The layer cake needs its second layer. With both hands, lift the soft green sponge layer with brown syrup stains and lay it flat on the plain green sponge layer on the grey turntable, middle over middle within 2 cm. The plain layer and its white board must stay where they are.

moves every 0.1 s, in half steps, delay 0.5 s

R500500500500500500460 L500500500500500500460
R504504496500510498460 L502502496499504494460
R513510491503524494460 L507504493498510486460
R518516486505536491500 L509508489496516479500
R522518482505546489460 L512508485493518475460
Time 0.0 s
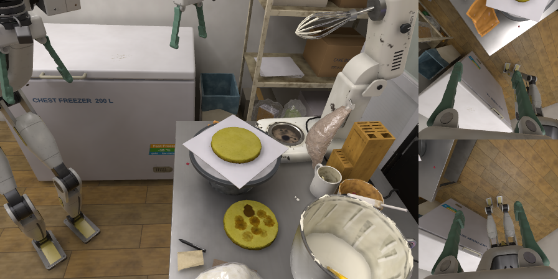C541 R402597396500600500433500425124e343499354 L488599485500600500433500425124e440501538

R526520481507552489460 L514510484487522472460
R528522481510558487465 L516510482483524470465
R531524479512560487500 L516510482481524470500
R531524479514558487500 L516510480479524471500e485572575
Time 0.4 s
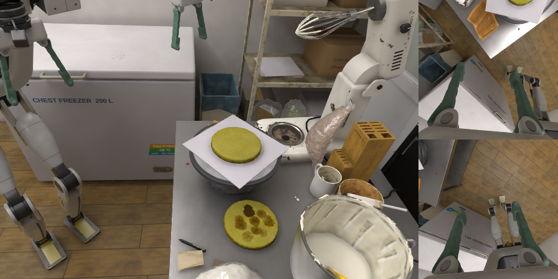C541 R404598395503600501425503434108e344501352 L489600484507600499430504429108e440502540

R529524479516558488500 L515510476475522475500e478566570
R527524479518558488500 L515512472472520479500e471550559
R529524479520558486500 L518512466470514482500e476552550
R529526479524558485500 L519516456467506486500e491568539
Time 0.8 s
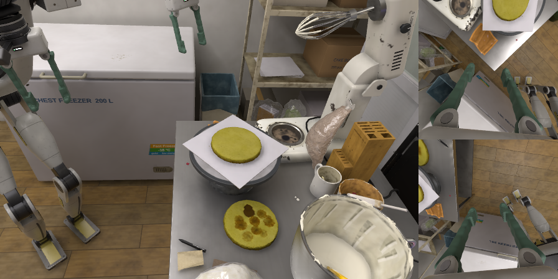C541 R410603390512599504406513469053e344507344 L492602480527595486421513440062e437509551

R526526481526556481500 L525518442467496492500
R526526483531554479500 L528522431466484498500
R524526487533550478500 L531524423466474502500
R519524488533544476500 L531524421465470504500
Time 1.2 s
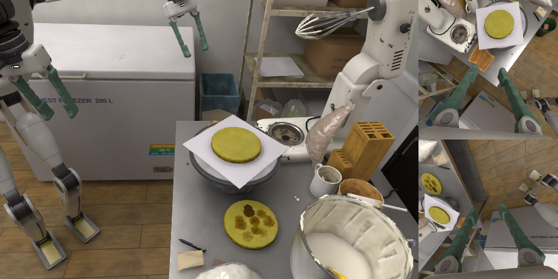C541 R416608386524597508404523514052e343515334 L496605474539585464415518450052e433522565

R517522490533540476500 L531524423467468506500
R517520490535538478500e459572451 L531524425469468506500
R517520490537534478500e457574455 L531526423469468506500e544630449
R517522490541534479500 L534526417465468506500e535616440
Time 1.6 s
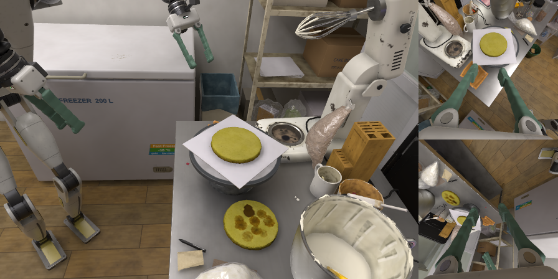C541 R422614382541590514422527557052e339527322 L501609461545572447419508442052e435537570

R517524490547534477500 L533524409461466508500e528618431
R519526488551534478500 L535530407461464510500e521624422
R522526486555532478500 L535528405459464509500
R526530485557530480500 L533526407459464509500
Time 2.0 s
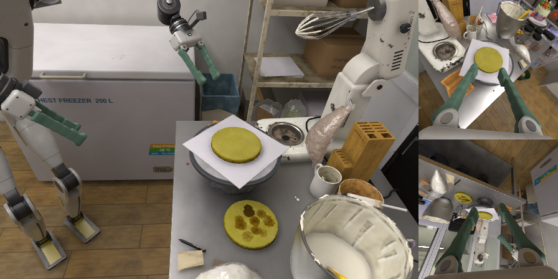C541 R426618380561577520447520583052e331542311 L508614445555561443435488425052e446563564

R530534481556528484500 L531524409459464509500
R533536478556526488500 L528522413460462512500e488592398
R535538476555522492500 L524520418462462512500e496562395
R539540476553518496500 L519514422464462512500e506534394
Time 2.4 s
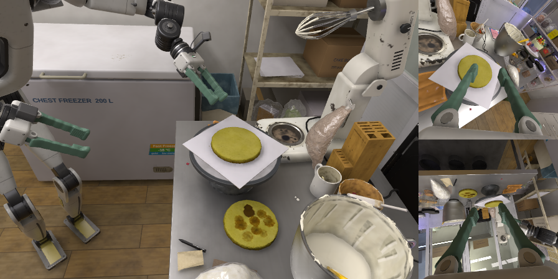C541 R430624378577558526472494596052e320564302 L515620425566549443457461418052e453589548

R541542477551516498500 L517514425467462510500e511518389
R543542477550516500500 L517510425467462510500e514502381
R545546473554516502500 L515514421465460510500
R548548471560516503500 L518512417461456510500
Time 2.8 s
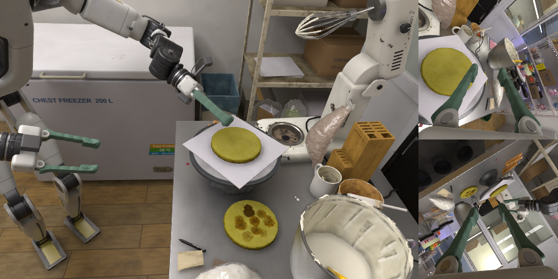C541 R436631373588539529490456589052e309588302 L522625405577539449484435426052e452612527

R548550471560514503500 L518512417461458510500
R545548473556512504500 L515510419463460506500e473476350
R541542477550510504500 L514508429465462504500e466472363
R535536480544508503500 L513504439470468503500e456476376
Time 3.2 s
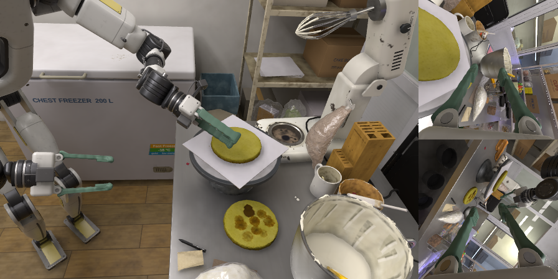C541 R446640368591527531500425567052e308603308 L525628388585536462510418443052e454618502

R526530483534506504500 L511506455476476501500e455484404
R519518488524504503500 L508504469482482500500e462484429
R513512493514502502500 L506504485490488501500
R506506499508502501500 L505502493496494500500
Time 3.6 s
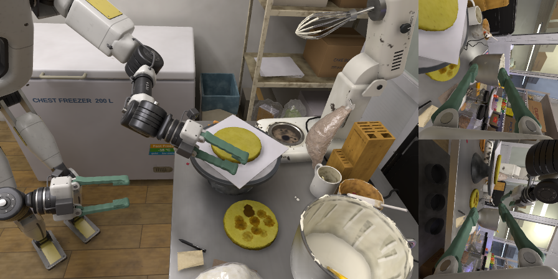C541 R456651362593516531507404529052e311616317 L527631369592534479528408474052e451614469

R502502498 L504502498498498500500
R502500500500500500500
hold
R500500500
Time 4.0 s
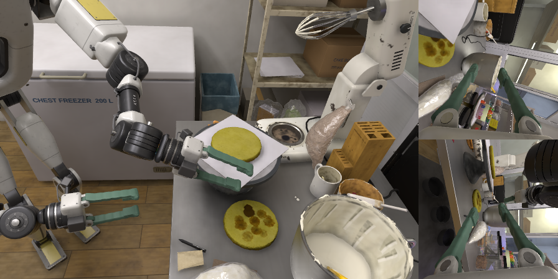C541 R461656358594511532510401505052e315622325 L529632360594533490532405495052e442610448

hold
hold
R500502500 L500504500
R500514500e498518502 L500514500e483524488
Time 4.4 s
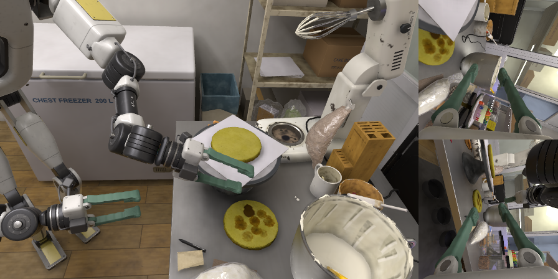C541 R462657358594510531510401503052e316623326 L529632359594533491532405497052e440609444

R498530502e493540505 L498530500e469548476
R498544502e491558507 L496548500e463564474
R500546500502500500500e493562509 L500548500e461564471
R500554502e495562511 L500554502e461564471
R500546500e497556506 L500546500e470556478
R500542500e498552504 L500542500e478552481
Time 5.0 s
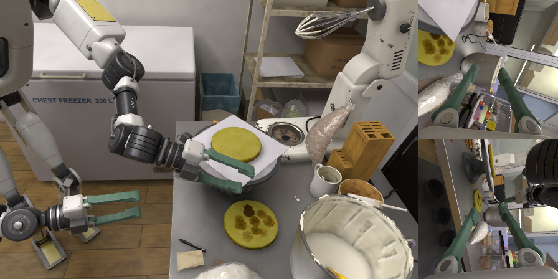C541 R462658358594510531510401503052e316624326 L530633359594533490532405497052e438611443

R500538498e498550502 L500538500e480550484
R500538500e498548502 L498538500500500500500e480548484
R500536500e498546502 L500536498e482546486
R500538500e498546502 L500538500e482546484
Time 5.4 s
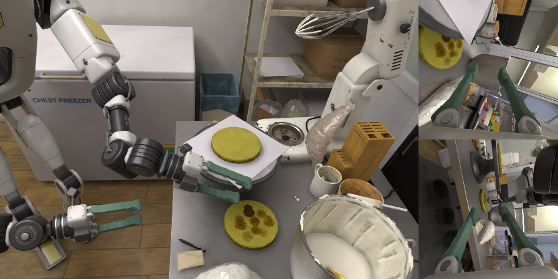C541 R461669358594511531510401502052e315637328 L529645360594533490533406497052e430625438

R502540498e500548504 L500538500e478546483
R502538498498500500500e499550506 L500538498e474546481
R500534500e498550504 L500534500e474544481
R500524500e496544500 L500522500500500498500e474540479
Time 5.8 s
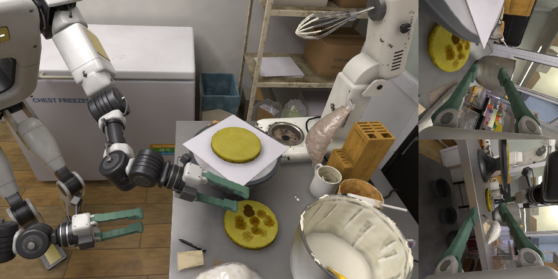C541 R461678358594511532510401502052e314648329 L529653360594533490533406497052e426636435

Re498526502 Le472522479
hold
R500498500500500498500
hold
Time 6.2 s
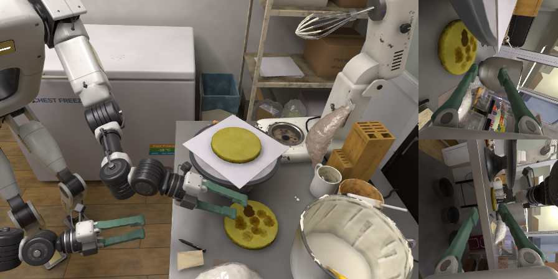C541 R462686358594511531510401503052e314659330 L529662359594533490533406497052e421646431

hold
L523512497
L545522493500502500500
L563530491498504498500
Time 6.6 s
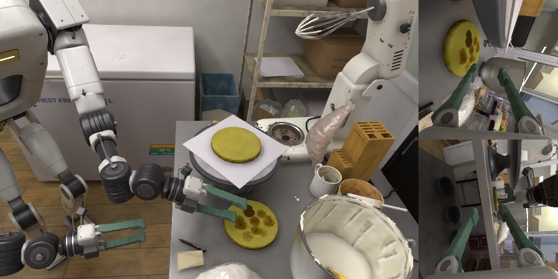C541 R462689358594511531510401503052e313665330 L530664359594532490532405497052e416651427

L567534492498506498500
L559536493
L545534493500504500500
L525530495
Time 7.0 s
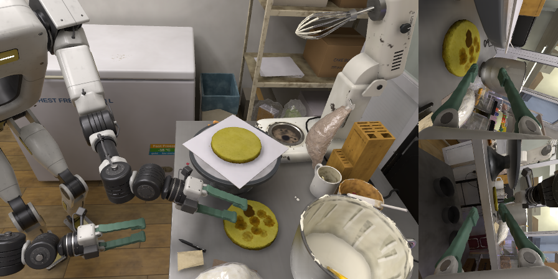C541 R462689358594510531509400503052e313665330 L531665359594532490532405497052e417650427

R500500500 L510526497500502502500
L498516498500502502500
L490510503
L479508506500504502500
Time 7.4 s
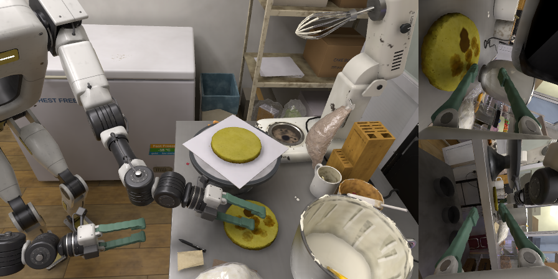C541 R462689358594510531510401503052e313665330 L544672357594531488531405496052e426641425

L467508508500506500500e477582544
L457506509500508500500e476582548
L443506509502510500500e470580553
L432506512502510500500e463580556
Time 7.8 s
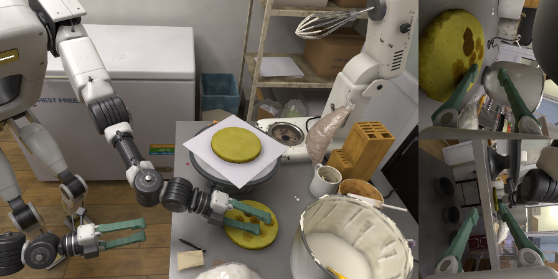C541 R462689358594510531509401503052e313665330 L548676357594531487531405496051e429635423

L422506513500512500500e457576557
L418504515500514500500
L418504515500514500500
L418506515500512500500
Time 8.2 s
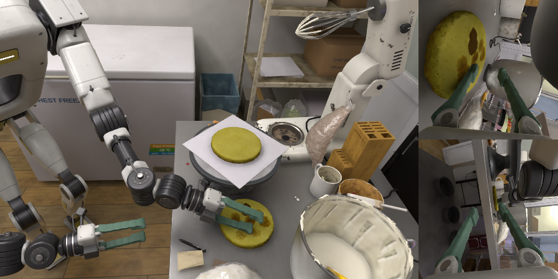C541 R462689358594510531509401503052e313665330 L542677358593531483531405495051e424650431

L418504515500512500500
L416504514502514500500e460542552
L418504517502514500500e462536552
L418504515500512500500e460532548
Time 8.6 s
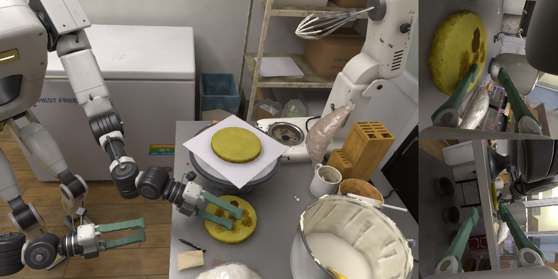C541 R462689358594510531509401503052e313665330 L526677361592531475530405492051e416665443

L422504513500512502500
L432504512500510502500
L453504509500508500500
L473504505
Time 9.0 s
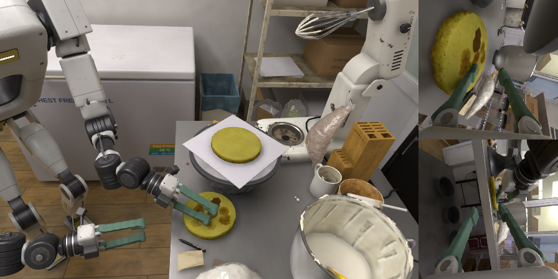C541 R462689358594510531509400503052e313665330 L509677364589531466529405489051e406675454

L488504503
hold
hold
hold
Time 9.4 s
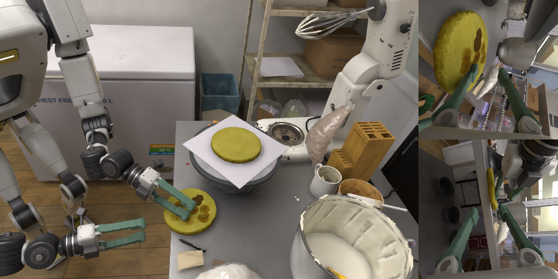C541 R461689358594510531509401503052e313665330 L493677367585531458528405487051e399681463

L488502501500494502500
L480502500500488502500
L476502499502484500500
L478500501502484500500
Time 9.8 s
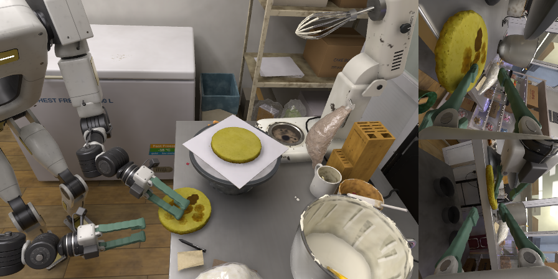C541 R462689358594510531509401503052e313665330 L490677367585531457527405486051e397682465

L482492502
L485484504e495498493
R500500498500496500500 L476482515498502498500e496508518
R502500496500494502500 L461484524497508494500
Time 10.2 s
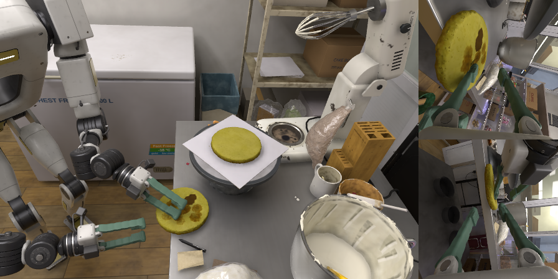C541 R462689358594510531509401503052e313665330 L488677367587531461529405488051e394682462

R503500494500492502500 L444492536495514491500
R502500496500490502500 L430496544495516489500
R503500494500488500500 L428502548495516487500e475528608
R502502496500488500500 L432508545493516487500
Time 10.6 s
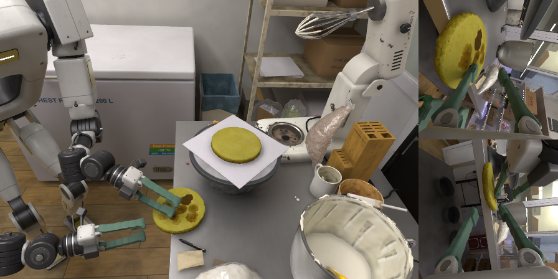C541 R462689358594510532509401503052e313665330 L484675368589531466529405489052e391680457

R502502496500492502500 L448528532493514489500
R502500498500494502500 L465546520493508489500
R504500500 L487560509495504489500
R509500507 L506564501495502491500e515500530
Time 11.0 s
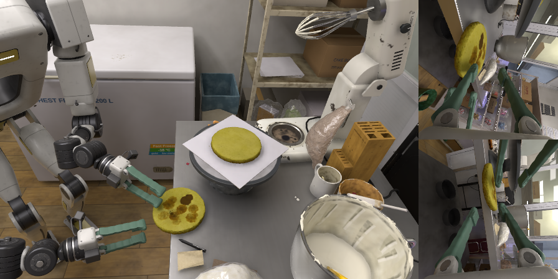C541 R462689357592511538510401504052e315662328 L471673376587524456522403489052e386686471

R524500519 L525548491e525498507
R537498528 L540528485e531498490
R542496533 L547508479500500500500
R543496529500500500484 L546498481500500500484
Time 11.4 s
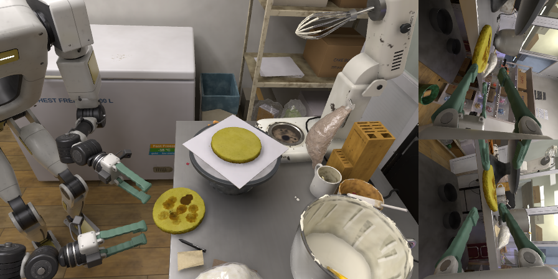C541 R463689356590511543510401505052e318659326 L461680382584515448513401492052e383689491

R538492522 L537492480
R528494515 L528494485
R517494508 L515494490
R507496505 L507496495
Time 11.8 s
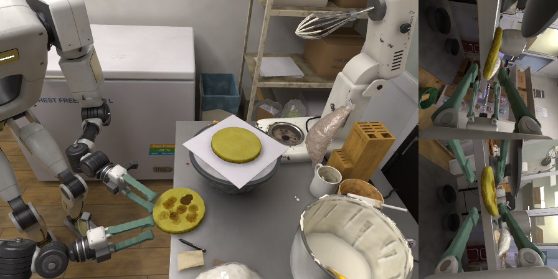C541 R468689361589511543510401505052e323658329 L467689380585511448510401494052e387688494

hold
R500500500
R500500500500500500477 L500500500500500500477
hold
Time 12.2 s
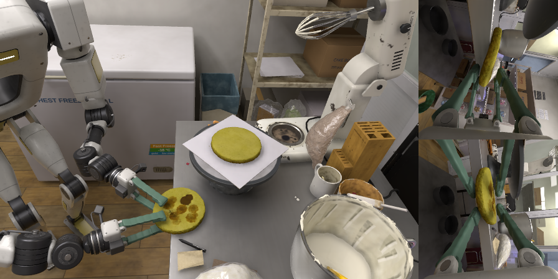C541 R476688365589511544510401505036e331657334 L474688376585511448510401494038e392688489

R500500500
hold
hold
hold
hold
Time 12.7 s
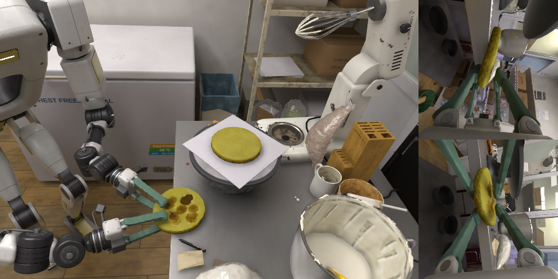C541 R476687366589511543510401505036e332657334 L475688376584511448510401494036e393688489

hold
R494486499500502500500 L494484499500502500500
R488468497500504500500 L490468499500504500500
R483454494500504500500 L484456496500504500500e508498503
R480448496500506500500 L482450496500504500500
R480442496500506500500 L482442496500506500500
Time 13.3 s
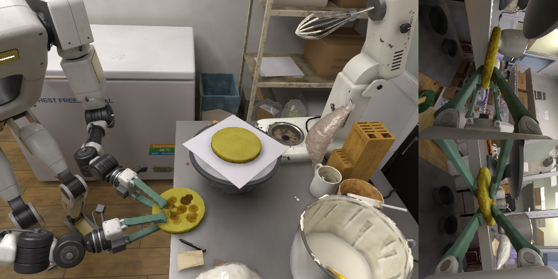C541 R476687366589511544510401505014e332657334 L475688376584511448510401494014e393688489

R480434496500506498500 L482434496500508498500
R482422496500508498500 L484422496498508498500
R482418498500508498500 L488416497498508498500e517498492
R486408500502510496500 L490410499498510496500e525496489
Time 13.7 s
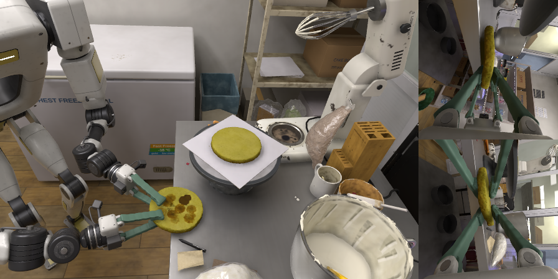C541 R474682365590512541511401504014e328657331 L473682376583511446510401494014e393688489

R490406501503510494500 L492406501496510496500e526494487
R492402503501510494500 L494402501496510496500
R494404503500510496500 L498404504496510496500
R503414510500508496500 L505412511496508496500
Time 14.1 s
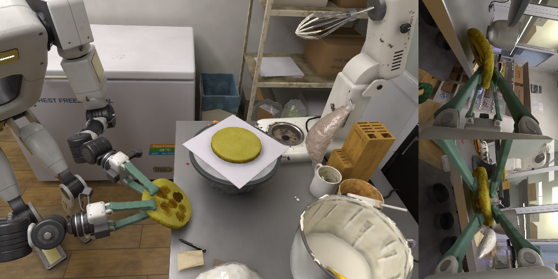C541 R470668364592511536511401504013e322657326 L469668375580511442509401494014e394687488

R514424518500506496500 L516424518498506498500
R533444530500502496500 L533444530498504498500e553484508
R548458542 L548460542498500498500e565484532
R562474552502496498500 L560474551e568480554
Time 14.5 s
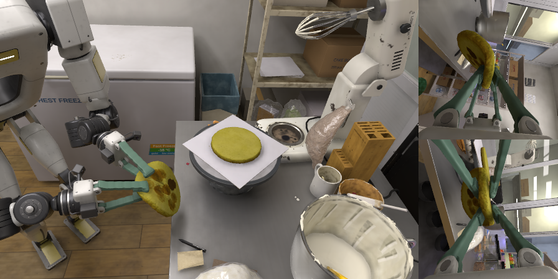C541 R467647364595508529508400502013e320655323 L467647375576508436506400495013e399686485

R570480556 L568480556500496500500e573474569
R571486561500494500500 L570486560500494500500e575466583
R572486561498494500500 L571486563498494500500e574458593
R573488561500494500500 L571486563498494500500e571450599
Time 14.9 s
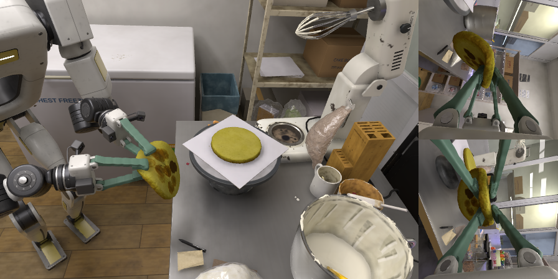C541 R470631368597506525505400502013e327651324 L471631379573505432504400496013e407684483

R573488561500496500500 L572488561500494500500
R572488559500496500500 L572488561500496500500
R570486558500494500500 L570488558500496500500
R566488554 L564488556500496500500
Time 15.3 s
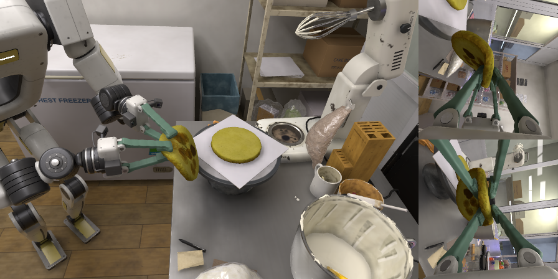C541 R484626380596505528505400501013e342646332 L485626390575505434504400496013e422679496

R559490547500496500500 L557490549500496500500e529442566
R546492536 L544492537500496500500e521452549
R531492526500498500500 L531494528e512468532
R517496514 L516496516e506482519
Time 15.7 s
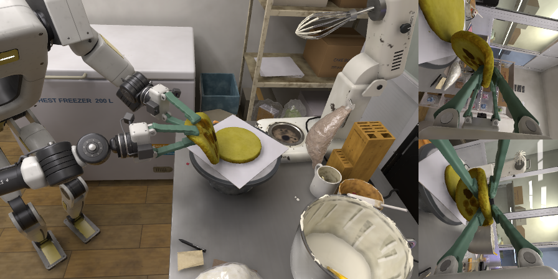C541 R500624393594505532505400501013e356638344 L500624404578505438504400497013e436667518

R507500505 L507498507e503492508
R504498500 Le502496500
L500500500500498500500
hold
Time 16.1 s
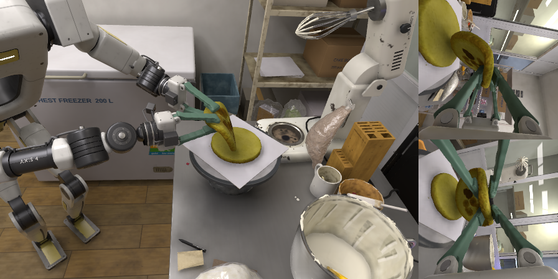C541 R513622403593505536505400502013e367628357 L513622414580505440504400497013e443655532

hold
hold
hold
hold
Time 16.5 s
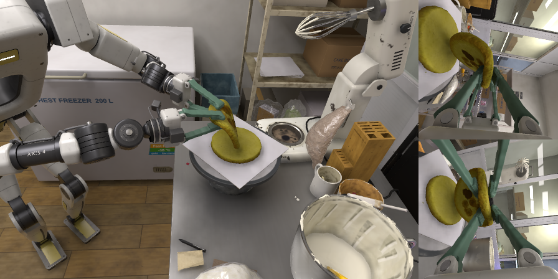C541 R516621405593505536505400502013e369626360 L515621416580505441504400497013e444652535

hold
hold
hold
R500500500500500502533
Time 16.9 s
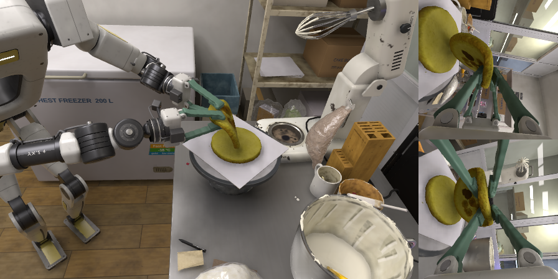C541 R516621405593505536505400502013e369625360 L515621416581505441504400497013e443653534

hold
hold
hold
hold
hold
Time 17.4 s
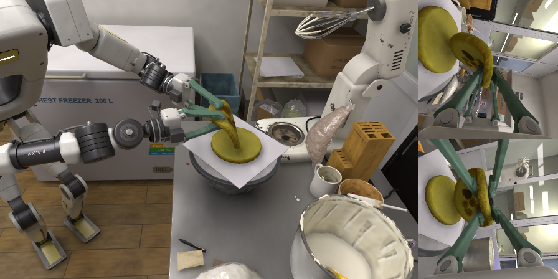C541 R516621405593505536505400502013e369625360 L515621416581505441504400497013e443653534

R493500495500500498514 L506498499500498500500
R475502487 L517500496500492500500
R457506475500500500500 L527504491500486500500
R446508466 L536506488500482500500
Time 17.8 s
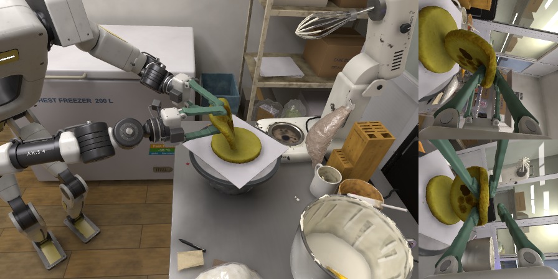C541 R516621405593506536506400502046e370625360 L515621416581505441504400497013e443653534

R442506463 L538506488500480500500
R441506467500498500500 L540508488500480500500
R447506472e459524451 L533514490500482500500
R460504477 L523524495500486500500
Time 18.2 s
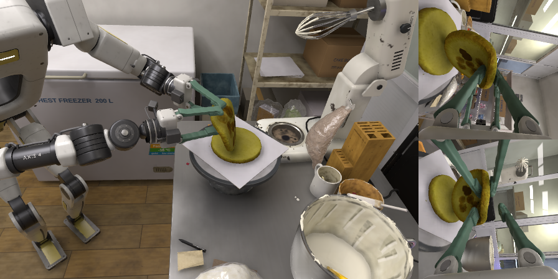C541 R512621404593505536505400502056e368628357 L517621416583505444505400497013e443655531

R476504485 L510534499502490502500e495510475
R489500495 L500542504504496504500
L489544507503498508500
L481548508505498513500
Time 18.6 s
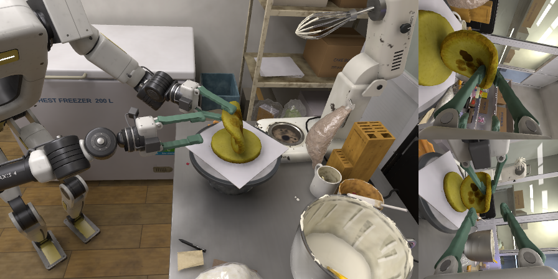C541 R500622396593505536505400502060e358637346 L526623413590506456505400498013e443662515

L479544508506500515500
R500500500 L483536506508500519500e500500504
L487530507509500525500
L490522503513500530500
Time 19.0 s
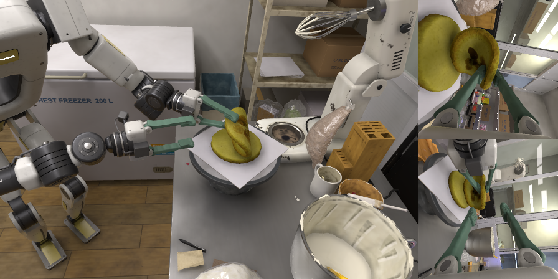C541 R495623393593505536505400502060e353639340 L527631413592508461508400496013e442665509

L492516503514500532500
L492512503514500532500
L492512503512500532500
L494512503511500529500
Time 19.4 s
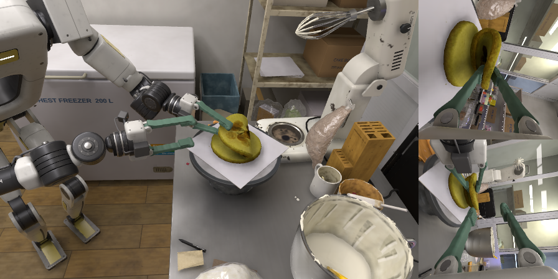C541 R495623394593505537505400502060e353639340 L523639415590521462520402492013e439667510

L494510503509500523500
L496504502506500515500
L500502502
hold
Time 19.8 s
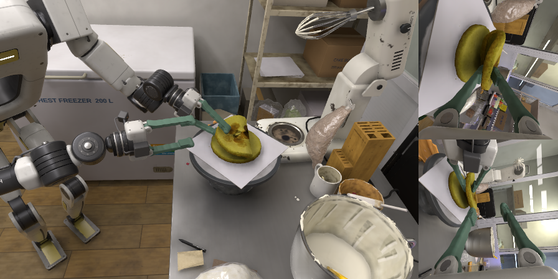C541 R495623394593505537505400502060e353639340 L521643415582545465541411482013e438668501

hold
hold
L502500502
L503500506
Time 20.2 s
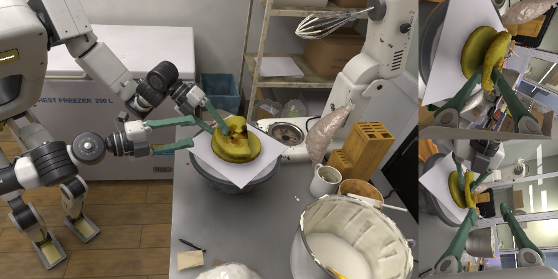C541 R495623393593505537505400502060e353639340 L520644416575558468554419478013e438669489

L503500510
L503500510
L503500506
L502500502502500500525
hold
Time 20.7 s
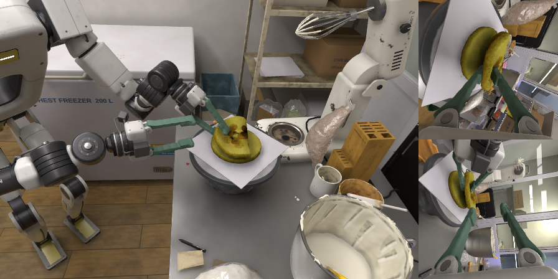C541 R495623393593505537505400502060e353639340 L520644416575558468554419478013e438668489

hold
hold
L500500500
hold
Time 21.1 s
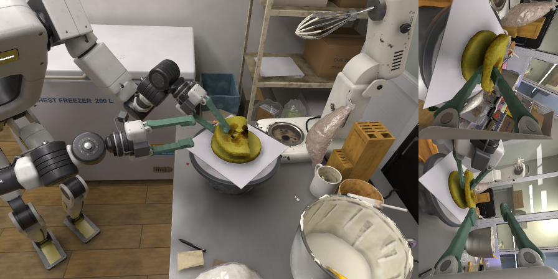C541 R495623393593505537505400502060e353639340 L521644418575558468554419478013e437669489

hold
hold
L500500500500500500475
hold
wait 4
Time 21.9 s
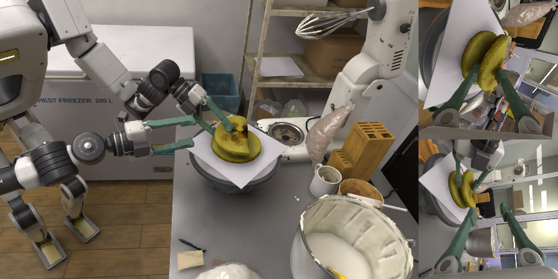C541 R495623393593505537505400502060e353639340 L521644418575559469554419477038e438669489

hold
hold
R489500495 L506488499497500494500
R475500489 L512476497493500487500
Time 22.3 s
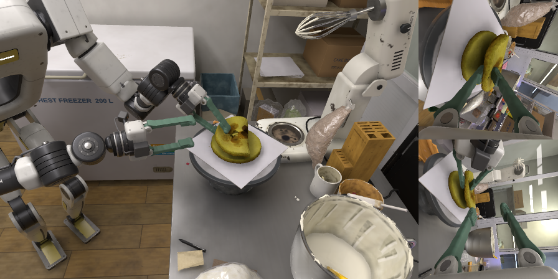C541 R495623393593505537505400502060e353639340 L521644418575559469554419477014e438669489

R463500486 L517464494492500483500
R460500483 L521458492490500479500
R460500483 L523456493491500475500
R463500486 L525458493489500475500
R471502489 L531458492489500475500e497502508
R481502492 L535460490489500475500e496502504
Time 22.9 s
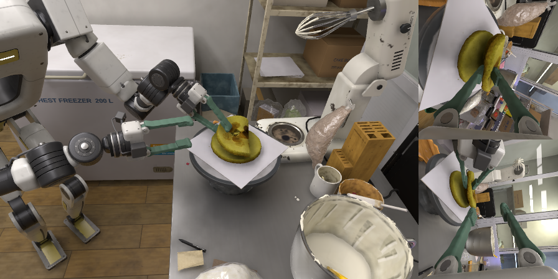C541 R493623392593505537505400502060e351640338 L522642418577554467550416479014e437669490

R490500497 L540462488489500475500e495504495
L540466488489500477500e491506489
L535468490492500479500
L529474493494500483500
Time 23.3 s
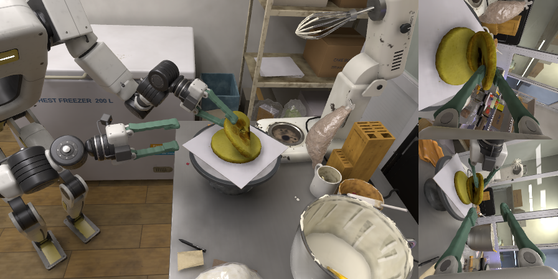C541 R484623389593505536505400502060e345644333 L527633416585538464535408485013e437670491

L517484496495500489500
L508494497497500494500
hold
L500500500
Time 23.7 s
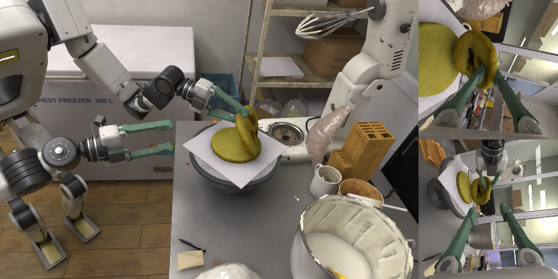C541 R481623388593505537505400502060e343645332 L535625414590520462519402493014e436670490

hold
hold
hold
hold
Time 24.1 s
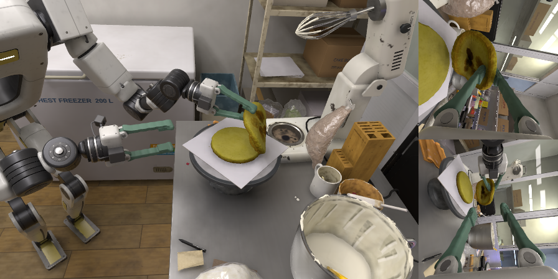C541 R481623388593505537505400502060e343645332 L540621413592511462510401496014e436670490

hold
L515500492
L530502485
L540506483
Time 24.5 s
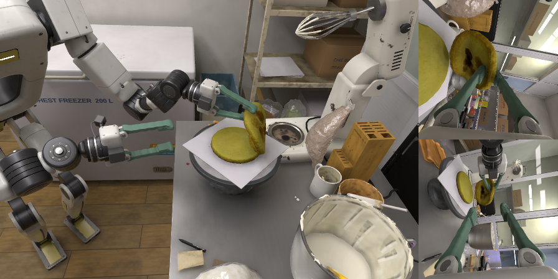C541 R481623388593505537505400502060e343645332 L540621413592510462510401496014e436670490

L540508483
L532518486
L519526490
L504532498e493506509
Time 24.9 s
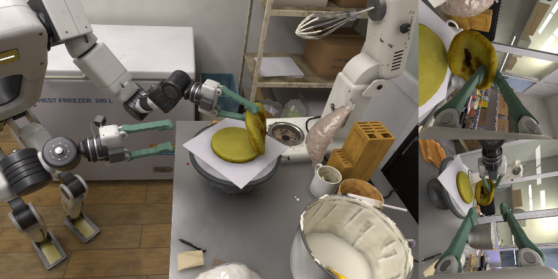C541 R481623388593505537505400502060e343645332 L542621412592510462510401496014e437670489

L491528505502500502500e490508517
L477520509502500504500e488512517
L466512512502500504500
L460510515503500506500
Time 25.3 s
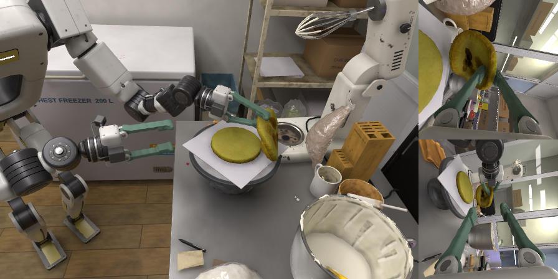C541 R481623388593505537505400502060e343645332 L549624408592511462510401496014e439668485

L460508515503500508500
L462512516505500511500
L462516516507500513500
L462520516508500517500
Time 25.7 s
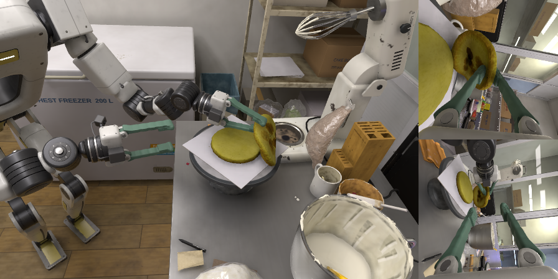C541 R481623388593505537505400502060e343645332 L547630409592513462512401495014e437670487

L462522514508500521500
L464522514509500523500
L466524514509500523500
L468524512509500523500
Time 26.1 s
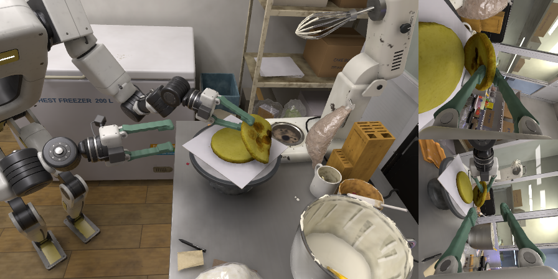C541 R481623388593505537505400502060e343645332 L538632413590520462518402492013e433672490

L468524512510500521500
L470522513508500519500
L473520511506500517500
L477516507507500513500
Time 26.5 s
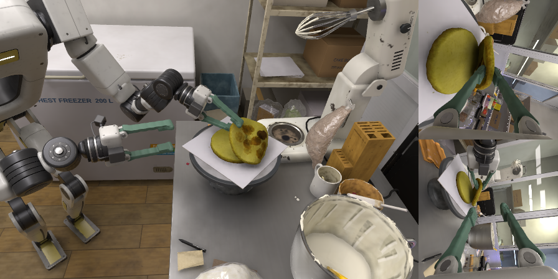C541 R481623388593505537505400502060e343645332 L530637416586536464533407486013e433673491

L481512508505500509500
L489506507503500506500
L494504503
hold
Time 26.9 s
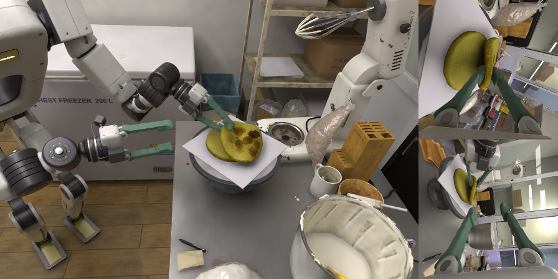C541 R481623388593505537505400502060e343645332 L523642419580550466546413481013e434672490

hold
hold
R495504491510500503500 L511490495497500494500
R488508481519498508500 L523480489493500487500
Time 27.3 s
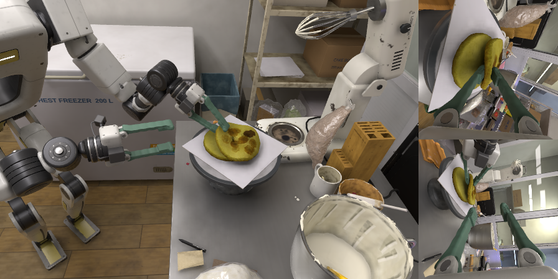C541 R481623388593505537505400502060e343645332 L520644420577556468551417478013e435671491

R483510472527496511500 L534474486492500481500
R483512470531496514500 L538468484491500477500
R481514470534496516500 L542468485491500475500e498500504
R480514467538496517500 L546466483489500475500e498500500
R480516463540496519500 L550466482489500477500e497500490
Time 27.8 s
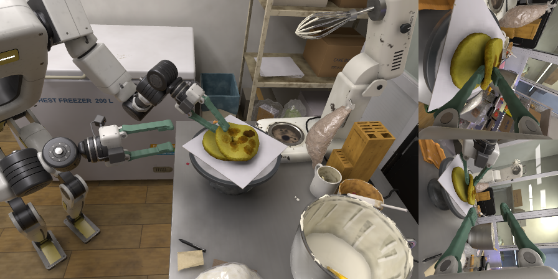C541 R481623388593505537506400499060e342645332 L521643420577554467550416479013e435671491

R480516463542494519500 L551468478490500479500e500498484
R478516463542494521500 L549466479490500479500
R478516463544496523500 L542464483492502481500
R478516461547496526500 L530454487494504483500
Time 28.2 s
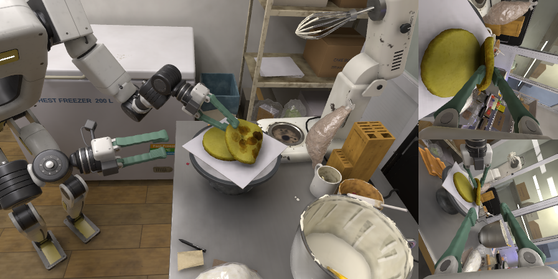C541 R477626381591506541516404477060e338648330 L529637416585539464536408485013e434672490

R478518461549496528500 L517446492493506487500
R478514463549496528500 L501440494495510491500e511492491
R478514465551496528500 L485440492497512494500e507494491
R481514470549496528500 L464452484498516496500e498500486
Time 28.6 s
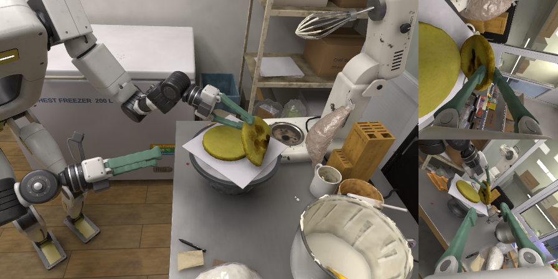C541 R473629373589505545530419450060e333651329 L540630412590523462521403492014e435671487

R485510474545498527500 L443468471498518498500e484508480
R488508481543498527500 L430484460498520498500e476514479
R492506483541500527500 L421492455500520500500
R492506485539500527500 L417498452500520500500
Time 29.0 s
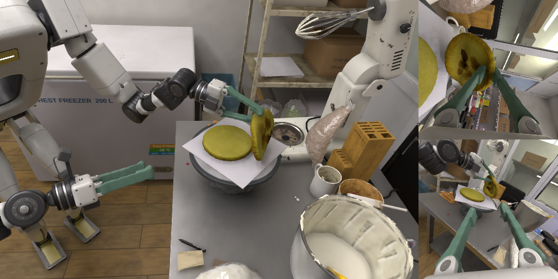C541 R468633365587506550545449427060e330653328 L544619410590513457512401495014e437669484

R491504487537500524500 L415498450500522500500
R493504489535500524500 L417502450500522500500e472512479
R495504491534500522500 L417504452500520500500e478510485
R497504494532500522500 L419508452500520500500
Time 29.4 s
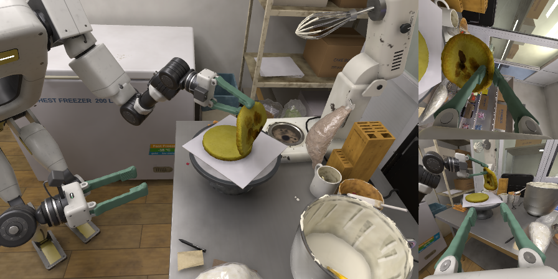C541 R464635359584505553553488416060e329654329 L533612404584510446509401495014e434670481

R496504496532500522500 L419510452500522500500
R496502496530502520500 L421510453500522500500
R498502496528502517500 L423512455500520500500
R498500498524500515500 L434510460500516500500
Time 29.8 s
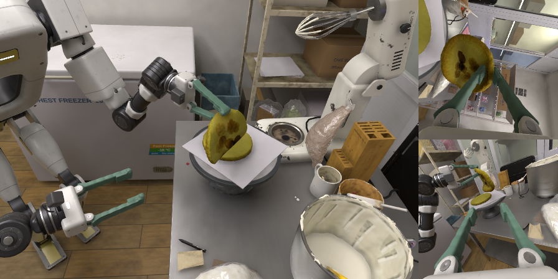C541 R463636356584506555552523418060e329655330 L515611394575510434508401493014e428673475

R498500498519500512500 L447506468500514500500
R498500498511500509500 L468504480
R500502498505500505500 L485502490500506500500
R500500498 L494502497
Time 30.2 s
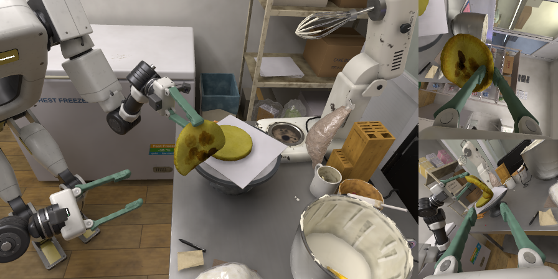C541 R462637355583505555546549426060e330656331 L497613384564510424506401492014e423676472

hold
L500500500
hold
hold
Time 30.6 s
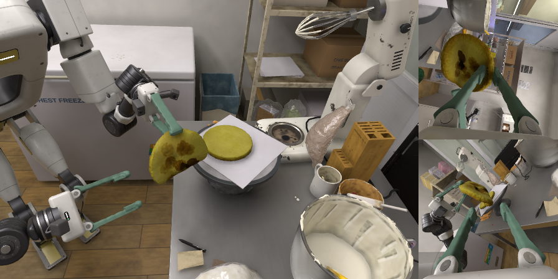C541 R462637355583505556541564434060e331656332 L486615377557510419506401492014e419677471

hold
R499504510517500510482
R498508520534498520500
R499512526547498528500
R501514528551498530500
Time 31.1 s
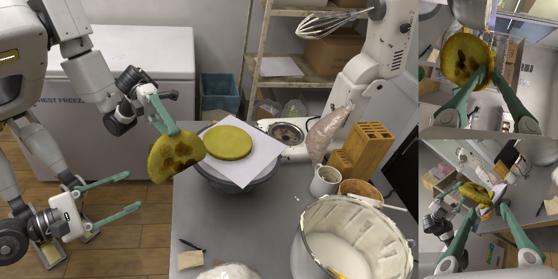C541 R462637354583505556540564435060e331656332 L485615377556510418506401491014e420677471

R503514530549496530500
R508510531543496525500
R525508531528498517500
R538504533513498508500
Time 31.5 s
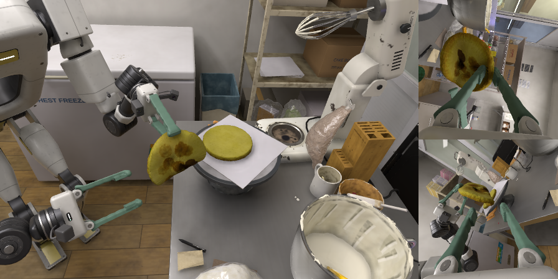C541 R461638357582504557534578447057e332657334 L485615377556510418506401491014e420677471

R547500532
R549500532
R551498530
R551500532
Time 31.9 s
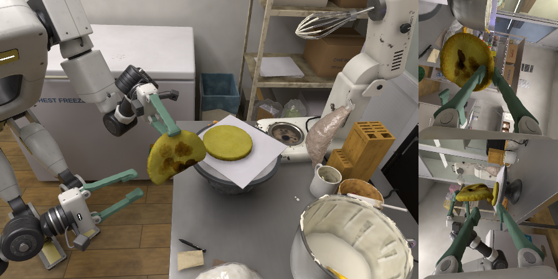C541 R463641363580500560516596478042e334660341 L485615377556510418506401491014e420677471

R547500530
R543500527
R536500522
R530498518
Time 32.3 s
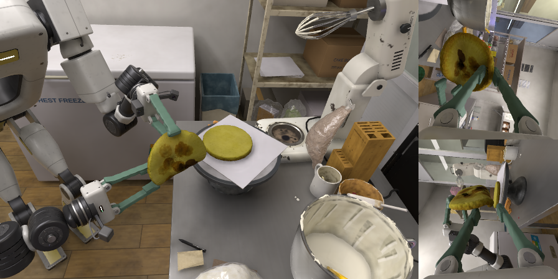C541 R473641370579499561515597481042e342656345 L485615377556510418506401491014e420677471

R519500512500502502500
R509500507500502502471
R504502502
hold
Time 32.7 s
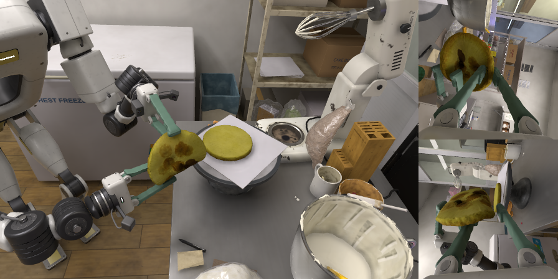C541 R483641377579499561515597481042e350650348 L485615377556510418506401491014e420677471

hold
hold
hold
hold
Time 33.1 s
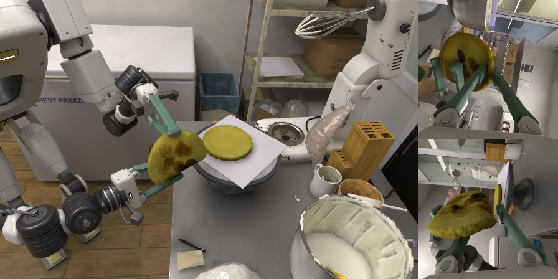C541 R486641379580500560514597481038e353647350 L485615377556510418506401491014e420677471

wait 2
R502496498483500488500 L497496508
R507494495467500474500 L494494515498500500500
R511490493456500467500 L492492521
R511490493450500462500 L489490525498500498500
R511484493446500460500 L489490527496500498500
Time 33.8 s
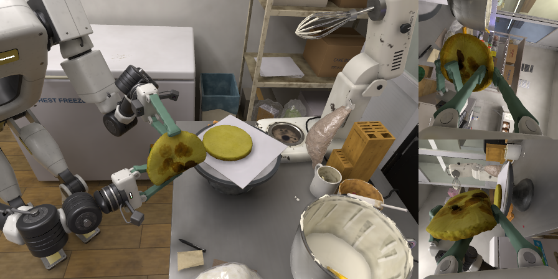C541 R487641379580500560514597481014e353647350 L485615377556510418506401491014e420677471

R511484491444500459500 L489492527
R513478491444500459500 L489492527496500498500
R513476493445500457500 L489492527494500497500
R513472493445500457500 L489492525495500495500
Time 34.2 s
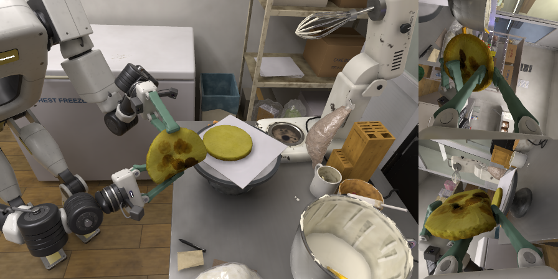C541 R488640378580500560529588462014e354645347 L484614380556509418505400492014e421677473

R513468489444500459500 L491492523493500495500
R513464489444500459500 L492492521489500493500
R513460489444500459500 L492494519489500493500
R513454491447500458500 L496494520487500490500
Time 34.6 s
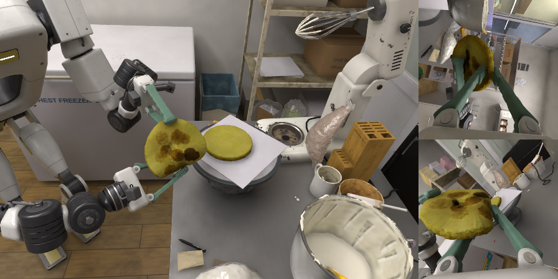C541 R491636376580500560551553432014e355639343 L482612386556507418504400495014e422677478

R513450491447500458500 L496494518483500488500
R513446493444500459500 L498496516481500488500
R511438495444502459500 L498496514479500488500
R510434499445502457500 L501496510478500485500
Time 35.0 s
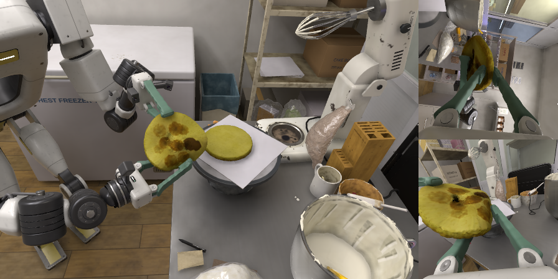C541 R493630375580500560560503420014e356632338 L480611390556500417500400501014e415681481

R508434503445500457500 L503498506478498483500e441508503
R505430505446500460500 L508498501476498483500e460506517
R501430508446500460500 L510500499472500483500e475506521
R499430512445500457500 L513500495472500481500e488504515
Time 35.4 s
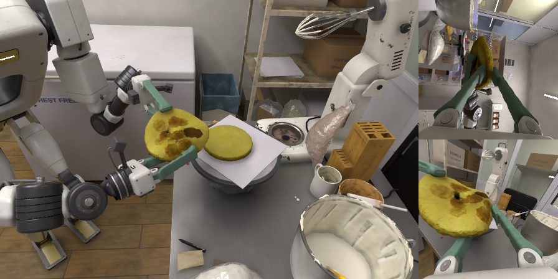C541 R496619373580500561554453430014e358623334 L479610394555486418492401512013e401685481

R498434514445500457500 L513500493472500481500e496500500
R496438520446500460500 L515500490472500483500
R491444525446500460500 L516500486474500483500
R489452525452500462500 L516498486476498483500
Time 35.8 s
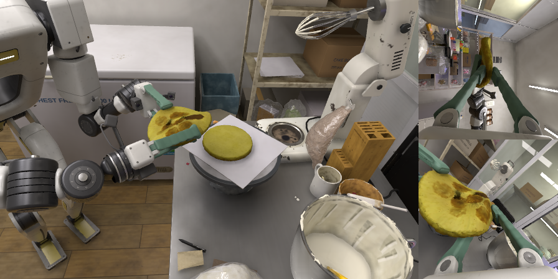C541 R498605373580500560532415458014e359612331 L480609396553466422481406528013e389687482

R492460521460500467500 L514498487480498486500
R494474513472500479500e495470491 L509498491487500490500
R497486508485500490500 L504500496493500495500
R498494504 L502500500
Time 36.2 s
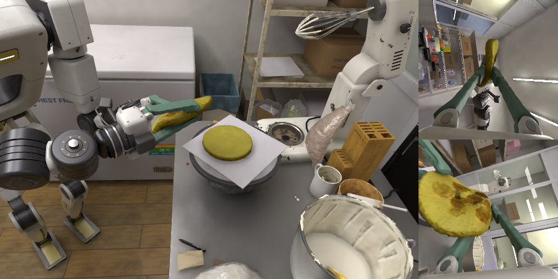C541 R497591377580500560502400498014e359602328 L483609394547444431469417546013e388687482

R500498502500498498500
R500500500
R500500500500500500500 L500500500
hold
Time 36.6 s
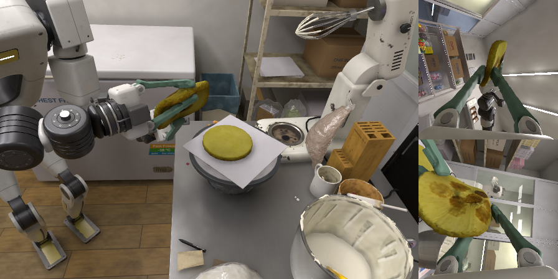C541 R496582381580500560479406528014e358595325 L486609391540430441460428558013e391686476

hold
hold
L500500500500500500540
L500500500500500500540
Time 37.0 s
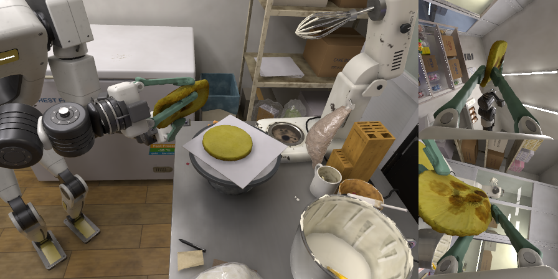C541 R495582382580500561477407530014e357594325 L486609391540429442460430558013e392686476

R500500500 L500500500500500500540
L500500500500500500540
L500500500500500500537
hold
hold
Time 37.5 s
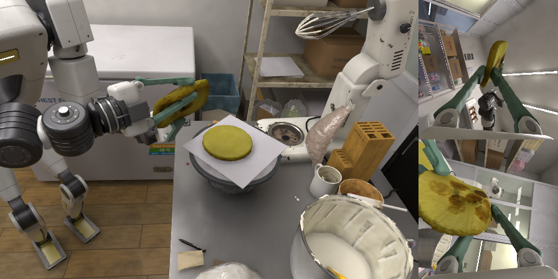C541 R495581382580500560477407530014e357594325 L486609391540429442460429558013e392686476

hold
hold
hold
hold
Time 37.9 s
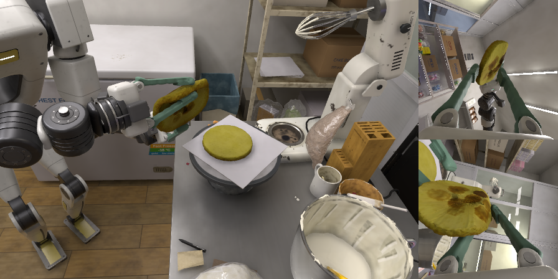C541 R495581382580500560477407530014e357594325 L486609391540429442460429558053e392686476

hold
hold
hold
hold
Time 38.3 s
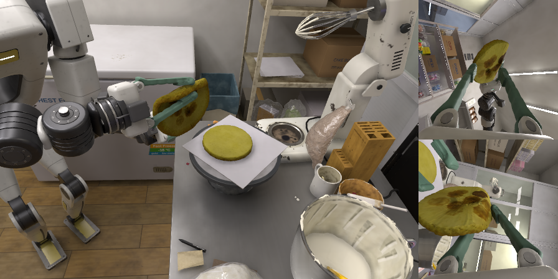C541 R495581382580500560477407530014e357594325 L486609391540429442460429558058e392686476

hold
hold
hold
hold
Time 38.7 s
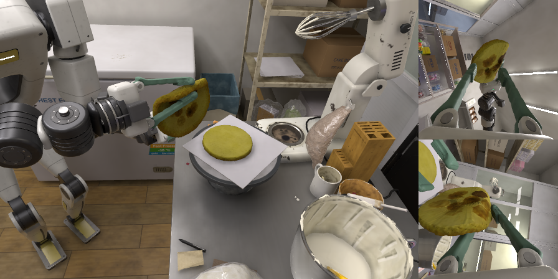C541 R495581382580500560477407530014e357594325 L486609391540429442460429558058e392686476

hold
hold
R500498500 L498498498500500500522
R494490497 L497496492496498498500
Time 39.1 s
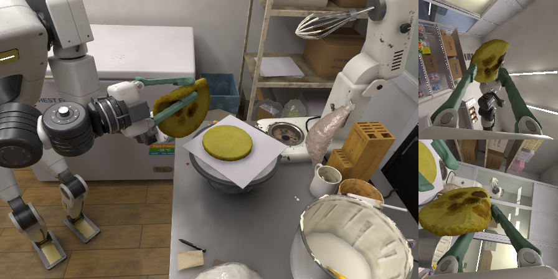C541 R495581382580500560477407530014e357594325 L486609391540429442460429558058e392686476

R489480493 L496492481491496493500
R485470490 L493490473487494490500
R485468488 L494488469487494490500
R487470490 L498486468487494490500
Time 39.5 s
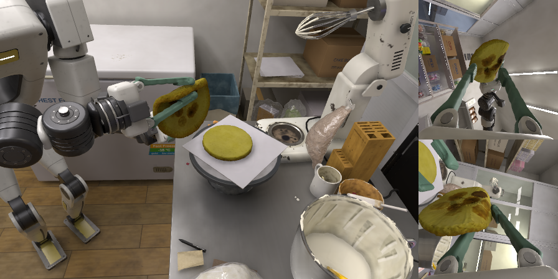C541 R495581382580500560477407530014e357594325 L486609391540429442460429558058e392686476

R491476495 L504488466487494490500
R494486497 L512488467489496493500
L518486470491498493500
L515478478495500495500
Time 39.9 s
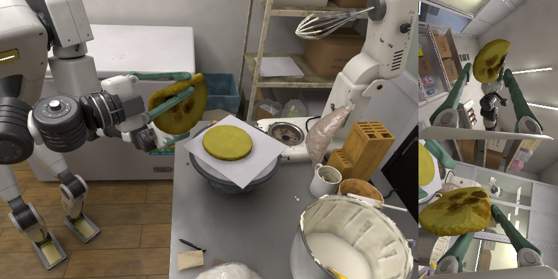C541 R493577380580500560477407530014e356592323 L485607387538423448454436562080e392685471

L510470485
L505464493500500500500
L503462494
L502466496
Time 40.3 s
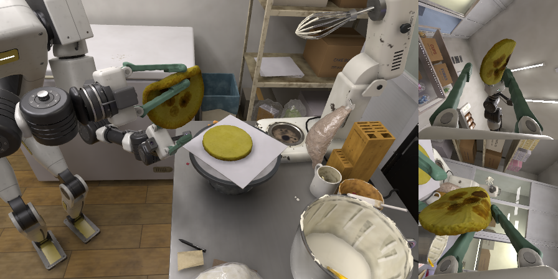C541 R491573379580500560477407530014e354590322 L486604380534416457448445566080e397682463

R500500498 L500472500500500500482
L495486507
L490498513
L488506519
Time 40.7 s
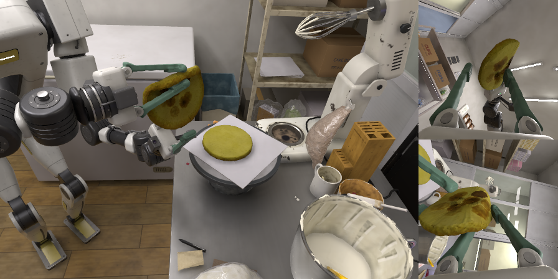C541 R491573379580500560477407530014e354590322 L488598377533415459447447567080e401679458

L486508520500500500474
L486508518
L488508517500500500472
L492506513
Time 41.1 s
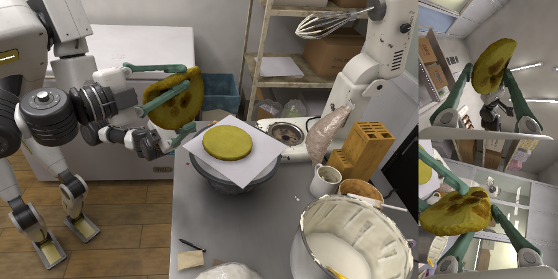C541 R491573379580500560477407530014e354590322 L488593378533415459447447566072e402678456

L495506507
L498504504
hold
hold
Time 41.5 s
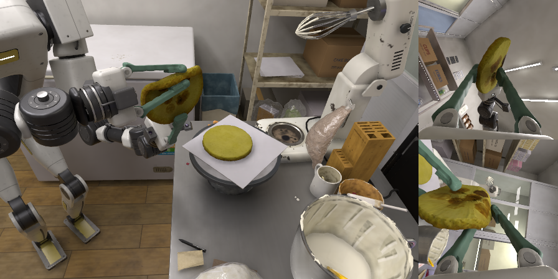C541 R491573379580500560477407530013e354590322 L485595382533415458447447566036e398680459

L500500500500500500487
hold
hold
hold
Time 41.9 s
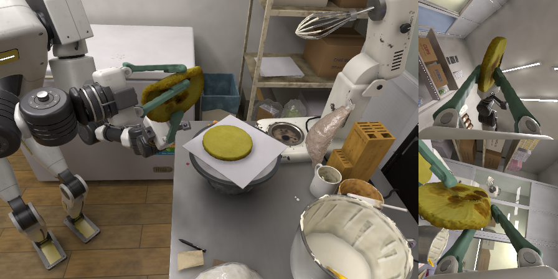C541 R491573379580500560477407530014e354590322 L484596383533415459447447566026e397681461

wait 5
L500500500500500500497
hold
hold
R502504500493500495500 L499502506504500504500
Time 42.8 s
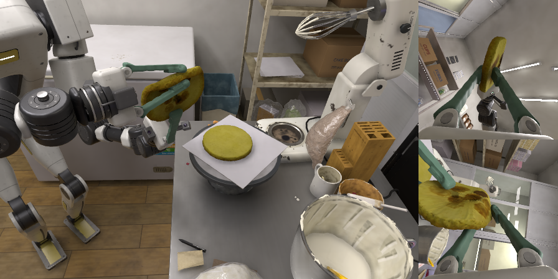C541 R491573379580500560477407530014e354590322 L484596383533415459447447566014e397681461

R506508501485500488500 L499506510509500507500
R510512499480500484500 L498510514513500510500
R510514499476500481500 L498512514517500512500
R510516499474500481500 L498514514518500514500
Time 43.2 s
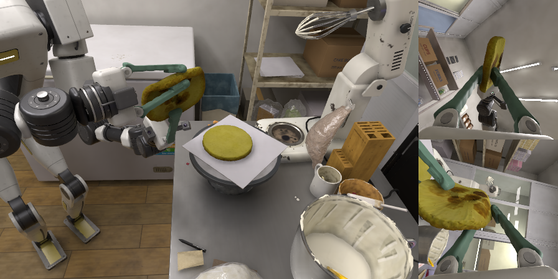C541 R491573379580500560477407530014e354590322 L484596383533415459447447566012e397681461

R512518497472500481500 L500514514518500514500
R512520497472500479500 L503514512518500516500
R514522498472500479500 L503514508518500516500
R514524498474500479500 L505514507518500516500
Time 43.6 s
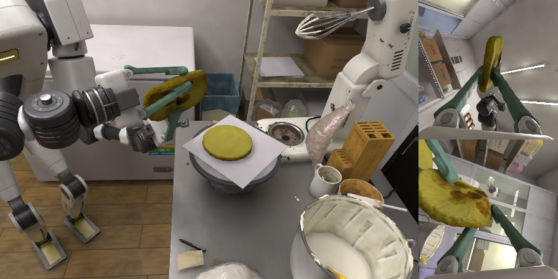C541 R493574379580500560471412538013e355589322 L484597385537419454450441563012e394683464

R512524497474500479500 L505516507520500514500
R512526497472502481500 L505516507520500514500
R512526497472502481500 L507514507520500516500
R510526497472500479500 L508512503520502516500
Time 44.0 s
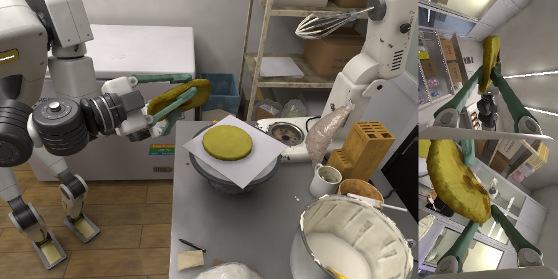C541 R495578378580500561458427555013e356588324 L484600388545431443457427554012e389685469

R510526497474500479500 L508514501520502516500
R510526497474500481500 L508514501520500516500
R508526499474500481500 L506512501520500516500
R506520499478500483500 L504510500518500514500
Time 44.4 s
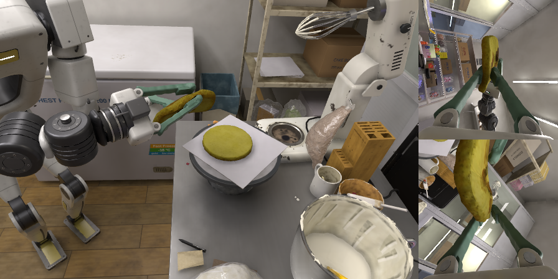C541 R498584378580500560449447568013e358589326 L485604389553446434466416542012e388686473

R506518499484500486500 L504510500515500510500
R504510498489500491500 L504506500509500505500
R502506498 L502502500504500502500
R500500500498500500500
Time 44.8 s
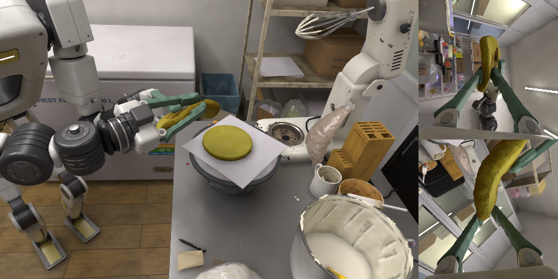C541 R500589377580500560443470576014e360590328 L487607390558464427478407529012e392686475

hold
R500498500 L500500500
hold
hold
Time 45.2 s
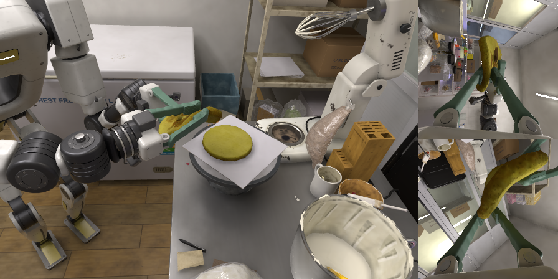C541 R502593377580500560440487579014e361592329 L488609390560477424485403518012e398685477

R502506498513500510500 L498500502502500502500
R503514494526500519500 L496502504504500504500
R505522493537500528500 L493502507505500505500
R505524491544500533500 L493502509507500505500
R507526493548500536500 L493502509507500505500
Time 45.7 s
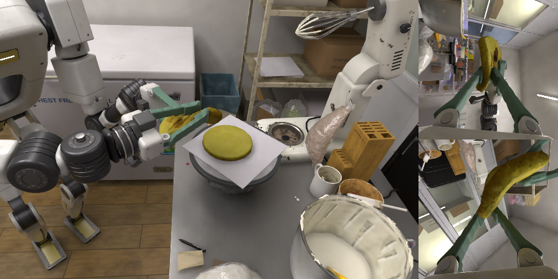C541 R502593377580500560440487579014e361591330 L488609390560477424486403518012e398685477

R507528493548500536500 L493502507507500505500
R505528493548502536500 L493502507505500505500
R501532494548502538500 L493502507505500505500
R498536500548500538500 L491502507505500505500
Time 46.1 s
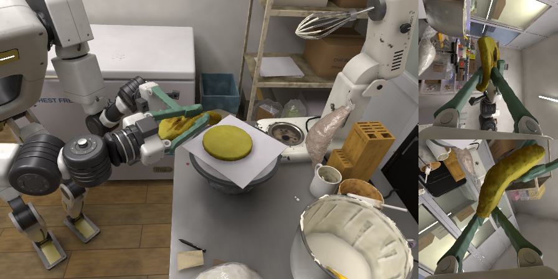C541 R502596376580500560443467575013e361594330 L487609391561480423488402516012e399685478

R498538502548500536500 L493504507505500505500
R498542502548500536500 L493504507505500505500
R498542502548500538500 L493502505506500503500
R496540502548500538500 L495504505506500503500
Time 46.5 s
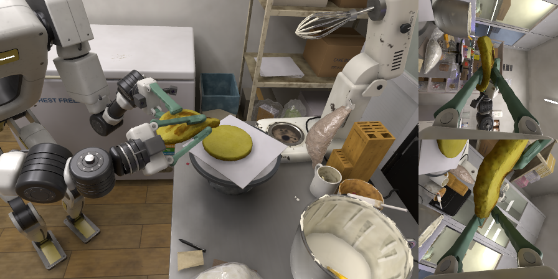C541 R504602374580500560458429556013e362601333 L486610393562487422492401511012e403685480

R496540504550500538500 L498504504504500504500
R496542504550500536500 L498504500504500504500
R497540506548500536500 L500504498505502505500
R497540508548500538500 L505502495505502505500
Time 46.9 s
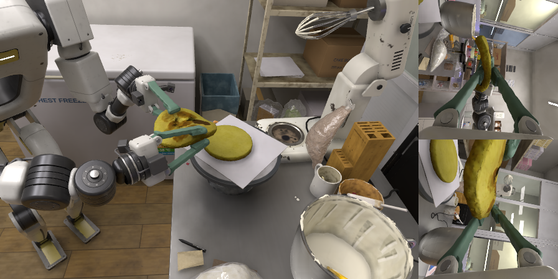C541 R503610374580500560481405525013e362608334 L484610394562492422495400507012e406684483

R497538510548500538500 L509502493506500503500
R495538507548500536500 L509504491506500505500
R495538507548500536500 L507502491505500505500
R495536509548500538500 L509502491505500505500
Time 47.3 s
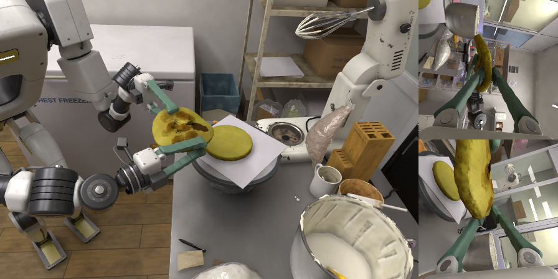C541 R502619375580500560509401488013e362615337 L483611395562496422498400503012e410683485

R495534511548500538500 L511502489504500502500
R494532513548500536500 L514502487504500502500
R494528513546500536500 L514502487504500502500
R493522511539500531500 L511502489504500502500
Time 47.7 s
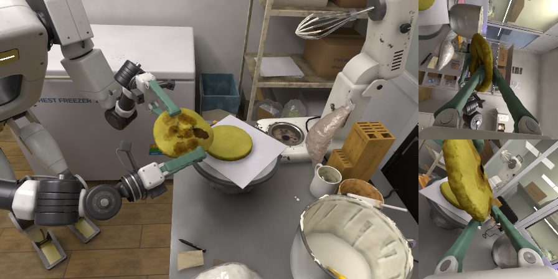C541 R501627376580500560535418454013e363621340 L485612393562501422501400499012e418681487

R495516509531500524500 L509502491
R495510507520500514500 L507500495502500502500
R498504504509500507540
R500502502502500502540
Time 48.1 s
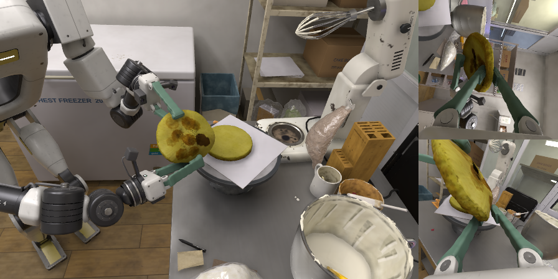C541 R500635379580500560553453430013e363626344 L487613391562506422504400496012e423678486

R500502500500500500540 L500500500
R500500500500500500540
R500500500500500500538
hold
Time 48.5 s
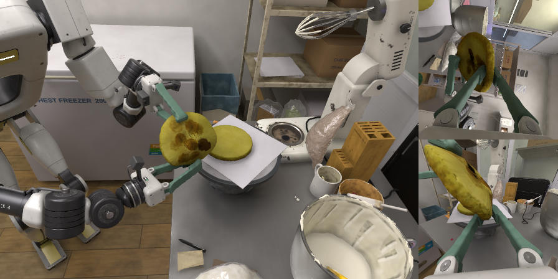C541 R499639381580500560559481421013e362630346 L489613389562508422505400494012e427676485

hold
hold
hold
hold
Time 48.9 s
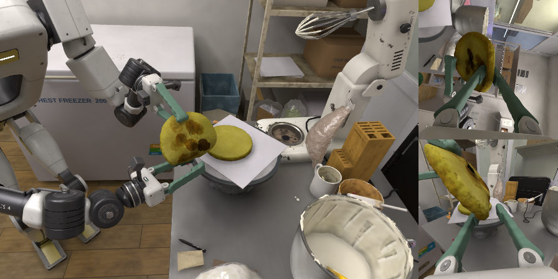C541 R499639381580500560559483421046e362630347 L489613389562509422506400493012e427675485

R497508506505498505500
R497516512513498510500
R494520517520498514500
R492518519526498519492
R488510519531498524500
R486504520535498528500
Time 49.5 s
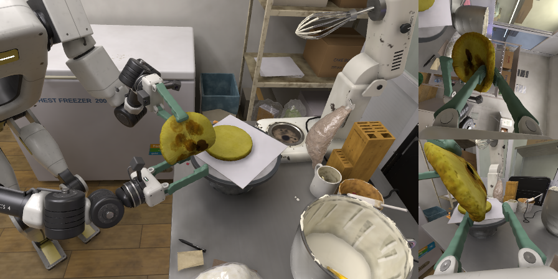C541 R499639381580500560559483421070e362630347 L489613389562509422506400493012e427675485

R488500519537500528500
R490496517537500528491
R492490513537500528500
R495486509537500528500
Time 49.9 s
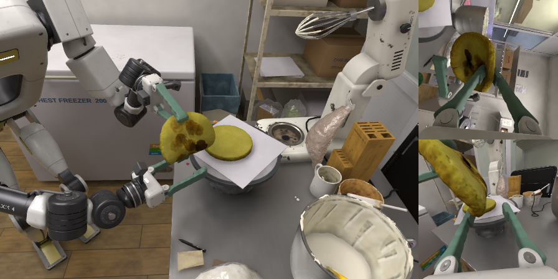C541 R498643384579500561561500421070e362632349 L490613389562509422506400493012e427675485

R495484505537500530500
R498482502537500528490
R502482498535498528500
R505484493535498526500
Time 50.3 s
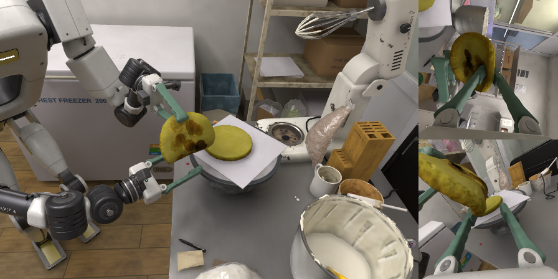C541 R495643388579500562558534426055e360638352 L489613389562509422506400493012e428675485

R507484489531500524500
R507488489526500521500
R505490493517500512500
R503494494507500505500
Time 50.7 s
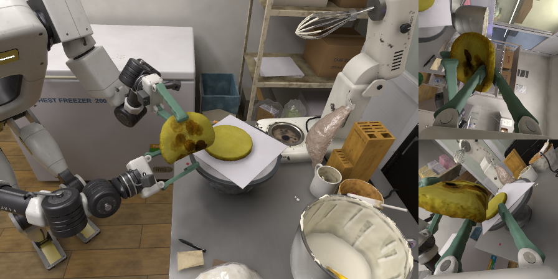C541 R495640389579500561547565440046e360640354 L489613389562509422506400493012e428675485

R500500498502500502500
hold
hold
hold
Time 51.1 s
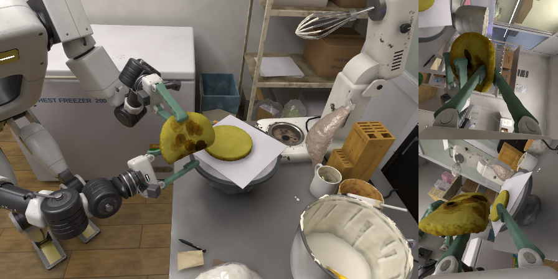C541 R496637387579500562533584458044e363636355 L489613389562509422506400493012e427675485

R500502502500500500486
R498502504
R495500505
R495500505
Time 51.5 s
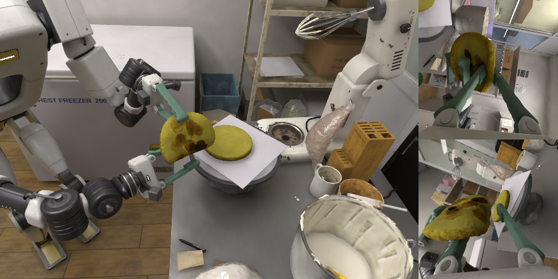C541 R496636387579500562531587461044e363635355 L489613389562509422506400493012e427675485

hold
R498500502500500500483
R498500502
hold
R500500500
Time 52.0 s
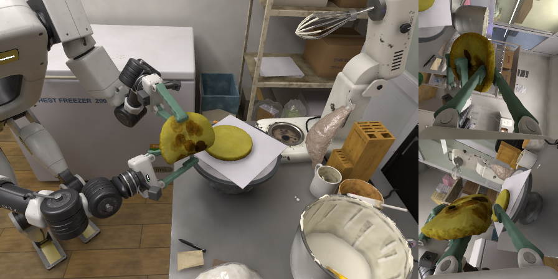C541 R496636387579500562531587461030e363636355 L490613389562509422506400493012e427675485

R500500500498500500500
R502502496491500493500
R505506495482502484497
R507508493472502479496
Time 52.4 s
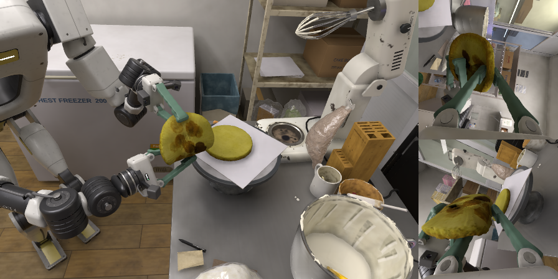C541 R495636388579500562531587461014e362638356 L490613389562509422506400493012e427675485

R507510491467502476508
R507510489465502474500
R507510489465502474500
R507510489467500474500 L498498502498500498500
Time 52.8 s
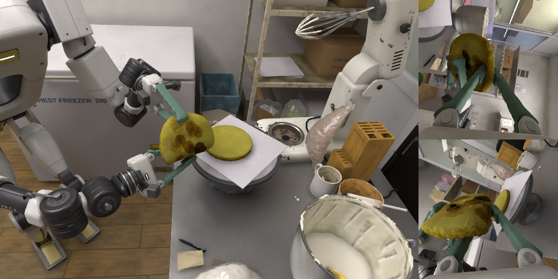C541 R496636388579500562534583456014e362637355 L490613389562509422506400493012e427675485

R507510489469500476500 L498496502496500498500
R507508491470500478500 L498496502496500498500
R507508493476500483500 L500494502496500498500
R505506495485500488500 L500496502
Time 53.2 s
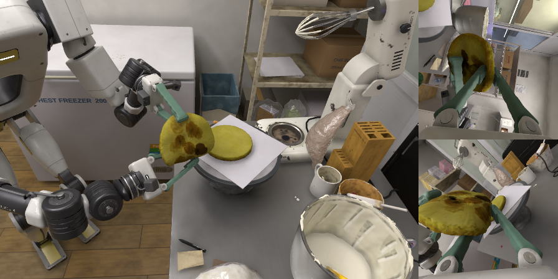C541 R497638386580500561547563438012e362636353 L490613389562509422506400493012e427675485

R502506498493502493500 L500498502498500498500
R500502500496502498500 L498498502
hold
hold
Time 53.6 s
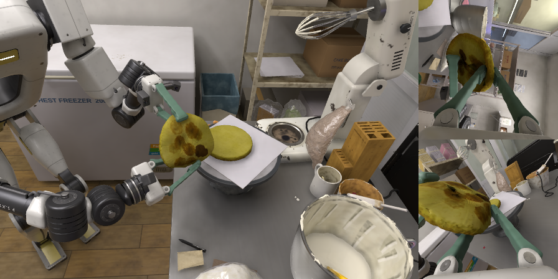C541 R499640384579500561556538426012e363632351 L489613389562507422504400495012e425677485

R500502500
R500502498498500500500
R502500498489500491500
R502498496476500481500
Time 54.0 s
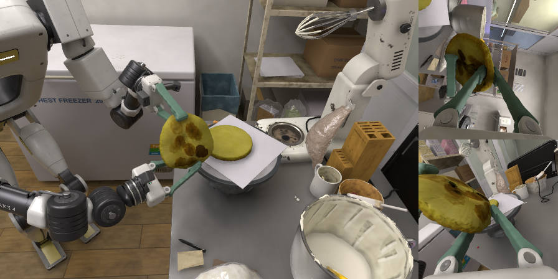C541 R499640383580500560557530424012e363631351 L489612389562505422503400496012e423678485

R502498496465500474500
R503494494459500469500 L498496500498500498500
R503494494457500469500
R503494494458500467500 L498498502
R505496495456500467500 L498498502498500500500
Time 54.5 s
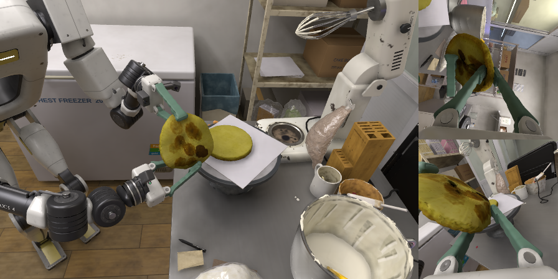C541 R499640383580500560558526423012e364631350 L489612389562505422503400496012e423678485

R505496495456500467500 L500498502
R505494495456500467500
R502496496456500467500 L498496502498500498500
R502494496456500467500
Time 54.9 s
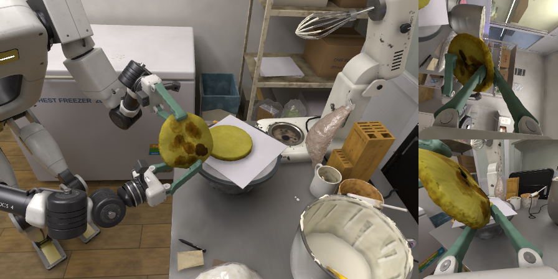C541 R500640382580500560560491421012e363629348 L489612389562504422503400497012e422678484

R503492494458500467500
R503492494457500469500 L498498500
R502494496457500469500 L498498500
R502494496461500469500 L498498500498500498500
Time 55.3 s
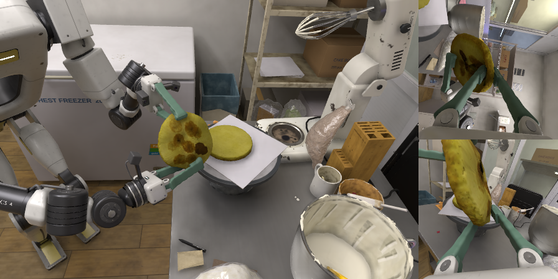C541 R501639381580500560553451430012e363627346 L489612390562504422503400497012e422678484

R502494496467500474500
R502496498478500483500 L500498502
R502498498489500491500 L500498502
hold
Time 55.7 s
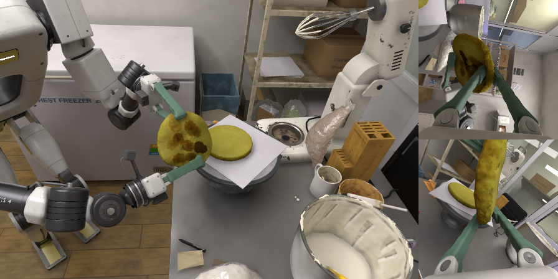C541 R501637380580500561537420452012e363625344 L488612390562503422502400498012e421679484

hold
hold
R498502502509500509500 L500500500
R498502504522500517500 L502500500500500502500
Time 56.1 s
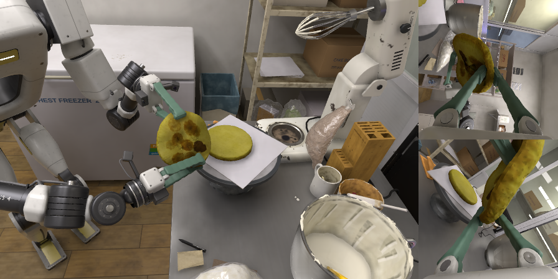C541 R502636379579500561520406474012e363623342 L488611390562502422501400499012e420679484

R498504504531502524500 L502500498502500502500
R497506506535500526500 L502502498
R497504506537500528500 L502502498502500500500
R497502506537500528500 L502500498502500502500
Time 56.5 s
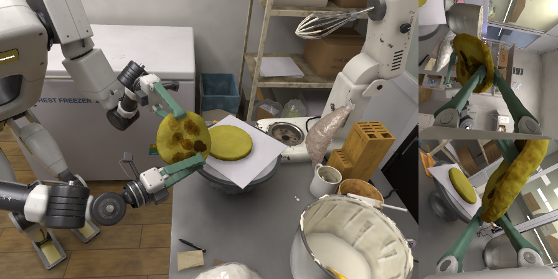C541 R502636379579500561520405474012e363623343 L488611390562502422501400499012e420679484

R497504506533500526500 L502500498
R497504506530500522500
R500502504520500514500 L502502500502500500500
R500500500509500507540
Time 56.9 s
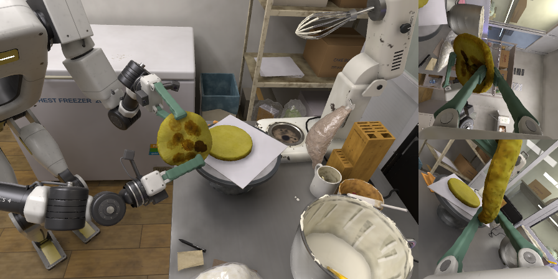C541 R501637380580500560535419453012e363625343 L489612390562503422502400497012e421679484

R500500500504500502540
R500500500500500500540
R500500500500500500539
hold
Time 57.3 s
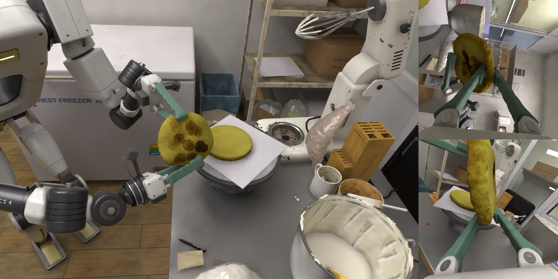C541 R501638381580500560548440436012e363627345 L489612389562505422503400497012e422678484

hold
hold
hold
R496500500
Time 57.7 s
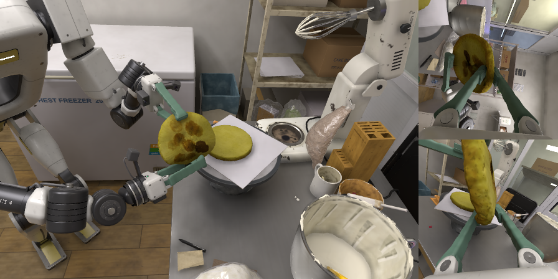C541 R501638381580500560549443434036e363627345 L489612389562505422503400496012e424678484

R487502494507498507500
R475504489517498514500
R463504486522498517500e465534468
R454504483524498517500
R450498476520498514500
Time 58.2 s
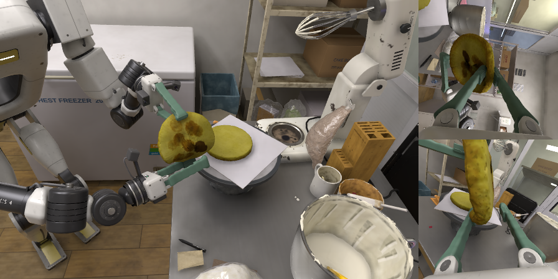C541 R501638381580500560549443434056e363627345 L489612389562505422503400496012e424677484

R449490472515498510500
R447486470511498507500
R447488468509498507500
R453488468507498505500
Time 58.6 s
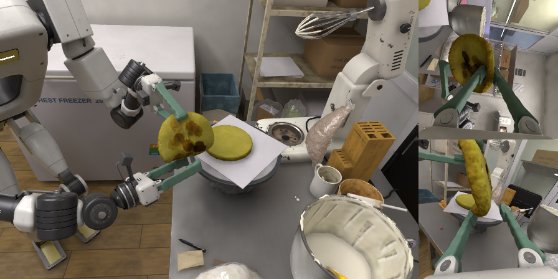C541 R495638379579500561555457429056e358632341 L489612389562505422503400496012e424677484

R461488475505498505500
R474494485
R487496490502500500500
R496498498502500500500
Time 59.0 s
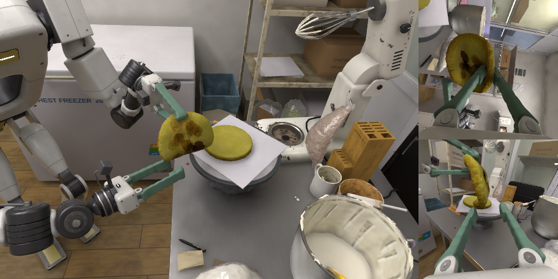C541 R484636372579500561558469425056e348640334 L489612389562505422503400496012e424677484

hold
hold
R500500504511500507494
R497500506524500519500
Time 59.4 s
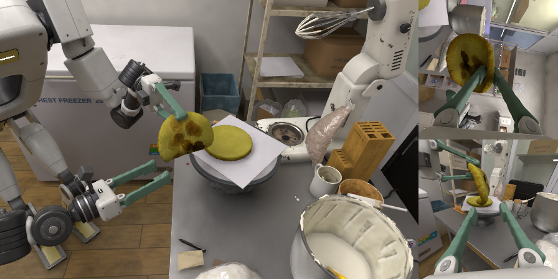C541 R476635368579501562560473424056e341644329 L489612389562505422503400496012e424677484

R497500510533500526500
R497498510537500528500
R497500510541500531500
R497500508540500533500
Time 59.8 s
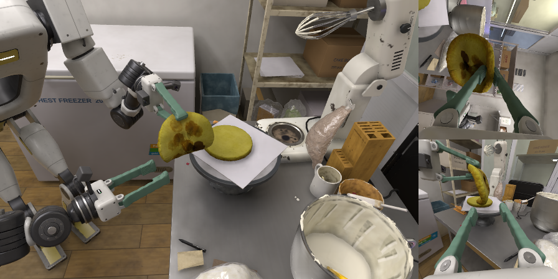C541 R476634367579500562560475424056e340644328 L489612389562505422503400496012e424678484

R497498512540500533500
R497498510542500533500
R497500510542500533500
R497500512541500531500
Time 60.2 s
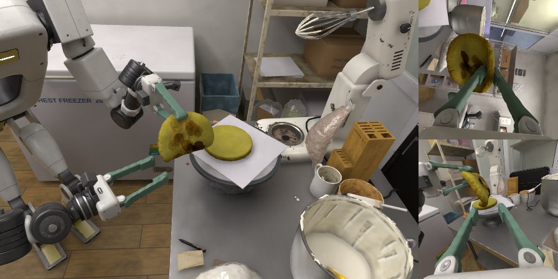C541 R475634369579500562561507421050e341647331 L489612389562505422503400496012e424678484

R497498512541500531500
R501498512541500531500
R508498515533500526500
R520500522526500521500
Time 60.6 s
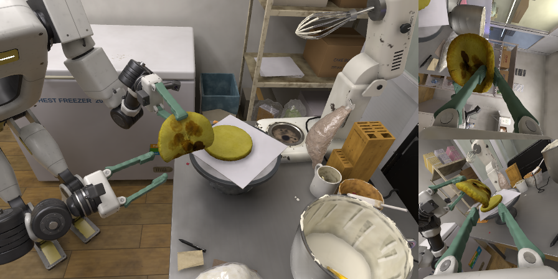C541 R475634371579500562555546430050e342650336 L489612389562505422503400496012e424677484

R535500528516500514500
R546500534509500507500
R552500536502500502500
R554500536498500498500
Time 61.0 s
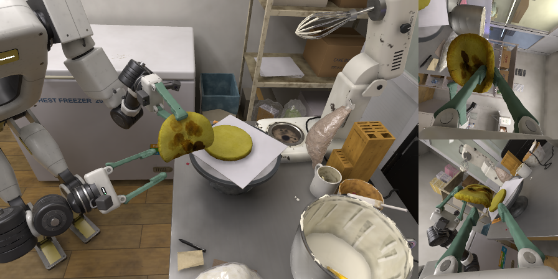C541 R475634374579500562540576448050e343652341 L489612389562505422503400496012e424678484

R551498530493500495500
R545500525489502493500
R536500516487502490500
R525500511487500490500
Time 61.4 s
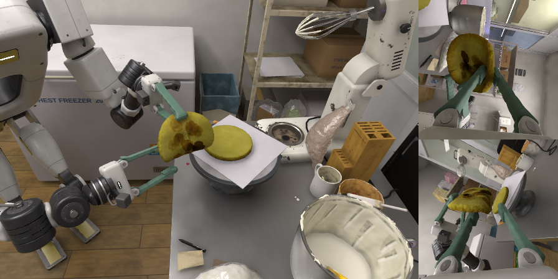C541 R483634380579500562533584458050e349649346 L489612389562505422503400496012e424678484

R514498504
R506498501496500498500
R502500500
hold
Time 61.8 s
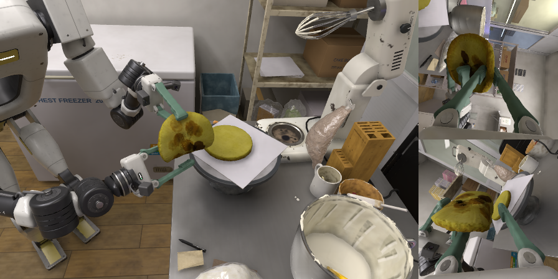C541 R493634387578500562537580453050e358640350 L489612389562505422503400496012e424678484

R500500500
hold
R500500500500502500462
hold
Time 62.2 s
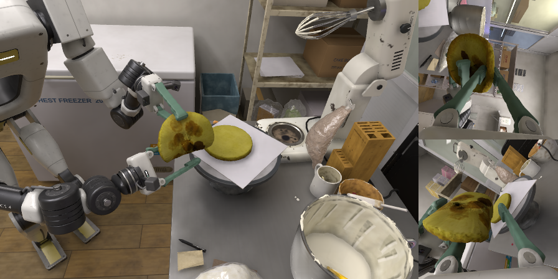C541 R496634387578500562540576449050e361636350 L489612389562505422503400496012e424678484

hold
hold
hold
hold
hold
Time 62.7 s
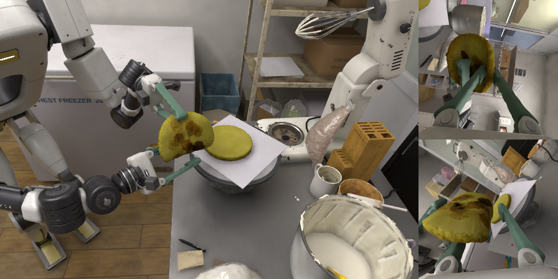C541 R496634388579500562540576449047e361636351 L489612389562505422503400496012e424678484

hold
R500502498487500488500
R503504494472500479500
R505506493461500471500
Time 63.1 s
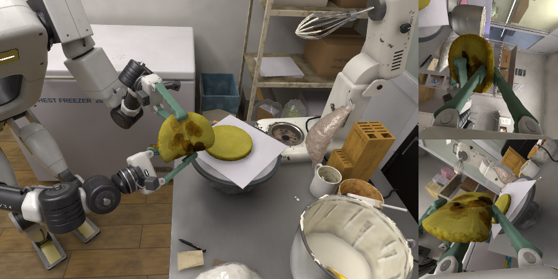C541 R496634388579500561540576448013e361637351 L489612389562505422503400496012e424678484

R505506495456500467500
R505506493452502462500 L498498502
R505506491450502462500
R507504493450502462500
R507502491450502462500 L500500502
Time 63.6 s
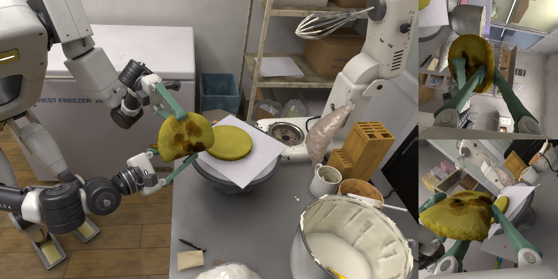C541 R496634387579500561547564439012e361636350 L489612389562505422503400496012e424678484

R507500489450500462500
R510498487450500462500 L498500502
R511494489450500462500 L498500502
R509494489450500462500 L498500504
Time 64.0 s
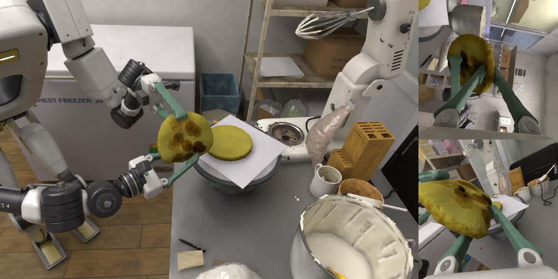C541 R497636385579500561559523423012e360634347 L489612389562505422503400496012e424677484

R510494487450500462500 L498500504500500502500
R510494487450500462500
R510492487450500462500 L498500502
R509488489450502462500 L498500504
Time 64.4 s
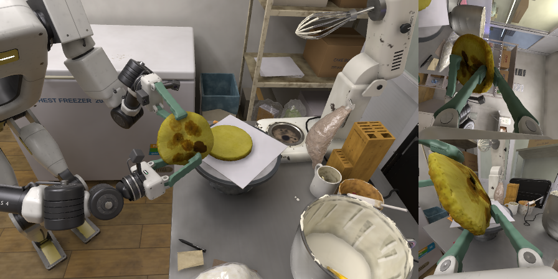C541 R499636383580500560559476423013e361630344 L489612390562505422503400496012e424678485

R509486489450502462500 L497500506502500500500
R509484491450500462500 L497500506
R509484491450500464500
R507484491450500462500 L498500504
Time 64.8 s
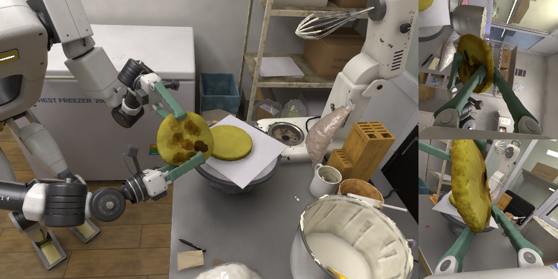C541 R501634381579500561546434440013e362624342 L488612390562506422504400496012e424677486

R507484491450500462500 L497500506
R507484493450500462500 L497500506
R504482496452500462500 L498500504
R504482496452502462500 L498500504
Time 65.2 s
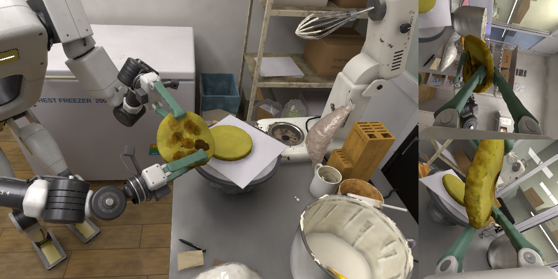C541 R503631378579500561522407471013e364620341 L488612391562507422504400495012e426677487

R504484496450502462500 L498500504502500500500
R504484496450500462500 L498500504
R502484498450500462500 L500500504
R502484498450500462500 L498502504
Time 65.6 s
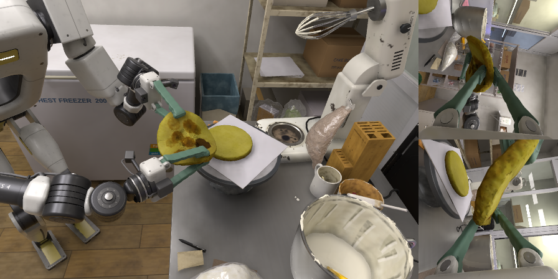C541 R505627377579500561494401508013e365615341 L487612392562507422504400495012e426677488

R500484498450500462500 L498500504500500502500
R500486502450500462500
R500486502450500462500 L498500502
R498488502454500464500 L498502504
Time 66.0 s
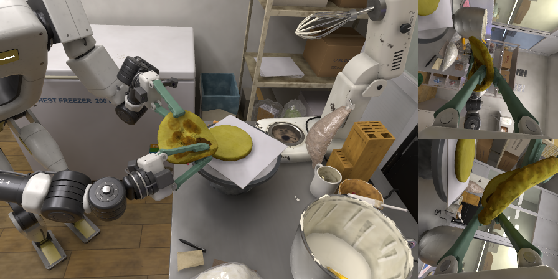C541 R506624376580500560468416543013e365612340 L487613393562507422504400494012e427676490

R498490500459500469500 L498500504502500500500
R500490500469500474500
R500494502480500484500
R500498502491500493500
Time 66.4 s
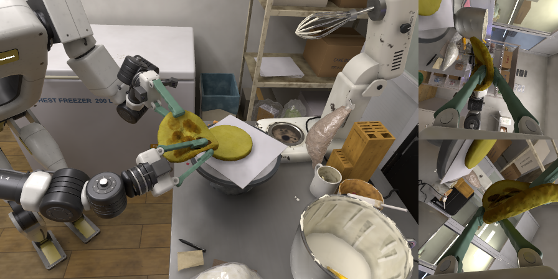C541 R506620376580500560448450569013e365608339 L487613394562508422505400494012e429675491

R500498500496500498500
R500500500
hold
hold
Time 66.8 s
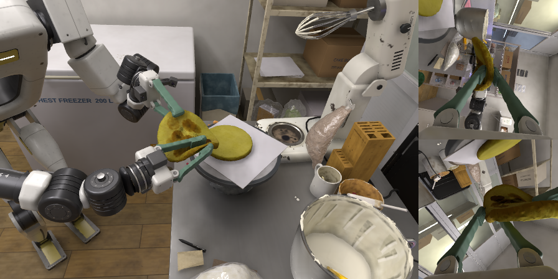C541 R506618376580500560441482579013e366605339 L487613394562509422505400493011e430675492

hold
R500504498515500512500
R500510498531500524500
R502516498542500533500
R502518498550500538500
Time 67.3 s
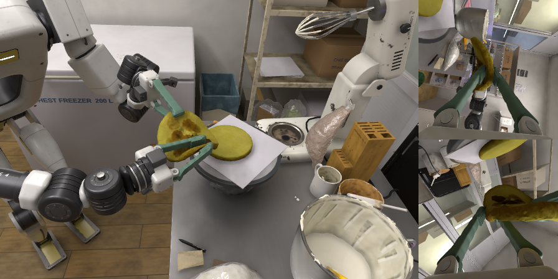C541 R505618377580500560441486579013e366605338 L487613394562509422505400493011e430674492

R502518500556500541500
R500520500557500543500
R500520500555500543500
R498524500555500543500
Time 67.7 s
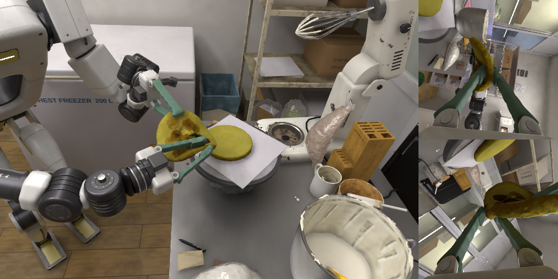C541 R506619376580500560443467576012e365606339 L487613394562509422505400493011e430674492

R498524504555500543500
R495526505555500543500
R495524507555500543500
R495526507557500543500
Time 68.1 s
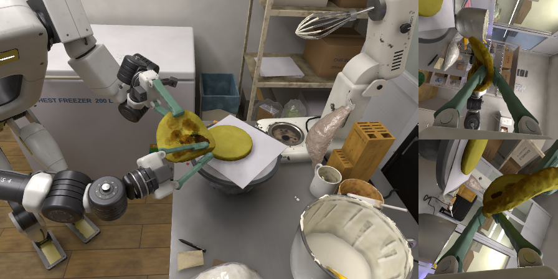C541 R506623376580500560460425552012e366611340 L487613394562509422505400493011e430674492

R493524509557500543500
R491524511555500543500
R491520511553500542500
R490520513552500540500
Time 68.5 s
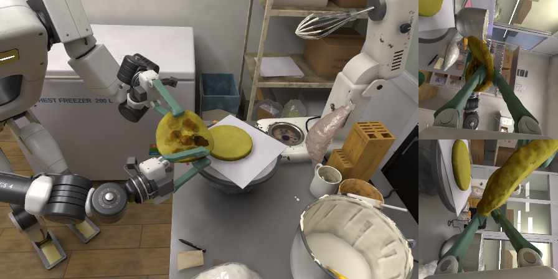C541 R505629377580500560489402515012e365615342 L487613394562509422505400493011e430674492

R490518513546500536500
R493514511537500528500
R495508505522500517500
R498504502511500507538
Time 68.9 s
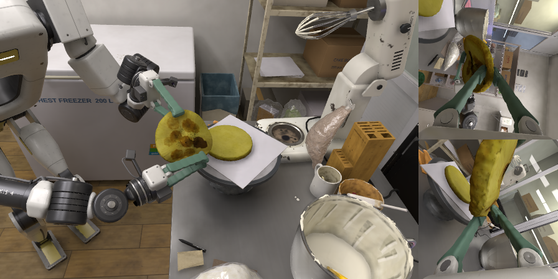C541 R504634379580500560521406472012e364620343 L487613394562509422506400493011e430674492

hold
hold
hold
hold
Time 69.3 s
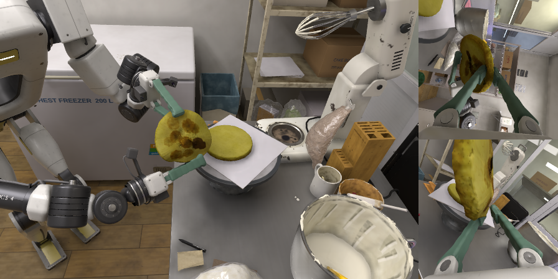C541 R502638381580500560541427445012e363625344 L487613394562509422506400493011e430674492

hold
hold
hold
R485502488504498504500
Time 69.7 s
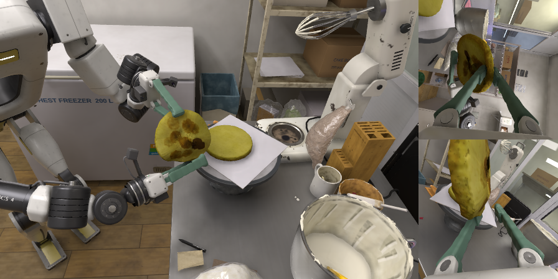C541 R502638381580500560543429443039e363626344 L487613394562509422506400493011e430674492

R469506474509498507500
R456506463517498512500 L498500500
R450506464520498516500
R449500470524498519500
R448496478528498519500
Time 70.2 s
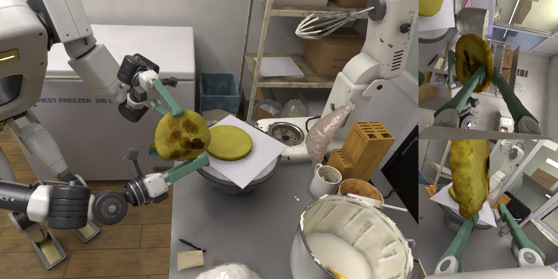C541 R501638381580500560543430443050e363626344 L487613394562509422506400493011e430674492

R450494480528498521500
R452496480528498521500
R458494483524498517500
R467496486518500514500
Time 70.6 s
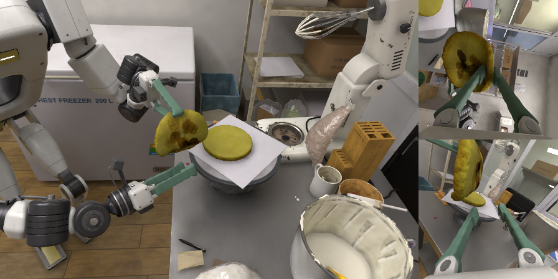C541 R492639374579501561550442436050e355632336 L486613394562509422505400493012e430674492

R481496492511500509500
R490498499507498505500
R496500500
hold
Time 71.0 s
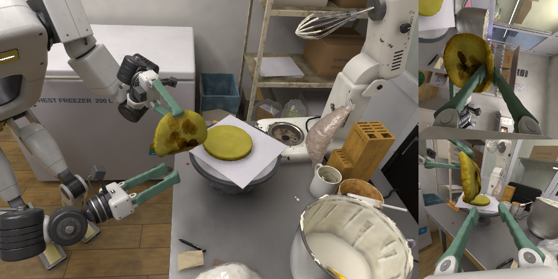C541 R481638369579500561558465426050e345640330 L486613394562509422505400493012e430675492

hold
hold
hold
hold
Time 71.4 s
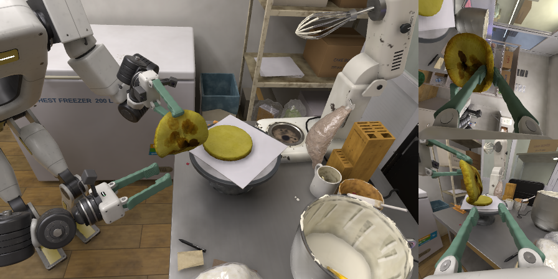C541 R477637368579500562560475424050e341643328 L486613394562509422506400493012e430675492

hold
hold
R495498507507500505506
R492494515515500512500
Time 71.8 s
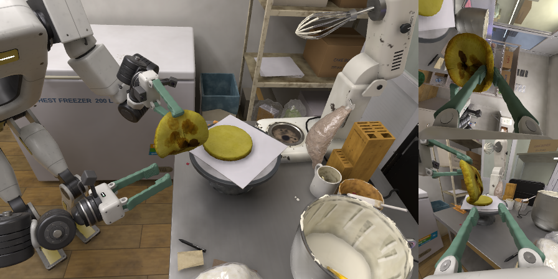C541 R477638368578500562560475424050e341643328 L486613394562509422506400493012e430675492

R487492523520500516500
R487490525524500519500
R489492529526500519500
R497490530524500517500
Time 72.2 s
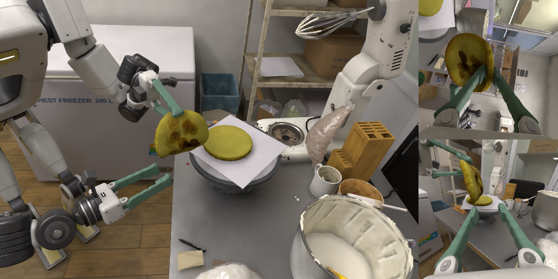C541 R477637368578500562560475424050e341643328 L486613394562509422506400493012e430675492

R512494534516500514500
R530496538511500509500
R546498542505500505500
R553500542
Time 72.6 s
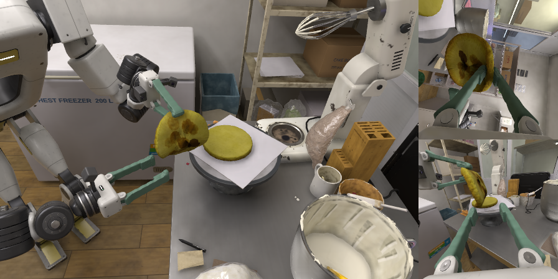C541 R475636373579500562562495421056e340647331 L486613394562509422506400493012e430675492

R556500541
R554500538
R548500534
R541500527
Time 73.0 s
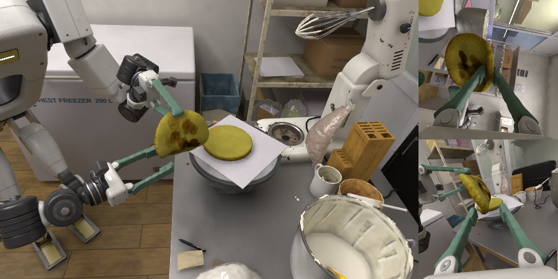C541 R479635380579500562562510422056e343648336 L486613394562509422506400493012e430675492

R530500520
R522498515
R513500510
R508500503
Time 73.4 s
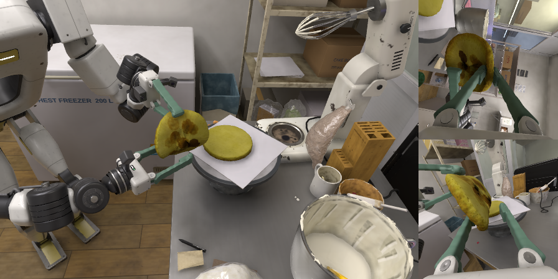C541 R491635389578500562562510422056e353642343 L486613394562509422506400493011e430675492

R502500500
R500500500
hold
hold
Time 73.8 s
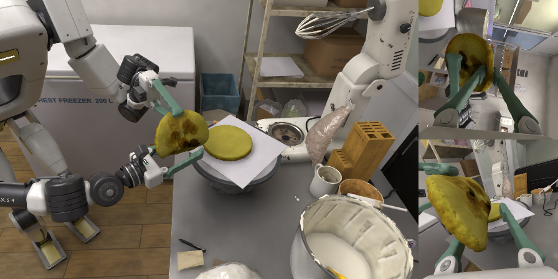C541 R497635393578500562562510422056e360636348 L486613394562509422506400493011e430675492

hold
R500500500500500500460
R500500500500500500460
R500500500500500500460
R500500500500500500462
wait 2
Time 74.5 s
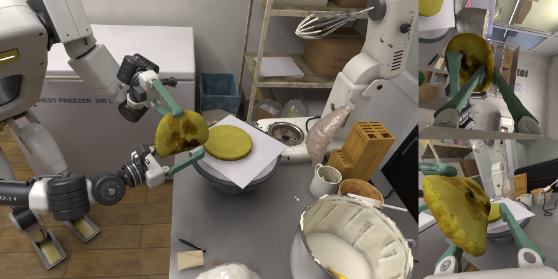C541 R497635393579500562561510422056e360636349 L486613394562509422506400493011e430675492

R500500500498500498500
R502498496487500490500
R505496493474500481500
R507494489463502472500
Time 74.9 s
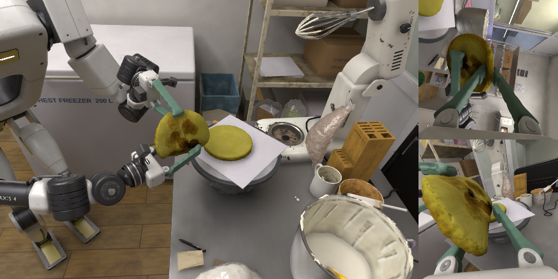C541 R497635393579500562561510422016e360635349 L486613394562509422506400493011e430675492

R509494489456502465500
R510494487452502462500
R510494485450502462500
R510492487450502462500
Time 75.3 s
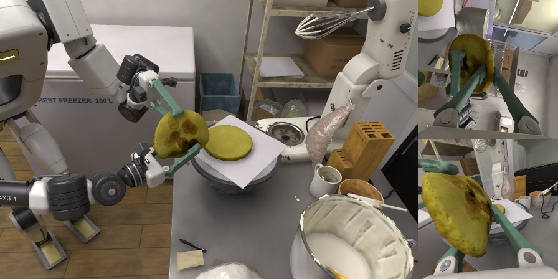C541 R498634393579500562562502421013e361635349 L486613394562509422506400493011e430675492

R509490489450500462500
R509488489450500462500
R510486487450500462500
R507486489452500464500
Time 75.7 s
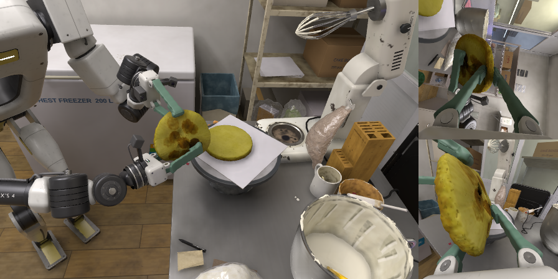C541 R500633390579500561556461427013e361631346 L486613394562509422506400493012e430675492

R507484489452502462500
R507484491450502462500
R507484491450500462500
R507482493450500462500
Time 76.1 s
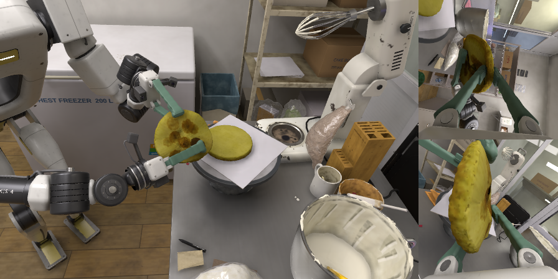C541 R502631388580500561539423449013e362626343 L486613394562509422506400493012e430675492

R505482495450500462500
R503482494450500462500
R503482494450500462500
R504482496450500462500
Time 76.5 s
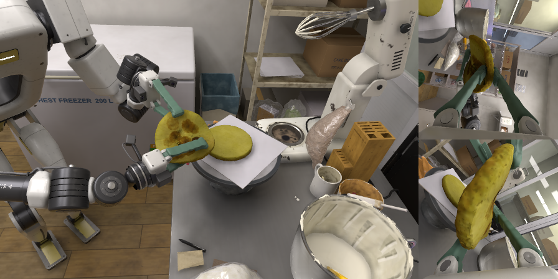C541 R503627385580500560513403482013e363621341 L486613394562509422505400493012e430675492

R502482498450500462500
R500482500450500462500
R500482500452500462500
R500482500452500464500
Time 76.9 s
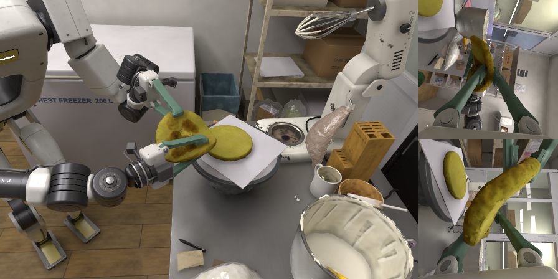C541 R504624384580500560485403520013e364616340 L486613394562509422505400493012e430675492

R500484500454500464500e502470496
R498486500459500469500e501474494
R498490502469500476500
R500494500480500484500
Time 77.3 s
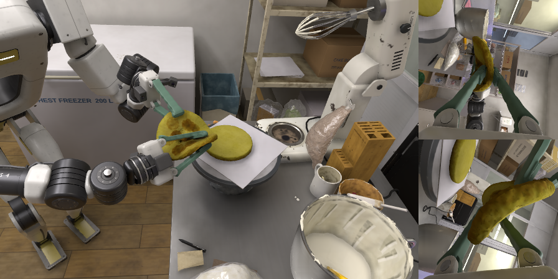C541 R505620384580500560460425553013e364611338 L486613394562509422505400493011e430675492

R500496500489500491500
hold
hold
R500504500515500512500
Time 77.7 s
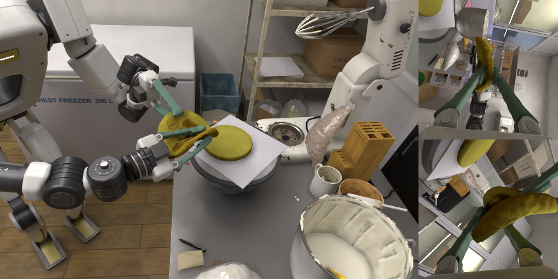C541 R505616384580500560446457572013e365605337 L486613394562509422506400493011e430675492

R500510500529500524500
R502516498541500531500
R502518498548500536497
R500518500552500538509
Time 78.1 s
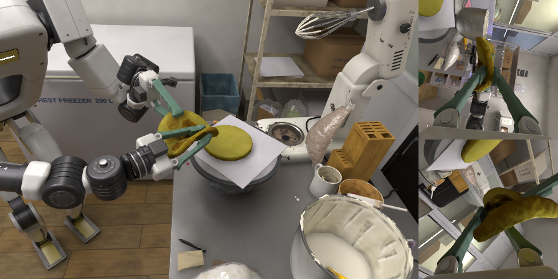C541 R505616384580500560443466575012e365604337 L486613394562509422505400493011e430675492

R500518500554500540500
R500518500554500540500
R498520502554500540490
R495520505554500540500
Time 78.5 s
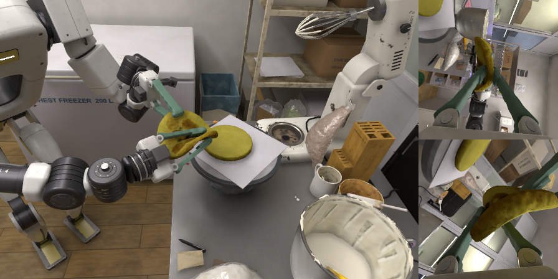C541 R505618384580500560452440564012e365607337 L486613394562509422505400493011e430675492

R495518505554500540500
R495518507552500540500
R495518507551500542504
R495520509553498542500
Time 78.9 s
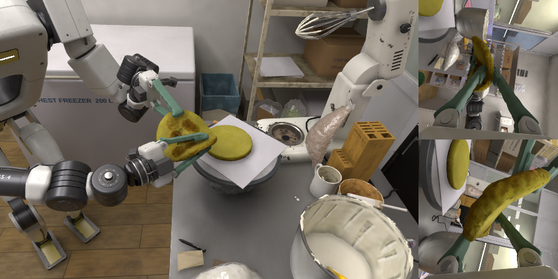C541 R505622384580500560475409532012e364612339 L486613394562509422505400493011e430675492

R493516509554500540500
R491518511554500540500
R491516511554500540500
R491514511554500540500
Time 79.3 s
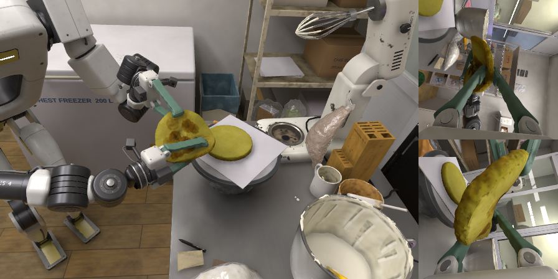C541 R504627385580500560505400493004e364618340 L486613394562509422505400493011e430675492

R490514513554500540500
R490512513552500540500
R488508515550500538500
R490506513542500533500
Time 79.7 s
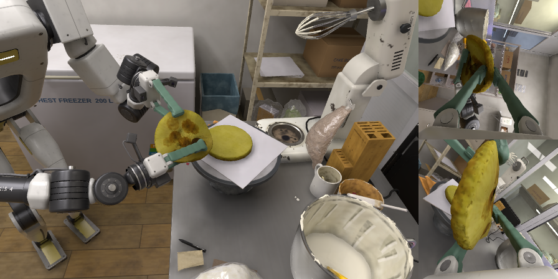C541 R502630387580500560534418455011e363623342 L486613394562509422505400493011e430675492

R493506511535500526500
R495502505522500515500e496508502
R498504502511500507540
R498500500504500502540
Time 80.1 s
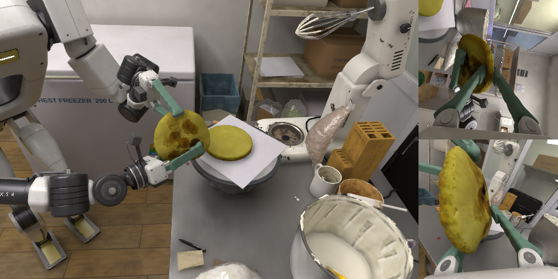C541 R500633390580500560554455429011e361629345 L486613394562509422506400493012e430675492

R498500502500500500540
R500500500500500500540
R500500500500500500536
hold
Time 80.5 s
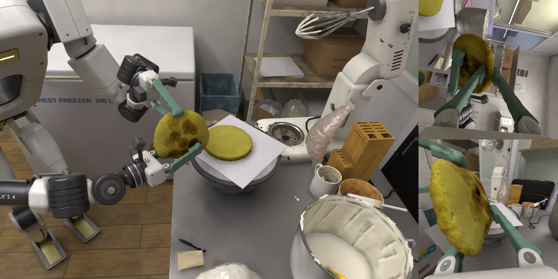C541 R499634392580500560559482421011e360634347 L486613394562509422506400493012e430675492

R500500500
hold
hold
hold
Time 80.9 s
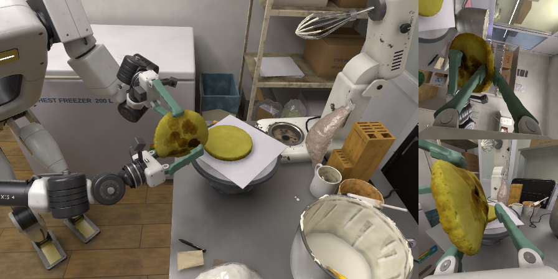C541 R499634392580500560559483421040e360634346 L486613394562509422506400493012e429675492

hold
R483498490500498500500 L513500510500498500500
R466498478 L528500519500496500500
R456500467 L539500527500494500500
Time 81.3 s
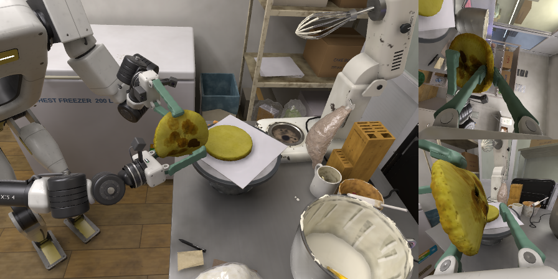C541 R499634392580500560559483421056e360634346 L486613394562509422506400493012e429675492

R452500466500498500500 L547498530500490500500
R453500468 L555500531498486500500
R457500471 L559502531498484498500
R463498472 L563502529498480498500
R469500476500498500500 L565500528498476498500
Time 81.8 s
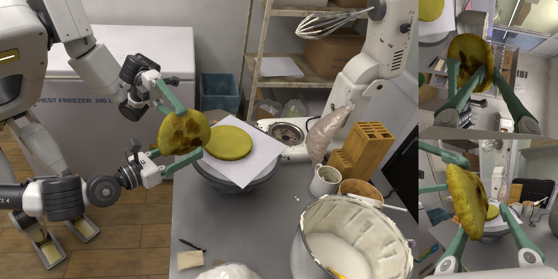C541 R495634390580500561560483422056e357636343 L489613396563509423506400493012e430674494

R474500481 L563502525498474498500
R478500481 L563504525498474498500e459514437
R478500481 L563502527498474498500e464508427
R478500483 L565502526498474498500e481498439
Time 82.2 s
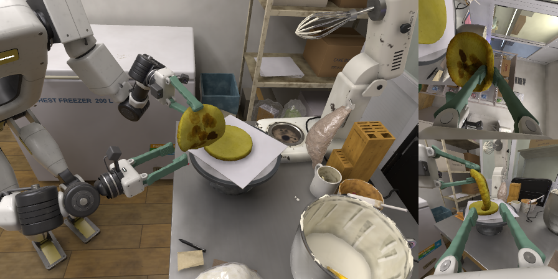C541 R485634383579500561560483422056e348642336 L501613402570508429506400494012e429675494

R478500483 L562504525498474498500e502490462
R482500484 L558504525500476498500
R485500488 L546504519500480498500
R489498491 L535500514498486498500
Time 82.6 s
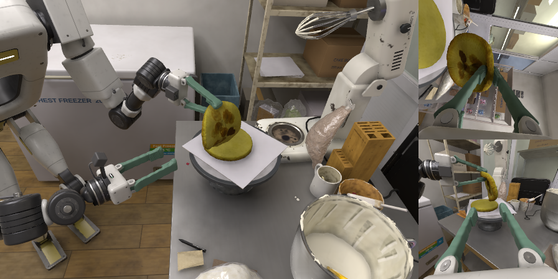C541 R479634378579501561561483422056e343644332 L515614408581507442506400496012e421679483

R493500495 L519500508498490500500
R496500498 L509500505500494500500
hold
hold
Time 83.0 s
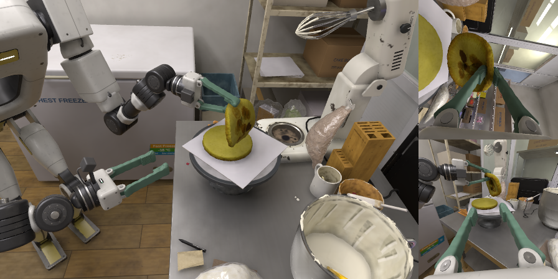C541 R475634374579501561561483422056e339646329 L528615413590506456505400498012e420678474

L500498500
hold
hold
hold
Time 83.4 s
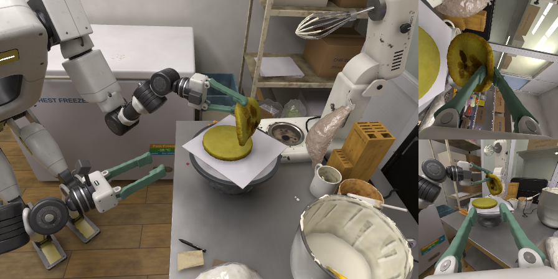C541 R473634373579500562561483422056e337647328 L533616415593505463505400498011e422676472

hold
hold
hold
hold
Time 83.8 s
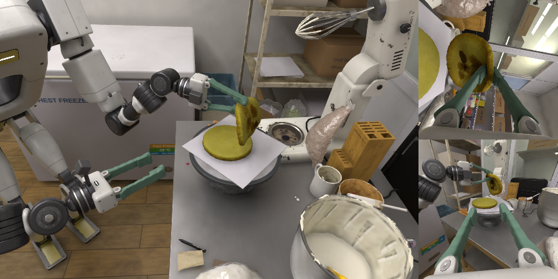C541 R473634373579500562561483422056e337647328 L533615415593505463505400498012e422676472

hold
hold
R498500502507500505504 L481498492500508500500
R498500504515500510500 L458496483500516500500
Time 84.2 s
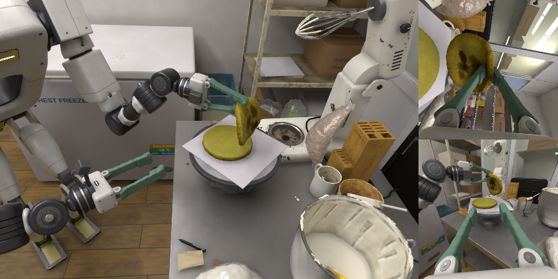C541 R473634373579500562561483422056e337647328 L533615415593505463505400498012e422676472

R495500505520500514500 L440494479500522502500
R495500505522500519500 L432494476500526502500e493512545
R497500506524500519500 L431494474502526500500e516506570
R497500506524500519500 L431496474502526500500e534496585
R497504506522500519500 L431496472502528502500e546484586
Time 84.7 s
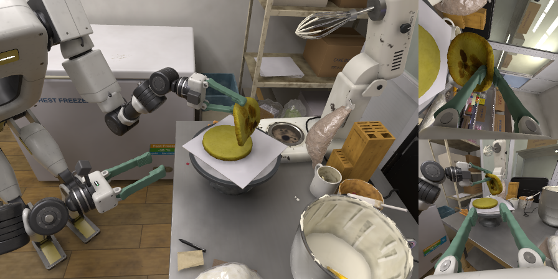C541 R473634373579500562561487422059e337647328 L530615414591505460505400498011e421676472

R497500506522500517500 L429496472502528502500e550476574
R497500508522500517500 L427500469502528502500
R499502508520500516500 L427502465502526502500
R505502509518500514500 L432500464500522502500
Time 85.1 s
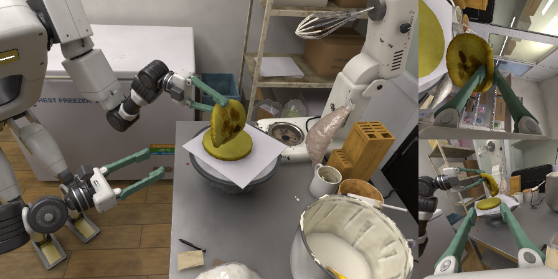C541 R472634374579500562561509422060e337649330 L516614409583506445505400496011e420679481

R511502513515500512500 L438500463500518502500
R520500518509500507500 L450498466500512500500
R531498526505500505500 L465500474500508500500
R541500531504500502500 L478500483500506500500
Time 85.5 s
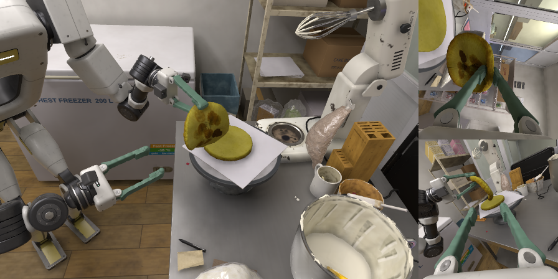C541 R471634376579500562559529425060e337651333 L501613403571508430505400494012e428675495

R550500536 L489500493
R556500537
R556500537
R552498534498500500500
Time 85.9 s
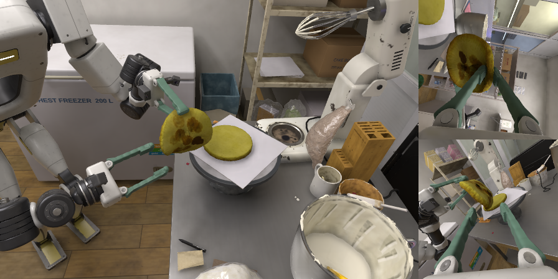C541 R475634379579500562556541428060e340651336 L489613396563508423505400494012e431674496

R545498531496502500500
R535500524496502498500
R526502515
R517500508498500500500
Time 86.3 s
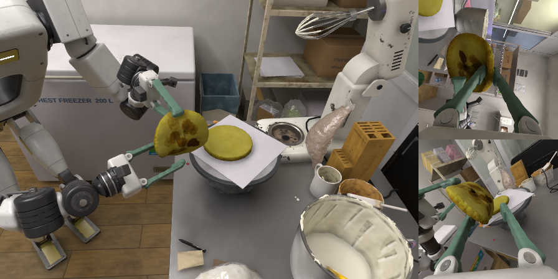C541 R486634387578500562556542429060e349646342 L486613394562508422505400494012e431674495

R507500505498500500500
hold
R500500502
hold
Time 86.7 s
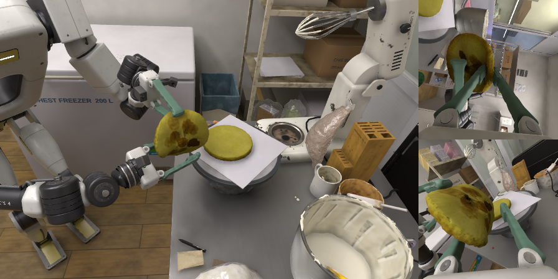C541 R495634393579500562557540428060e358639348 L486613394562508422505400494012e431674495

hold
R491500493500500500486
R479500488502500502500
R472500485
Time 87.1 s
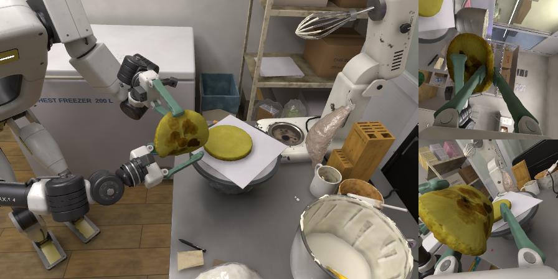C541 R496634394578500562557539428060e360637349 L486613394562508422505400493012e431674495

R468500484504500502500
R466500482504500502500
R466500482504500502500
R470500484
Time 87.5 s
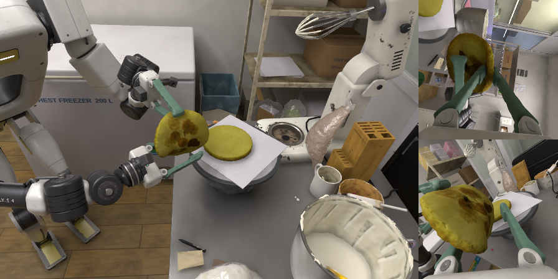C541 R495634393579500562557539428057e359637349 L487613394562508422505400494012e431674495

R478500485502500500500
R487500492
R492500497502498500500
hold
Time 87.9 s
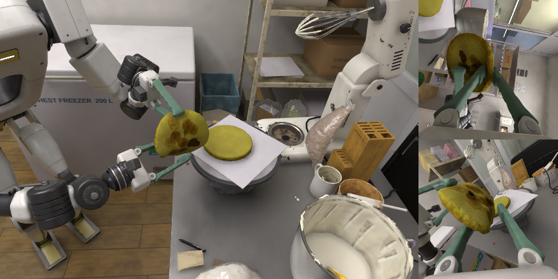C541 R488634389579501562556542428046e353644345 L487613394562508422505400494012e431674496

R500500500500500500500
hold
hold
R500500500500500500465
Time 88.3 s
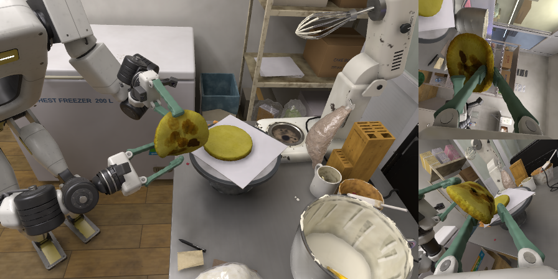C541 R484634387579500561555544429046e349647343 L486613394562508422505400493012e431674496

hold
hold
hold
hold
hold
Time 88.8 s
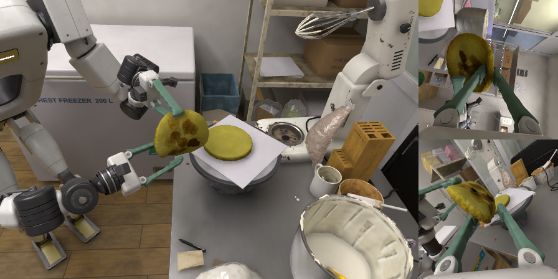C541 R484634387579500562555544429046e349648343 L486613394562508422505400494012e431674495

R500500500498500498500
R502500496487500490500
R505500493474500481500
R507500489465502472500
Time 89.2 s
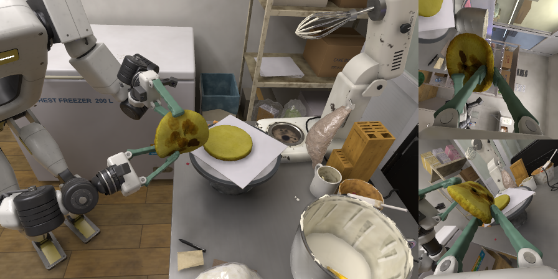C541 R484634387579500562555544429012e349648343 L486613394562508422505400493012e431674495

R510500487458502467500
R512500485454502464500e499476472
R512496485452502464500e501474472
R510496487452500464500
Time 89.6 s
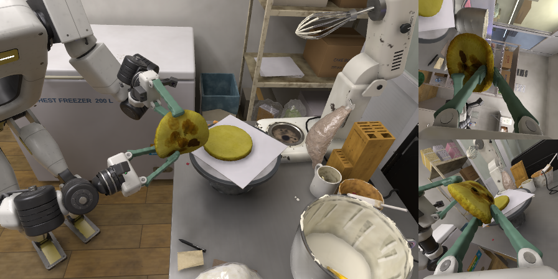C541 R484634386579500562557536427012e349647342 L486613394562508422505400493012e431674495

R510492487452500462500
R510492485452500462500
R510492487452500464500
R509488489450502464500
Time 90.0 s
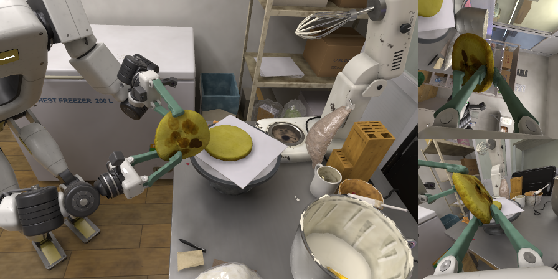C541 R486634384579500561561496421012e349643338 L486613394562508422505400493012e431674495

R507488489450502462500
R507486489452500462500
R507484489452500464500
R507486491452500464500
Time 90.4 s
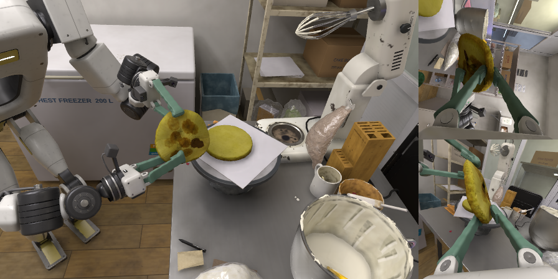C541 R489633381579500561553452430012e350637334 L486613394562508422505400493012e432674496

R507486491452500464500
R507484491452500462500
R505482493452500462500
R505484495452500464500
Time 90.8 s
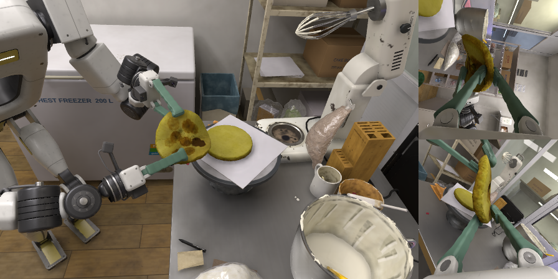C541 R490630378580500560535418454012e351632330 L486613394562508422505400493012e432674496

R503482494452500464500
R502482496452500462500
R502480496452500462500
R502482498450500464500
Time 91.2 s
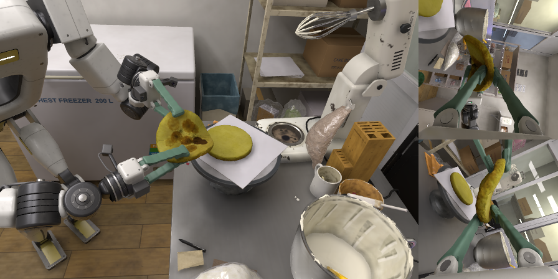C541 R492627376580500561509401488012e352625327 L486613394562508422505400494012e432674495

R502482498450500464500
R500484500452500462500
R498486500452500462500
R498484502452500464500e503470492
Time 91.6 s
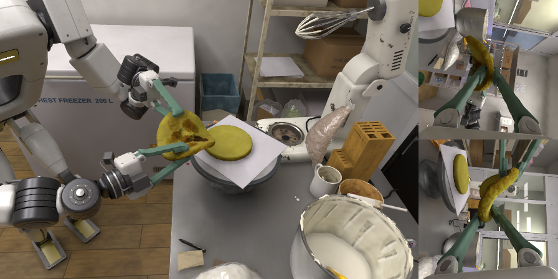C541 R492623375580500561482405524012e352620325 L486613394562508422505400494012e432674496

R500484502454500464500e501468494
R500486502461500469500e504472496
R498492502471500476500
R498494500482500486500
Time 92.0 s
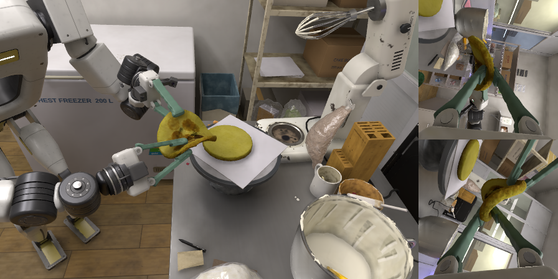C541 R493619375580500561458428555012e353614323 L487613394562508422505400494011e432674495

R500496500491500493500
R500498500496500498500
hold
R500500500
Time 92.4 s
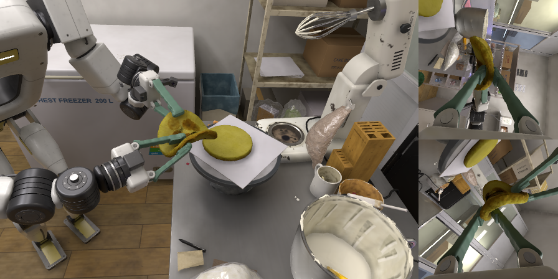C541 R493616376580500560445461573012e353607322 L487613394562508422505400494011e431674495

hold
hold
hold
hold
hold
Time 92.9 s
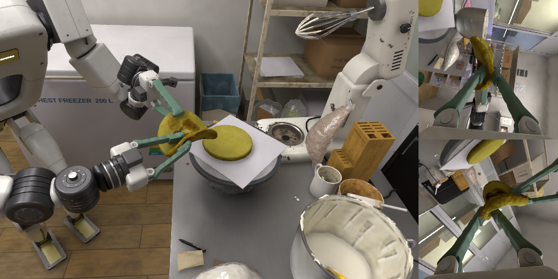C541 R492615376580500560443469576012e353606321 L487613394562508422505400494011e431674495

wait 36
R500504500515500510500
R500510498530500522500
R502516498540500533500
R502516498550500538500
R500516500554500540500
R500518498554500540500
R500518500556500541500
R498520502555500543500
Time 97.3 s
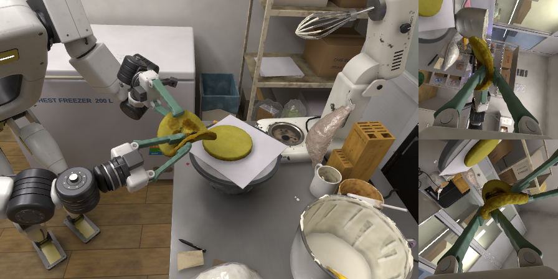C541 R492617375580500560446456572012e353608322 L486613394562508422505400494011e431674495

R498520504553500542500
R498520504553500542500
R495520505555500543500
R495520505556500541500
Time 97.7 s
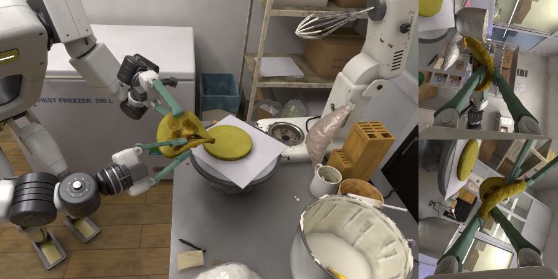C541 R493620375580500561464419547011e353614323 L486613394562508422505400494011e431674495

R495518507556500541500
R493518509555500543500
R491516511553500542500
R490516513553500542500
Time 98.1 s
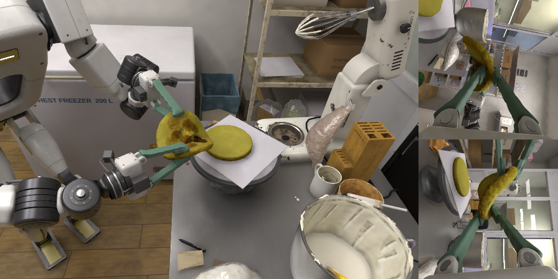C541 R492625376580500561494401509011e352621326 L486613394562508422505400494012e431674495

R490516513555500543500
R490514515556500541500
R488514515554500540500e492530513
R488512515552500540500
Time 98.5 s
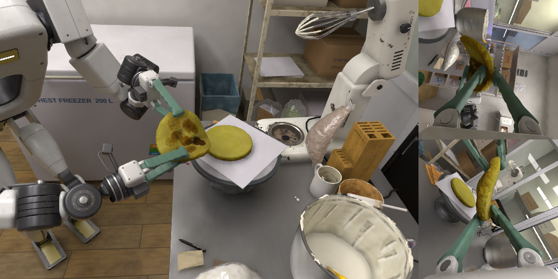C541 R491629377580500561525409467011e352628329 L487613394562508422505400494012e431674495

R490508513544500533500
R493506511535500526500
R495504507522500517500
R498502504511500509540
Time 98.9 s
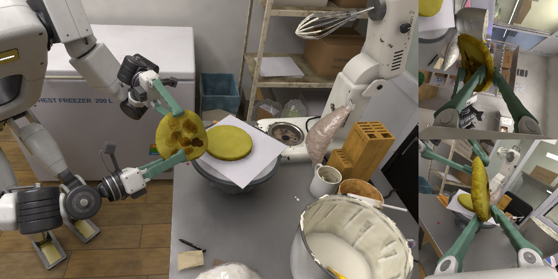C541 R489632380580500560549441435011e350636333 L487613394562508422505400494012e431674495

R498502502504500502540
R500500500502500500540
R500500498500500500534
hold
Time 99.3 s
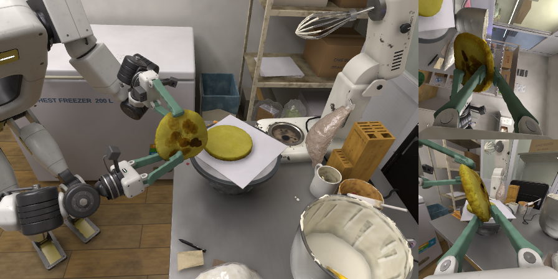C541 R487634383580500560559480422011e349641336 L486613394562508422505400493012e431674496

hold
R496500500
R483500490
R470500480500498500500
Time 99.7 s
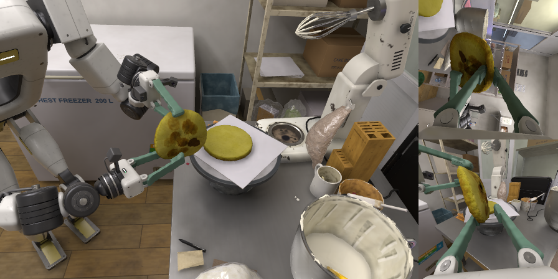C541 R486634383580500560560487421036e349642337 L486613394562508422505400493012e431674496

R457498473
R451498468
R453500472500498500500
R462500478
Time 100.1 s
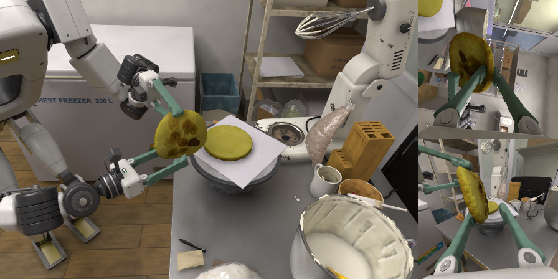C541 R486634383580500560560486421056e349642336 L487613394562508422505400493012e431674496

R476500485
R489500495500498500500
R496500500
hold
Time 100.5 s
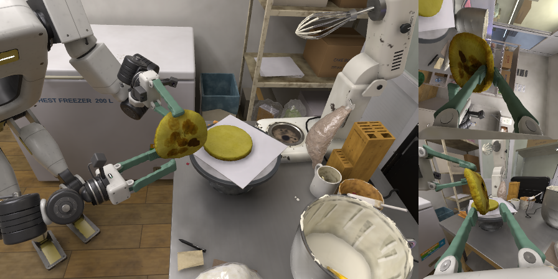C541 R478634378580500561560486421056e341646331 L487613394562508422505400493012e431674496

hold
hold
hold
hold
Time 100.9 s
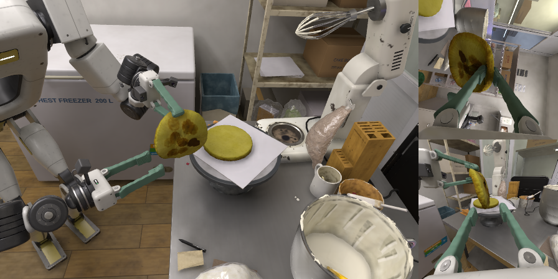C541 R472634374579500561561486422056e336648328 L486613394562508422505400493012e431674496

L517500508500494500500
L538500517500488500500
L554500524498484500500
L561500529498480498500
L567500532498476498500
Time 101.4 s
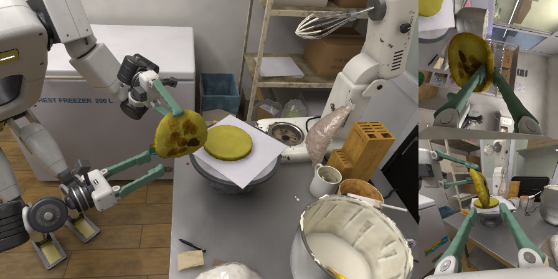C541 R472634374579500562561486422056e336648328 L486613394562508422505400493012e431674495

L571500534498474498500
L572502537498474498500
L574502539498474498500e486502468
L574500539498474498500e503494476
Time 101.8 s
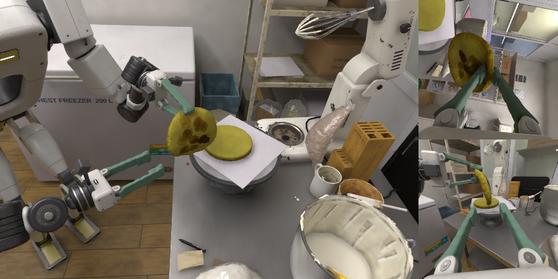C541 R472634374579500562561486422056e336647328 L495613398569508428506400495012e428675493

L574500539500474498500e513490477
L566502536500474498500e519488478
L561502531498476498500e520486482
L548500524498482498500e518488484
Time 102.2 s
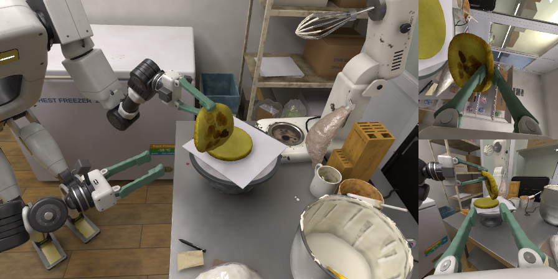C541 R472634374579500562561486422056e336647328 L510614405580507441506400496011e420679483

R500498500 L532498518500488500500e514490487
L519498510500492500500
L509498505
hold
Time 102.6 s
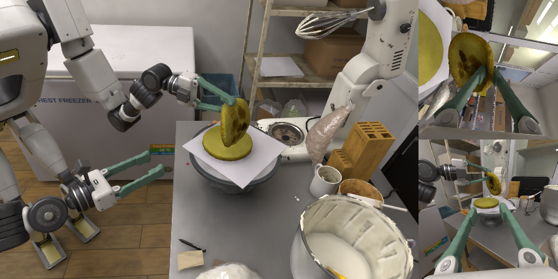C541 R472635374579500562561486422056e336648328 L525614412589506456505400497011e422678479

hold
hold
hold
L508506499498500496500
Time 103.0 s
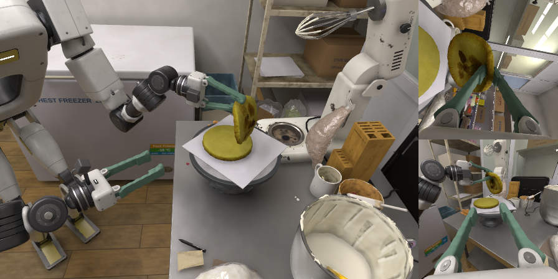C541 R472634374579500562561486422056e336647328 L531614415593505463505400498012e425675477

L515514496497500494500
L517522496497500494500
L510524497499500494500
L498522502
L487520507500500500500
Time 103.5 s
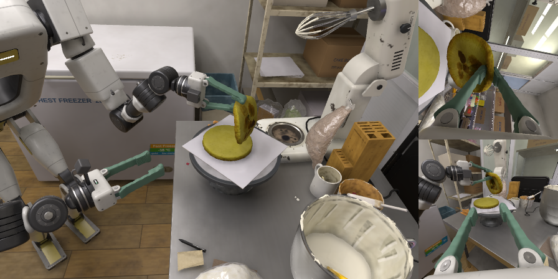C541 R472634374579500562561486422056e336647328 L532614415593505463505400498012e425675477

L477518509500500502500
L473514511502500504500
L473512509502500504500
L477510507502500504500
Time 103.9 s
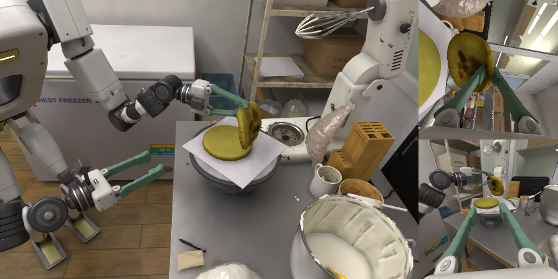C541 R472634374579500562561486422056e336647328 L535619415593500463500400500011e423677479

L483508506502500504500
L492504503
L498502502
hold
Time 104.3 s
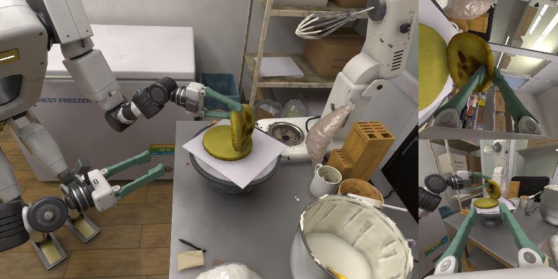C541 R472634374579500562561486422056e336647328 L530623417593503463502400499012e418680481

hold
hold
L504492498
L511484495498500498500
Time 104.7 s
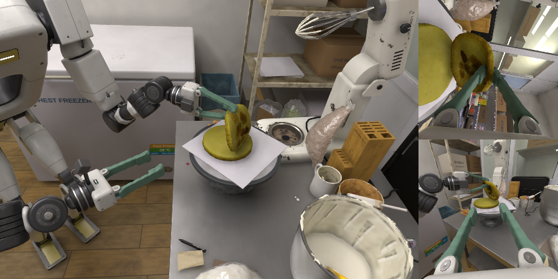C541 R472634374579500562561486422056e336647328 L527624418593505463505400498011e416681482

L517480494498500496500
L521484492499500494500
L521488490
L521494490498500496500
L517500492
L513510495e505500509
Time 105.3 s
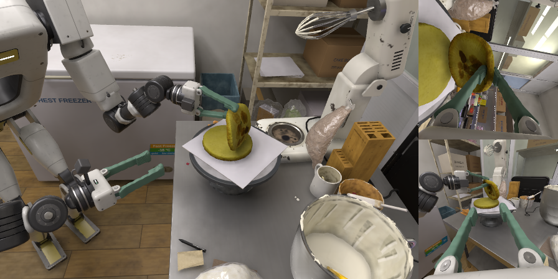C541 R472634374579500562561486422056e336647328 L528623418593504463504400499012e417680481

L504512500e499502512
L494516503500500502500e493506509
L485516504502500504500
L479514508503500506500
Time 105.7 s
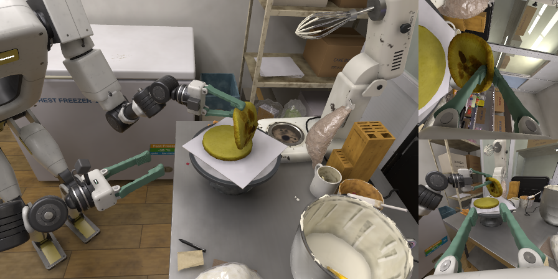C541 R472634374579500562561486422056e336647328 L532620416593501463501400500012e420679480

L475510509503500508500
L473512511503500510500
L475514511505500511500
L477514509505500511500
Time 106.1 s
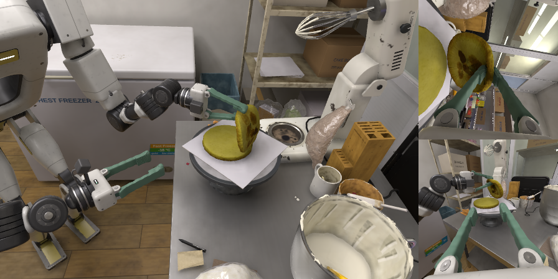C541 R472634374579500562561486422056e336647328 L533623416593501463501400500011e420679481

L483510506503500508500
L492506503
hold
hold
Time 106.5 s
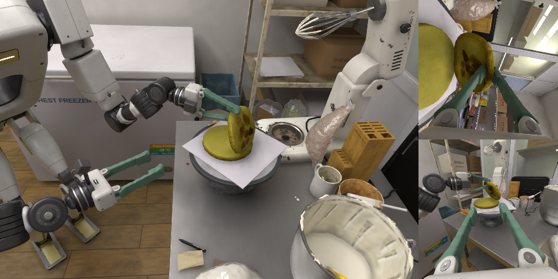C541 R472634374579500562561486422056e336647328 L528626417593507463507400498011e417680481

hold
hold
Le511496511
Le528492533
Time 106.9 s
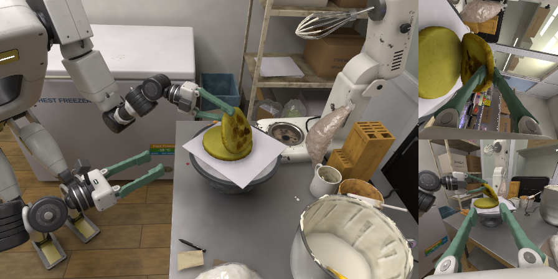C541 R472634374579500562561486422056e336647328 L525628419592513463512401495011e416681481

L500500500500500502500e539486549
Le542484551
Le542482551
Le540480551
Le541476549
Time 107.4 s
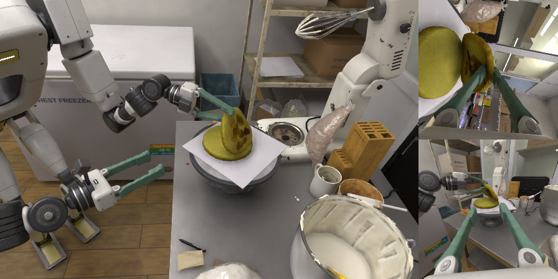C541 R472634374579500562561486422056e336647328 L525628419592513463512401495011e416681481

Le541472547
Le541470545
Le539468543
Le540466541
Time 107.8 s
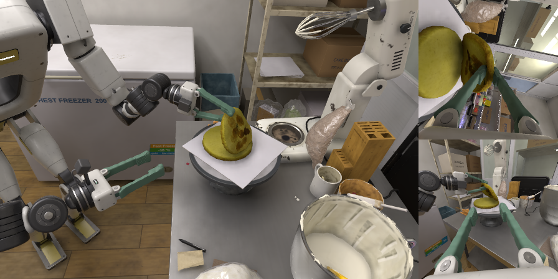C541 R472634374579500562561486422056e336648328 L525628419592514463513401495011e425677492

Le538464539
Le536462536
Le536460534
Le537460530
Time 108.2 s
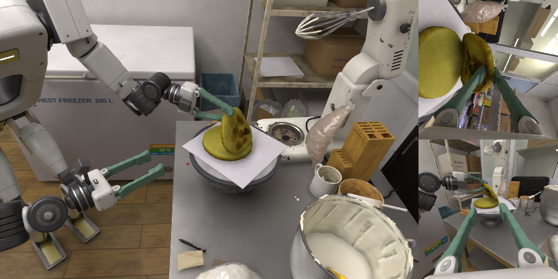C541 R472634374579500562561486422056e336647328 L525628419592514464513401495011e434672502

Le533460528
Le531458526
Le531456524
Le530456522
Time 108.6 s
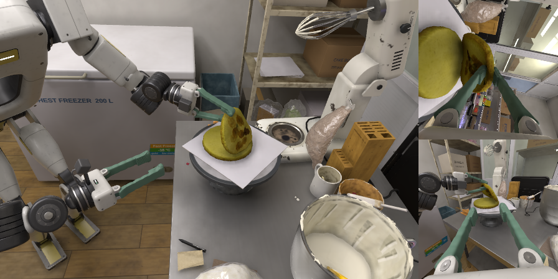C541 R472634374579500562561486422056e336647328 L525628419592514463513401495011e442664510

L496502502e522464517
L490506503504500504500e511480509
L481514504505500509500e504494504
L477518507504500515500
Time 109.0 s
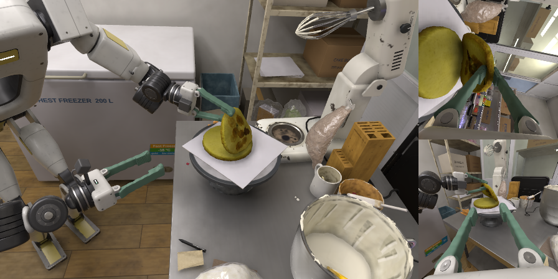C541 R472634374579500562561486422056e336647328 L525628419592514463513401495011e449655516

L475524507506500519500
R500500500 L475526507508500521500
L475528507510500521500
L477528509510500521500
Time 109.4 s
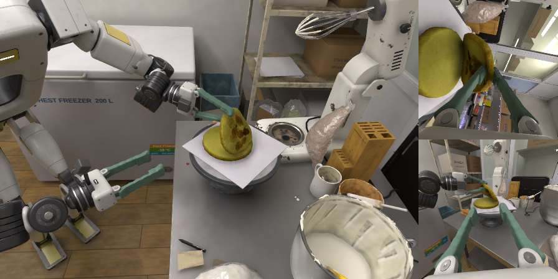C541 R472634374579500562561486422056e336647328 L524629419592515464514401494011e454648520

L479530508510500521500
L481530506510500521500e474540463
L485524506508500521503e484528466
L487522507506500517500e493514473
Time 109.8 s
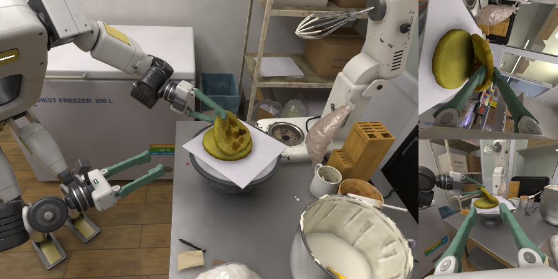C541 R472634374579500562561486422056e336647328 L519633421589528464526404490011e453650520

L491516505505500513500e500504484
L496510504503498508500e501502490
Le502498496
L500502500502500502500
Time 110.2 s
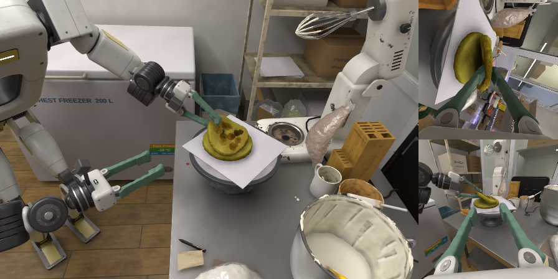C541 R472634374579500562561486422056e336647328 L514640422583544467541410483011e447658513

hold
hold
L500500500500500500520
hold
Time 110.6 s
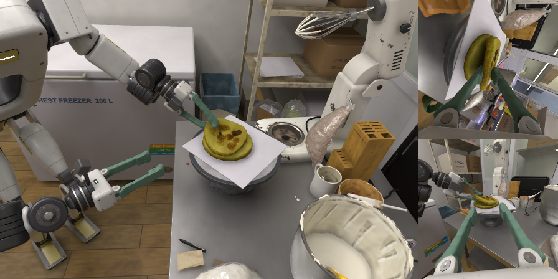C541 R472634374579500562561486422056e336647328 L512643423578554469550416481014e446661509

hold
hold
hold
hold
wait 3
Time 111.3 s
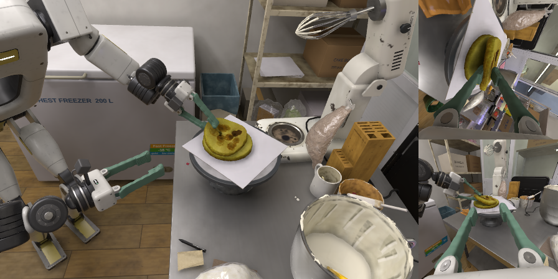C541 R472634374579500562561486422056e336647328 L512644423578555469551416480014e446661508

L494500503
L485500506
L481500508
L477500509500500500510
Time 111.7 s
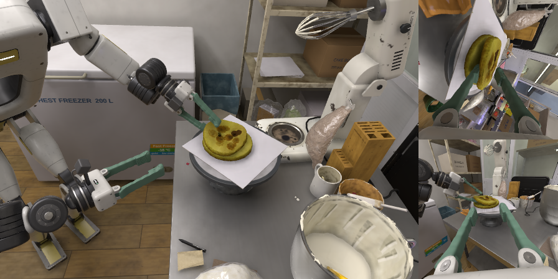C541 R472634374579500562561486422056e336647328 L512644423578555469551416480034e446661508

L475502509
L475502509
L475502509
L477504509
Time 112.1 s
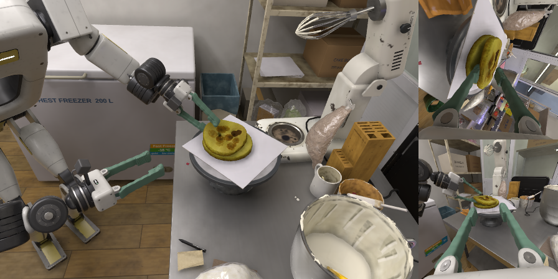C541 R472634374579500562561486422056e336647328 L510644424578555469551416480034e446660510

L483502506
L492502503
hold
hold
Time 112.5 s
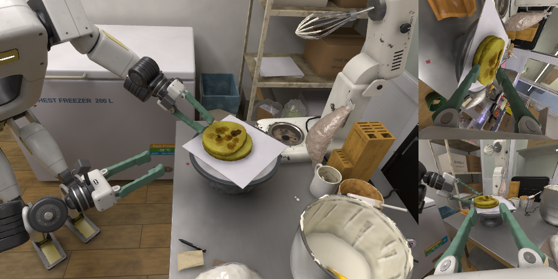C541 R472634374579500562561486422056e336647328 L505644426578554469551416480044e448657516

L500506498
L502512496
L504514496
L509512495
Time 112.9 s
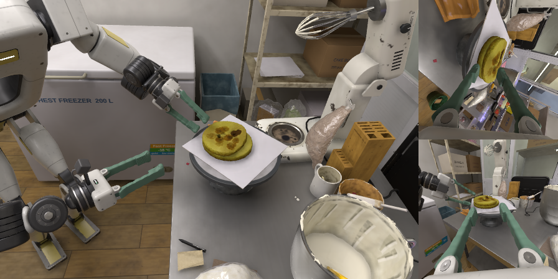C541 R472634374579500562561486422056e336647328 L502644427578554469551416480044e449654520

L513506493
L517504494
L517502494
L517500494
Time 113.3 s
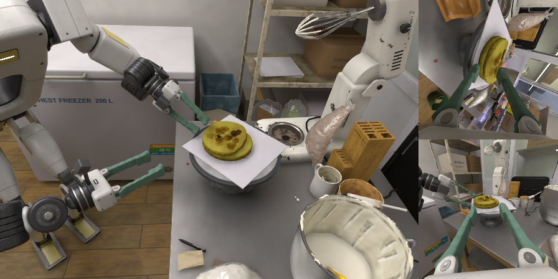C541 R472634374579500562561486422056e336647328 L502646427578555469551416480044e448655520

L519498494
L519500494
L519500494
L519500494
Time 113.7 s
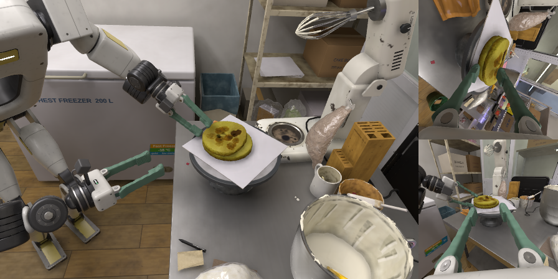C541 R472634374579500562561486422056e336647328 L505648426578555469551416480044e447658518

L519500494
L517500494
L511500495
L506500499
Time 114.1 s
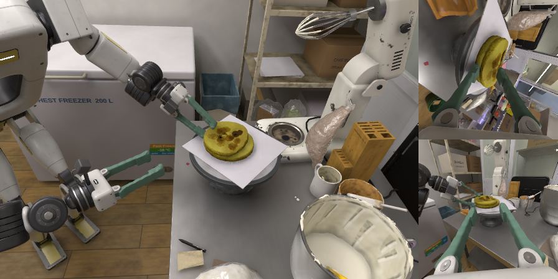C541 R472634374579500562561486422056e336647328 L509648424578555469551416480044e445661513

hold
hold
hold
L502500498
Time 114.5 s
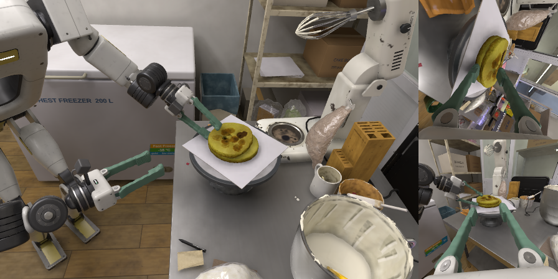C541 R472634374579500562561486422056e336647328 L512648423578555469551416480044e443664508

L504500498
L504500498
L504500498
L504500498
hold
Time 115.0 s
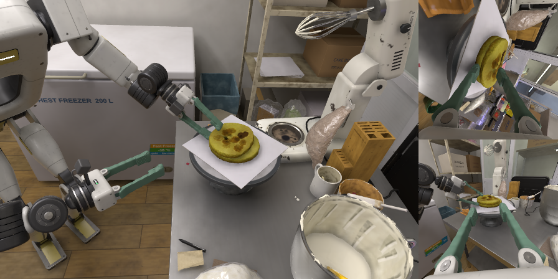C541 R472634374579500562561486422056e336647328 L513648423578555469551416480044e443664508

L502500500
hold
hold
hold
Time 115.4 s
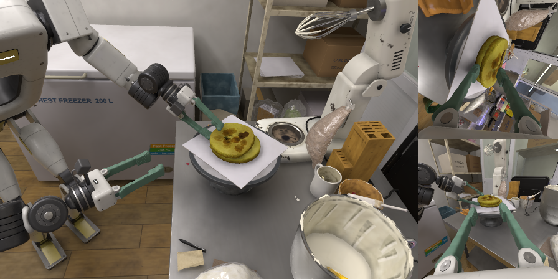C541 R472634374579500562561486422056e336647328 L513647423578555469551416480044e442665506

L492496503500500500504
L481490508500500498500
L473480511498500496500
L471472511498500496518
L473458511497500494500e534452538
L477446509495500491528e534450534
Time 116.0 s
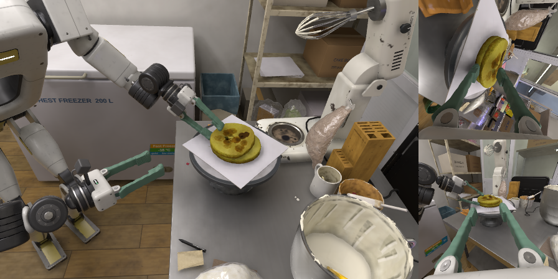C541 R472634374579500562561486422056e336647328 L514647423578555469551416480044e442665506

L481438506495500489500
L487434505495502487500
L494432501494502485500
L498434500493500487500
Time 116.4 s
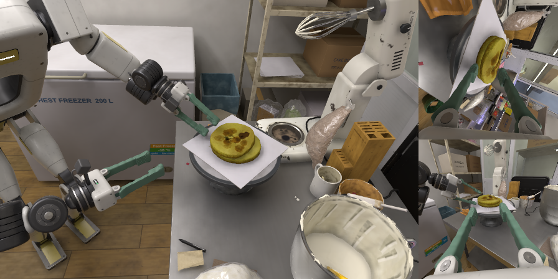C541 R472634374579500562561486422056e336647328 L509644425579552469549415481056e447658514

L500442500495500487500
L500456500497500490500
L500472500
L500486500498500498500
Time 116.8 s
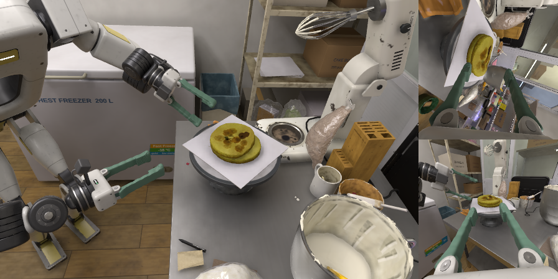C541 R472634374579500562561486422056e336647328 L505631426583544467541410484084e454647521

L500496498
hold
hold
hold
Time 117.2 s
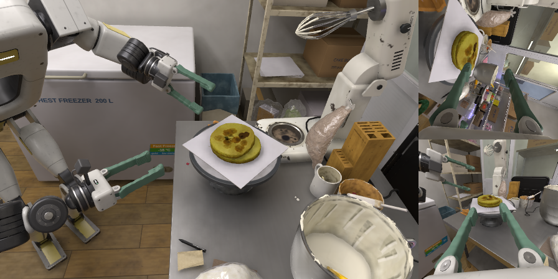C541 R472634374579500562561486422056e336647328 L504618426587535466533406487084e458641522

hold
hold
hold
hold
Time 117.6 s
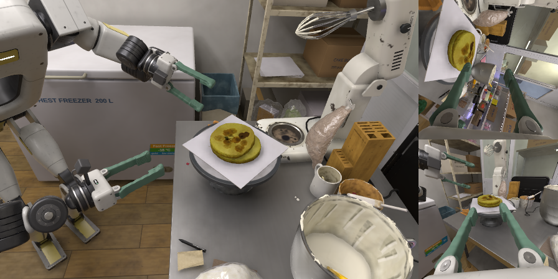C541 R472634374579500562561486422056e336647328 L505616426587534466532406488084e459641521

hold
hold
hold
hold
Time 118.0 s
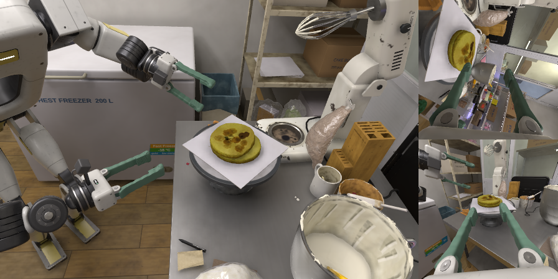C541 R472634374579500562561486422056e336647328 L505616426587534466532406488084e459641521

hold
hold
hold
hold
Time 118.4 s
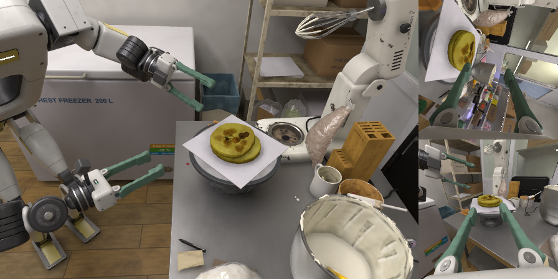C541 R472634374579500562561486422056e336647328 L505617426587534466532406488084e459641521

done
